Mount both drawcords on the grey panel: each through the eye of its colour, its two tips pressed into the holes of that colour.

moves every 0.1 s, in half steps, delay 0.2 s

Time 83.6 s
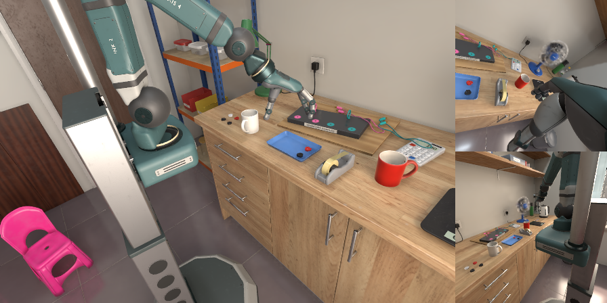C535 R527590414500600501600500491096t515488623i521606624m504606625e426488418

hold
Rm500498500
Ri498500500m500481499
Ri496500500m500456485
Ri495500500m501445462
Rm502459456
Ri498500500m502482469
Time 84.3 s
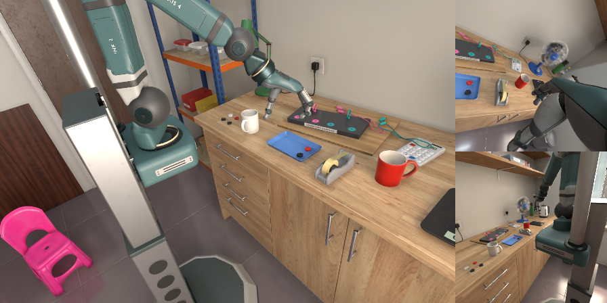C535 R527590414500600501600500491080t515488623i518606624m504561609e426488418

Rm501496487
Rm500499494
Rm500500495
B500500498
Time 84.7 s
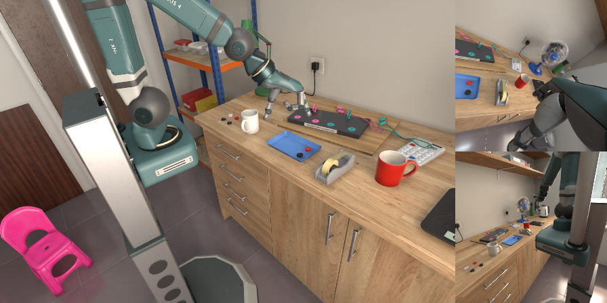C535 R527590414500600501600500491072t515488623i516605624m506544578e426488418

B500500493
B500500485
B500500476
B500500469
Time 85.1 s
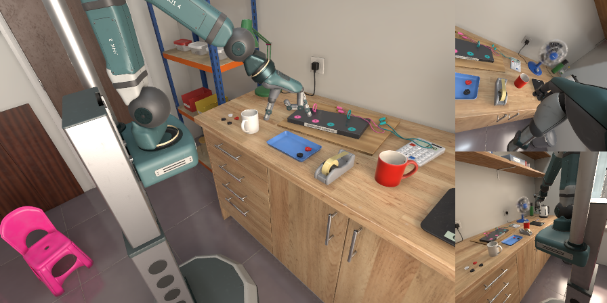C535 R527590412500600501599500489072t515488623i516605624m506544574e426488418

R501500498 B500500462
B500500456
B500500449
R498500499 B500500444
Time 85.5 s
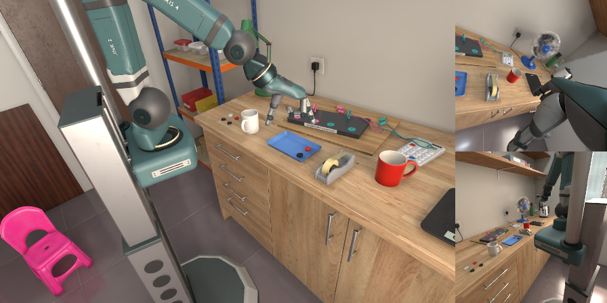C535 R527590400500600501598500478072t515488623i516605624m506544574e427488417

B500500438
B500500433
B500500429
B500500426
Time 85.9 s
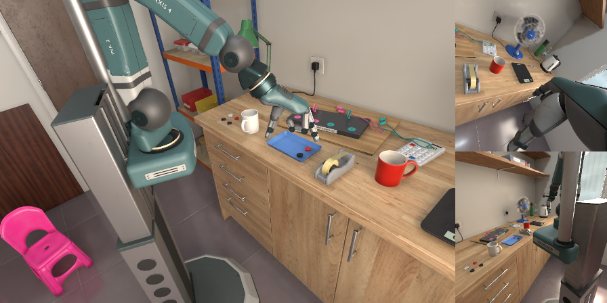C535 R523590380500600501592500461072t515488623i516605624m506544574e428488415

B500500422
B500500419
B500500417
R500500497 B500500416
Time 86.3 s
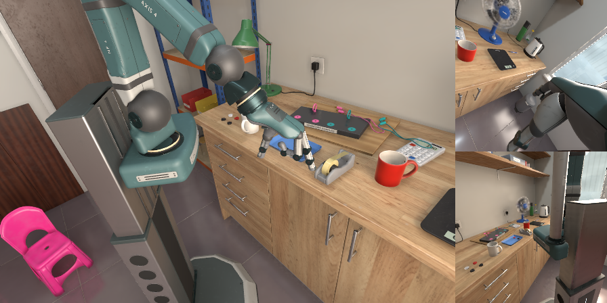C535 R513590357500600501580500441072t515488623i516605624m506544574e429488413

B500500416
B500500416
B500500417
B500500418
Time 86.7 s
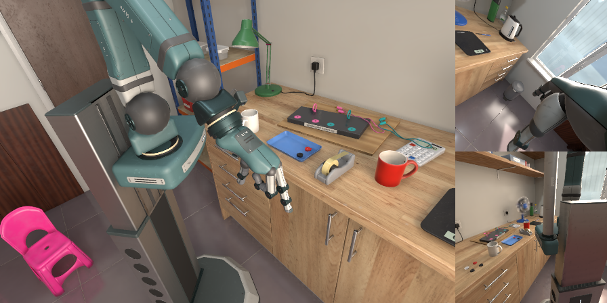C535 R496590334501600500563500422072t515488623i516605624m506544574e429488410

B500500421
B500500424
R500500500 B500500428
B500500431
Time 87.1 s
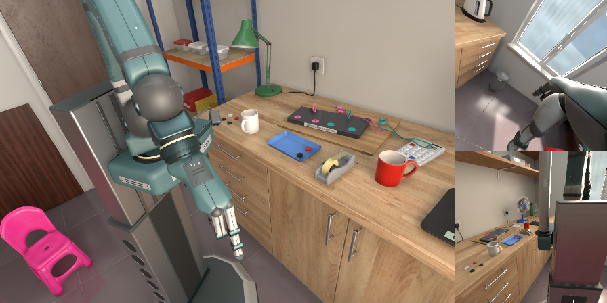C535 R476590318501600500543500410072t515488623i516605624m506544574e429488407

B500500436
B500500443
B500500448
B500500454
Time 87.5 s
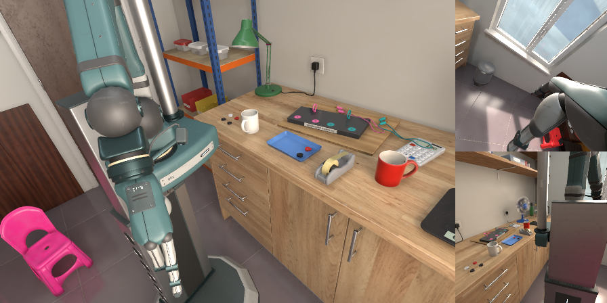C535 R457590308501600500524500403072t515488623i516605624m506544574e428488405

R500500500 B500500461
B500500468
B500500475
B500500483
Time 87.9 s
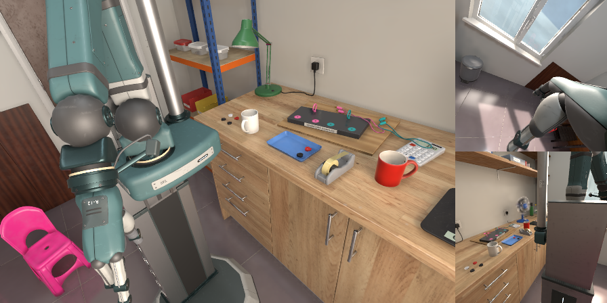C535 R444590304501600500512500401072t515488623i516605624m506544574e427488404

R502500501 B500500490
B503500496
B514500500
B529500501
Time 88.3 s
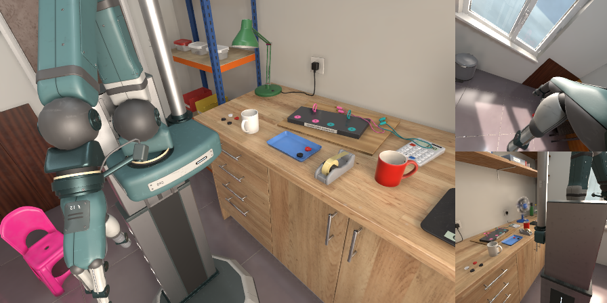C535 R441590303501600500509500400072t515488623i516605624m506544574e427488404

B541500501
B545500501
B539500501
B525500501
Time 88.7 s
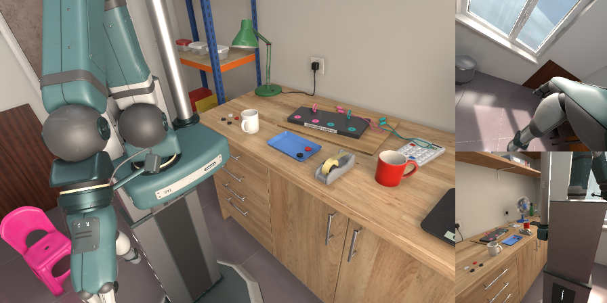C535 R451591291501600500509500400072t515488623i516605624m506544574e437488392

B509500502
B501500505
B500500511
B502500519
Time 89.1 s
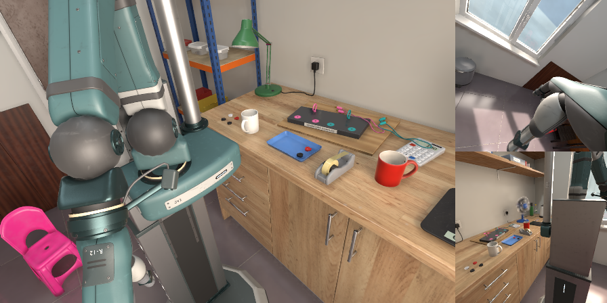C535 R456590286501600500510500400072t515488623i516605624m506544574e441488387

B503500527
B504500533
R500498503 B504500539
B505500545
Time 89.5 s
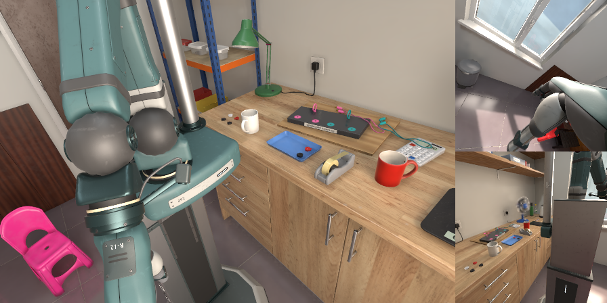C535 R464590288501600500517500401072t515488623i516605624m506544574e442488387

B506500551
B506500557
B507501562
B508501567
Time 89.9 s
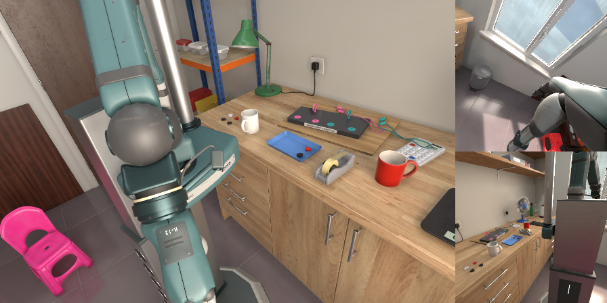C535 R482590292501600500532500405072t515488623i516605624m506544574e445488387

B508501570
B508501574
B508501577
B509501579
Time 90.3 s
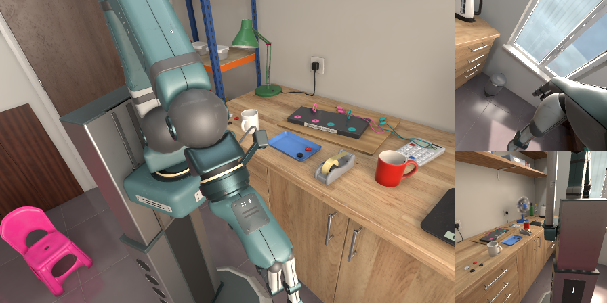C535 R504590302501600501551500414072t515488623i516605624m506544574e448488387

R502500501 B509501582
B510501583
B510501585
B509501585
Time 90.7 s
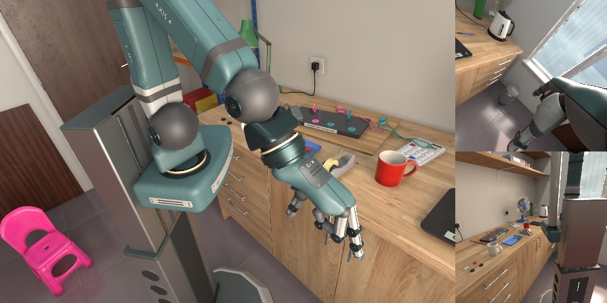C535 R527590320501600501570500429072t515488623i516605624m506544574e452488388

B509501584
B509501583
B509501582
B509501580
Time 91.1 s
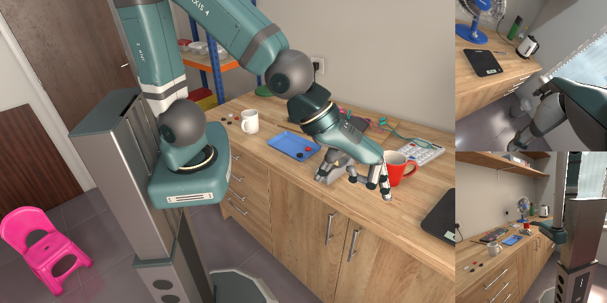C535 R546590344501600501586500449072t515488623i516605624m506544574e456488391

B509501577
B508501574
B508501571
R500500500 B507501567
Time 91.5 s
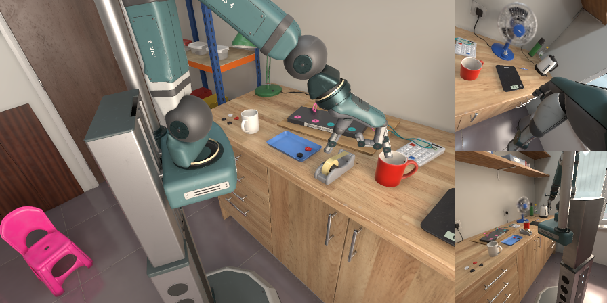C535 R557590369500600501596500471072t515488623i516605624m506544574e458488394

B507501562
B506501556
B506501551
R500500500 B505501545
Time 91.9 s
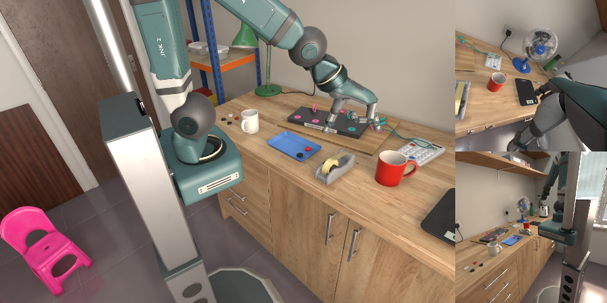C535 R561590391500600501599500490072t515488623i516605624m506544574e460488397

B504501540
B503501533
B503501527
B502501520
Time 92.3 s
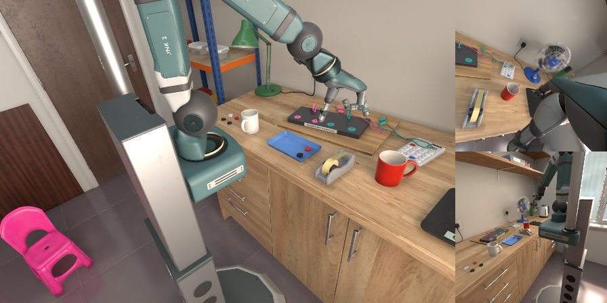C535 R562590406500600501600500502072t515488623i516605624m506544574e461488399

R501500498 B501501513
hold
B507501502
B518501500
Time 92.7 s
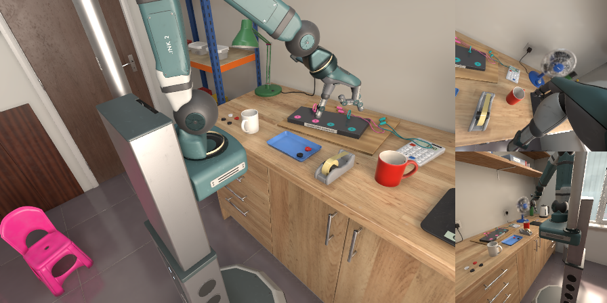C535 R562590410500600501600500506072t515488623i516605624m506544574e461488399

B527501497
B525500493
B513500492
hold
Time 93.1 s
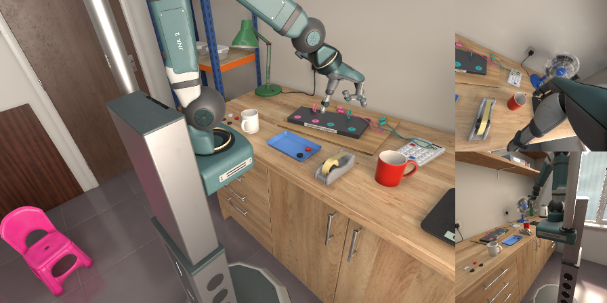C535 R570591418500600501600500507072t515488623i516605624m506544574e468488405

hold
hold
hold
hold
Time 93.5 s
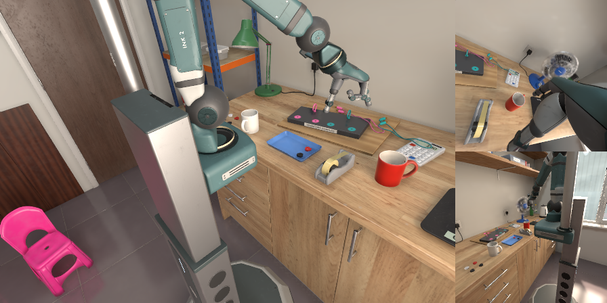C535 R569590416500600501600500506072t515488623i516605624m506544574e469488405

hold
hold
hold
hold
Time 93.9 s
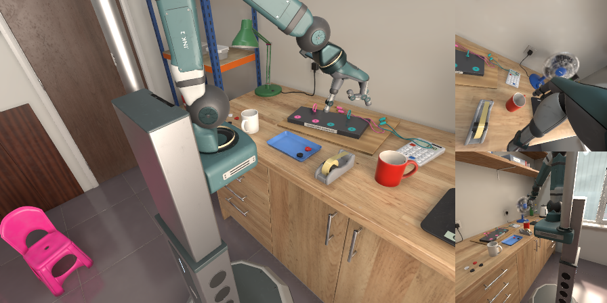C535 R569590416500600501600500506072t515488623i516605624m506544574e469488405

hold
R500508500e500508500
R500524500e500524500
R500538500e500538500
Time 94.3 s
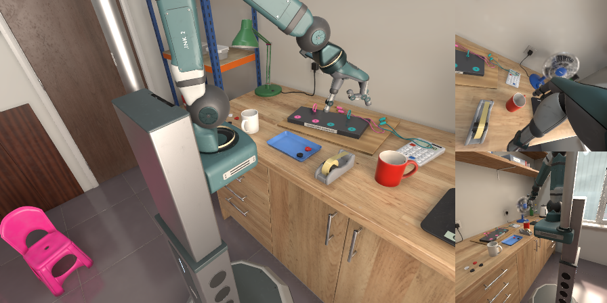C535 R569591417500600501600500506072t515488623i516605624m506544574e469488405

R500548500e504542501
R500550500e507542501
R500548500e504542501
R500542500e500542500
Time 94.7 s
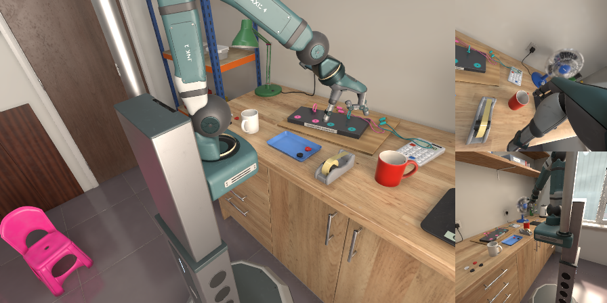C535 R569601417500600501600500506072t515488623i516605624m506544574e470497406

R500538500e498542499
R500538500e500542500
R500540500e500540500
R500536500e497540500
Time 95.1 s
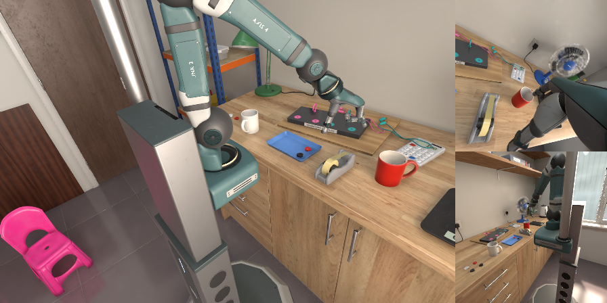C535 R569610417500600501600500506072t515488623i516605624m506544574e470506406

R500524500e490538500
hold
hold
hold
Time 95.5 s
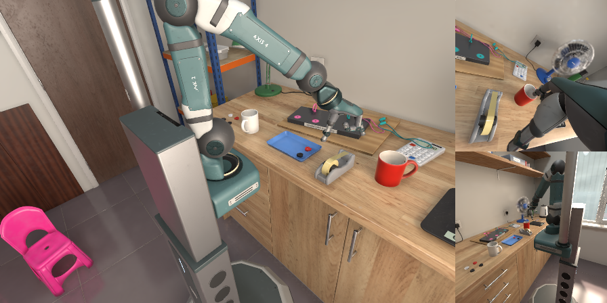C535 R569615417500600501600500506072t515488623i516605624m506544574e468513405

hold
hold
R508504519498492499500t500508501i500493501
R519506540498484499500t500512501i500489501
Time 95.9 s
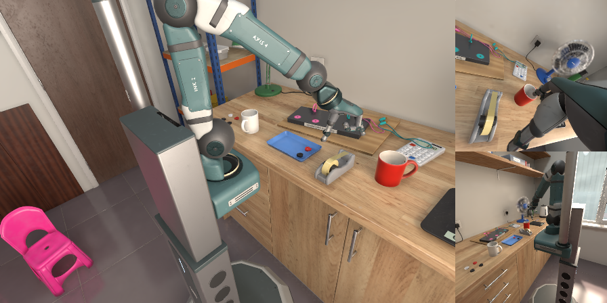C535 R569615417500600501600500506072t515488623i516605624m506544574e469512405

R534510567496476499500t500513501i500486500
R542512592494470498500t500511497i499487492
R548516611495464496500t500511491i500486485
R554518626494462495500t501513483i501488484
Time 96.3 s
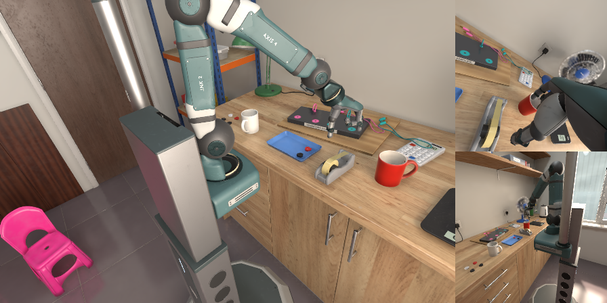C535 R576617429501600498597500523048t515503624i515588623m506544574e479512407

R557518631495464493500i501490490
R556518633495466493500t500511490i501490496
R553518633495466493500t500511496i501488499
R555518634495468493500t501510499i502489500
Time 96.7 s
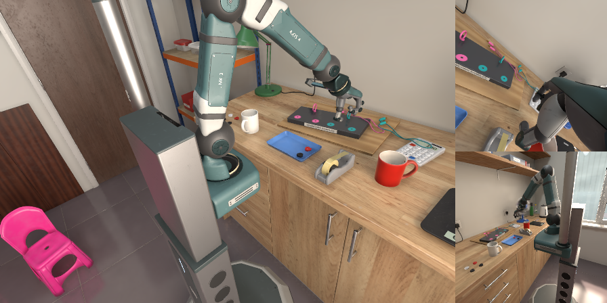C535 R589621455506600493588498548027t516517608i516573608m506544574e497516415

R554520632495470493500t501509500i500495500
R554522632496472492500i500497500
R552526628496474492500t501505500
R552530625496476492500t500499498i501494498m500500499
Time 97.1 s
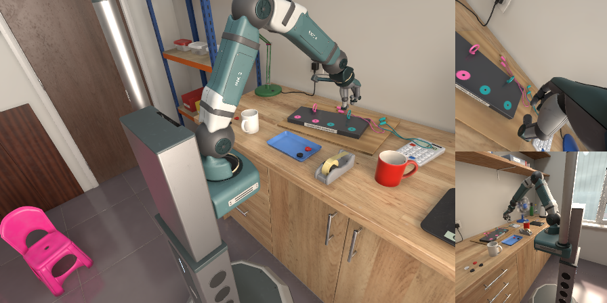C535 R601625482511599490575498566010t517529607i518564608m506543574e512525428

R550538621496478492500t500499500i500499500m500500501
R548544617496478492500t500502498i501496498m500501500
R546548607496480492500t501512495i502490495m500500497
R542550596498484493500t500502500i500499500m500500501
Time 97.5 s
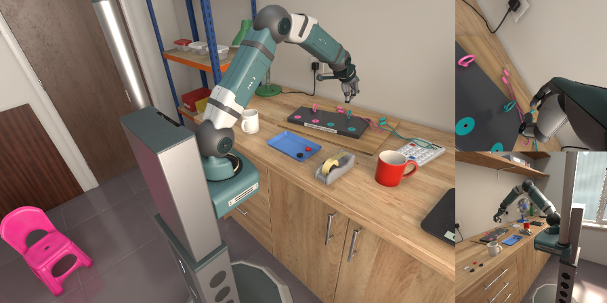C535 R613633507518598488563498578007t517530606i518561607m506543574e525540443

R530552572499488494500t500499502i499505503m500500501
R519554548501492496500m500500502
R511556529501496496500
R506556518
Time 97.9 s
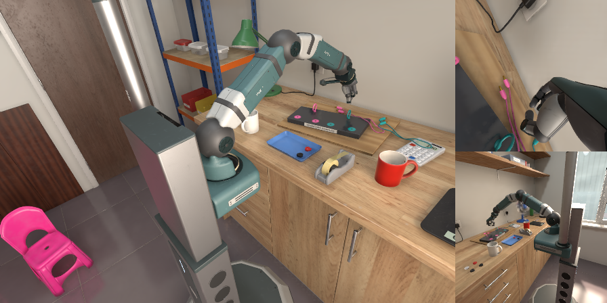C535 R620644523522597488555498583004t518533606i518561608m506544574e532557453

R503550510
R500538503
R500520500
hold
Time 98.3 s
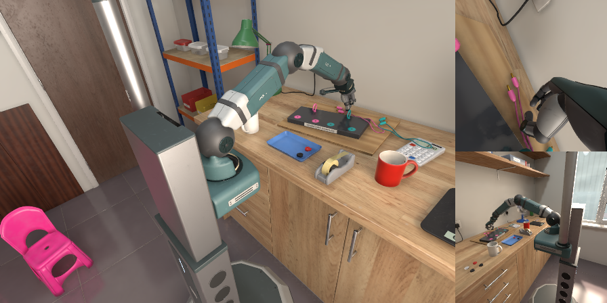C535 R621655526523597489554497584005t518532606i518562608m506543574e535564455

hold
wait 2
R489504517500496500500
R480510532500494500500
R482520529
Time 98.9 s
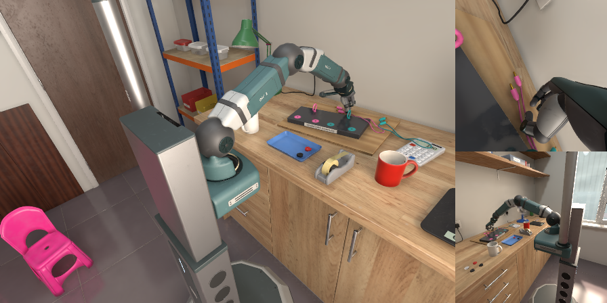C535 R621656526523597489554497584005t518532606i518562608m506543574e535565456

R490528515500498500500t500505500i501495500
R495524506
R498514503i500495500
R499508502i500495500
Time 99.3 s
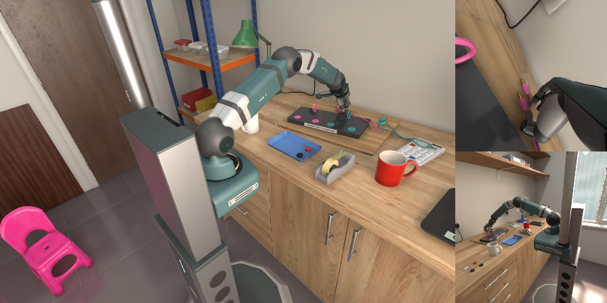C535 R618660531524597489551497586002t518535606i519560608m506543574e534569459

Ri500495500
Rt500496500i501495499
Rt500499499i500498498m500500499
Rt500501499i500498499m500500498
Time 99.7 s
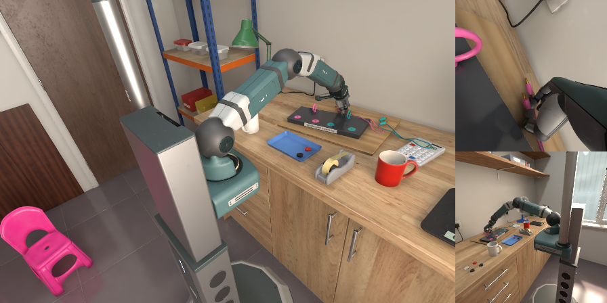C535 R617662531524597490551496586000t518537606i519555608m506543574e534569459

Rm500500497
Rm500500497
hold
Rm500500498
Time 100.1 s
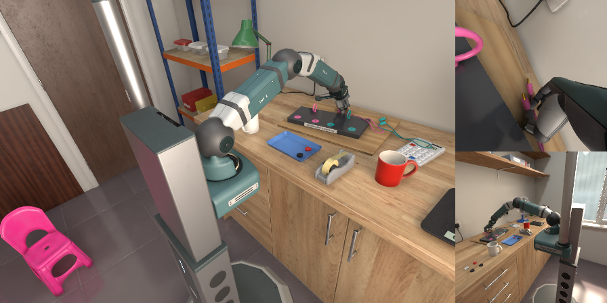C535 R617662531524597490551497586000t518536606i519553608m506544572e534569459

hold
hold
Rt500499500i499504500m500500502
Rt500496500i499508500m500499503
Rt500495501i499509500m500499504
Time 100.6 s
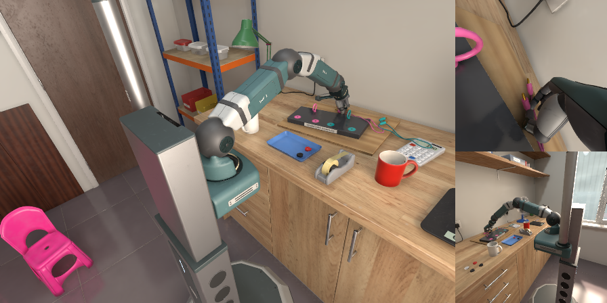C535 R617662531524597490551497586000t518536606i519553608m507544569e534569459

Rm500500502
Rm500501502
R500490500t501500500
R500472500
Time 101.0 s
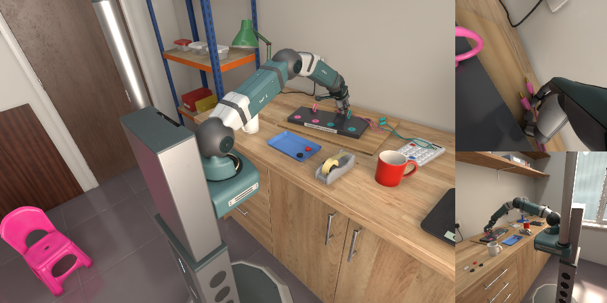C535 R617662531524597490551497586006t517532606i518562608m507543573e534569459

R500460497503506502500t500501500i500499500
R499460492507514508500
R501470488512522514500
R501484486514530518500
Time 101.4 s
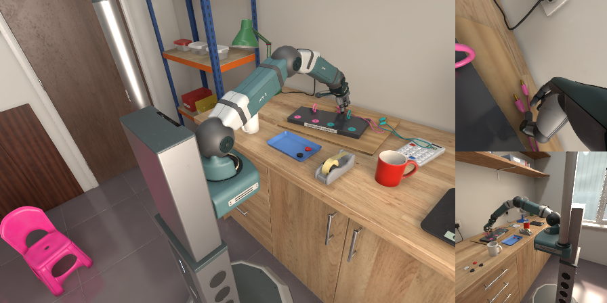C535 R617656531522597491554496584006t518532606i518562608m507544574e533565457

R501498486515530520500t500499500
R500506487513528515500
R500510490511522511500
R499514492507514508500
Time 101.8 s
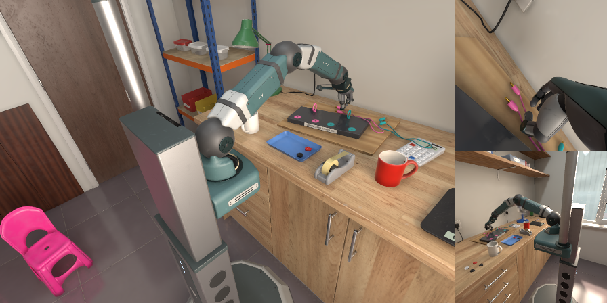C535 R617653528508600498571496571006t518532607i518562608m507544574e534563456

R499514494503508505500
hold
hold
hold
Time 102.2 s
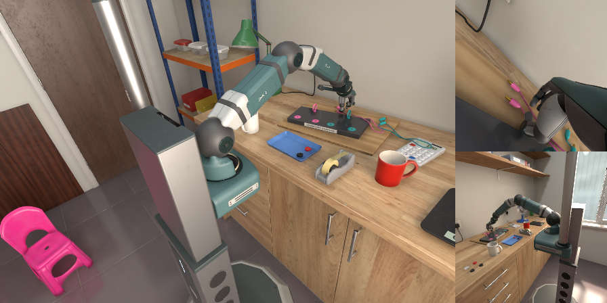C535 R616656527502600502577497563006t518531607i518562608m507544574e534563455

R500480500
R501460496500502500500t500501500
R505446481502506501500
R512444461503510502500
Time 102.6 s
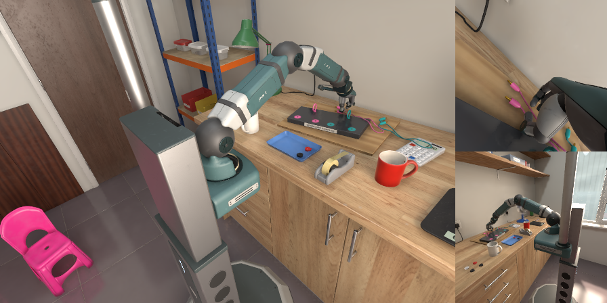C535 R616653527503600502577497563006t518531607i518562608m507544574e534561454

R522454436503516502500
R528472413505522504500
R529494408506524505500
R527510417505522504500
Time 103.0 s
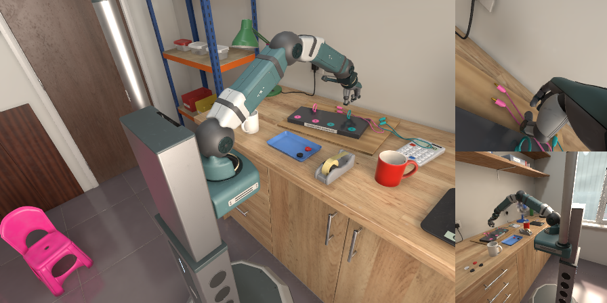C535 R620643517501600505583496555006t518532607i518562608m507544574e533552447

R522522436503516502500
R516530454503512502500
R510532467502508501500
R509528476502506501500
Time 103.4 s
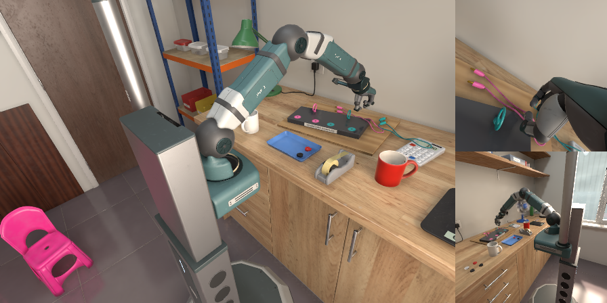C535 R624645501500600508590497543006t518532607i518562608m507544574e535550442

R505516487
hold
hold
hold
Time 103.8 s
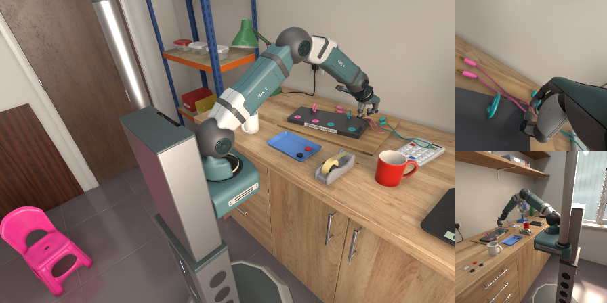C535 R626650497499600509592497539006t518532607i518562608m507544574e536551441

R498482509497494498500t500501499i500498499m500500499
R498466519494488495500m500500498
R497456533491480493500i500499500m499500500
R495458545487474490500t500500501m500500501
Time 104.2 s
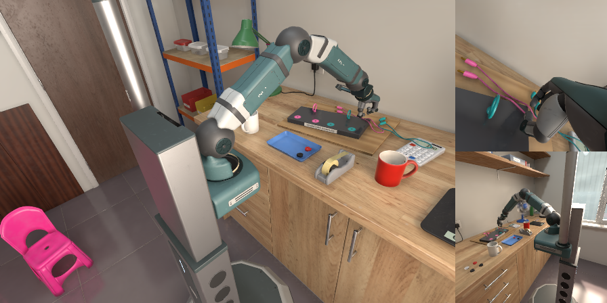C535 R626647499501600507590496543004t518533606i518561607m507544573e535550441

R492470555484466488500i500501501
R492488562481462485500m500500501
R492506562482462484500
R492520555485468486500
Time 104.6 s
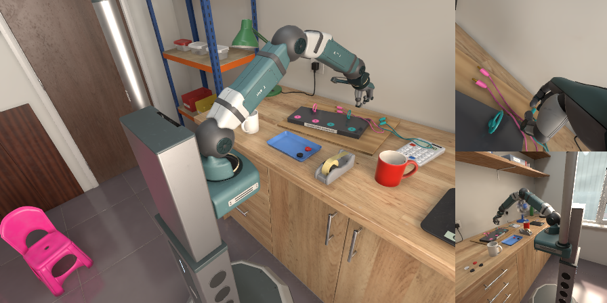C535 R625640509509600497577495564004t518533607i518561608m506543574e534552446

R494530543489474489500
R494538533492480491500
R496544525495486493500
R497546520495490496500
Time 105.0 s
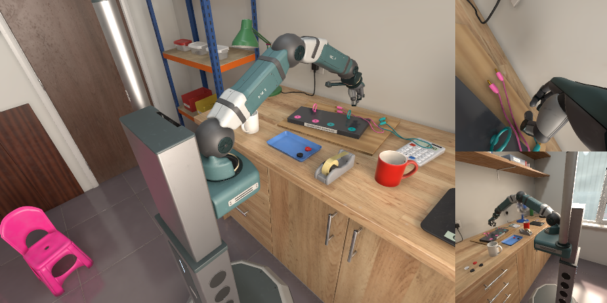C535 R624646519519598490562496579004t518533607i518561608m506543574e535558451

R498540516495492496500
R497532510498494496500
R498516506500496497500
R499506502
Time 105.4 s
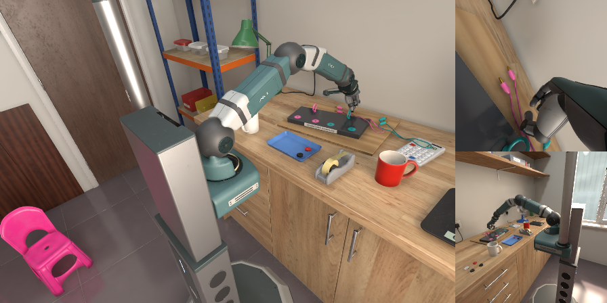C535 R624655522523597488556497583004t518533607i518561608m506543574e536565454

hold
hold
R491502511502502504500
R480506522505506507500
R474510530505508509500
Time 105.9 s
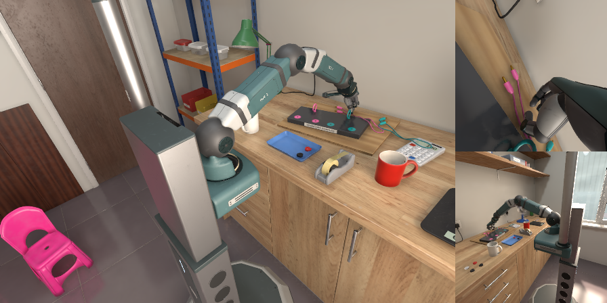C535 R623656523523597488556497583004t518533607i518561608m506543574e536565455

R473512532505506509500
R480518522505504507500
R490524510t500505500i500495500
R498520503
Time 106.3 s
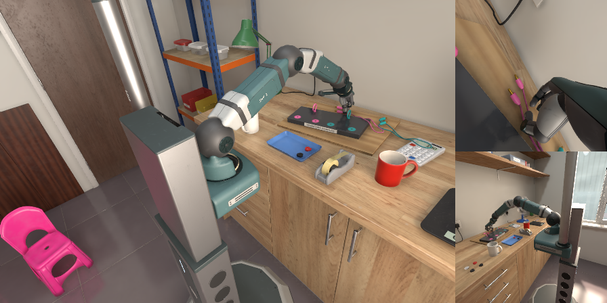C535 R618658529516598491560497580004t518533607i518561608m506543574e535567457

R500514500i501495500
Ri501495500
Ri501495500
Rt500501500i500495500
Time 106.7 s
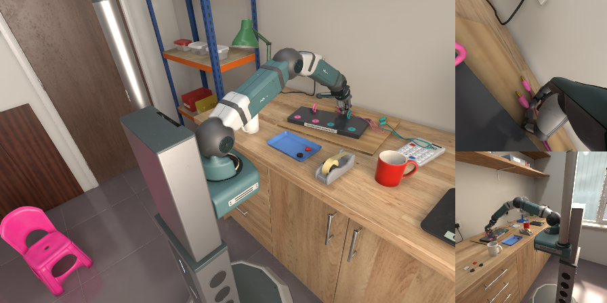C535 R617662530516598492560497580000t518538607i519556608m506543574e535569458

Rt500503499i500495499
Rt500505499i501495498
Ri501495498
Rt500501499i500498499
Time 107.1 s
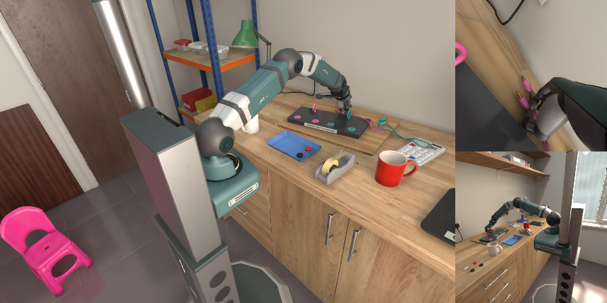C535 R617662530516598492560496580000t518538607i519552608m506543574e535569458

R500504500t500502498i500497498m500500498
Rm500500497
Rm500500497
R500500500m500500497
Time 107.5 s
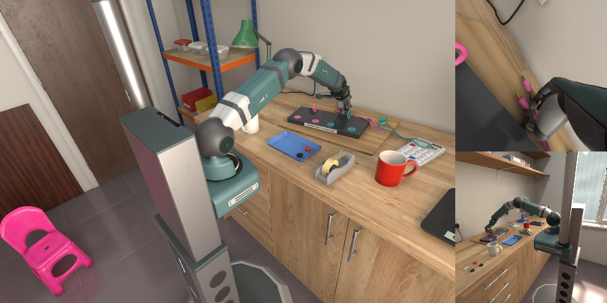C535 R617662530516598492560496580000t518538607i519552608m506543573e535569458

R496488502
R493472505
R491458508500498500500m500500499
R491452508
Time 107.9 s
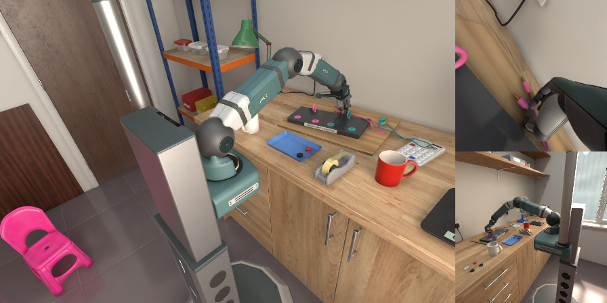C535 R616659530516598492560497580000t518538607i519552608m506544570e534567458

R492460507500498500500
R495470506
R496486505
R499494502
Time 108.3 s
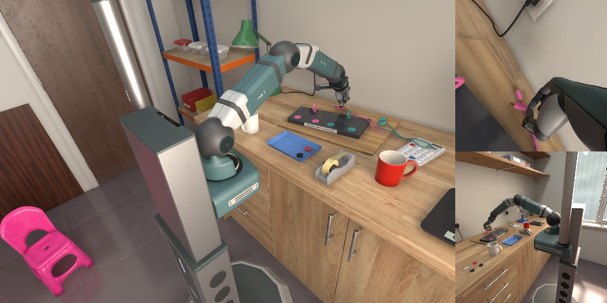C535 R615651532516598493559497581000t518538607i519552608m506544569e532563457

hold
hold
hold
R491484493498494496500
R477466484497488490500
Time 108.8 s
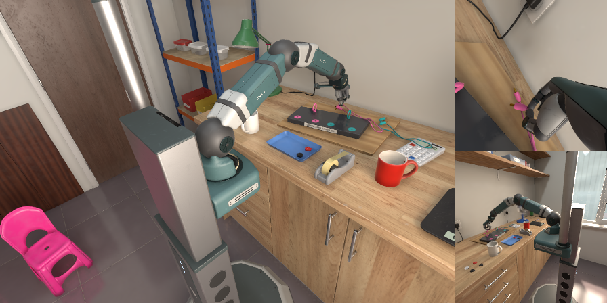C535 R615650532516598493559497581000t518538607i519552608m506544569e532562457

R461456475495482483500
R448458466493476479500
R435468457490470474500
R424482451486466469500
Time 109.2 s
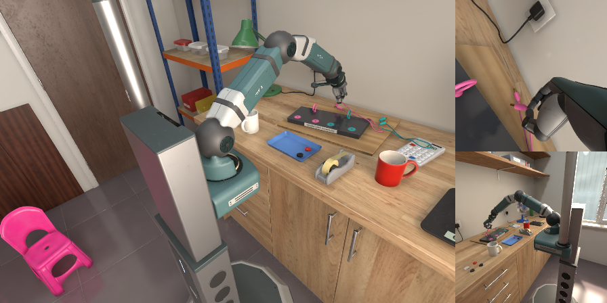C535 R609643528526596492550494586000t518538607i519552608m506544569e525548453

R426494452486466469500
R435502457489472471500
R449508465492478478500
R460512474492482484500
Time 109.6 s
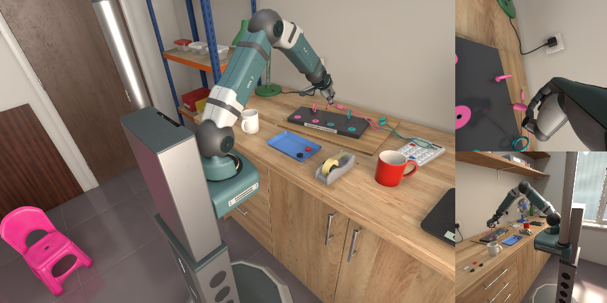C535 R594639518549587493526493596000t518538607i519552608m506544569e515535446

R469514481493486487500
R477514484496490489500
R480514487496492492500
R484512488496494492500
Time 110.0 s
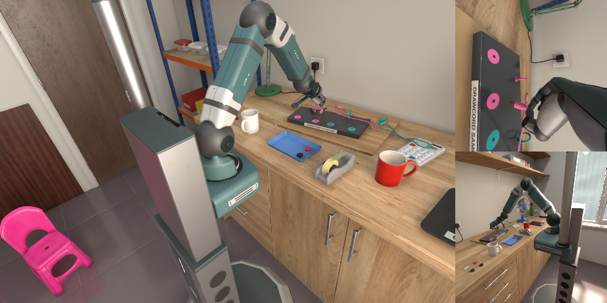C535 R586641513561579496513495599000t518538607i519552608m506544569e513532445

R491506493498496496500
R497502498
hold
hold
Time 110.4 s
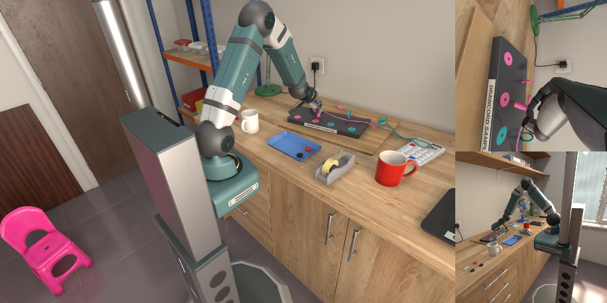C535 R584643511564577497509497600000t518538607i519552608m506544569e512532445

hold
R499504502
R496508502
R496510502500498500500
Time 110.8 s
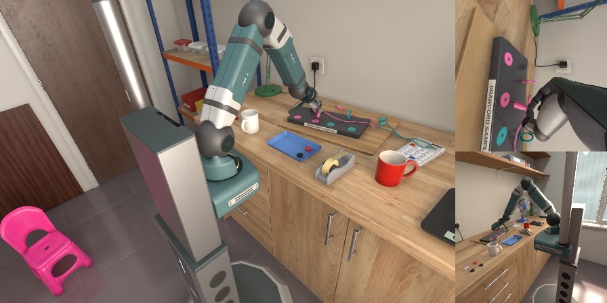C535 R584643511564577497509497600000t518538607i519552608m506544569e512532445

R496508502
hold
hold
R500502500
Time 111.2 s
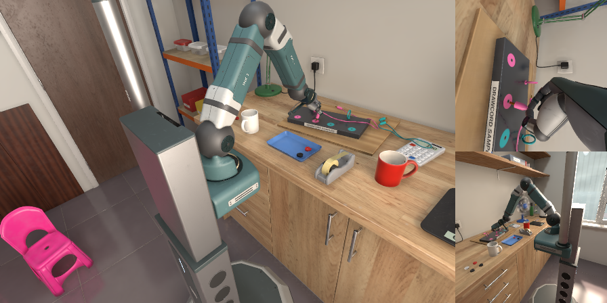C535 R583645511564577497508497600000t518538607i519552608m506544569e513533446

R500506500
R500508500
R500508500
hold
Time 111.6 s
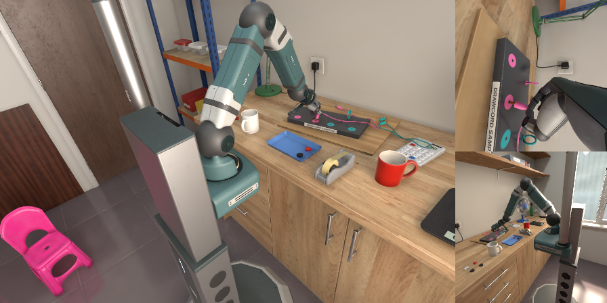C535 R583646511564577497508497600000t518538607i519552608m506544569e513533446

hold
hold
hold
R500492500
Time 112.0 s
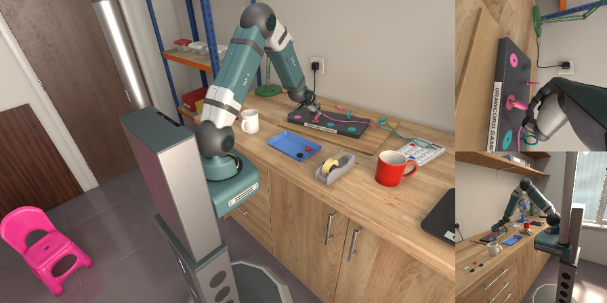C535 R583647512564577497508497600000t518538607i519552608m506544569e513534446

R500484500
R498486499
hold
hold
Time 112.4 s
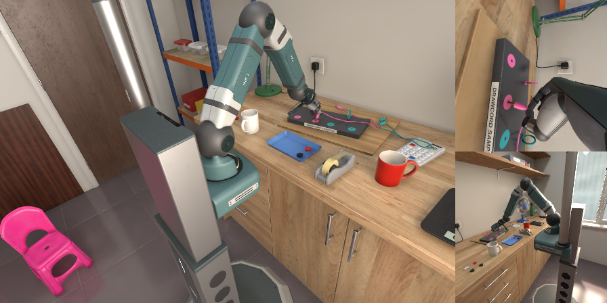C535 R583644511564577497508497600000t518538607i519552608m506544569e512533445

hold
hold
hold
R502504501
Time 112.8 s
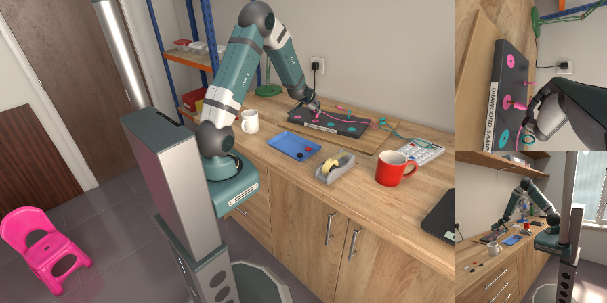C535 R583644511564577497508497600000t518538607i519552608m506544569e512532445

R502510501
R502510501
R502508501
R501506498
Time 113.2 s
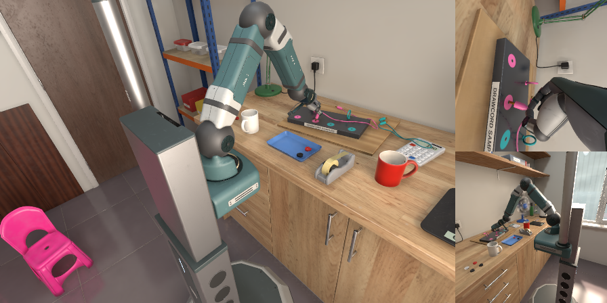C535 R583646512564577497508497600000t518538607i519552608m506544569e513533446

hold
hold
hold
R492500501499496494500t500506497i501495497
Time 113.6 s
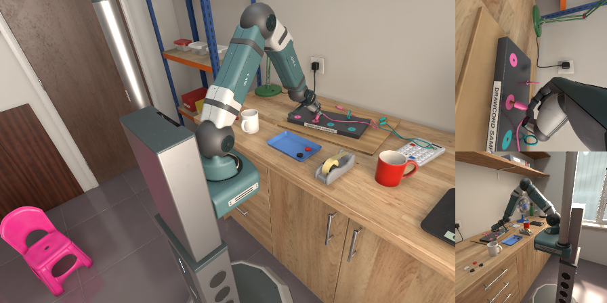C535 R583646512564577497508497600000t518538607i519552608m506544569e513534446

R484500500501492488500t501510495i502491495m500500499
R483500499500490484500t502514492i503488492m500500497
R486502499499488482500t502516490i503485490
R492504501500488477500t502518488i504483488m500500497
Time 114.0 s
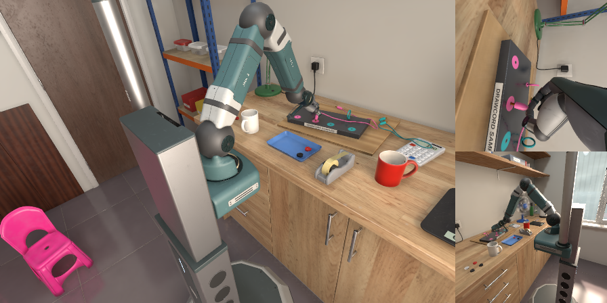C535 R581646512569572501503496600000t518539607i519552608m506544568e512533447

R496506499500488477500m500500497
R496508499499492482500t502519487i504483487m500501498
R496510499499494489500
R497516498t503520487i504482487
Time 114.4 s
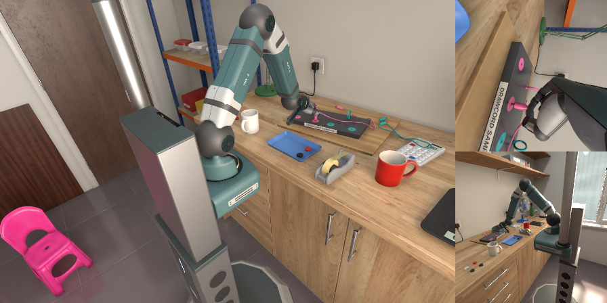C535 R580646512579561507495496600000t518539606i519551608m507544564e513535448

R498522499t503520486i504482486
R501524498
R500528497500500500500t503521485i505481485
R500528497
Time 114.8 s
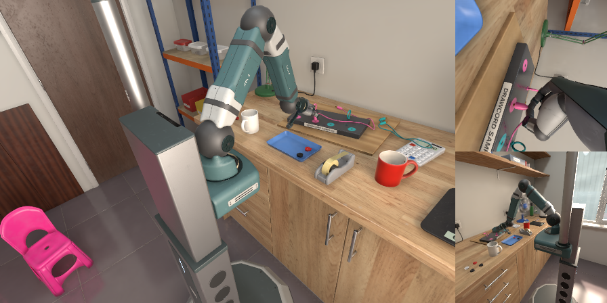C535 R579647512581559508493496600000t518539606i519552607m506545564e514536450

Rt503522485i505480485
Rt503522484m500500499
Ri505479484
Rt504523483
Ri505479483
R502522497t503521485i504481485
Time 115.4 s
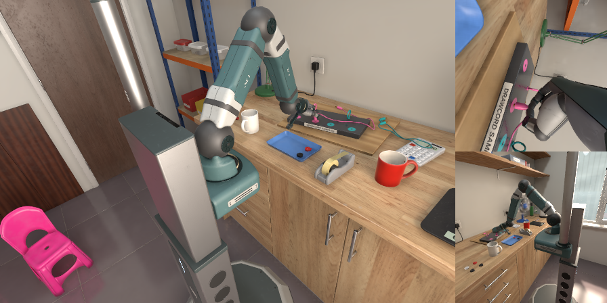C535 R579647512581558508494495600000t518539606i519552607m507545563e514537450

R502512497t503518489i504484489m500501499
R504502498t502514492i503487492m500501498
R506492499t501510495i502491495
R508486499499502504500t500507496i501494496
R511488499500506513500t500506497i501495497
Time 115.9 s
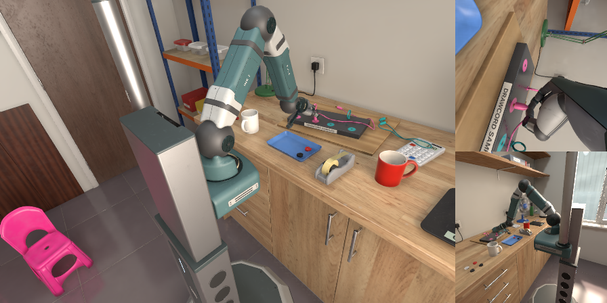C535 R579647512580559507494497600000t518539607i519552608m507546562e513536449

R511494499501510518500t500502499i501498499m500500501
R516496500501514524500m500499504
R517496498500516526500m500498506
R516496500501512521500m500499506
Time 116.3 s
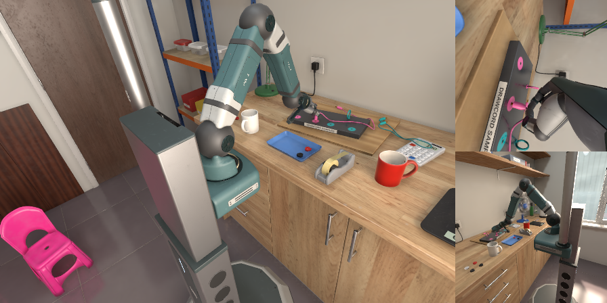C535 R581646512572569502501496600000t518539607i520552608m507545563e513534447

R507502501500508513500t500502499i500498499
Rm500500502
R500500500
Rm500500501
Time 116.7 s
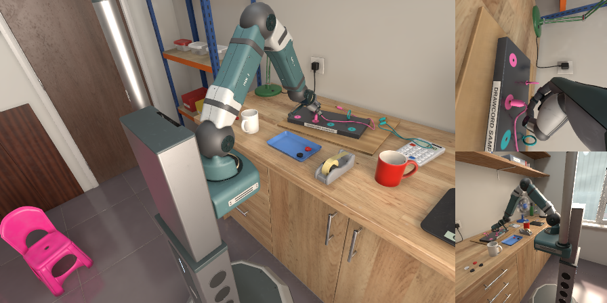C535 R583646512565576498508496600000t518539607i520551608m507544569e513534446

hold
hold
R493502499t500501499i500499499m500500501
R486504499499498502500t500499499i499503499m500500502
R483502499t500495500i499508500m500499503
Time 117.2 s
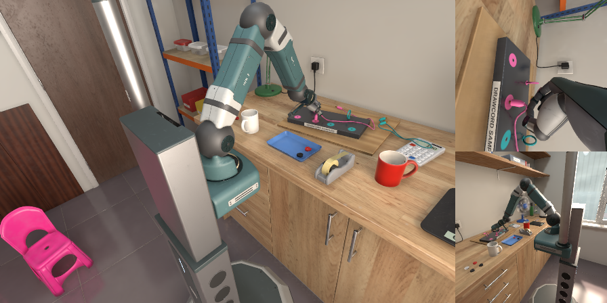C535 R583646512565576498508496600000t518539607i520551608m507544570e513533446

R483498499500498500500t500493500i499510500m500499503
R489496501m500500502
Rt500497500m500501502
R500500500
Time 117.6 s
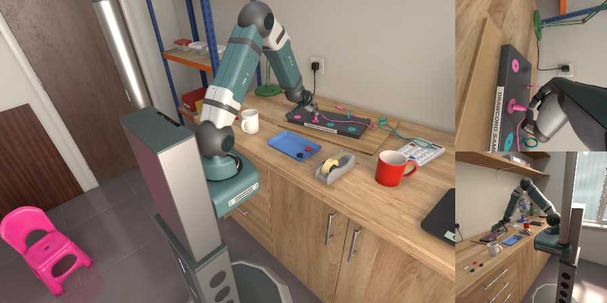C535 R579646512564577498506497600004t518533606i518560608m507543573e512533446

hold
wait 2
R503502500t500505500i500495500
hold
R502502501i500495500
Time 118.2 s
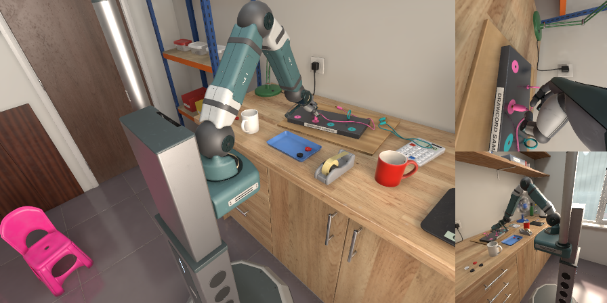C535 R579646512564577498506497600004t518533606i518561608m507544574e512533446

Ri501495500
Ri501495500
Rt500501500i501495500
Rt500502500i500497500
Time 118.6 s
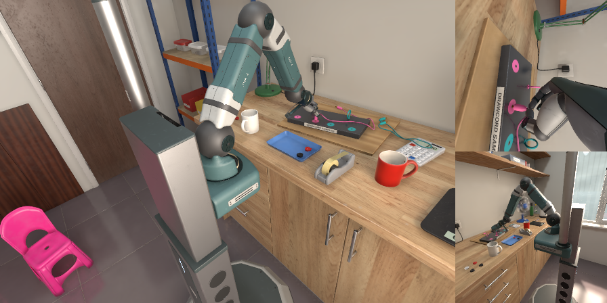C535 R580646512564577498506497600000t518537606i519554608m507544574e512533446

Rt500504500i500495499
Rt500504500
R500506500t500505500
R500512500t500505497i501495497
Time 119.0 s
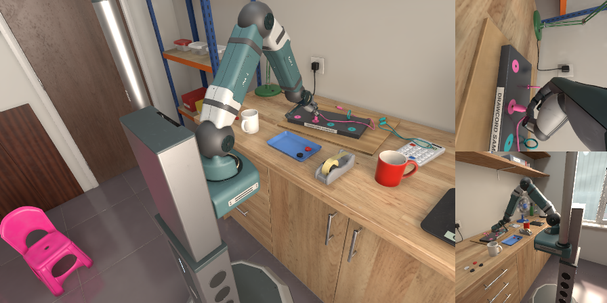C535 R580646512564576498506497600000t518539607i519551609m507544574e512533446

R501518498t502514491i503487490m500500497
R500524497t504522483i505479482
R500528497t504524481i506477480m500500497
R498532496m500500497
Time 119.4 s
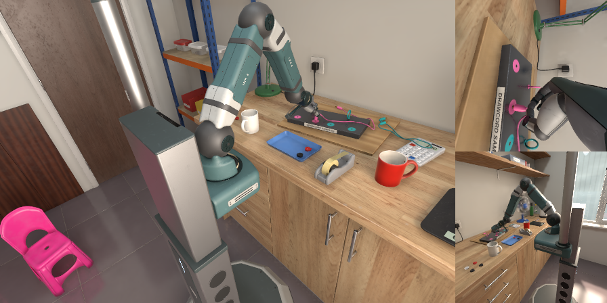C535 R580647512565576499506496600000t518540607i519551608m507544572e513534447

R500532497m500500497
Rm500500497
Rm500500497
Rm500500497
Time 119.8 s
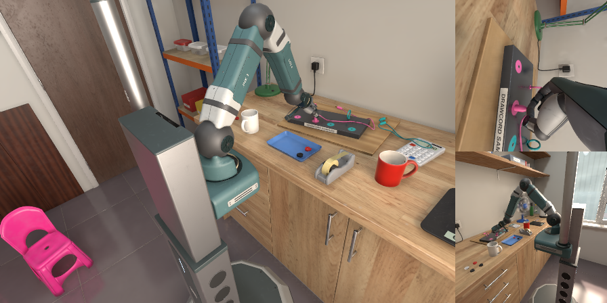C535 R579648512565576499506496600000t518540606i519551608m507544569e513534448

Rm500500497
R502518497m500500497
R504510498m500500497
R504504498m500501498
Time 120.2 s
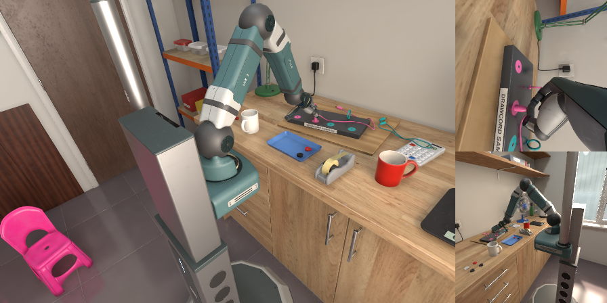C535 R579648512565576499506496600000t518540606i519551608m507544565e513534447

R503498500i505478481
R503498500t503517487i504485487m500500502
Rt501503496i501499496m500498504
Rt500493499i499510499m499499507
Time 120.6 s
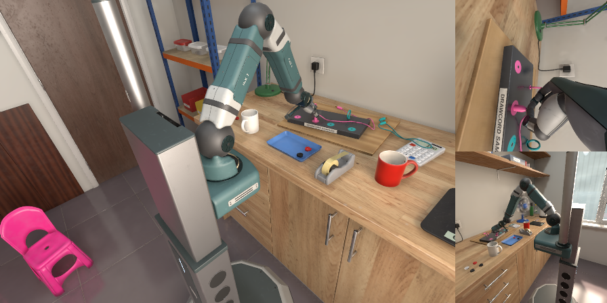C535 R579648512564577498506497600000t518540607i519551608m507545563e512534447

R503500500t500491500i498512500
Rt500490501i498511501m500500503
Rt500495501i499505501m500500502
Rt500499500i500501500m500500502
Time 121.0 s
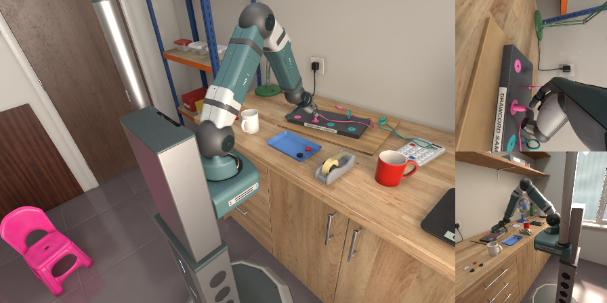C535 R580648512564577498506497600006t518532606i518562607m506544570e512534447

Rm500500502
Ri500499500m500500502
Rm500500502
Rm500500502
hold
R500496500
R502480501t500501500
R506464502502504504500
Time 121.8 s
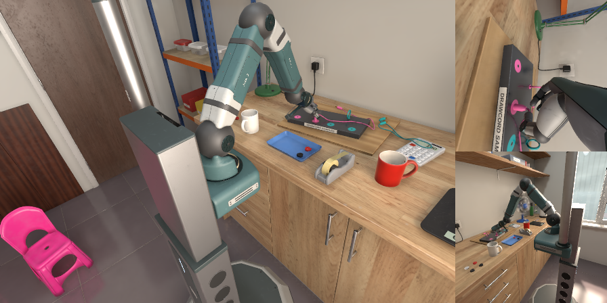C535 R580648512564577498506497600007t518531606i518563608m506543574e512533447

R518464509507510511500
R532476520509518517500
R548488530513526525500
R558496536517532531500
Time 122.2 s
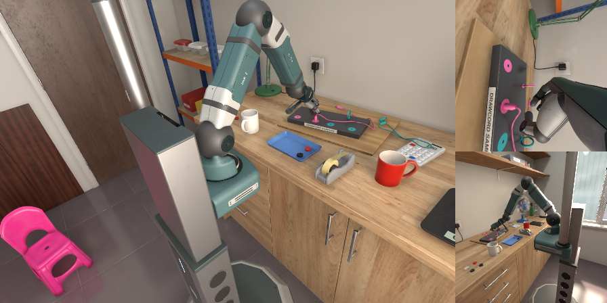C535 R582642513560580498512494599006t518532606i518563608m506543574e511532445

R566500539518538535500
R571502543520540536500
R572506544523542536500
R571510543521544534500
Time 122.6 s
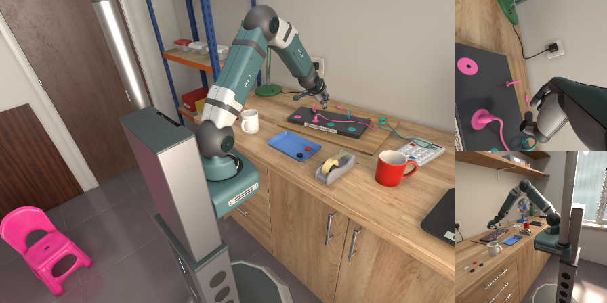C535 R594641521538592496539488591006t518532606i518563608m506543574e519540449

R568514540520542533500
R563518537518538529500
R554524532517534524500
R545528527514528518500
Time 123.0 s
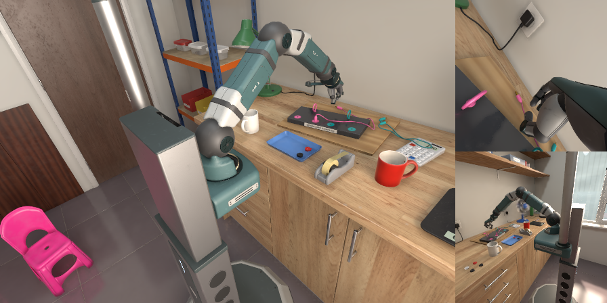C535 R608644530512599502568490573006t518532606i518563608m506543574e528554455

R535534520510522513500
R528538517509518512500
R521538512507514508500
R515532510505510507500
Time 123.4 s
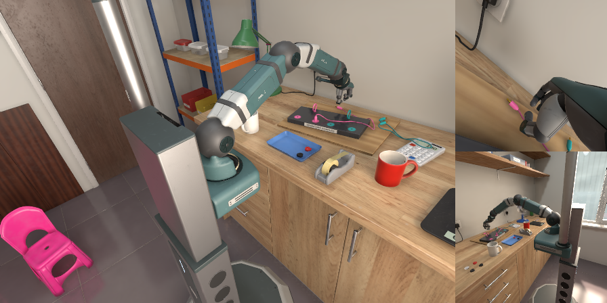C535 R617651536499600510582495557006t518532606i518563608m506543574e534568458

R509518505
hold
hold
hold
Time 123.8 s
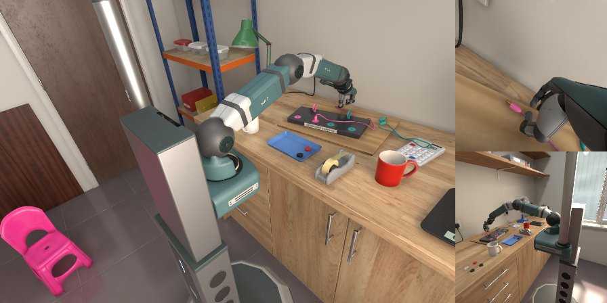C535 R619656538496599513586497552006t518532606i518563608m506543574e536574459

R494508511500498500500
R488518519500496500500
R489524514
R495524506t500504500i501495500
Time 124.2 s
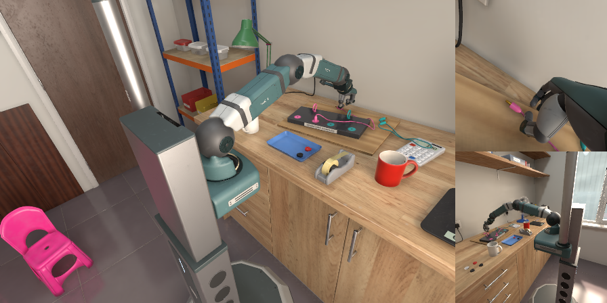C535 R618657539496599513585497553006t518532606i518563608m506543574e536576460

R499520502
R500514500i501495500
Rt500502500i500495500
Ri500495500
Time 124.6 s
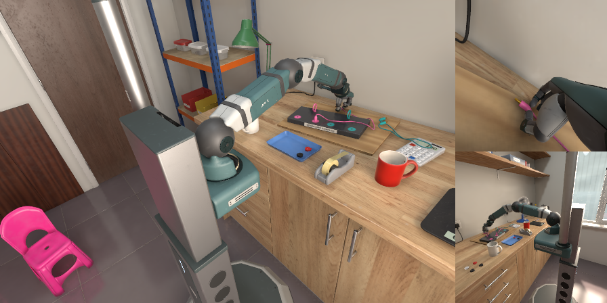C535 R617662541496599513585497553001t518535606i519559608m506543574e536579461

Rt500498500i500499499
Rm500500498
Rt500500499i501498499m500500497
R500502500t500502500m500500497
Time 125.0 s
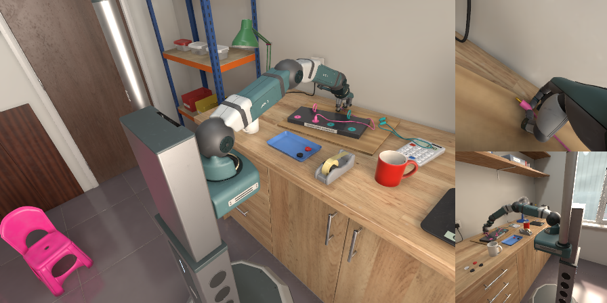C535 R617662541496599513585497553000t518535606i519556608m506543574e536579461

Ri500498500m500500497
Rt500501500
R500500500
R501486498
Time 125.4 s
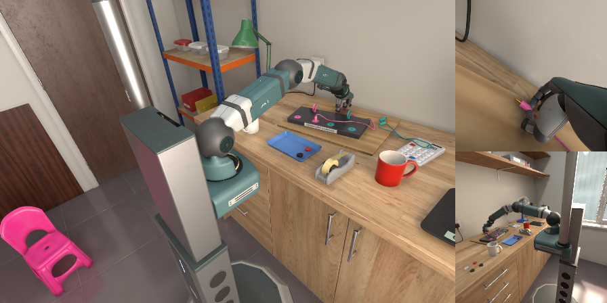C535 R617662541496599513585497553000t518535606i519556608m506544570e536579461

R501468493
R501452476
R502444458498502499500
R505436445497502498500
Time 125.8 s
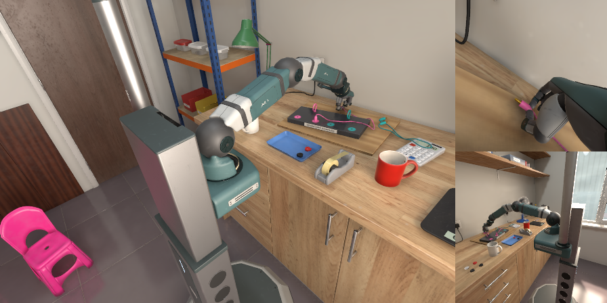C535 R617658539496599513585497553000t518535606i519556608m506544570e535573459

R501436437496502499500
R490450429496502499500
R476466423496500499500
R467480418494500498500
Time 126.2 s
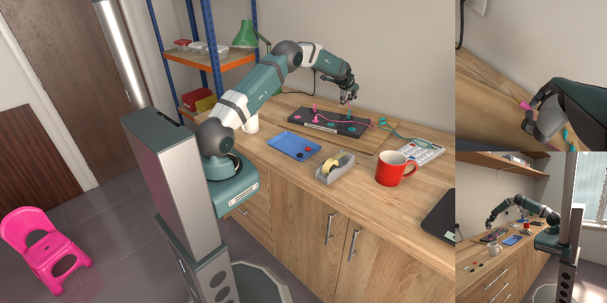C535 R618645527498599511586496552000t518535606i519556608m506544570e532556452

R462492419494500498500
R455506431493496499500
R451518449491492498500
R451534485491486498500
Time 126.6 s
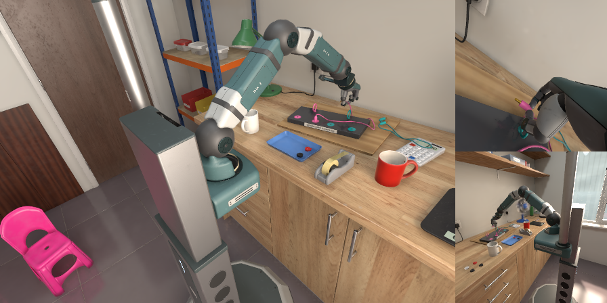C535 R610642510500600507585496552000t518535606i519556608m506544570e526542444

R454544520491482498500
R465534551494480498500
R474520569494482498500
R479510570496484499500
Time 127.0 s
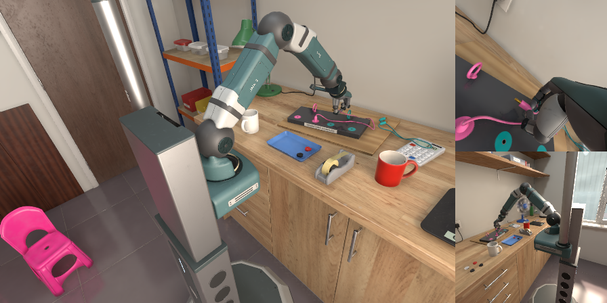C535 R600649509501600501579498561000t518535606i519556608m506544570e525542446

R475508564498486499500
R473504550498488499500
R474502536500492500500
R484500518
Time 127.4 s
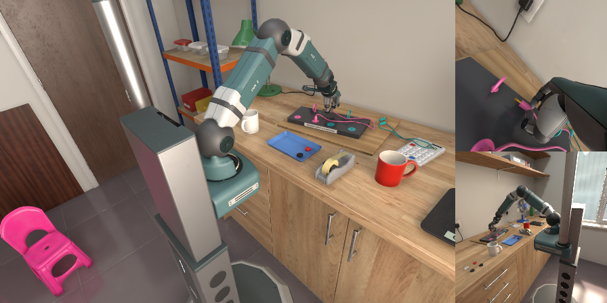C535 R595651523502600499571499570000t518535606i519556608m506544570e524547453

R493500505
hold
hold
R490502510500498500500
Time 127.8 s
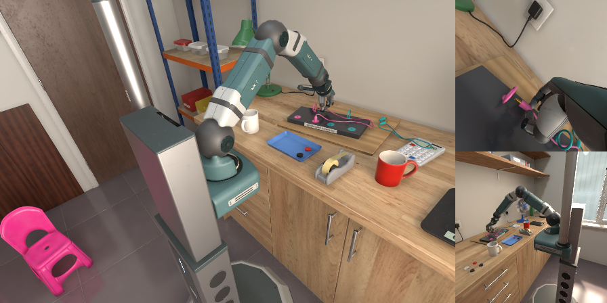C535 R592651526502600499570499572000t518535606i519556608m506544570e523547454

R481504518499494502500
R478504521499494502500
R480504520499496502500
R479504517500496500500
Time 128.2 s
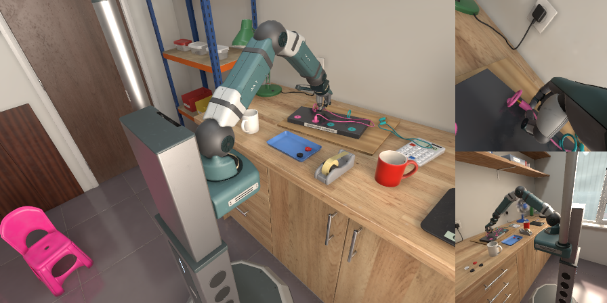C535 R589652529502600498567500574000t518535606i519556608m506544570e522547455

R479504517500496500500
R483506512500496500500
R491510505
R496506502i500499500
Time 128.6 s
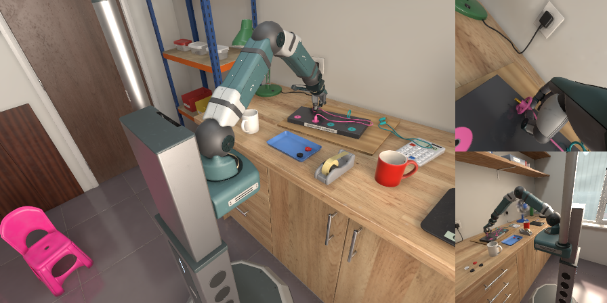C535 R585653532502600498565500576000t518535606i519556608m506544570e521548457

Rt500499500i500501500
Rt500496501i500503500
Rt500494501i499506499
Rt500496500i499506500
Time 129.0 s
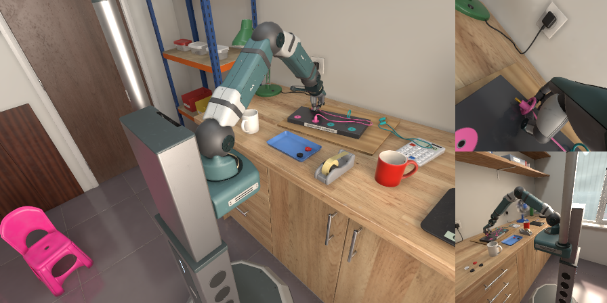C535 R585654533502600498565500576002t518534606i519557608m506544570e521548457

Rt500499500m500500502
R500500500
Rt500501500i500501500m500500502
Rm500500502
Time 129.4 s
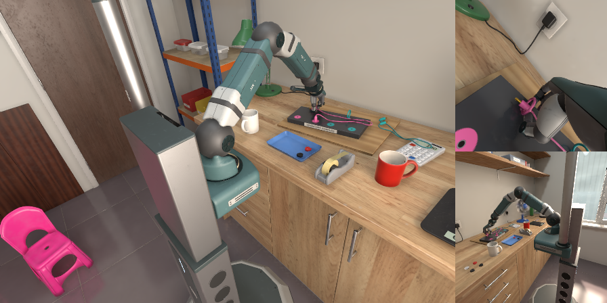C535 R585654533502600498565500576008t518530607i518563608m506543571e521548457

hold
hold
hold
hold
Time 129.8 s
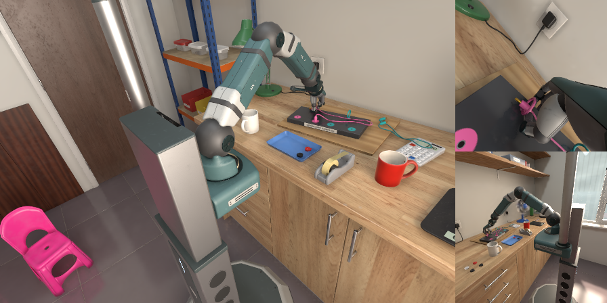C535 R585654533502600498565500576008t518531607i518563608m506543573e521548457

Rm500500501
hold
hold
Rm500500501
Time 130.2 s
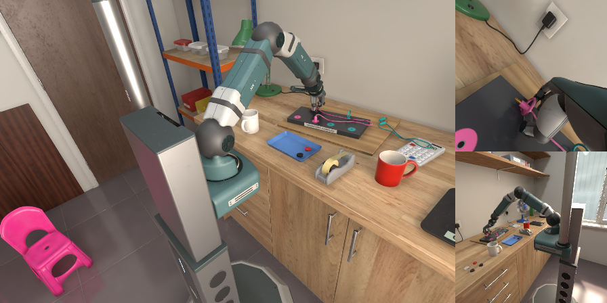C535 R585654533502600498565500576008t518531607i518563608m507543573e521548457

hold
hold
R501484498
R500466497i500499500
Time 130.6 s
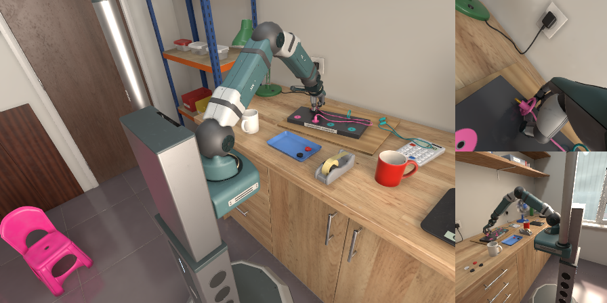C535 R585654533502600498565500576008t518531607i518563608m507543574e521548457

R492458507500496497500t500502499i500498499m500500499
R480460522501490496500t500501500i500499500m500501500
R467476545501484493500t500502499i500498499m500500499
R456494559500478490500m500500498
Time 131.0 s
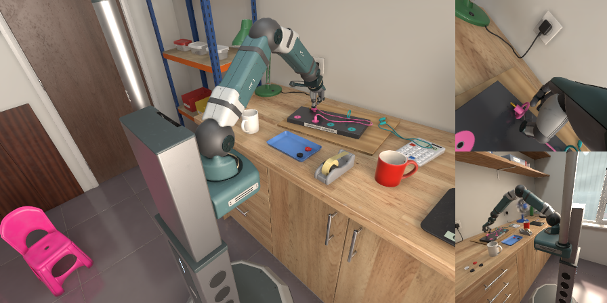C535 R583646535504600499562499578006t517532606i518562608m507543574e518544456

R456510559500478490500t500501500i500499500m500500501
R462516549501482493500t500500501i500500501
R472520536501488496500
R480520525501492496500
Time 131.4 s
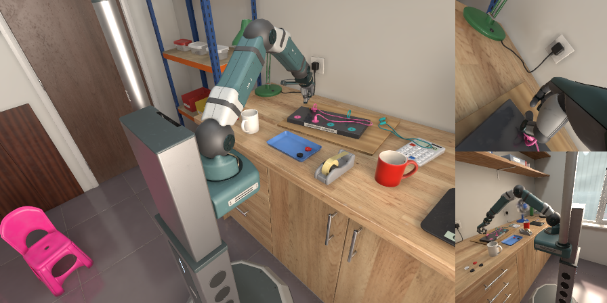C535 R575647546510599499550495587005t518533606i518561608m507543574e515547461

R490514513
hold
hold
hold
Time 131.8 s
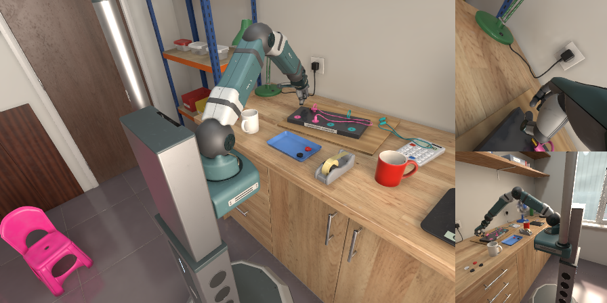C535 R572650550512599500546494588005t518533607i518561608m507543574e514549463

R508502483500502500500
R517506465500504500500
R523508454500506500500
R524510453500508500500
R520518465
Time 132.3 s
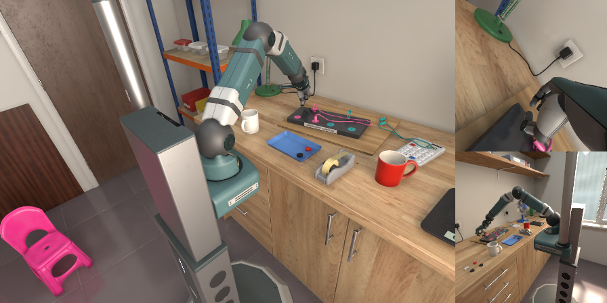C535 R575650545513599500548494587005t518533607i518561608m507543574e515547461

R516522477500504500500t500505500i501494500
R511520489
R506514492i500494500
R504506495i500494500
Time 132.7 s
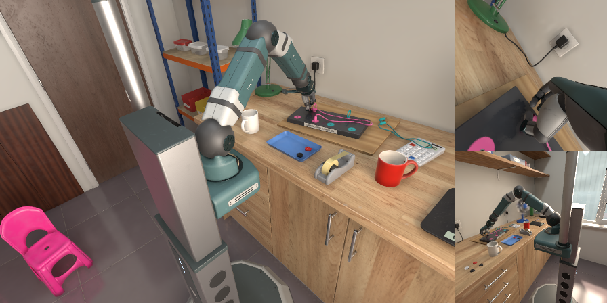C535 R578654539513599500552494585001t518535607i519559609m507543574e517548459

Ri501495499
R501500498500500500500t500497499i500499499
R500500500t501500498i501498498m500500499
Rt501504497i501496497m500500497
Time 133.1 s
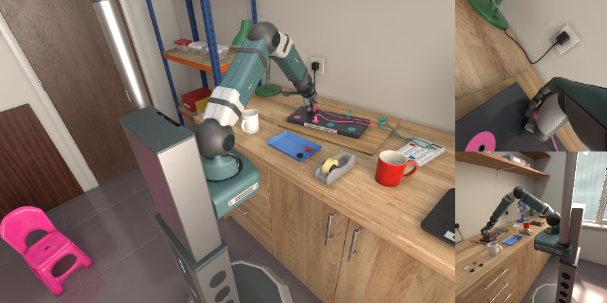C535 R579656538513599499552494585000t517537607i519553609m507543574e518548460

Rt500507497i501493496
Rm500500497
Ri501494497m500500497
Rt500504498i501495498m500500497
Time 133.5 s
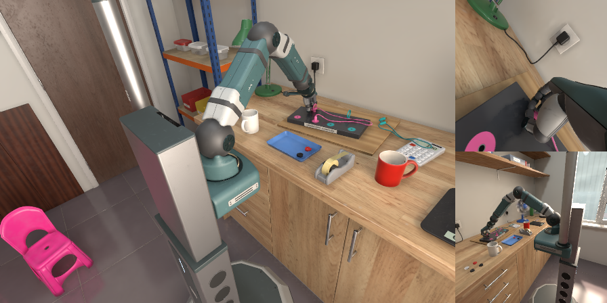C535 R579656538513599499552494585000t518537606i519552607m507544572e518548460

R496500502t500502499i500498499m500500497
R485498503500498500500m500500497
R474500510500498503500
R468502521502502507500
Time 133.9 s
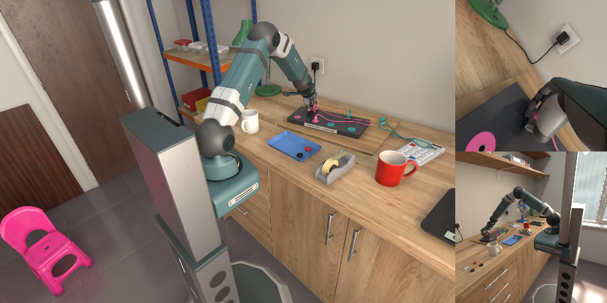C535 R578656538513599499552494585000t518536606i519552608m507544568e517547460

R469502527507508511500m500500501
R477502523507514513500
R484500518508518516500
R488498516508520516500
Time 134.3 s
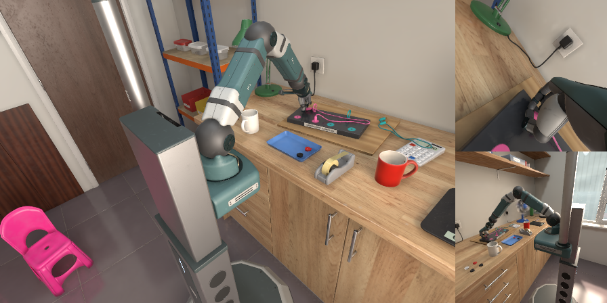C535 R572656542507600502555494583000t518536606i519552608m507544567e515548462

R490498513507516513500
R493502509505510509500
R496506505503506505500t500501499i500499499
R499504502t500501500i500499500
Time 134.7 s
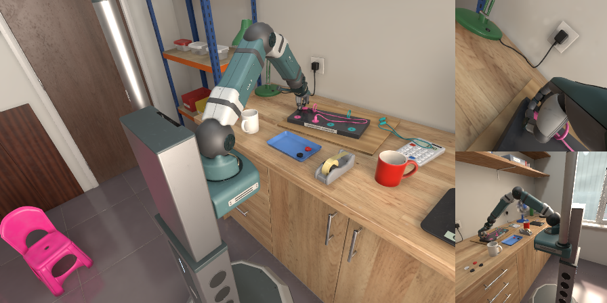C535 R569656546497600507566497575000t518536606i519552608m507544568e515549463

Rt500498500i500502500
Rt500495500i499504500
Rt500491502i499511500m500500501
R500500500t500495501m500499503
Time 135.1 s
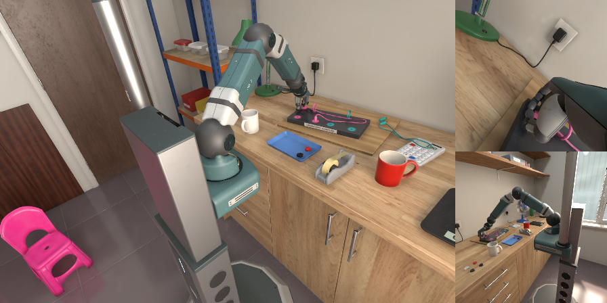C535 R569656546496600508567497574000t518536606i519553608m507544568e515549463

Rt500499501m500499504
Rm499500505
hold
hold
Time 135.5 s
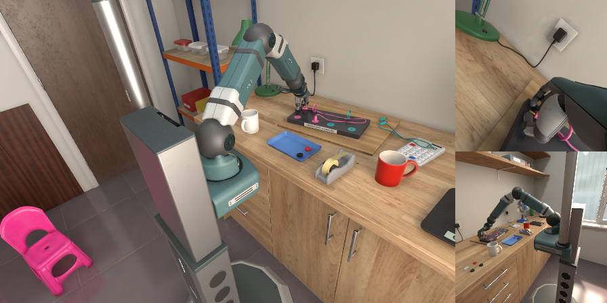C535 R569656546496600508567497574007t517531606i518563608m507543571e515549463

R501482498
R502462494
R509446479498502499500t500503499i500498499m500500499
R516442460m500500497
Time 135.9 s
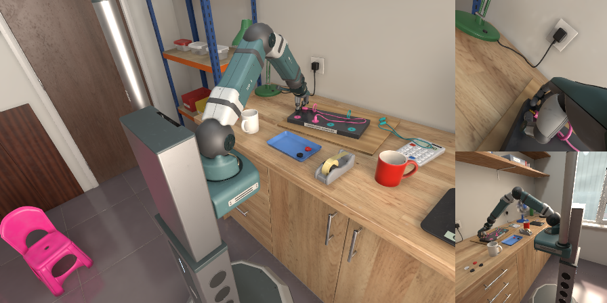C535 R569654546496600508567497574007t517531607i518563608m506543574e514547461

R527452437498506496500t500501500i500499500m500500501
R534468418498508496500t500501500i500499500m500500499
R541484402495508496500m500500498
R544496395494510495500
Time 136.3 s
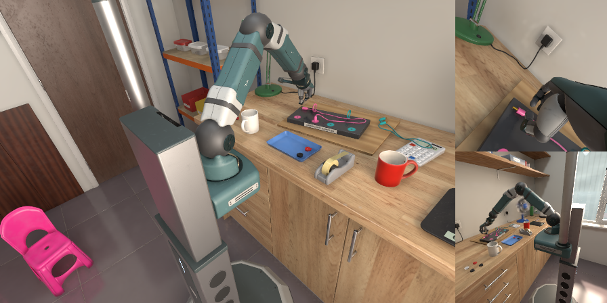C535 R573643536498600508569496572004t517534606i518562607m506543573e513538452

R540508407495510496500t500499500m500500502
R533518422495508496500m500500502
R527524440496506499500m500500502
R521528453496506499500m500501502
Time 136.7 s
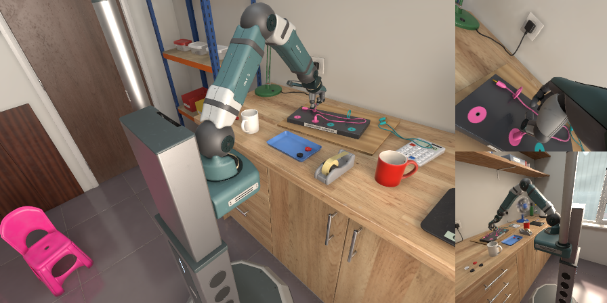C535 R581643515501600505574496567003t517534606i518561607m506543572e514533444

R516528464
R511524473498502499500
R507514485m500500501
hold
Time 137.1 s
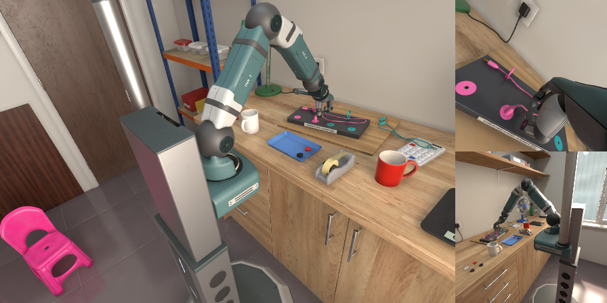C535 R585649506502600502576497565004t517533606i518561607m506544574e517534443

hold
hold
R497486513500498500500
R494474531500496500500
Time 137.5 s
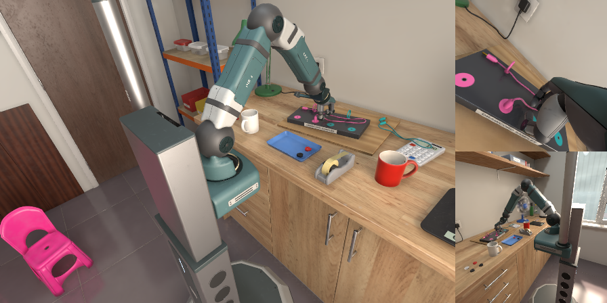C535 R585650505503600502576497565004t517533606i518561607m506543574e518535443

R486472553500492500500
R483478573500488500500
R481486586500486500500
R478494590500486500500
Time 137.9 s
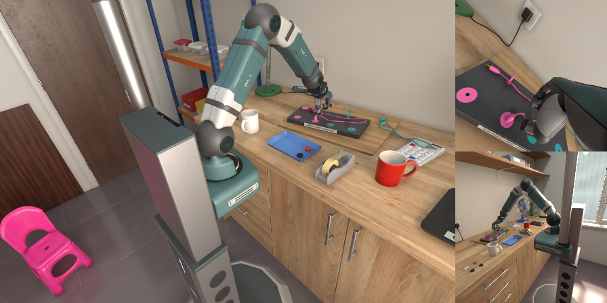C535 R583645515502600502572497569004t517533606i518561607m506543574e516535446

R479504575500488500500
R483510558501492498500
R489512543503494500500
R491512531
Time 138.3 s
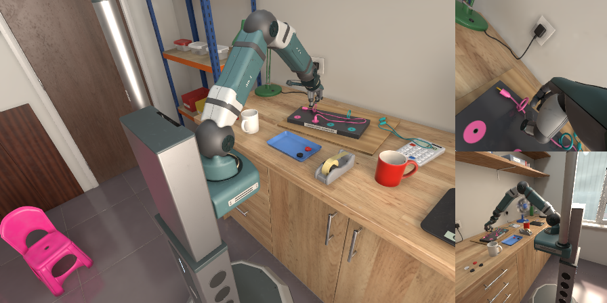C535 R579645531502600502566497575004t517533606i518561607m506543574e516540453

R495508516500498500500
hold
hold
hold
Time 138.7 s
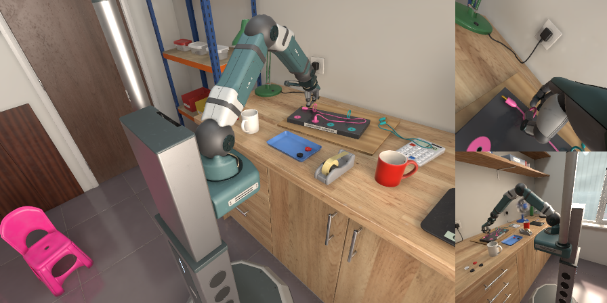C535 R578647535502600502565497576004t517533606i518561607m506543574e516543456

R498510509500496497500
R498520516498492496500
R498528519495490496500
R498530519495490496500
R499526512
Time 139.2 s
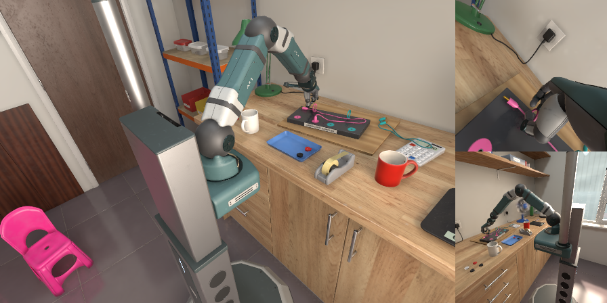C535 R578650537504600501561497579004t517533606i518561607m506543574e517546458

R499522504t500504500i500496500
R500518500
R500512500i500496500
R500506500t500502500i500495500
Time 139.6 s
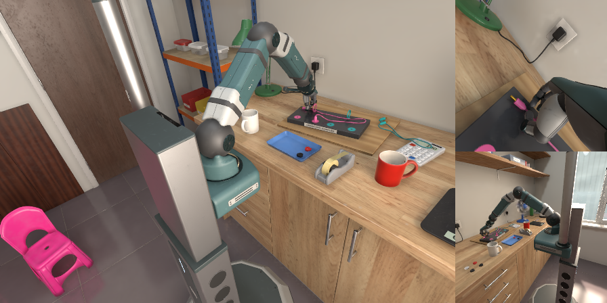C535 R578655539505600500559497581002t517535606i518560607m506543574e518549460

hold
Rt500502500i500495500
Ri501495500
Rt500502500
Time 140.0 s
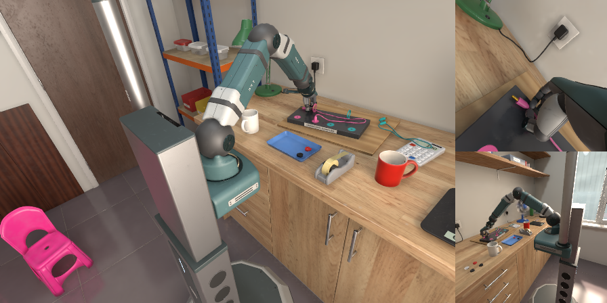C535 R578656540505600500559497581000t517538606i519555608m506543574e518549461

Rt500504500i501495499
Rt500505500i501495499
Rt500501499i500499499
Rt500502498i500497498m500500498
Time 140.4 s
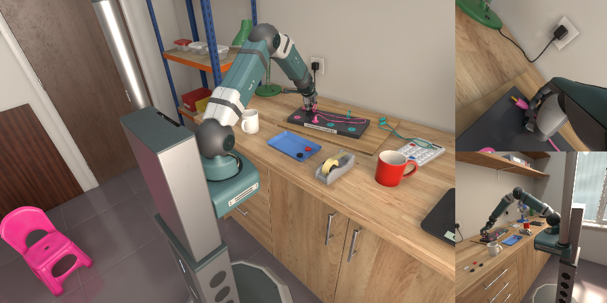C535 R578656540505600500559497581000t518539607i519553609m506543574e518549460

Rt500503498i500496498m500500497
Rm500500497
Rm500500497
R497488500
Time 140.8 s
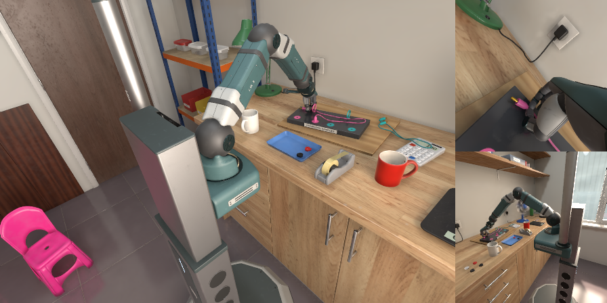C535 R578656540505600500559497581000t518538607i519552608m506544572e518549461

R492466504500498500500
R487444510501496498500m500500499
R485432513
R485424519500496500500
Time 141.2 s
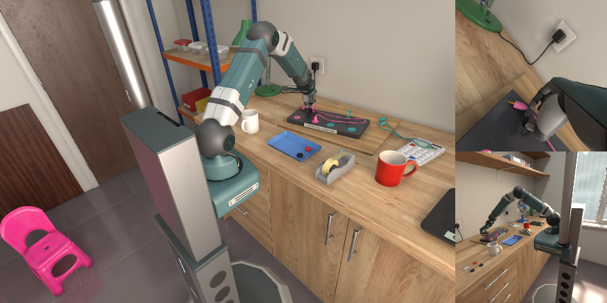C535 R576650541506600500558496582000t518538607i519552609m506544570e516546459

R487418523499496502500
R487414526500496500500
R486414527500496500500
R486414527500496500500
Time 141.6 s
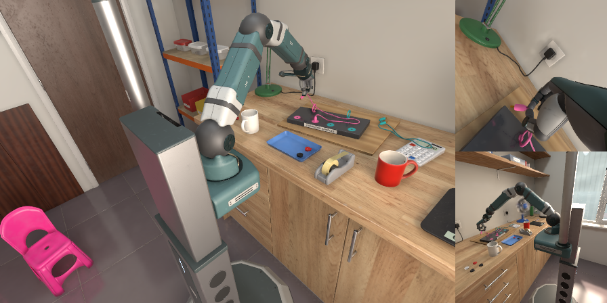C535 R574632545505600501555496583000t518538607i519552609m506544569e511540456

R486414527500496500500
R486414527500496500500
R488414529500496500500
R488414529500496500500
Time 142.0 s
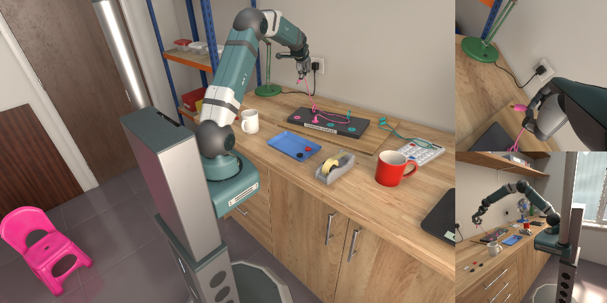C535 R571614551505600501553496585000t518538607i519552609m506544569e508536455

R486414527500496500500
R486448525500496500500
R486494522500496500500
R489540517500496500500
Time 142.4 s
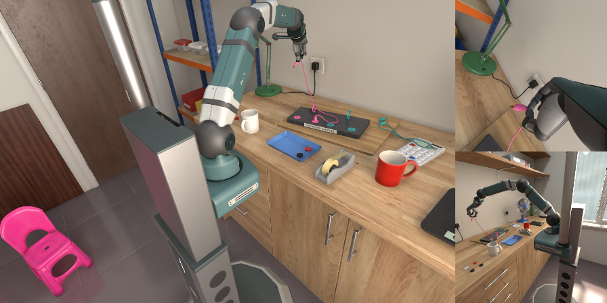C535 R568597557505600501550496587000t518538607i519552609m506544569e506536456

R493572509
R493590502
R494592501
R494592501
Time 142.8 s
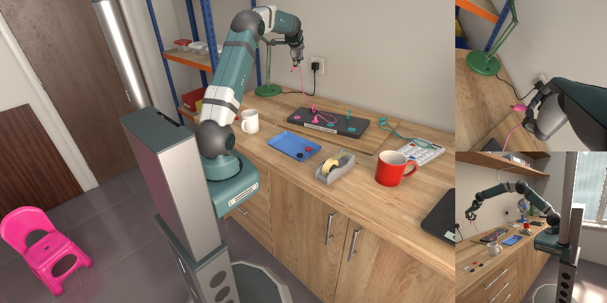C535 R566611559505600501548497587000t518538607i519552609m506544569e507539459

R494590501500498500500
R495584493500496497500
R494574485499492492500
R494544465499482482500
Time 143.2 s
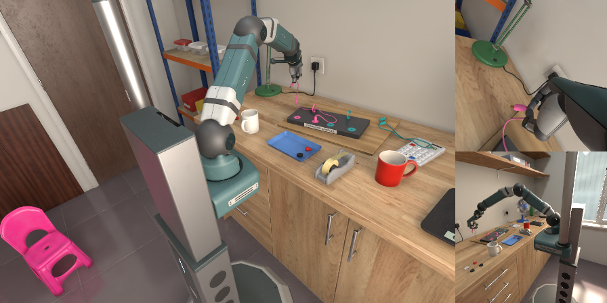C535 R565630559506600501547497588000t518538607i519552609m506544569e509544462

R495510445498472470500
R496494428494466462500
R496498421491462457500
R498506425491464457500
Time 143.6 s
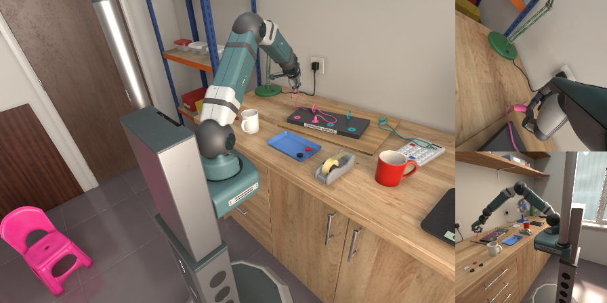C535 R564635548526597502528491595000t518538607i519552609m506544569e506537457

R497510432492470461500
R498514445492478468500
R499518459493484477500
R502520468495488481500
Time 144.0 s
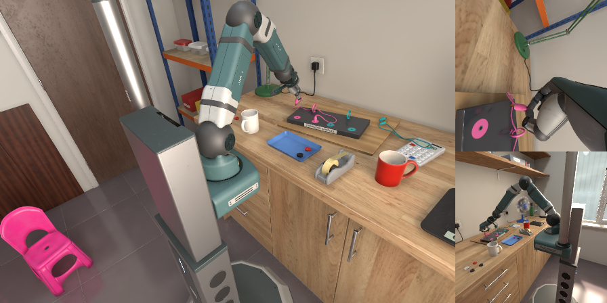C535 R564636534552585505503492600000t518538607i519552609m506544569e504531450

R500522474497490485500
R499522479496492489500
R499522482496494489500
R500516487498496493500
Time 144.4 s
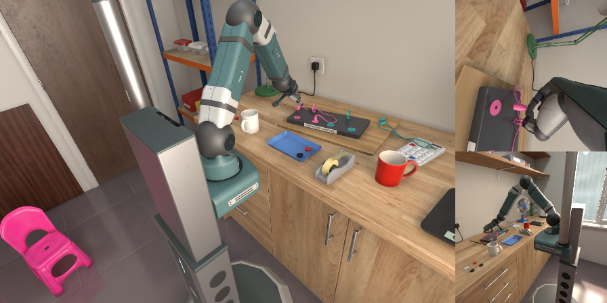C535 R564641528562579507495495600000t518538607i519552609m506544569e504531449

hold
R501500498
hold
hold
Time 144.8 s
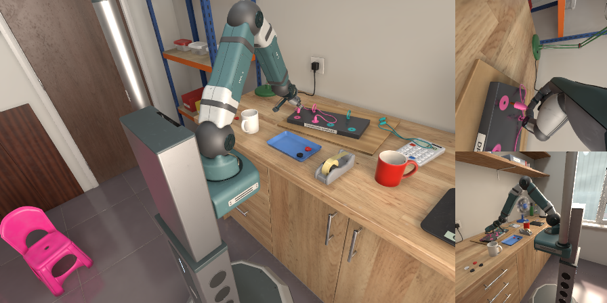C535 R565643527564577507493497600000t518538607i519552609m506544569e505531450

R500504497
R497508495
R495508493
R497508495
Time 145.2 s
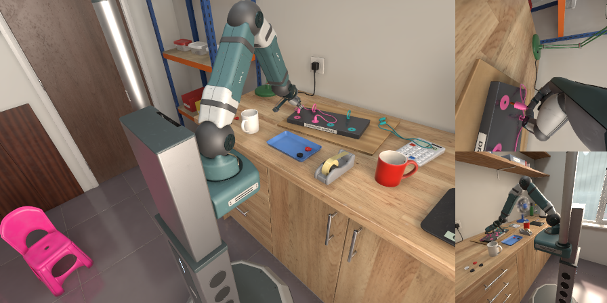C535 R564643526564577507493497600000t518538607i519552609m506544569e505532450

hold
R500502500
R500502500
R500506500
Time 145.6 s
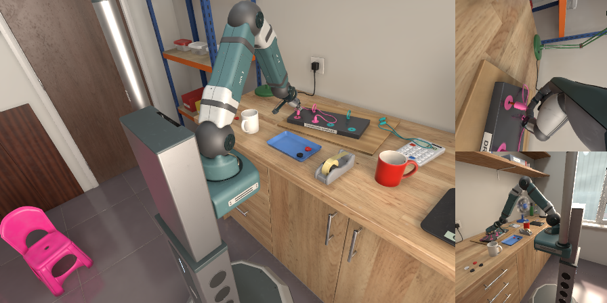C535 R564645525564577507493497600000t518538607i519552609m506544569e505532450

R500506500
R500506500
hold
hold
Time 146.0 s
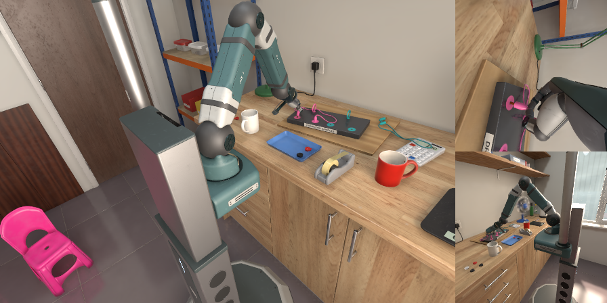C535 R564646525564577507493497600000t518538607i519552609m506544569e506532451

hold
hold
R494502501502496494500t501509495i502492495
R490504503501492488500t502517489i503485489m500500499
R490504503502488481500t504524482i505478481m500500497
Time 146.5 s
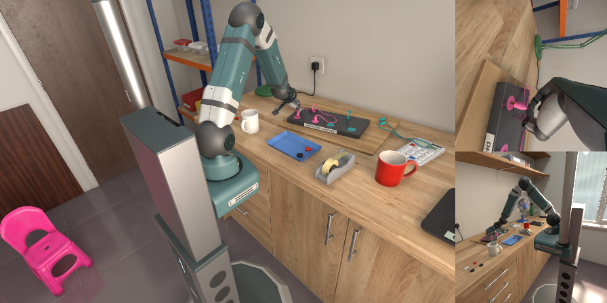C535 R563646526565576508492496600000t518539607i520552609m506544569e506533451

R492506501503486477500t503522485i503480484
R494506501504488475500m500500497
R497506498503490480500m500501497
R497508498501494486500t504521484i505481484
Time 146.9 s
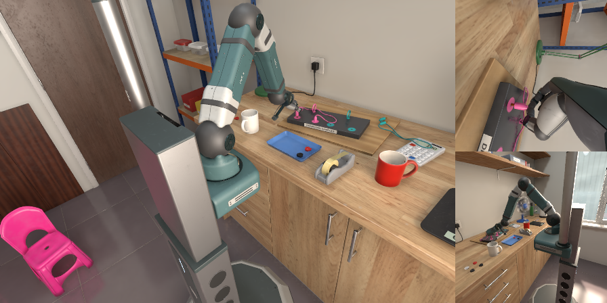C535 R562646526575565516482496598000t518541606i519550607m506544566e506534453

R497512498502496491500t504522484i505480484
R497516498501498496500m500500499
R498520499t504523483i505479483
R501524498
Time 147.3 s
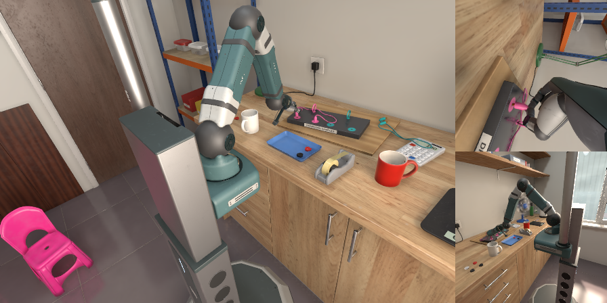C535 R561647526578559520479496598000t517541606i519550607m506545564e506535455

R502528497497500500500
R502530497m500500499
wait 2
R504518498t504520487i505481486m500501499
R504506498t503516490i504485489
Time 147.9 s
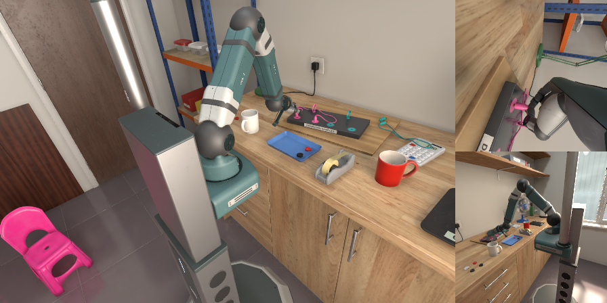C535 R561647526579558520478495598000t517541605i519551607m506545563e507536455

R506496499t502513493i503488492m500501499
R506488499499502502500t502509495i502492495
R508488499500506510500t501506497i501494497m500500499
R510492497499510517500t501502498i501497498
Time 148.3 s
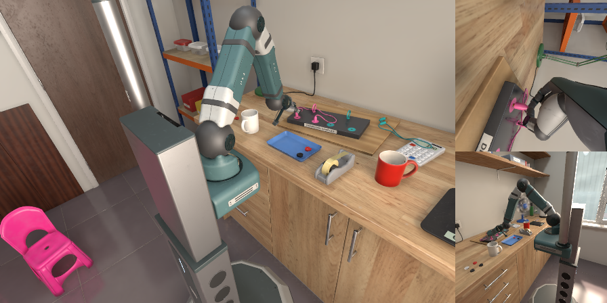C535 R562646526578560519479497598000t517540607i519551608m506546562e506535454

R510494497497512523500m500499503
R510496497496514525500m500498506
R508496499497512520500m500498506
R506496499498510516500m500499505
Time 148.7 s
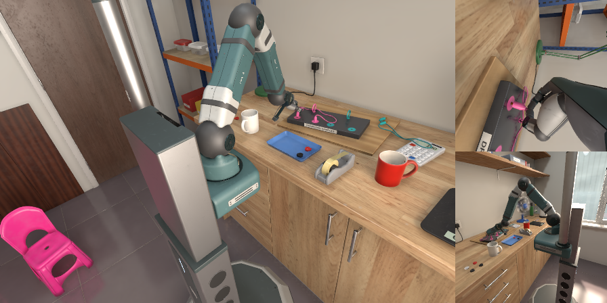C535 R563645526570570512487496599000t518538607i519552609m506545563e505533451

hold
Rm500500502
Rt499503499
hold
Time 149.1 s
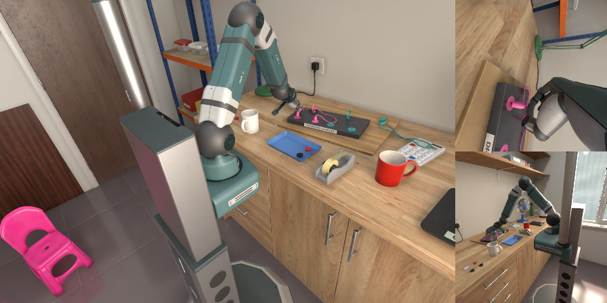C535 R563646525564577507493497600000t518538607i520552608m506543569e505532451

hold
R497500500
R494502501
R493504499500498500500
R493504499
R493504499
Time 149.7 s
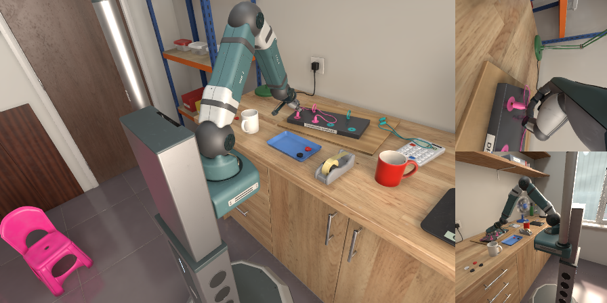C535 R563646525564576508492496600000t518539607i520552608m506543569e505532451

hold
hold
hold
R499506502t500508495i501492495
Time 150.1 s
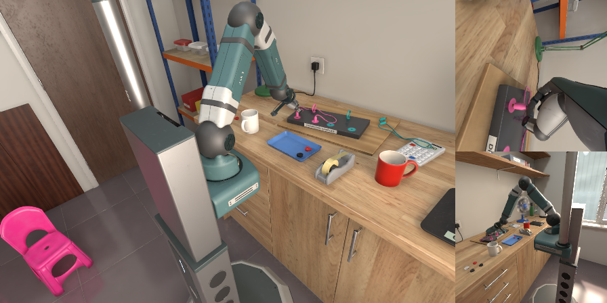C535 R562646525564577508492496600000t518539607i520552608m506543569e505532451

R495512503t502517489i503485489m500500499
R498518503t503524482i505479482m500501498
R502522501t504525482i506478482m500500497
R501530498m500500497
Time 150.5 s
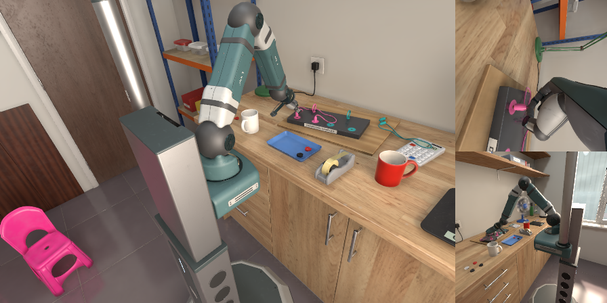C535 R561647526564576509491496600000t518540606i519552607m506544569e505533452

R501536498497500500500m500500497
R500536497m500500497
Rm500501498
Rm500501498
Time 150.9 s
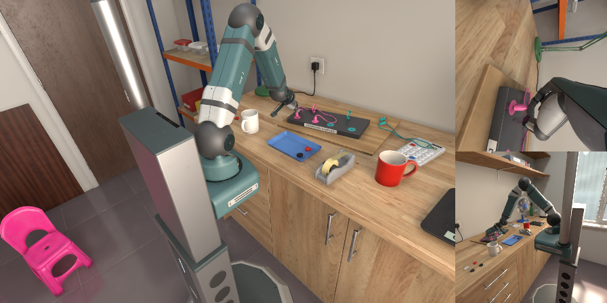C535 R562647526564576509492495600000t518540606i519552607m507544565e506534453

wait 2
R500524497
R500512497
R498502499
R500494497
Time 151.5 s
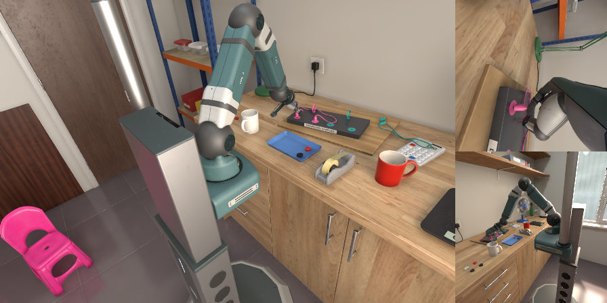C535 R561647526564577509491495600000t518540606i519552607m507545563e505533452

R501494498i506478481
Rt504525481
hold
hold
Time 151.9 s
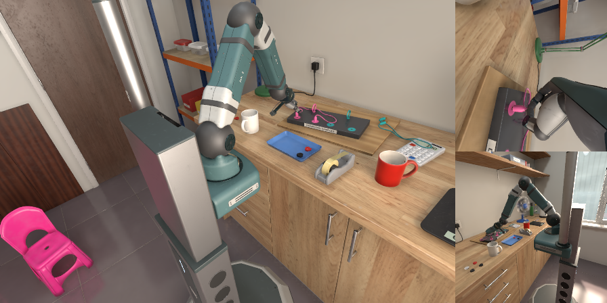C535 R561646526563577508491497600000t518540607i519551608m507545563e505532451

R503500500t504524481
Rt503518487i504485487m500500502
R501500498t501504495i501499495m500500505
R497500498500500500500t500494499i499509499m500498508
Rt500492500i499510500m500499509
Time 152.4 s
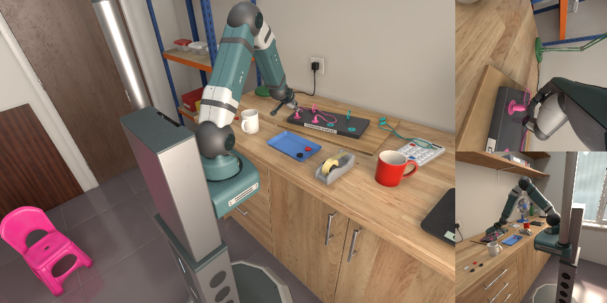C535 R561646526564577508491496600000t518540607i519551608m507545564e505532451

Rt499491501i498510501
R500500500t499496501i499504501m500500502
Rm500500501
Ri500499500
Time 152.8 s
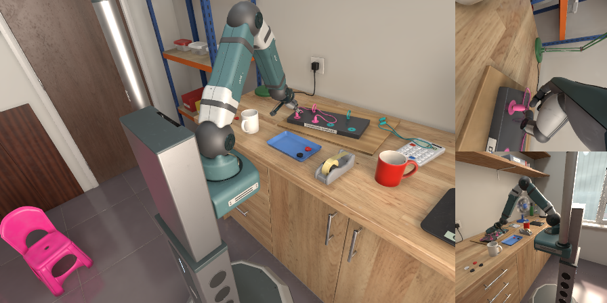C535 R561646526564577508491496600006t518532606i518562608m507543573e505532451

R499502502
R499504502t500505500i500495500
R499504502
Ri500495500
Ri500495500
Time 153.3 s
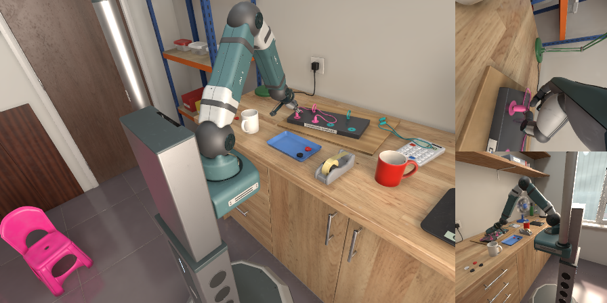C535 R561647526564577509491496600001t517535606i518559608m507543574e505532451

Ri501495500
Rt500501500i501495500
Rt501500499i501497498
Rt502509495i502490494m500500498
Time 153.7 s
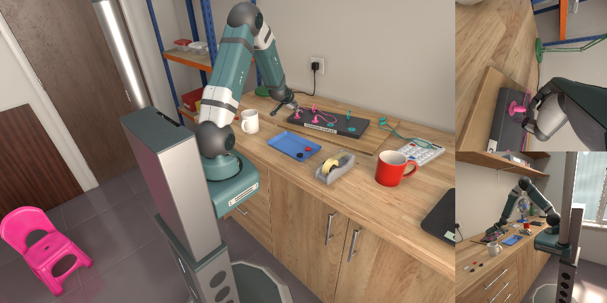C535 R561647526564577509491496600000t517537606i519553608m507543574e505532451

Rt503518489i504483488m500500497
R502502501t503523484i505480484m500500497
R503506500i505479483m500500497
R503508500t504524483m500500497
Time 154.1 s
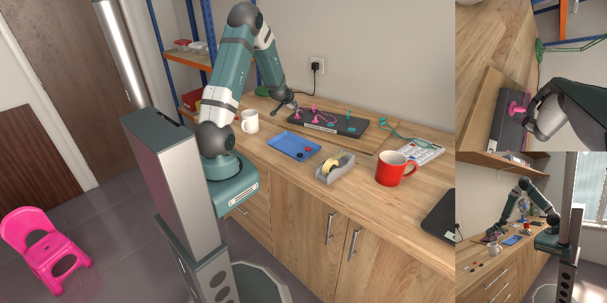C535 R561647526564577509491496600000t518539606i519551608m507543571e505533452

R503508500m500500497
R503510500i506478481m500500497
Rt504524482m500500497
Rm500500497
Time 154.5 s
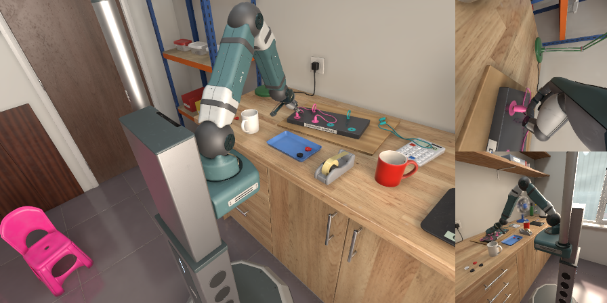C535 R561647526564577509491496600000t518539606i519551608m507543567e505533452

Rm500500497
Rm500501498
R504512498
R504514498m500501499
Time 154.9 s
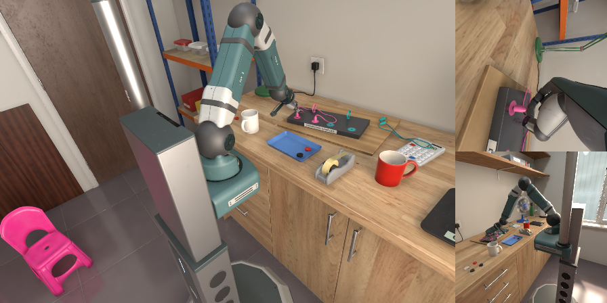C535 R561647526564577509491496600000t518539606i519551608m507544564e505533452

R504518498
R504522498
R502526497
R502530497
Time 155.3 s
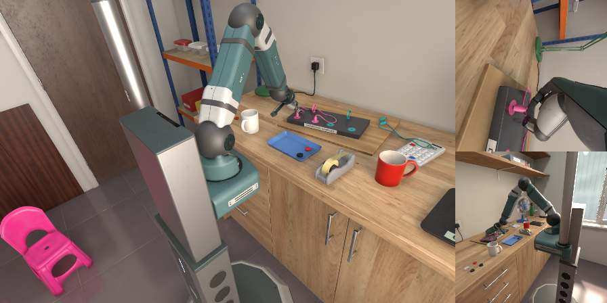C535 R562647526564576509491496600000t518539606i519551608m507545563e506533452

R502530497
hold
hold
R504516498
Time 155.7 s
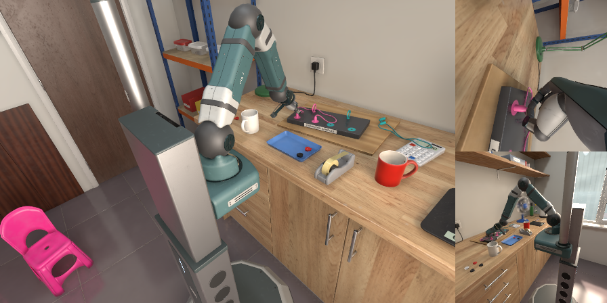C535 R562648526564576509491496600000t518539606i519551608m507545563e506534453

R501508498
R500502497
R498498499i506478482
R500498500t503517488i504485488m500500502
Rt501504496i501499496m499500504
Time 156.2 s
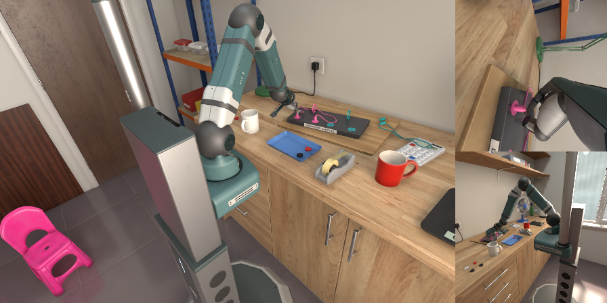C535 R561648526564577508491496600000t518539607i519551608m507545563e505533452

Rt500494500i499510499m499498508
Rt500492500i499512500m500499509
Rt500491501i498511501m500500506
Rt500496501i499504501m500500502
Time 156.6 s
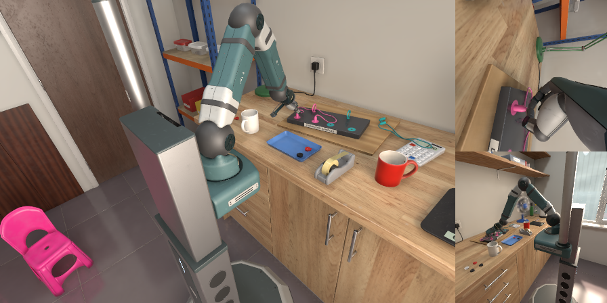C535 R562648526564577508491497600001t518535606i519559607m506543571e505533452

Rt500499500m500500502
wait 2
R501480498
R507464495500504503500t500501500i500499500
R524462486502512507500t500503499i500497499m500500499
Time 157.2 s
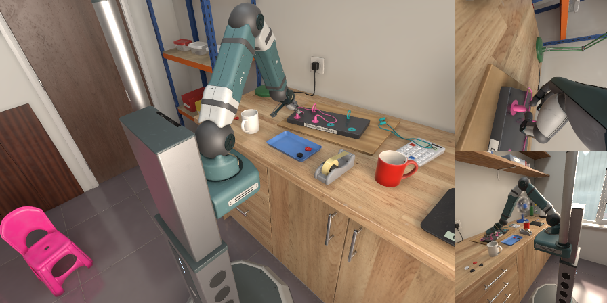C535 R561648526564577508491497600007t518531606i518563608m506543574e505532451

R544474476505520514500t500501500i500499500m500501500
R564486467508530519500
R580494456510538523500
R592500448510544526500
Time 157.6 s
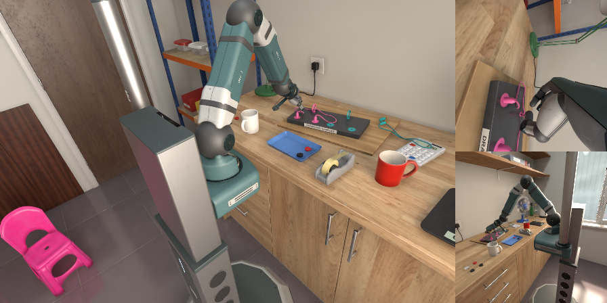C535 R568641522558581504503494600005t518533606i518562608m506544574e506530446

R600502444513546528500
R604502442515548527500
R605502440515550527500
R607506439516550525500
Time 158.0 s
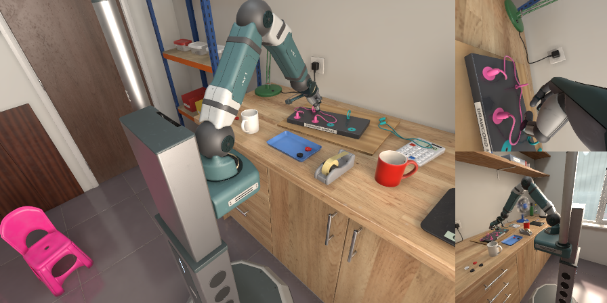C535 R587641511541591495537489592005t518533606i518562608m506544574e515532443

R607508439517548524500
R605510437518548522500
R601512439518548522500
R594514444518544519500
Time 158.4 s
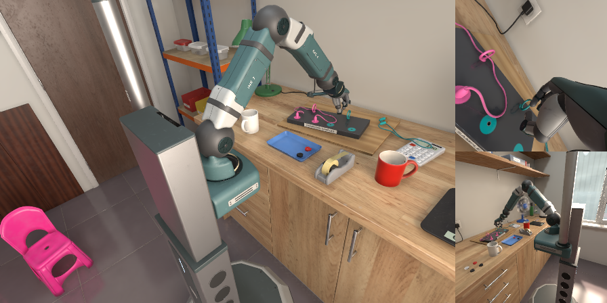C535 R608643499520598496570489571005t518533606i518562608m506544574e526539439

R582514450515538517500
R565520459511530511500
R550526468509522507500
R539532477508518506500
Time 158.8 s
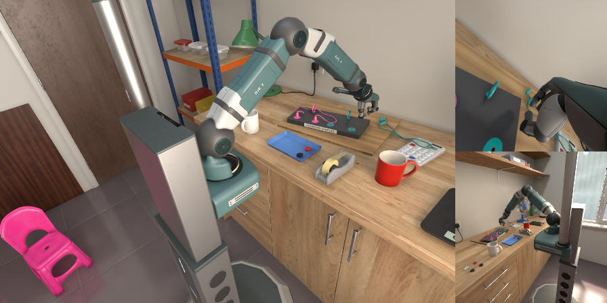C535 R627646488505600504589494544005t518533606i518562608m506544574e535547437

R532536482506514505500
R525536484505510504500
R517530488503508502500
R508516493
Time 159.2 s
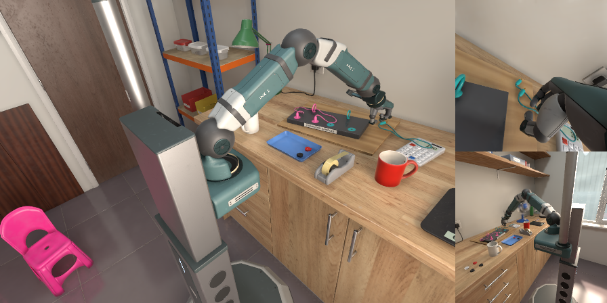C535 R634653484501600508595496532005t518533606i518562608m506544574e541555436

hold
hold
R506504512500498500500
R513508525
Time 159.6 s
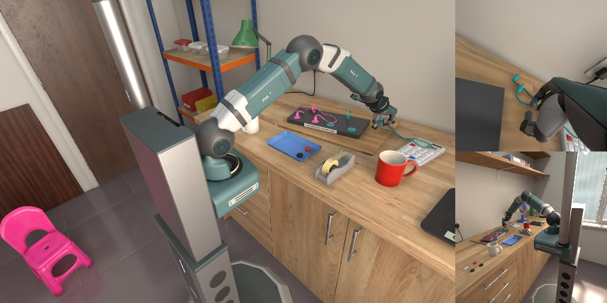C535 R636656483500600509595497530005t518533606i518562608m506544574e542556436

R517512534500496500500
R515514532500496500500
R511518521
R505522509t500504500i501495500
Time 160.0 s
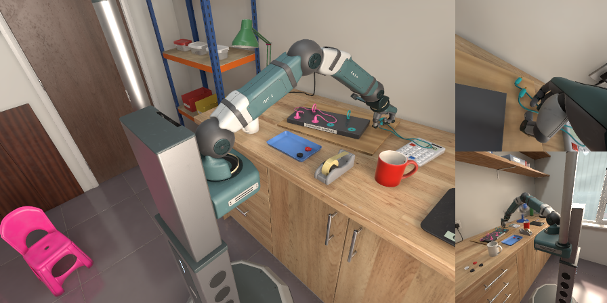C535 R639658488500600509595497532005t518533606i518562608m506544574e544562439

R500520503
R500512500i501494500
R498506499t500502500i501495500m500499500
Ri500495500
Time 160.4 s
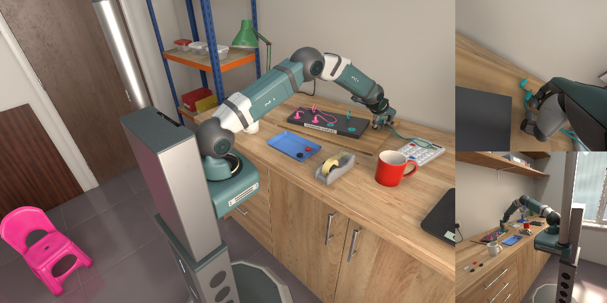C535 R640662490500600509595497532000t518536606i519558608m506544574e545566440

Rt500501500i500495499
Rt500502500i501495499
Rt500503500i501496499
Rt500504500i501496499
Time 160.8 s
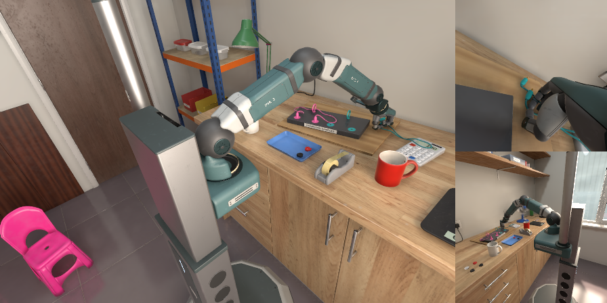C535 R640662490500600509595497532000t518537606i519552608m507543574e545566440

Rt499500500i500499500
Rt501509495i502490494m500500498
R502502501t502518488i503483486m500500497
R506484505t504524482i506478480m500500497
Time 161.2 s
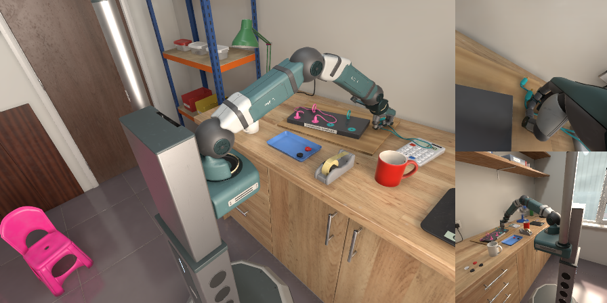C535 R640662490500600510595497532000t518538607i519551608m507543574e545566440

R514460511m500500497
R520436516500498500500t504524483m500500497
R520422516m500500497
R500422516500498500500m500500497
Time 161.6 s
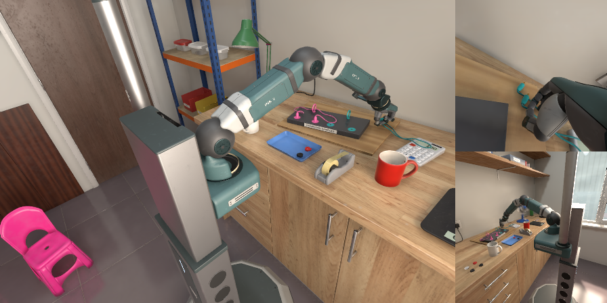C535 R642655492500600509594497533000t518539606i519550608m507543570e545565440

R474430510500496500500t504524482m500500497
R438448492m500500497
R410470475500498500500m500500497
R391486473500496500500
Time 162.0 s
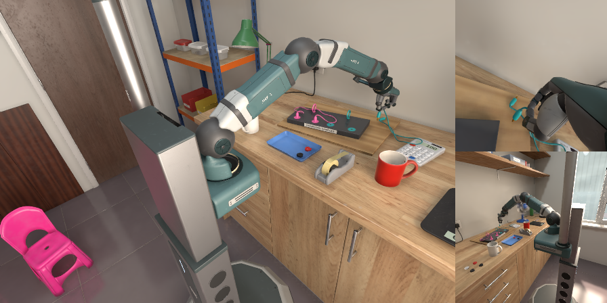C535 R637640493500600509594497535000t518539606i519551608m507543566e539553439

R384494483500494500500m500501498
R394498499499492502500
R412500515499490502500m500501499
R439504526499490502500i506478480
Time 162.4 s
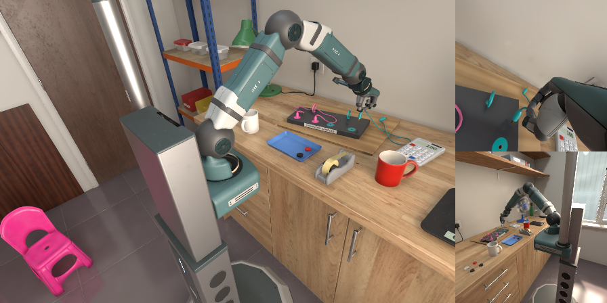C535 R614638490501600510592496539000t518539606i519551608m507544563e526536435

R463508532499492502500
R477508536499492502500
R484508533499494502500
R495512509
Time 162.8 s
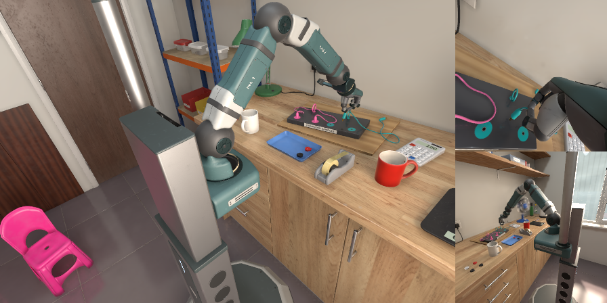C535 R605639496499600509589496545000t518539606i519550608m507545563e522534437

R506516482500504500500
R515524461502508501500
R520532452500510500500
R519540454500508500500
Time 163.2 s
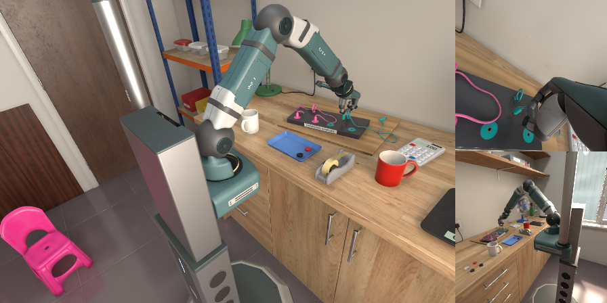C535 R605643493499600509590497543000t518539606i519550608m507545563e524536437

R518546458500508500500
R516546460500508500500
R516540460500508500500
R516526464501506498500
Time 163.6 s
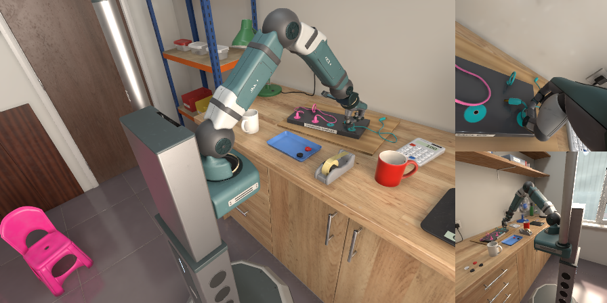C535 R609652484499600509593497537000t518539606i519550608m507545563e529539435

R512514469500506500500
R508506481500504500500t503517488i504485487m500500502
R503502492t501504497i501500496m500500504
Rt500493500i499511499m499499509
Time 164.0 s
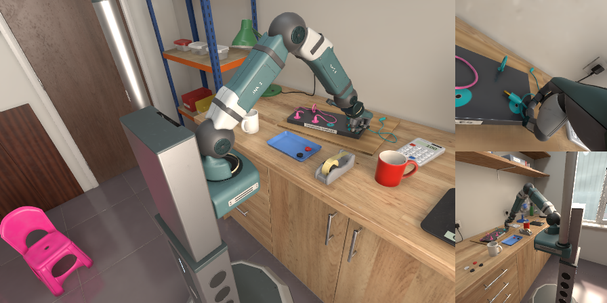C535 R612656478500600510594497533000t518539606i519551608m507545563e531541434

Rt500491501i499512500
Rt499490502i498512501m500500507
Rt500496501i499505501m500500502
Rt500499500i499500500m500500502
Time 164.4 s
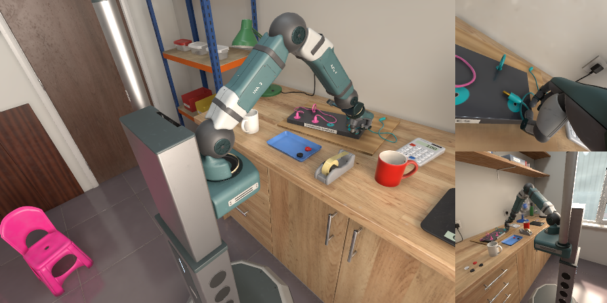C535 R612656478500600509594497533007t518531607i518563608m506544573e531541434

hold
Ri500499500
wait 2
R500482500
R499466502500498500500
R496468512496492499500
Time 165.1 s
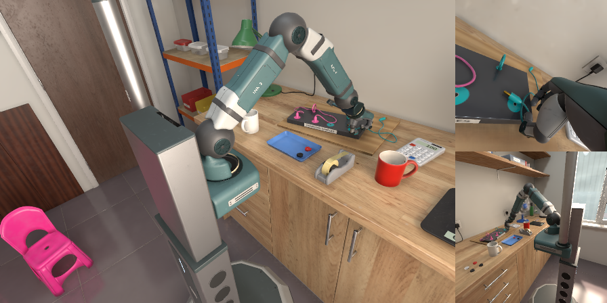C535 R612655478500600509594497533008t518530607i518563608m506543574e531540433

R491484524491484495500
R493500532489480494500
R492512529491480495500
R495522519494488498500
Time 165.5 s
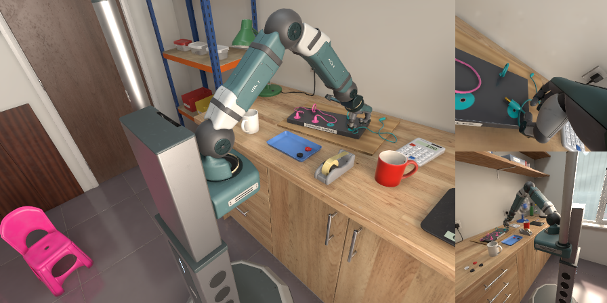C535 R610651482502600504590496543008t518530607i518563608m506543574e528539434

R497528508t500505500i501495500
R499522502
R499514502i501495500
Ri500495500
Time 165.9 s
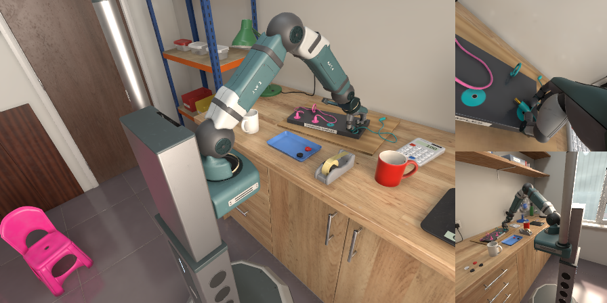C535 R610656484503600502588497548003t518534607i518560608m506543574e530541437

R500502500t500501500i500495500
Rt500499500i500499500
Rt500500499i500498499m500500499
Rt500501499i500497499m500500497
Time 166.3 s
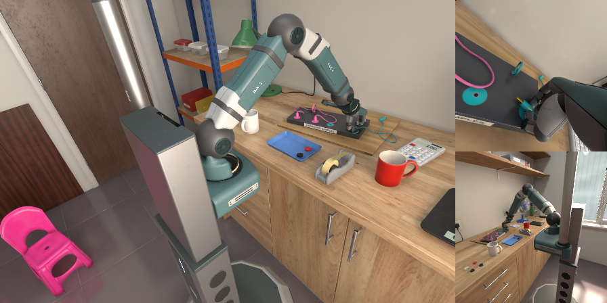C535 R610656484503600502588497548000t518534607i518556608m506543574e530542437

hold
Rm500500497
hold
hold
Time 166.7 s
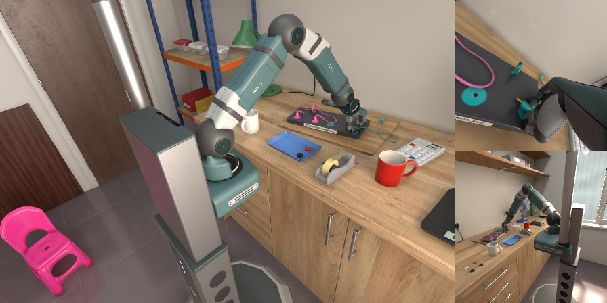C535 R610656484503600502588497547000t518534606i519555608m506544571e531542437

hold
R504486501497498500500
R513472505494496501500
R536468513490490500500
R558474520483482502500
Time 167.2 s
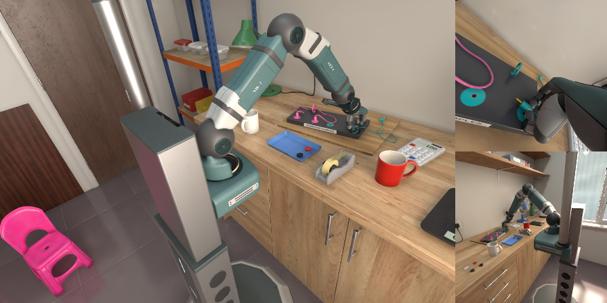C535 R611653485502600500587498549000t518534606i519555608m506543570e530541436

R579484526476474504500
R585494531473470505500
R561504533479474504500
R530508533486478502500
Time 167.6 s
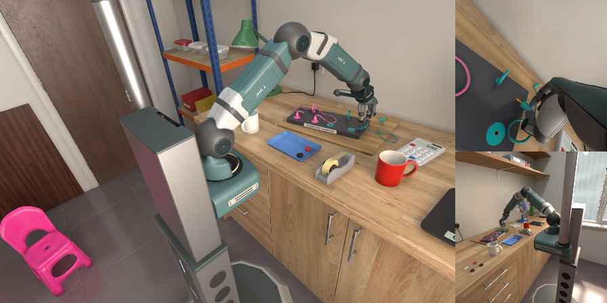C535 R626650489501599484577510563000t518534606i519555608m506543570e537552440

R494506536493484499500
R469502537498490499500
R463500532501492498500
R469498527501494498500
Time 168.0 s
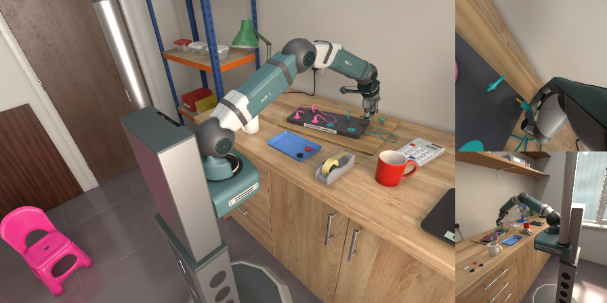C535 R627651496502597478568515571000t518534606i519555608m506543570e539559444

R483500515
hold
R499500502
hold
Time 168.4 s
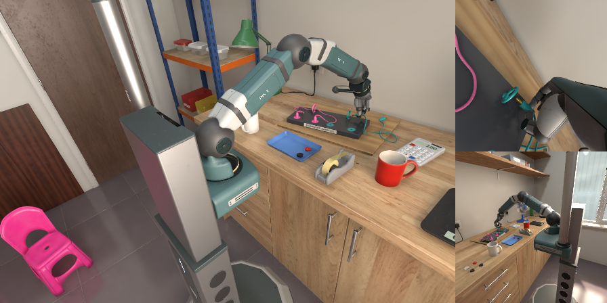C535 R623651500503598478566514573000t518534606i519555608m506543570e537557446

hold
hold
R489502507500498500500
R479504514
R476504517499496502500
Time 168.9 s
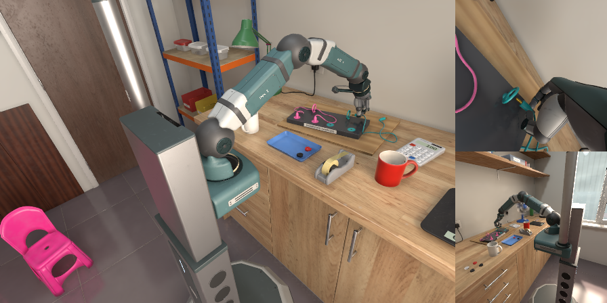C535 R622651501503598478566514574000t518534606i519555608m506543570e537556446

R478504516499496502500
R478504516500496500500
R478504516
R484506510500498500500
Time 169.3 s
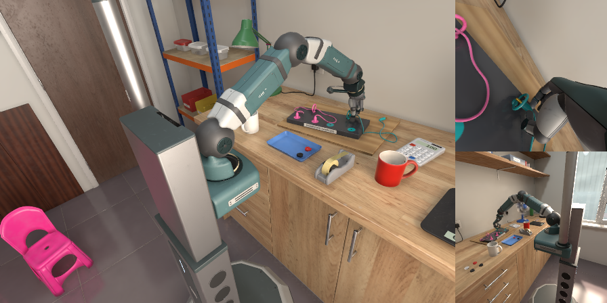C535 R617652504503598478564515576000t518534606i519555608m506543570e535555447

R492508507m500500499
Rt500501500i500499500
R499502502t500499500i500501500m500500501
Rt500496501i500503500m500500501
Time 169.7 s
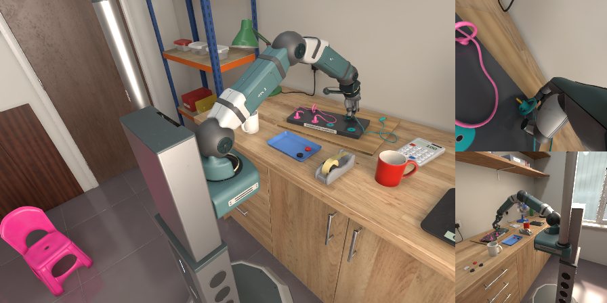C535 R615654506504598478563515576000t518534606i519555608m506544570e534555448

Rt500494501i499505500
Rt500495500i499507499m500500502
Rt500500499
Rm500500502
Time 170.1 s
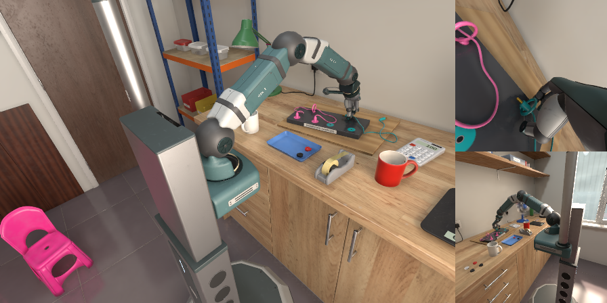C535 R615654506504598478563515576008t517529607i518560608m506543571e534555448

Rm500500502
hold
hold
hold
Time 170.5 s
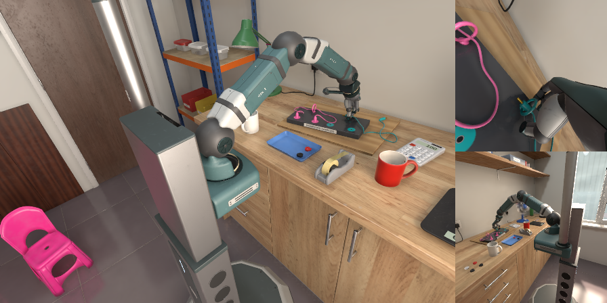C535 R615654506504598478563515576008t518530606i518564607m506543574e534555448

hold
hold
hold
hold
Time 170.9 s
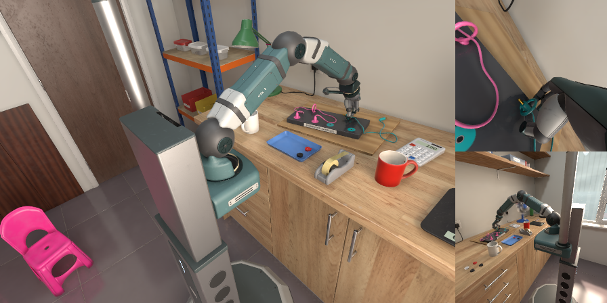C535 R615654506504598478563515576008t518530606i518564607m506543574e534555448

hold
hold
hold
R500482497
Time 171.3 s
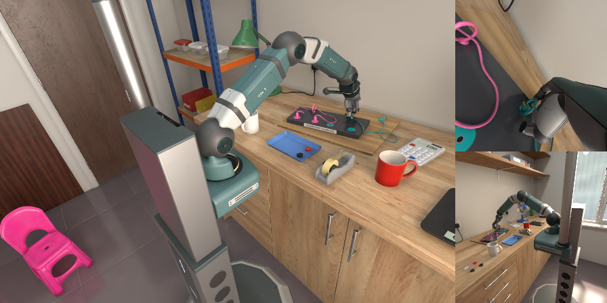C535 R615654506504598478563515576008t518530606i518564607m506543574e534555448

R500464497
R493454505502496494500t500502500i500498500m500500499
R485456516504490488500t500501500i500500501m500500501
R471468533505482481500t500502500i500499500m500500499
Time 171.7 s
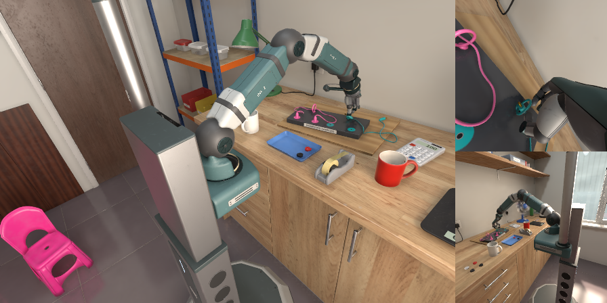C535 R614647506505598479562513577008t518531606i518563607m506543574e532551447

R463482547509478476500t500500501m500500501
R462496549510478475500t500501499i500498499m500500499
R465506544507480478500m500500498
R474514533505484484500t500501499m500500497
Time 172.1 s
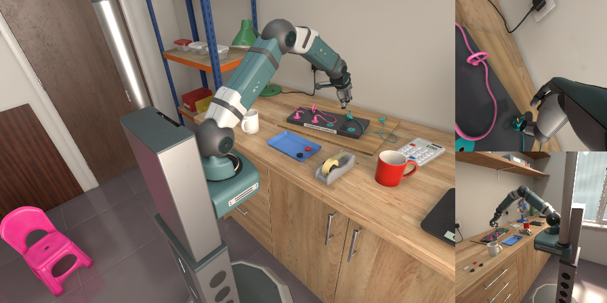C535 R608643515524596487551499586006t518532607i518562608m506543574e526545448

R483516522504490488500t500500501i500500501m500500502
R491510511m500500502
Rm500500502
R499500502
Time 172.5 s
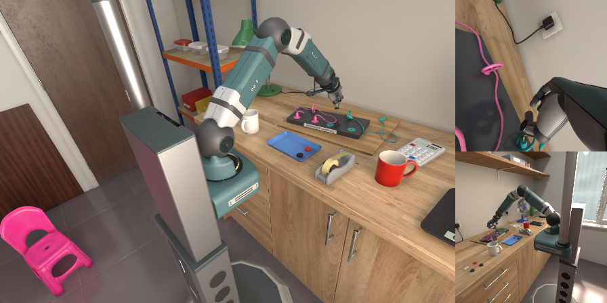C535 R605645520534594491544492589005t517532606i518562608m507543573e524545450

hold
hold
hold
R506494492502506504500
R515488484504514508500
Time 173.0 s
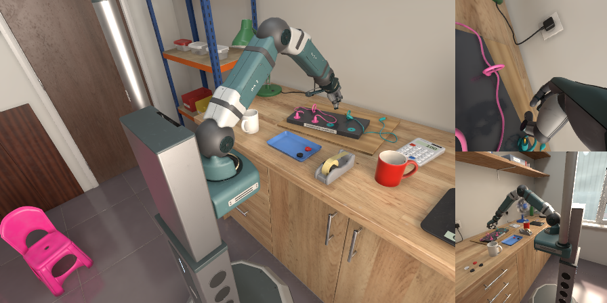C535 R605645520534594492544492589005t517532607i518562608m507543574e524545450

R524484473509522512500
R530488465512530517500
R536494457514536521500
R540504455514540524500
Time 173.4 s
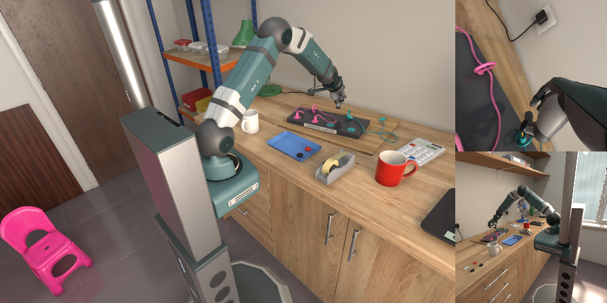C535 R608643516526596493555492583005t517532607i518562608m507543574e526544447

R537516456514538521500
R531526463512530517500
R522536472509524512500
R517542478507516508500
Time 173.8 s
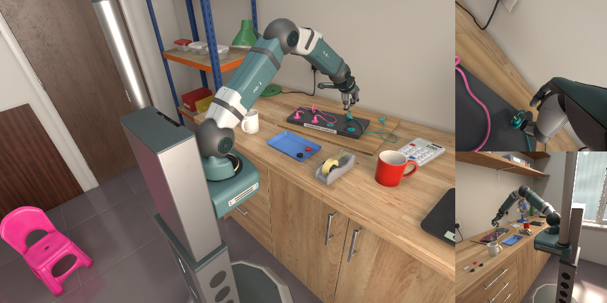C535 R615645507508600498577495564005t517532607i518562608m507543574e530547445

R511544486503510505500
R505536494t500505500i501494500
R502526497
R501514498i500494499
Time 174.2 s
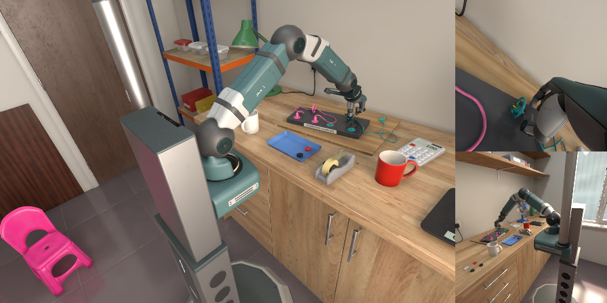C535 R618654504502600502584497555005t517533607i518562608m507543574e534552445

R501506498i500494499
R498504499500500500500
R500504500t500501500i501496500
Rt500502500
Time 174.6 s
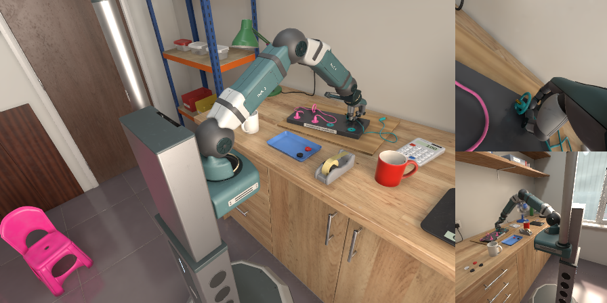C535 R618656504503600502584497555000t518537607i519554608m507543574e535553445

Rt500504500i500498500
Rt500504500i500496499
R499500502497494498500t500505500i500496499
R499498502491486495500
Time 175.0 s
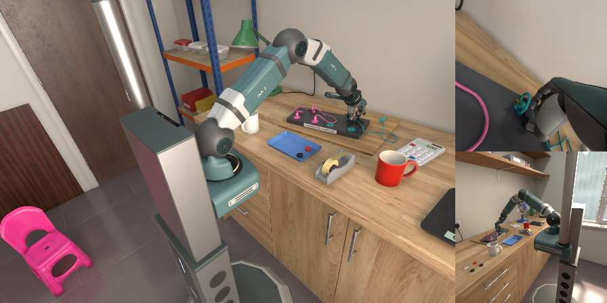C535 R618656504503600502584497554000t517539607i519552608m507543574e535553445

R495492503486478492500t501510494i502491494m500500499
R493488505483474489500t503518487i504483487m500500497
R489488507483472489500t504522483i505479483
R487494510486476492500t504522483i505479483m500500497
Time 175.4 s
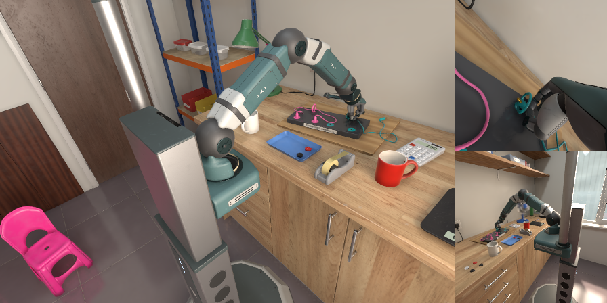C535 R617655504508600495577497564000t517540608i519552609m507543573e534552446

R487498513491482493500t504521484i505480484m500500497
R490500510494486495500t503519486i504482486
R493500505t502514490i503488490m499500500
Rt501502496i501500496m500500502
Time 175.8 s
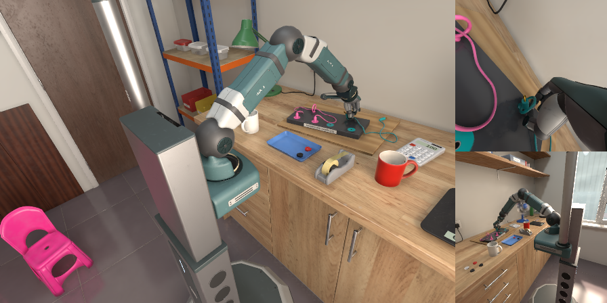C535 R615654506515598488565499576000t518540608i519551609m507543569e532551447

Rt500493500i499509499m500500502
Rt500492501i499510500m500500502
Rt500492501i498511501m500500502
Rt500497499i499507500m500500502
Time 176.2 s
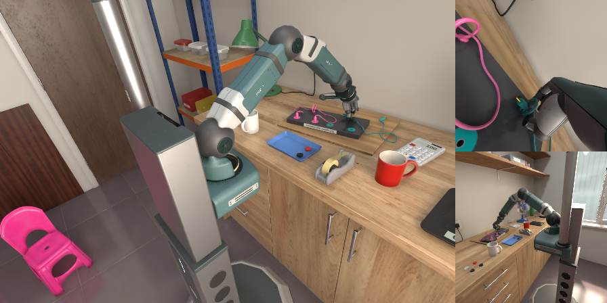C535 R615654506516598487564500577000t518537606i519556607m507543570e532551447

Rt500499499i500501500m500500502
Ri500498500m500500502
hold
hold
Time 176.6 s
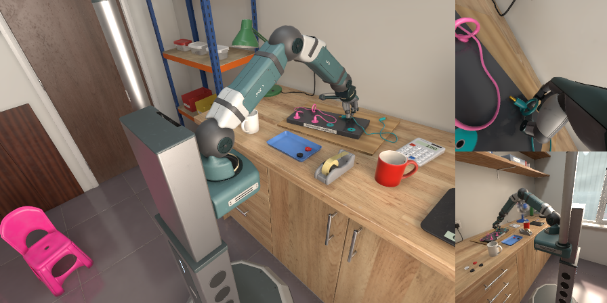C535 R615654506516598487564500577006t518532606i518564608m506543573e532551447

hold
hold
hold
hold
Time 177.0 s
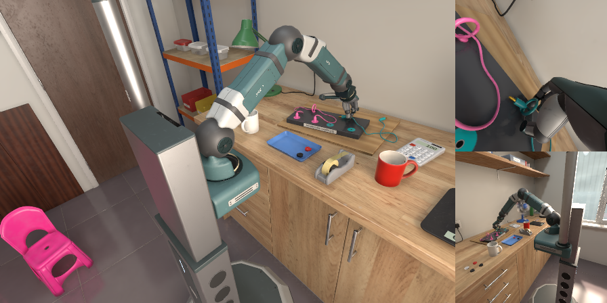C535 R615654506516598487564500577006t518532606i518562608m507543574e532551447

hold
hold
hold
hold
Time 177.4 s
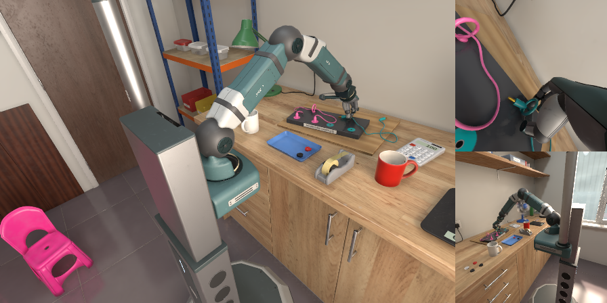C535 R615654506516598487564500577006t518532606i518562608m507543574e532551447

R501484498
R501466496498498499500t500498500i500503500
R496458502500496497500
R489460514501492493500t500498500
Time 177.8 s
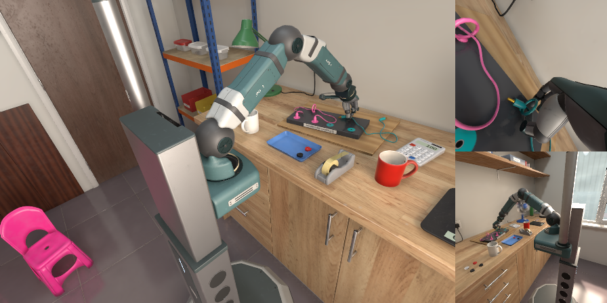C535 R615651506516598487564500577006t518532606i518562608m507543574e531549446

R480470532501484486500
R470482545500478480500
R467496548500478480500
R471506543501480483500
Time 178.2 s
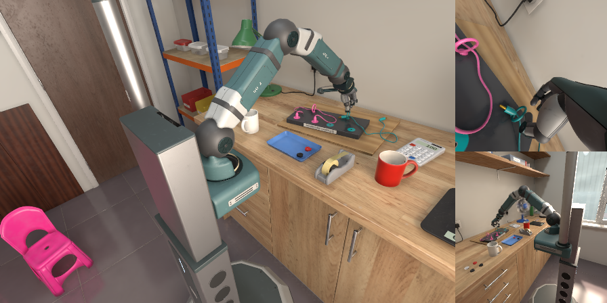C535 R612644511525596489556495582009t517530606i518565608m506543574e527545447

R478514534501484486500
R484516523500490490500
R491510511
hold
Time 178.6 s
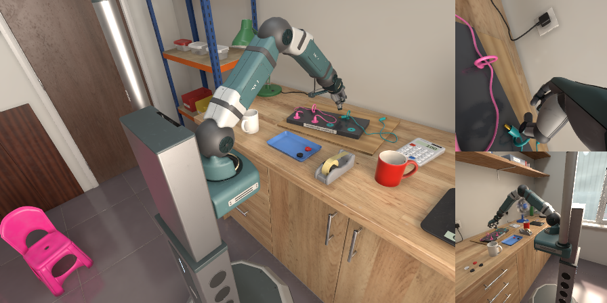C535 R607645519538592493544488589009t517530606i518565608m506543574e525545450

R499500502500500500500
hold
R501502498
R504510485494500501500
R506518469492498501500
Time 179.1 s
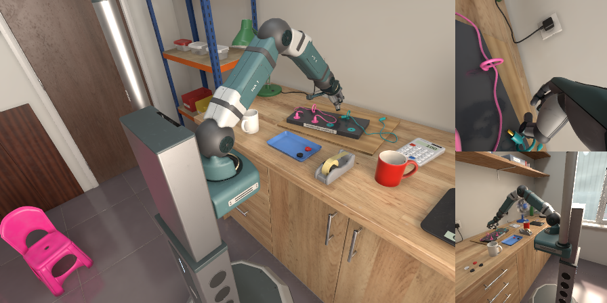C535 R607646520539592494543488590009t517530606i518565608m506543574e525545450

R506524459489498501500
R508526458488498503500
R509528469
R508528483497500500500t500505500i500495500
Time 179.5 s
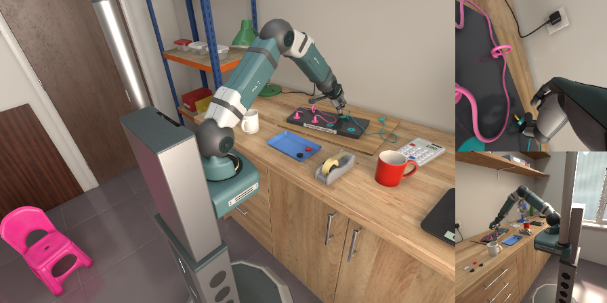C535 R608651512538592487541496591009t517530606i518565608m506543574e527546449

R506522492
R504514495i500495500
Ri501495500
R501504498499500502500
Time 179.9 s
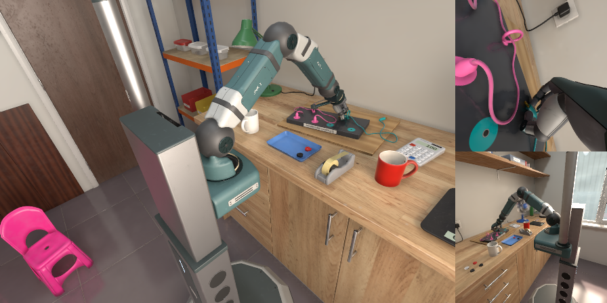C535 R609656510538591486542497591003t517534606i518561608m506543574e529548449

Ri500495500
Rt500499499i500499499
Rt501502498i501498498m500500498
Rt501504497i501496497m500500497
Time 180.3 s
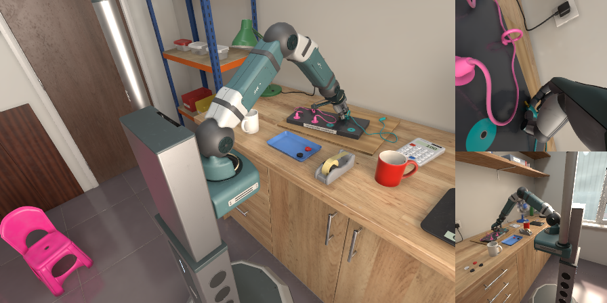C535 R609655510537592486542497591002t517534606i518558608m507543574e529548449

R498502499i501497499m500500497
R496498499502502501500t500503499i500496499m500500497
R492494501503504502500t500501500i500497500m500500497
R484496510505506507500i500498500m500500497
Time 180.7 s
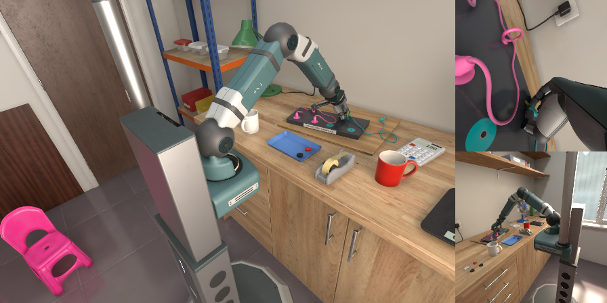C535 R609656510537592486542497591001t518535605i519558607m507543570e529548449

R478500518509512512500t500500501i500499500m500500497
R480502520510516516500m500501498
R482500519511520519500m500501500
R485498516512524520500t500502499i500497499
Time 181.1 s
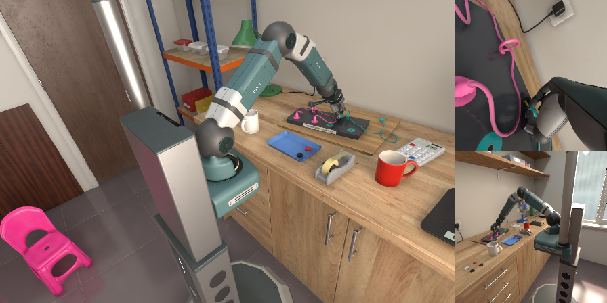C535 R605656513528595489550496587002t518534606i518558608m507543567e527548450

R487498513515526520500
R490498510512522517500
R494498508507516513500
R495502506504510508500
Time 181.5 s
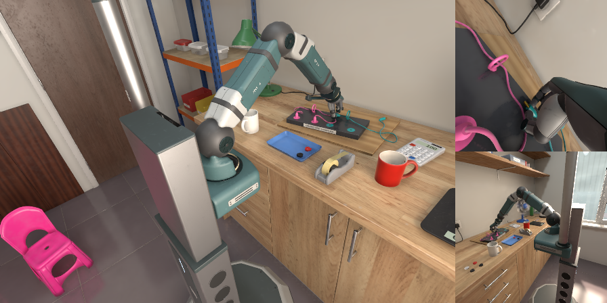C535 R601655516513599494565496576002t518534606i518557608m507544567e527548451

R493508505503506505500m500500501
R495506503502502501500t500501500i500500499m500500502
Rt501497502i499504500
Rt501494501i499507500m500501504
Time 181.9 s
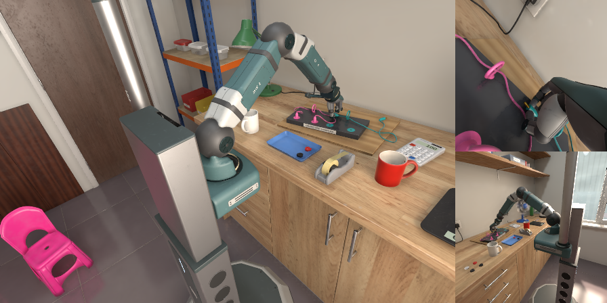C535 R600656517508600497569497573001t516535606i518558608m507544568e527548451

R500504500t502494501i499506500
Rt503494501m500500502
Rm499500502
Rt503495502m500499502
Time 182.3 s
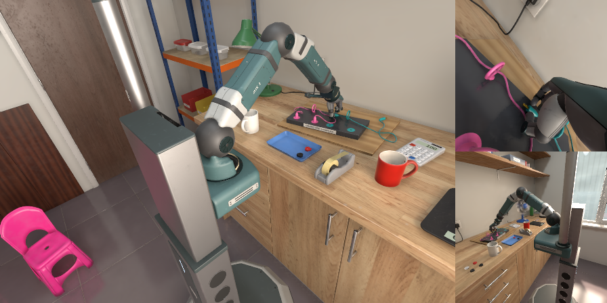C535 R601656517508600496569497573009t516531605i517565608m507545572e527549451

hold
Rm500499501
hold
R498500499t503496503
R498484499
R504468495500502500500
R521472483503510502500t499500500
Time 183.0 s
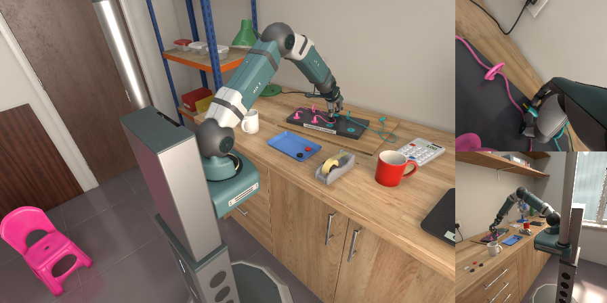C535 R600655517508600496569497573011t518528607i517565608m506543574e526548451

R535492474506518505500t498502499
R530516481505514504500
R515528491502506501500t499506499i501495500
R505526497
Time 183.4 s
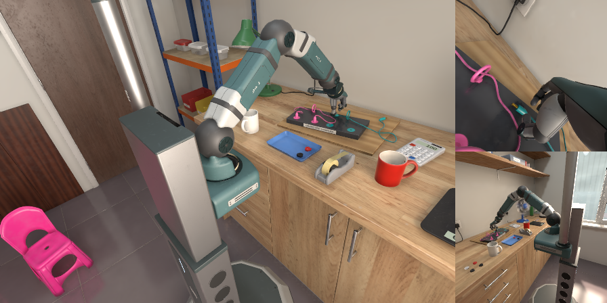C535 R605652514506600499574497567012t518527607i517565608m506543574e528548449

R502516497i501495500
Ri500495500
Rt500502500i500495500
Rt500502500i501495500
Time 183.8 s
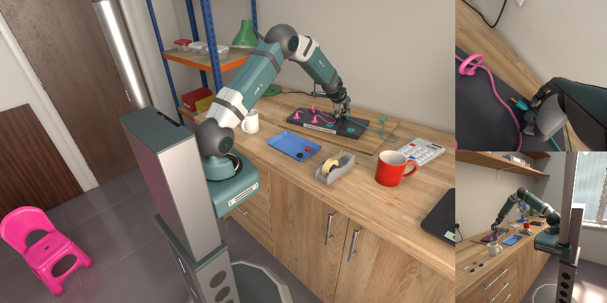C535 R606656513505600499575497566004t518532606i518560608m506543574e529550449

Rt500503500i501495500
Rt500503500i501495500
Rt500503500i500495500
Rt500504500i500495499
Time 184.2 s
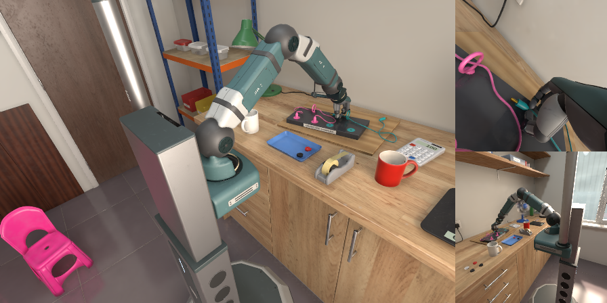C535 R606656513505600499575497566000t518535607i519554608m506543574e530550449

Ri501495499
Rt500505499i501495498
Rt500505499i500499499
Rt500503498i500497498m500500499
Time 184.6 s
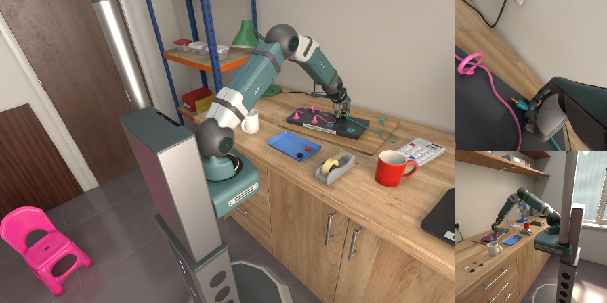C535 R606656513505600499575497566000t518537607i519552609m506543574e529550449

Rm500500498
Rm500500497
R500502500m500500497
hold
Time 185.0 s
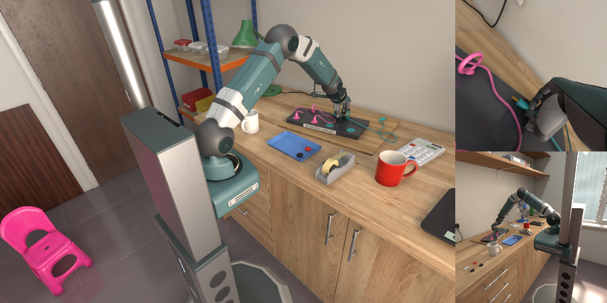C535 R606656513505600499575497566000t518537607i519551608m506543572e529550449

Rm500500498
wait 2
R498488503
R493470505500498500500
R489452507498496499500
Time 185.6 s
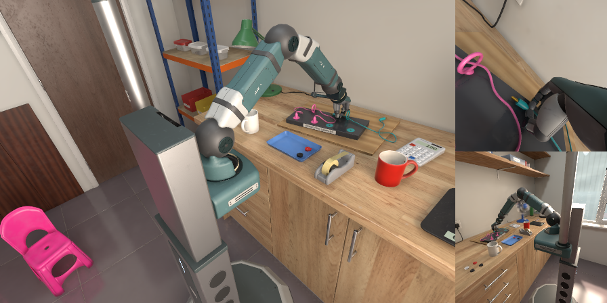C535 R606655513505600499575497566000t518537607i519551608m506543569e529549449

R485442506500494497500
R483450499496488492500
R481466488492480484500
R482480478487472477500
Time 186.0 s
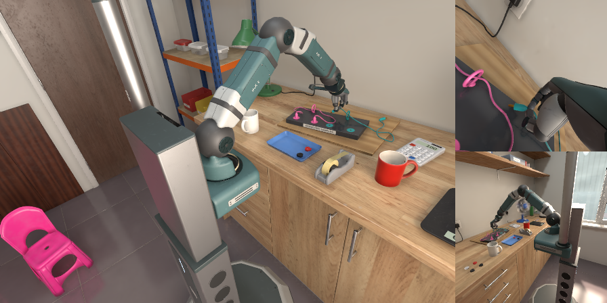C535 R603645514509600498571495570000t518537607i519551608m506543569e524543447

R479488471485468470500
R477494467483464466500
R476498463480462464500
R476500463479466466500
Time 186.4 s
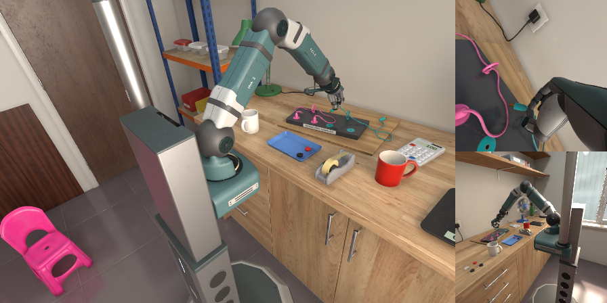C535 R599642508530595492552490585000t518537607i519551608m506543569e520536443

R477502467482470468500
R481504472484474472500
R486508476486480476500
R491510483491486483500
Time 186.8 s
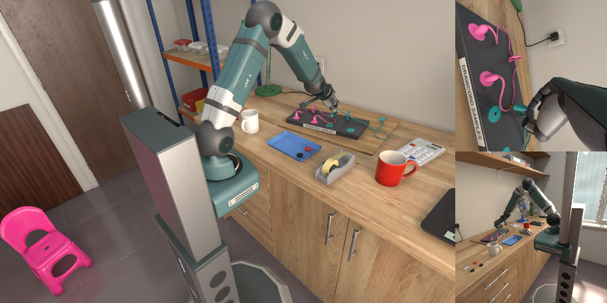C535 R595641501555583490528493596000t518537607i519551608m506543569e516532440

R494508488493490489500
R497504495495494493500
hold
hold
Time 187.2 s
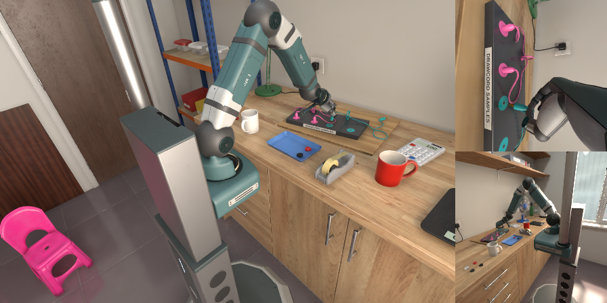C535 R594643498563577490519497598000t518537607i519551608m506543569e516532440

R497506500
R494510501
R493510502
R494508501500500500500
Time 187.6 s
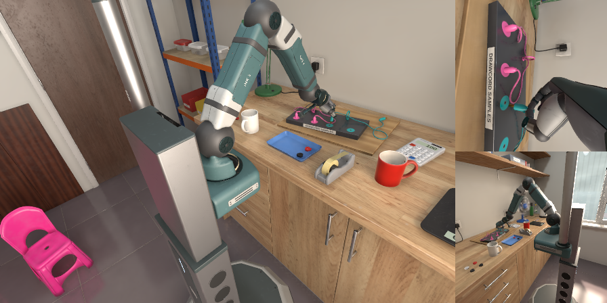C535 R593644498564577490519497598000t518537607i519551608m506543569e516532440

hold
R497502500500500500500
R499504502
R500506500
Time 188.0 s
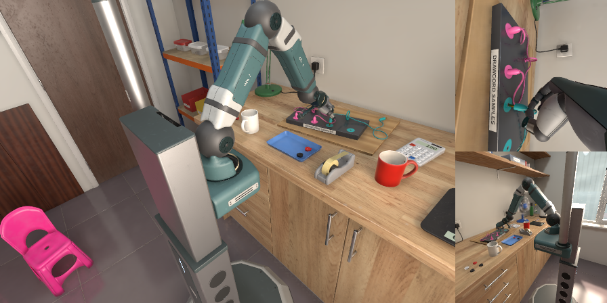C535 R593645499564577490519497598000t518537607i519551608m506543569e516532441

R501506498
R501506498
R500504500
hold
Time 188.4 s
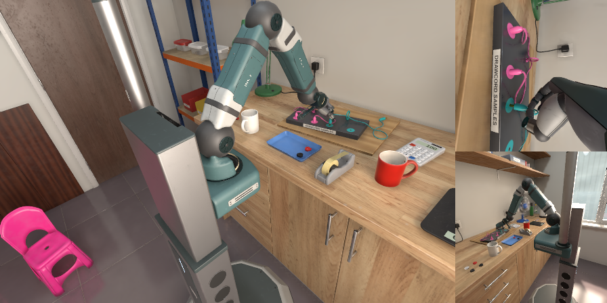C535 R593646499564577490519497598000t518537607i519551608m506543569e517533441

hold
hold
R496502499499496494500t500506497i501495497
R491502498498492486500i501494497
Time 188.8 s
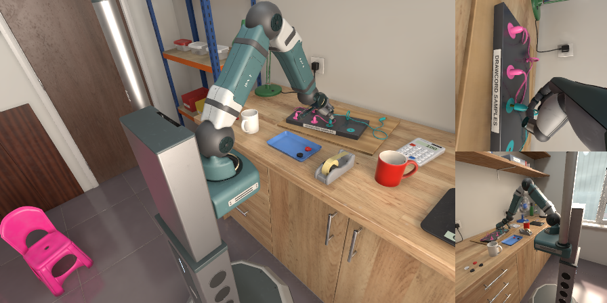C535 R593646499564577490519497598000t518537607i519551608m506543569e517533442

R491504498497488478500
R493504499497486472500t501507496i501494496
R496506499497488475500i502493496
R497506500498490480500t501508496
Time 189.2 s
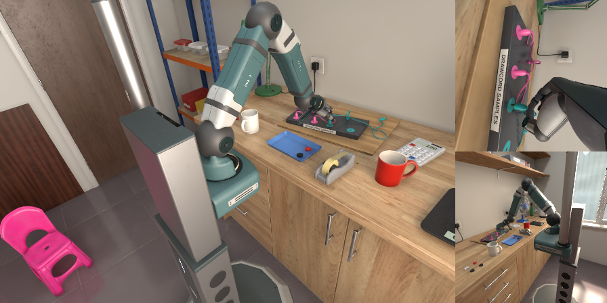C535 R591646499575566495510496599000t518538606i519551608m506543569e517534443

R500508500499494489500i501492495
R500512500t501508496i498494496
Rt502508496
Rt502509496i501493496
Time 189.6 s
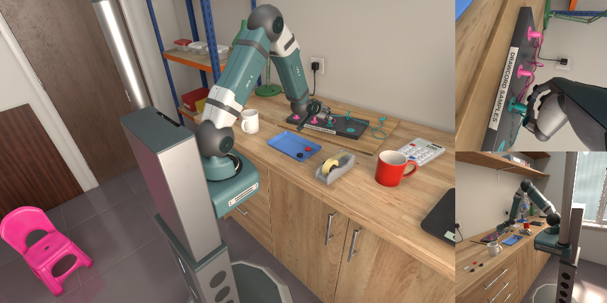C535 R591646499581559498506496600000t517540605i520549606m506543569e518536444

R500506500498500499500m500500499
Rt503510495i502492495
Ri502491494
R504506501t503511494i502490494
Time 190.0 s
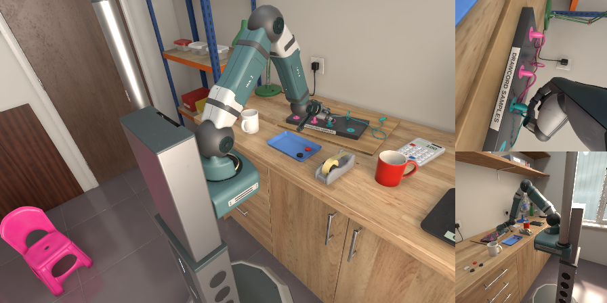C535 R591647499581559498505497600000t517540605i520549606m506543568e518536444

R506506502
R508510503t503512493i502490493m500501499
R509512502i502489493
R506516499t503513493
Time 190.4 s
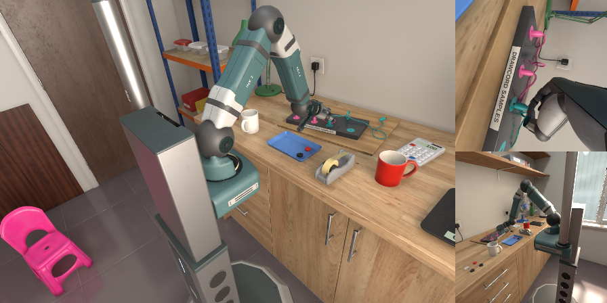C535 R592647499581559498505497600000t516540605i520549606m506544568e519536445

R504518498i502488492
R501518498t503514492m500500499
Ri503487491
R501516498t504515492
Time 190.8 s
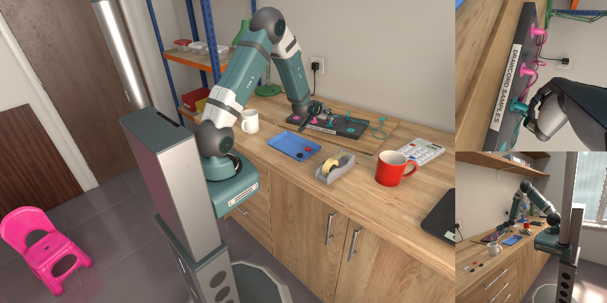C535 R593648499581559497506496600000t516540605i520549606m506544567e520537445

Rt504515491i503486490
Rt504516491
Rm500500499
Rt504517490i503485489
R498504499
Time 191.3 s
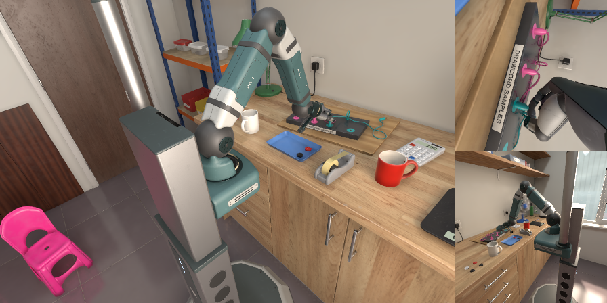C535 R593649499581559497506497600000t516540605i520549606m507544566e520538445

R494496498t504517489i503484488
R494492498t504515491i503486490
Rt503506496i501497496m500499504
Rt502494502i499509500m500500503
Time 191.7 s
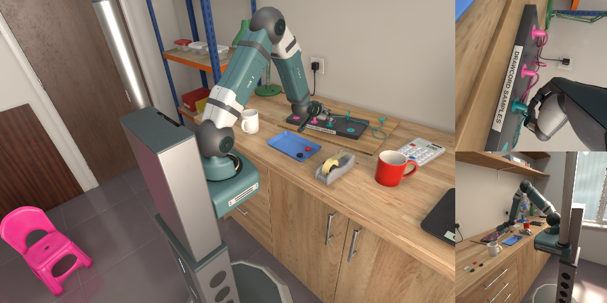C535 R592648499581559497506497600000t516541605i520549607m507544565e519537445

Rt502490502i498514501m500499507
R500496500t502489503i497514502m500500506
Rt501493501i498508501
Rt500498500i499502500
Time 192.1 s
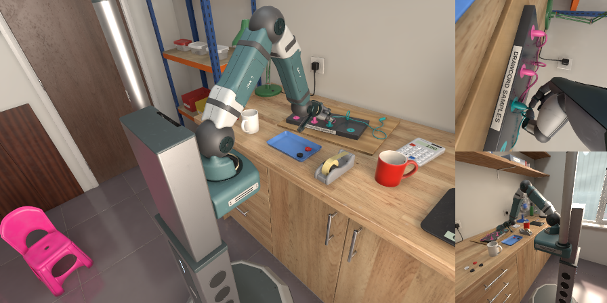C535 R592648499581559497505497600005t518533607i518562608m507543572e519536444

Ri500499500
hold
Rt500501500
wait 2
R500480500502500501500t500501499i500498499
R506462499503502502500t500506497i501494497m500500498
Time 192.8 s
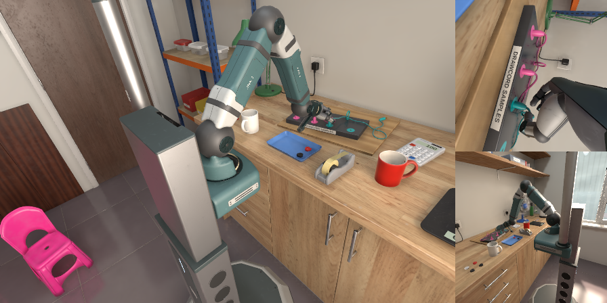C535 R592648499581559497505497600007t518531607i518563608m507543574e519536444

R514466498508508509500t500502499i501497499m499500500
R528478499514516518500t500506497i501494497m500500498
R541488499520524526500t500499500i500499500m500500501
R548492500525528530500t501504499i501495499m500500498
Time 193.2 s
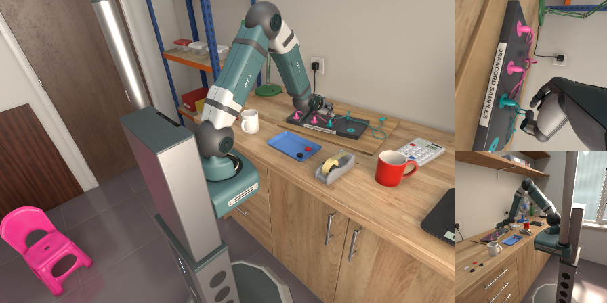C535 R595641499576565496512492599001t518535605i519559606m506543573e517533441

R554496499530532533500t500497502i499503502m500500502
R560498498533536533500
R560500498533536533500i499504502
R560500498533538533500
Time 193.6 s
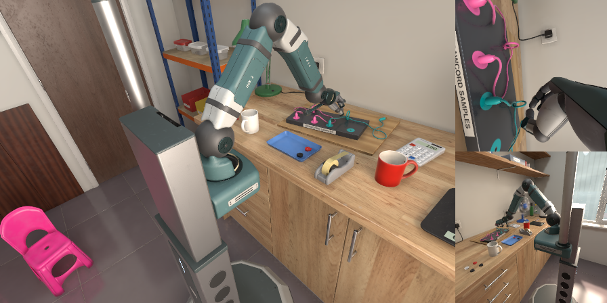C535 R606641499557582496539477589001t518535605i518559607m506543574e521535440

R560502498533538533500
R560504498534540532500
R558506497534540532500
R558506497533540529500
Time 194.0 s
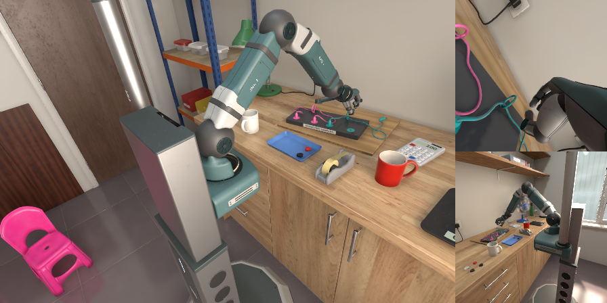C535 R618642499535594504568471567003t518534606i518560608m506543574e527540440

R560510498533540529500
R561512497533540529500
R558512497532540527500
R555514498531540525500
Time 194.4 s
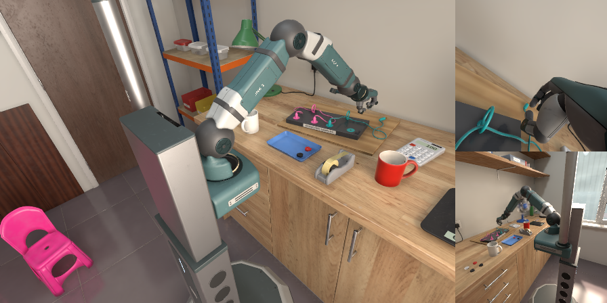C535 R630644499517596521590476536003t518534606i518560608m506543574e534548440

R551520497528536522500
R542530498524530519500
R535538497520526516500
R528540497516522512500
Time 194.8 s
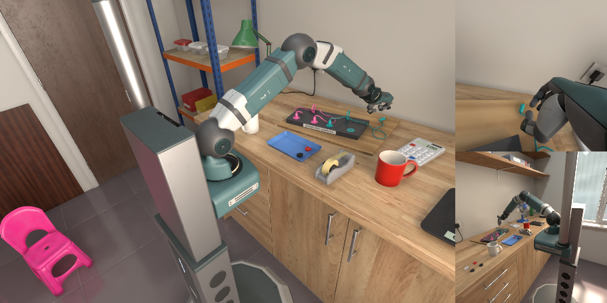C535 R640648500508592537599489507003t518534606i518560608m506543574e541558441

R521534496511516509500
R514524498509510505500
R508512499
hold
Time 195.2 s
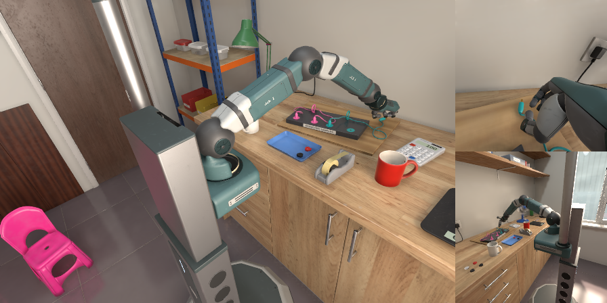C535 R645656500506589545600497493003t518534606i518560608m506543574e545566441

R501500498500500500500
hold
R499500502
R499508512506502499500
R500518520508504499500
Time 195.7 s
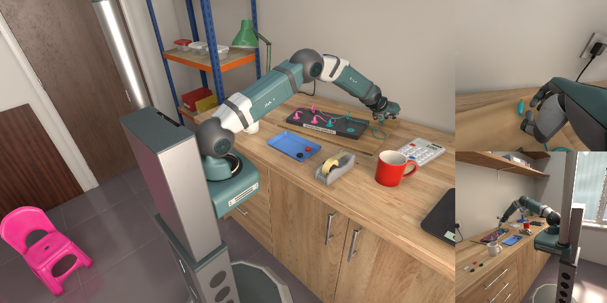C535 R645656500506589546600497493003t518534606i518560608m506543574e545567441

R500524516
R501524506503502500500t500504500i501495500
R500520500
R498514499i501495500
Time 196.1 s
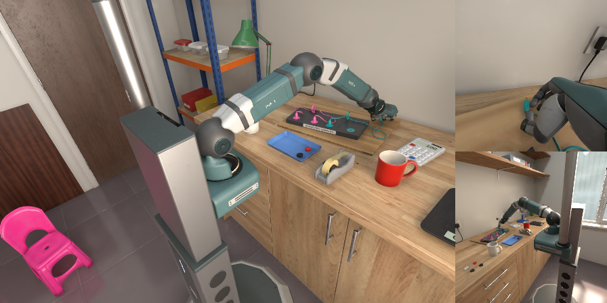C535 R645660503507587549600497491002t518534606i518559608m506543574e546571443

R500508500t500502501i500495500
Ri500495500
Rt499502500i500495499
Rt500497500i501495499
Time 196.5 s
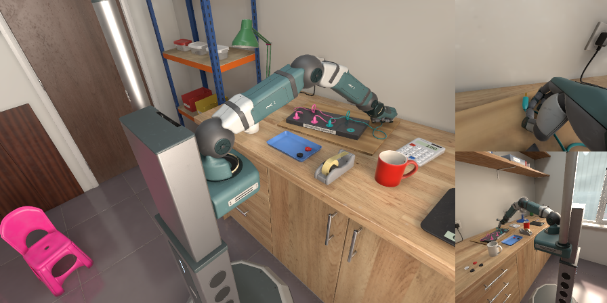C535 R645662503508587550599497490000t518538606i519553608m506543574e546572443

Rt500501500i501498499m500500499
Rt500502499m500500497
hold
Ri500498498m500500497
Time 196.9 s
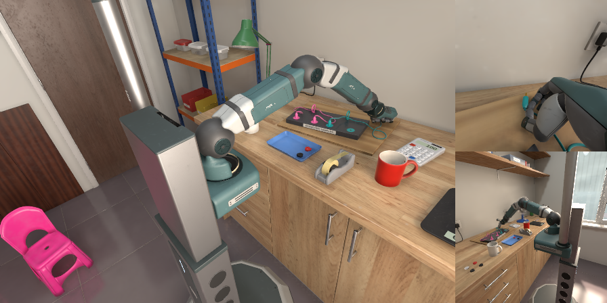C535 R645662503508587550599497490000t519538606i520551608m506543573e546572443

R500502500m500500498
Ri500498499m500500498
hold
R500500500
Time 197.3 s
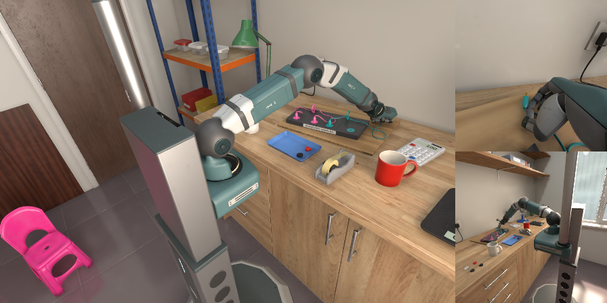C535 R645662503508587550599497490000t519538606i519551608m506543570e546572443

R503484502
R506466502497496498500
R506458502491490495500
R506460502483484492500
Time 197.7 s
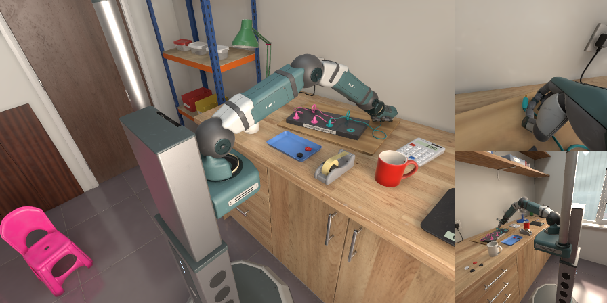C535 R646659503508587549600496491000t518538606i519551608m507543569e546570443

R506466505479476488500
R505472504474472487500
R503474502474474487500
R502478501479478488500
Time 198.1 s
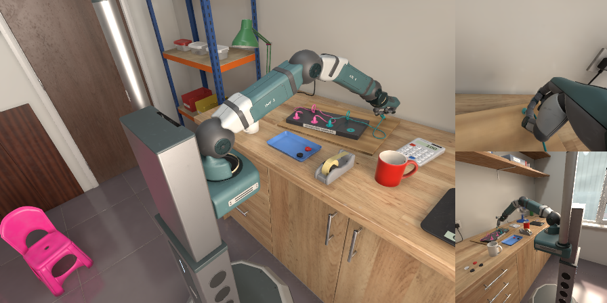C535 R647652503508593536599488509000t518538606i519551608m507543569e545568443

R500484503486484492500
R500490503491490495500
R502494501
R500498500498498499500
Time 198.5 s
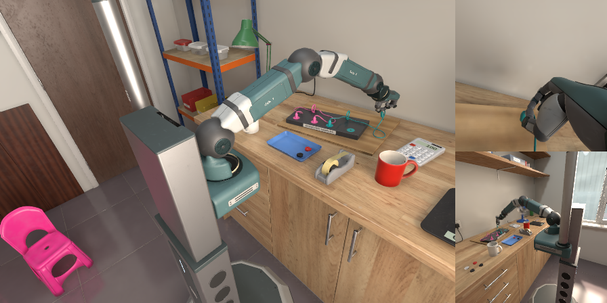C535 R647648503510596526596484523000t518538606i519551608m507543569e544567443

hold
hold
hold
hold
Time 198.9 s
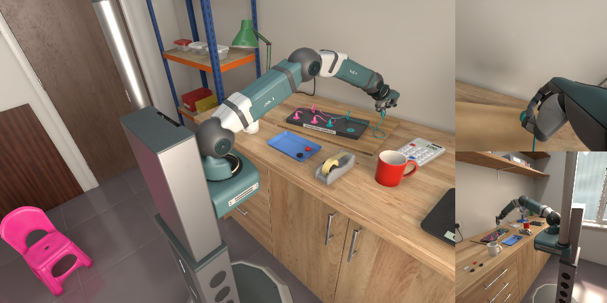C535 R647648503510596525596484524000t518538606i519551608m507543569e544566443

hold
R492492497497496498500
R485482493492490494500
R474472487485484490500
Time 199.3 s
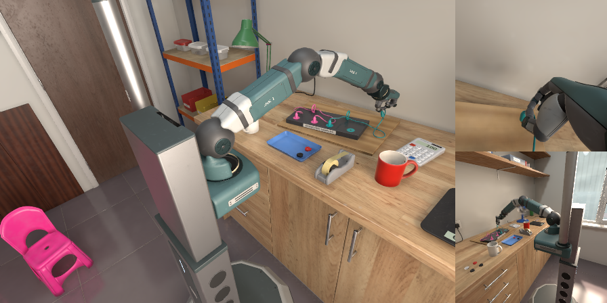C535 R647647503510596524595483525000t518538606i519551608m507543569e544565442

R464468484480478487500
R453472479475472483500
R446482475469468481500
R440488476466464478500
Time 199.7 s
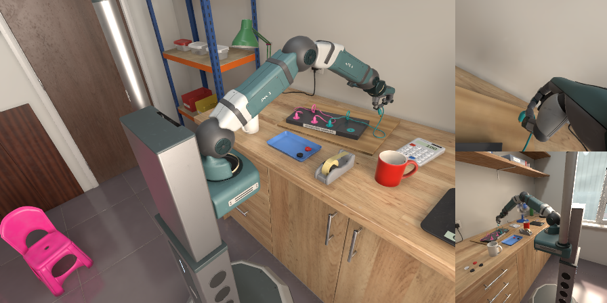C535 R640642499517598513588479542000t518538606i519551608m507543569e539554440

R437490473467462477500
R435494472466462476500
R437496471464462477500
R440498473466464478500
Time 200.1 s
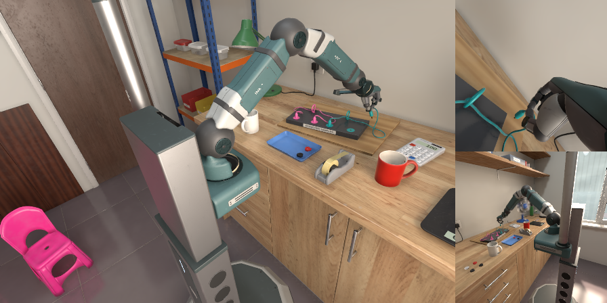C535 R627639493534594495568479570000t518538606i519551608m507543569e530542438

R444500477469468478500
R452504480474472482500
R462506483478478486500
R468510485481482488500
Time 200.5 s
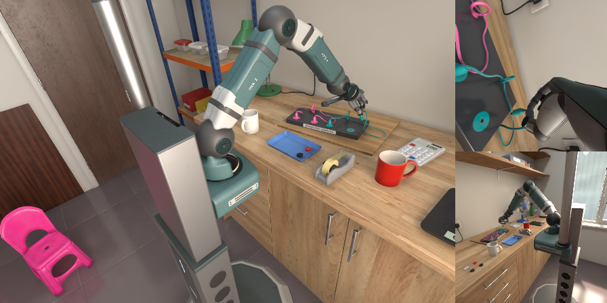C535 R615639487551585485546488588000t518538606i519551608m507543569e524535435

R473512486483484489500
R479510488488488493500
R485508493492492494500
R492504497
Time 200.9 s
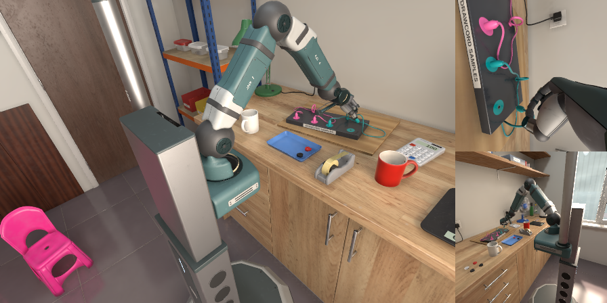C535 R610641484560578482534496594000t518538606i519551608m507543569e521533435

hold
hold
hold
hold
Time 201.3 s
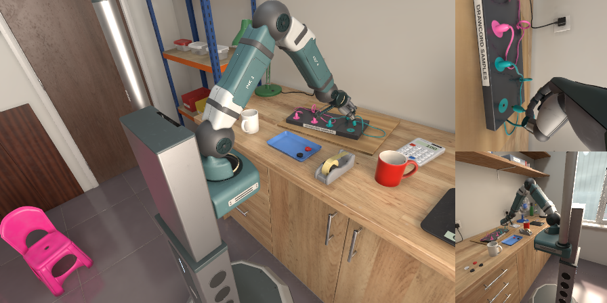C535 R609641484561577482533496594000t518538606i519551608m507543569e521533435

hold
hold
R494502498
R490504497500498500500
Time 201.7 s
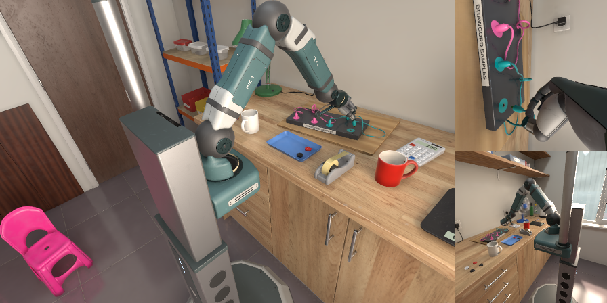C535 R609641484561577482533496594000t518538606i519551608m507543569e521533435

R487506497
R487506495
R488506496
R490504497
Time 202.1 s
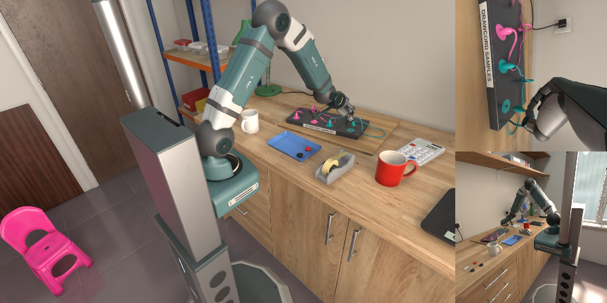C535 R606642483562577482532496595000t518538606i519551608m507543569e520532435

R492504497
hold
R500500500
hold
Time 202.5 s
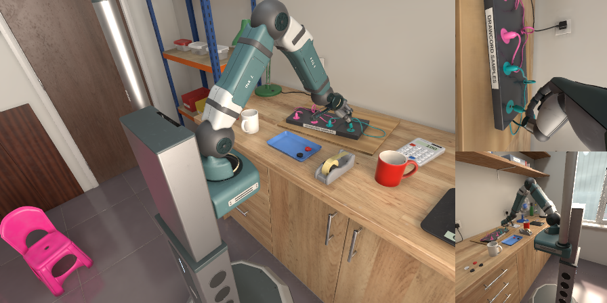C535 R605643482562577482532496595000t518538606i519551608m507543569e520532435

hold
hold
hold
R503500500
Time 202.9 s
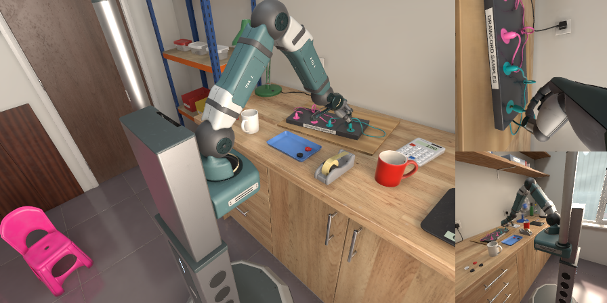C535 R605643482562577482532496595000t518538606i519551608m507543569e520532435

R504502498
R504504498
R503506500500500500500
R500506500
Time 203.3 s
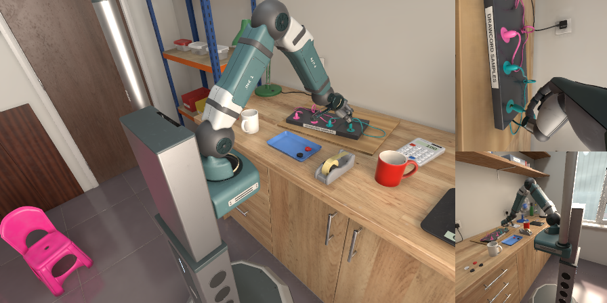C535 R605643482562577482532497595000t518538606i519551608m507543569e520532435

R500504500
R500502500
hold
hold
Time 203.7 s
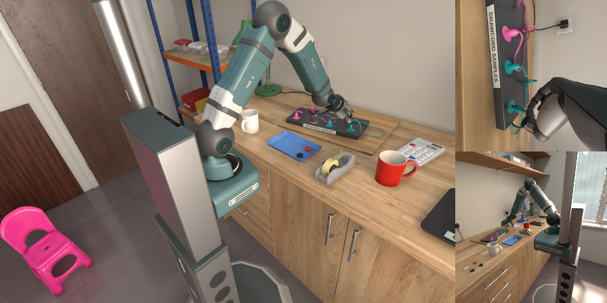C535 R606644482562577482532497595000t518538606i519551608m507543569e521533435

R503502502
R506502505
R508502506
R507502508
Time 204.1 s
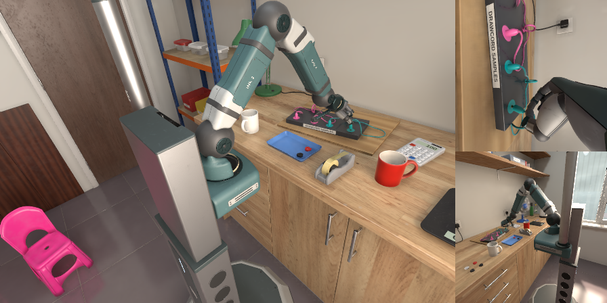C535 R606645483562577482532497595000t518538606i519551608m507543569e521533435

R508502509
R508504509
hold
hold
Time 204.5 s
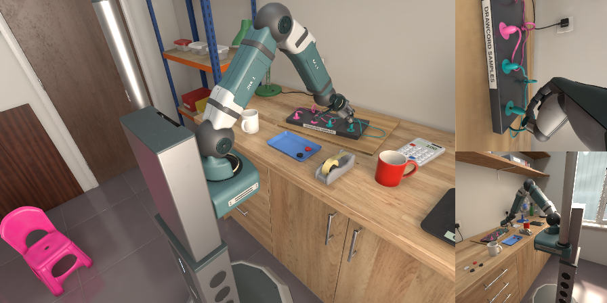C535 R608645485561577482532497595000t518538606i519551608m507543569e523535436

hold
R503504502t500506497i501494496
R505508504t501513493i502488492m500500499
R503512502t502520487i504482485m500500498
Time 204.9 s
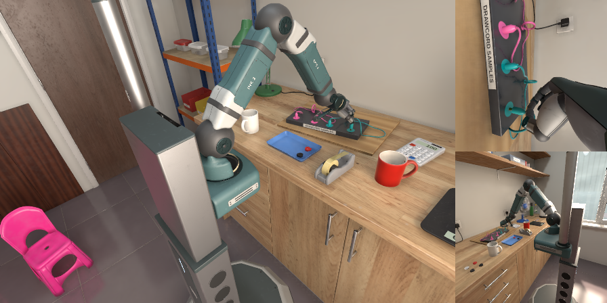C535 R608645485561577482532496595000t518538606i519551608m507543569e523535437

R502514501t503524483i505478481m500500497
R501512498m500500497
Rm500500497
Rm500500497
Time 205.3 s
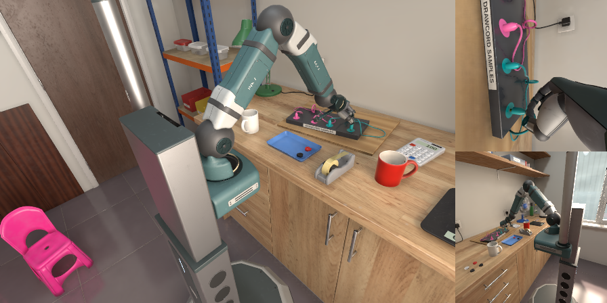C535 R609647485562577482532496595000t518539606i519551608m507544567e524536437

Rm500501498
Rt503524482m500501498
R498510499m500501499
R500514497i506477480
R500518497
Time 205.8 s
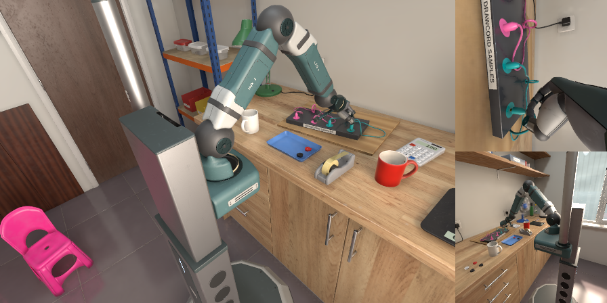C535 R609647485562577482532496595000t518540606i519551608m507545563e524536437

R500520497
R500520497
hold
hold
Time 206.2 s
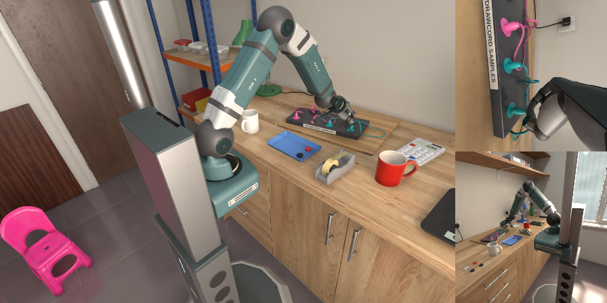C535 R609647485562577482532496595000t518540606i519552608m507545563e524537437

R500522497
R501524496
R501526496
R499526494
Rt505522484
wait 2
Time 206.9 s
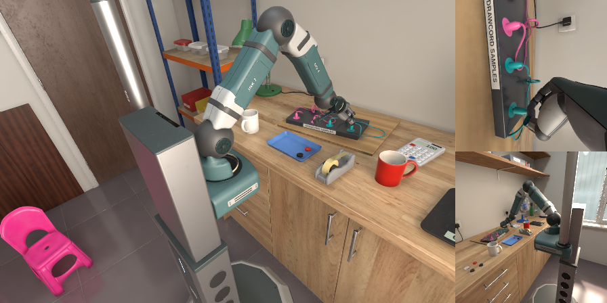C535 R609648485562577482532496595000t516541605i519550607m507545563e525537438

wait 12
R501526496
R501530496
hold
hold
R500530497
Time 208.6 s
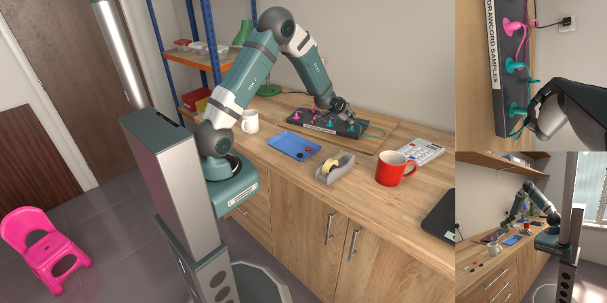C535 R609648485562576483532496595000t515541605i519550607m507545563e525537438

hold
R501528498i505479482
R503528500
hold
R502528497
R502528497
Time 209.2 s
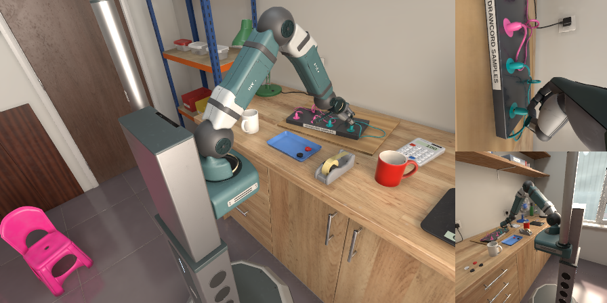C535 R609648485562577483532496595000t515541605i520550607m507545563e525537438

hold
hold
R503514500
R503506500
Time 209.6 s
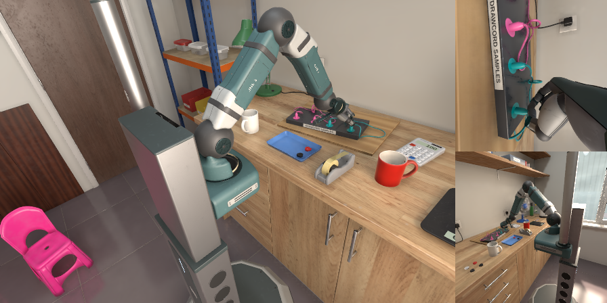C535 R608649485562577482532496595000t515541605i520550607m507545563e525538438

R501498498
R500494500
R502496501t505515489i503486488m500500502
Rt503501499i500501497m500500504
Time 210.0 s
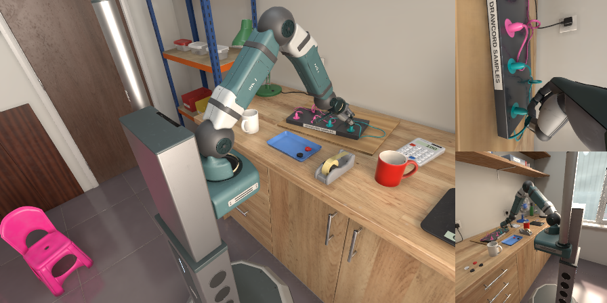C535 R608648485561577482532497595000t515541605i520549607m507545563e524536437

R503498500t503491502i498512500m500498508
Rt503490503i498513501m500499509
hold
R498502499t500493501m500500502
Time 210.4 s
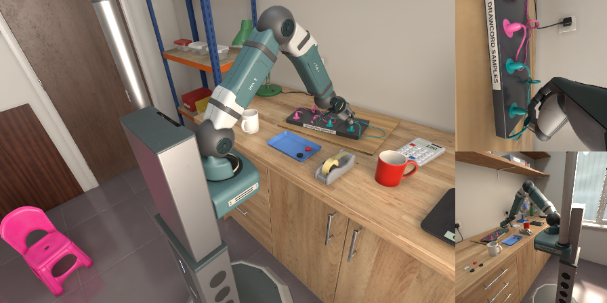C535 R609648485562577482532496595000t517538605i519556607m507543569e524536437

Rt500494500m500500501
Rt500494501
Rt501495501
Rt500500501
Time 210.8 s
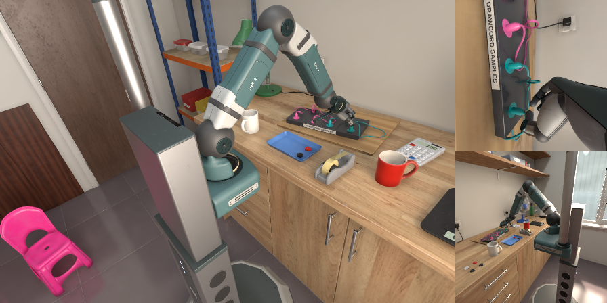C535 R608648485561577482532497595007t517531606i518563608m507543573e524536437

Rt500502500
hold
R500496500t500500499i500502500
R500480500
R495462496t499494500i499506500
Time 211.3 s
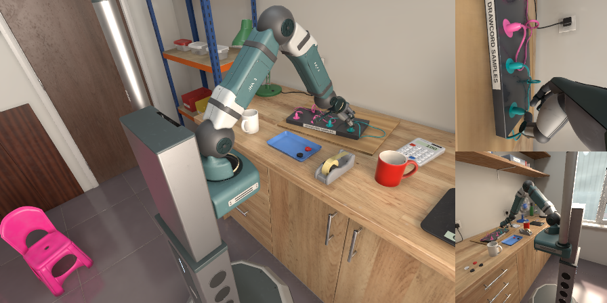C535 R608648485561577482532496595008t518530607i518563608m507543574e524536437

R480446487505504504500t498483504i498516503
R460438476510510510500t498482511i497523515
R440448463515516514500t499477516i499534515
R426462452519520518500t500473512i500526509
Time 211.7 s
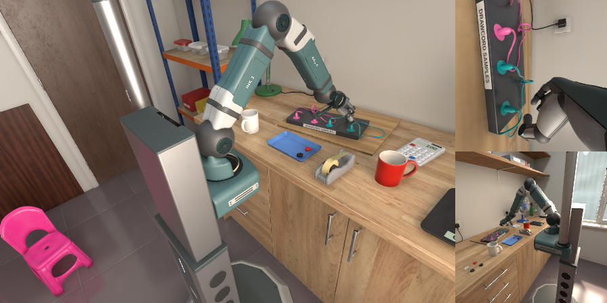C535 R605639483560578483534495594024t516520609i516574611m507543574e516529432

R424474451519522518500t500478505
R429482452516522518500
R446490462513516515500t499495499
R464494477508512509500
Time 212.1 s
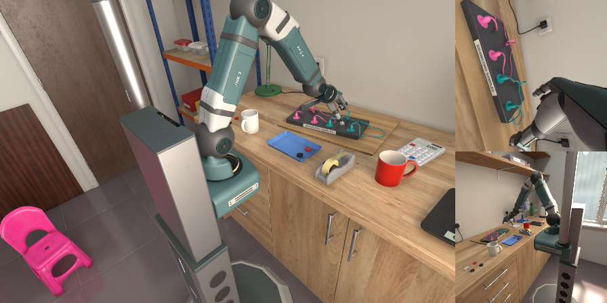C535 R589631474547587486548487587069t516491623i515605624m507543574e503519424

R484498488503506505500
hold
hold
R500500500500500500500
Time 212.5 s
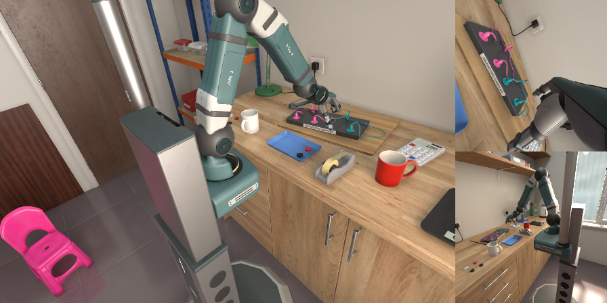C535 R582630469541590488555486582072t515488623i515605624m507543574e499518421

hold
hold
hold
hold
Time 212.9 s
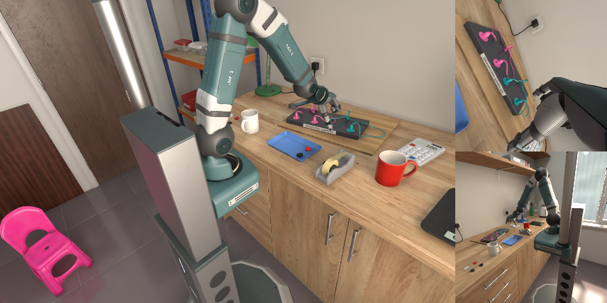C535 R582630469541590488555486582072t515488623i515605624m507543574e499518421

hold
hold
hold
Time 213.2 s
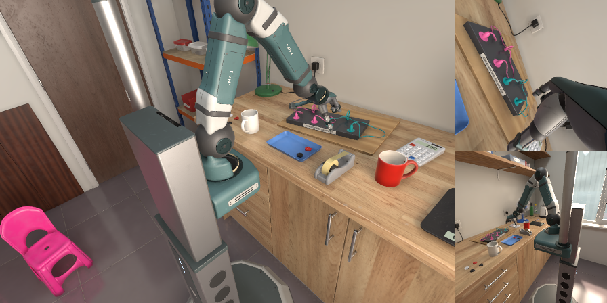C535 R582630469541590488555486582072t515488623i515605624m507543574e499518421

hold
hold
hold
hold
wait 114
done
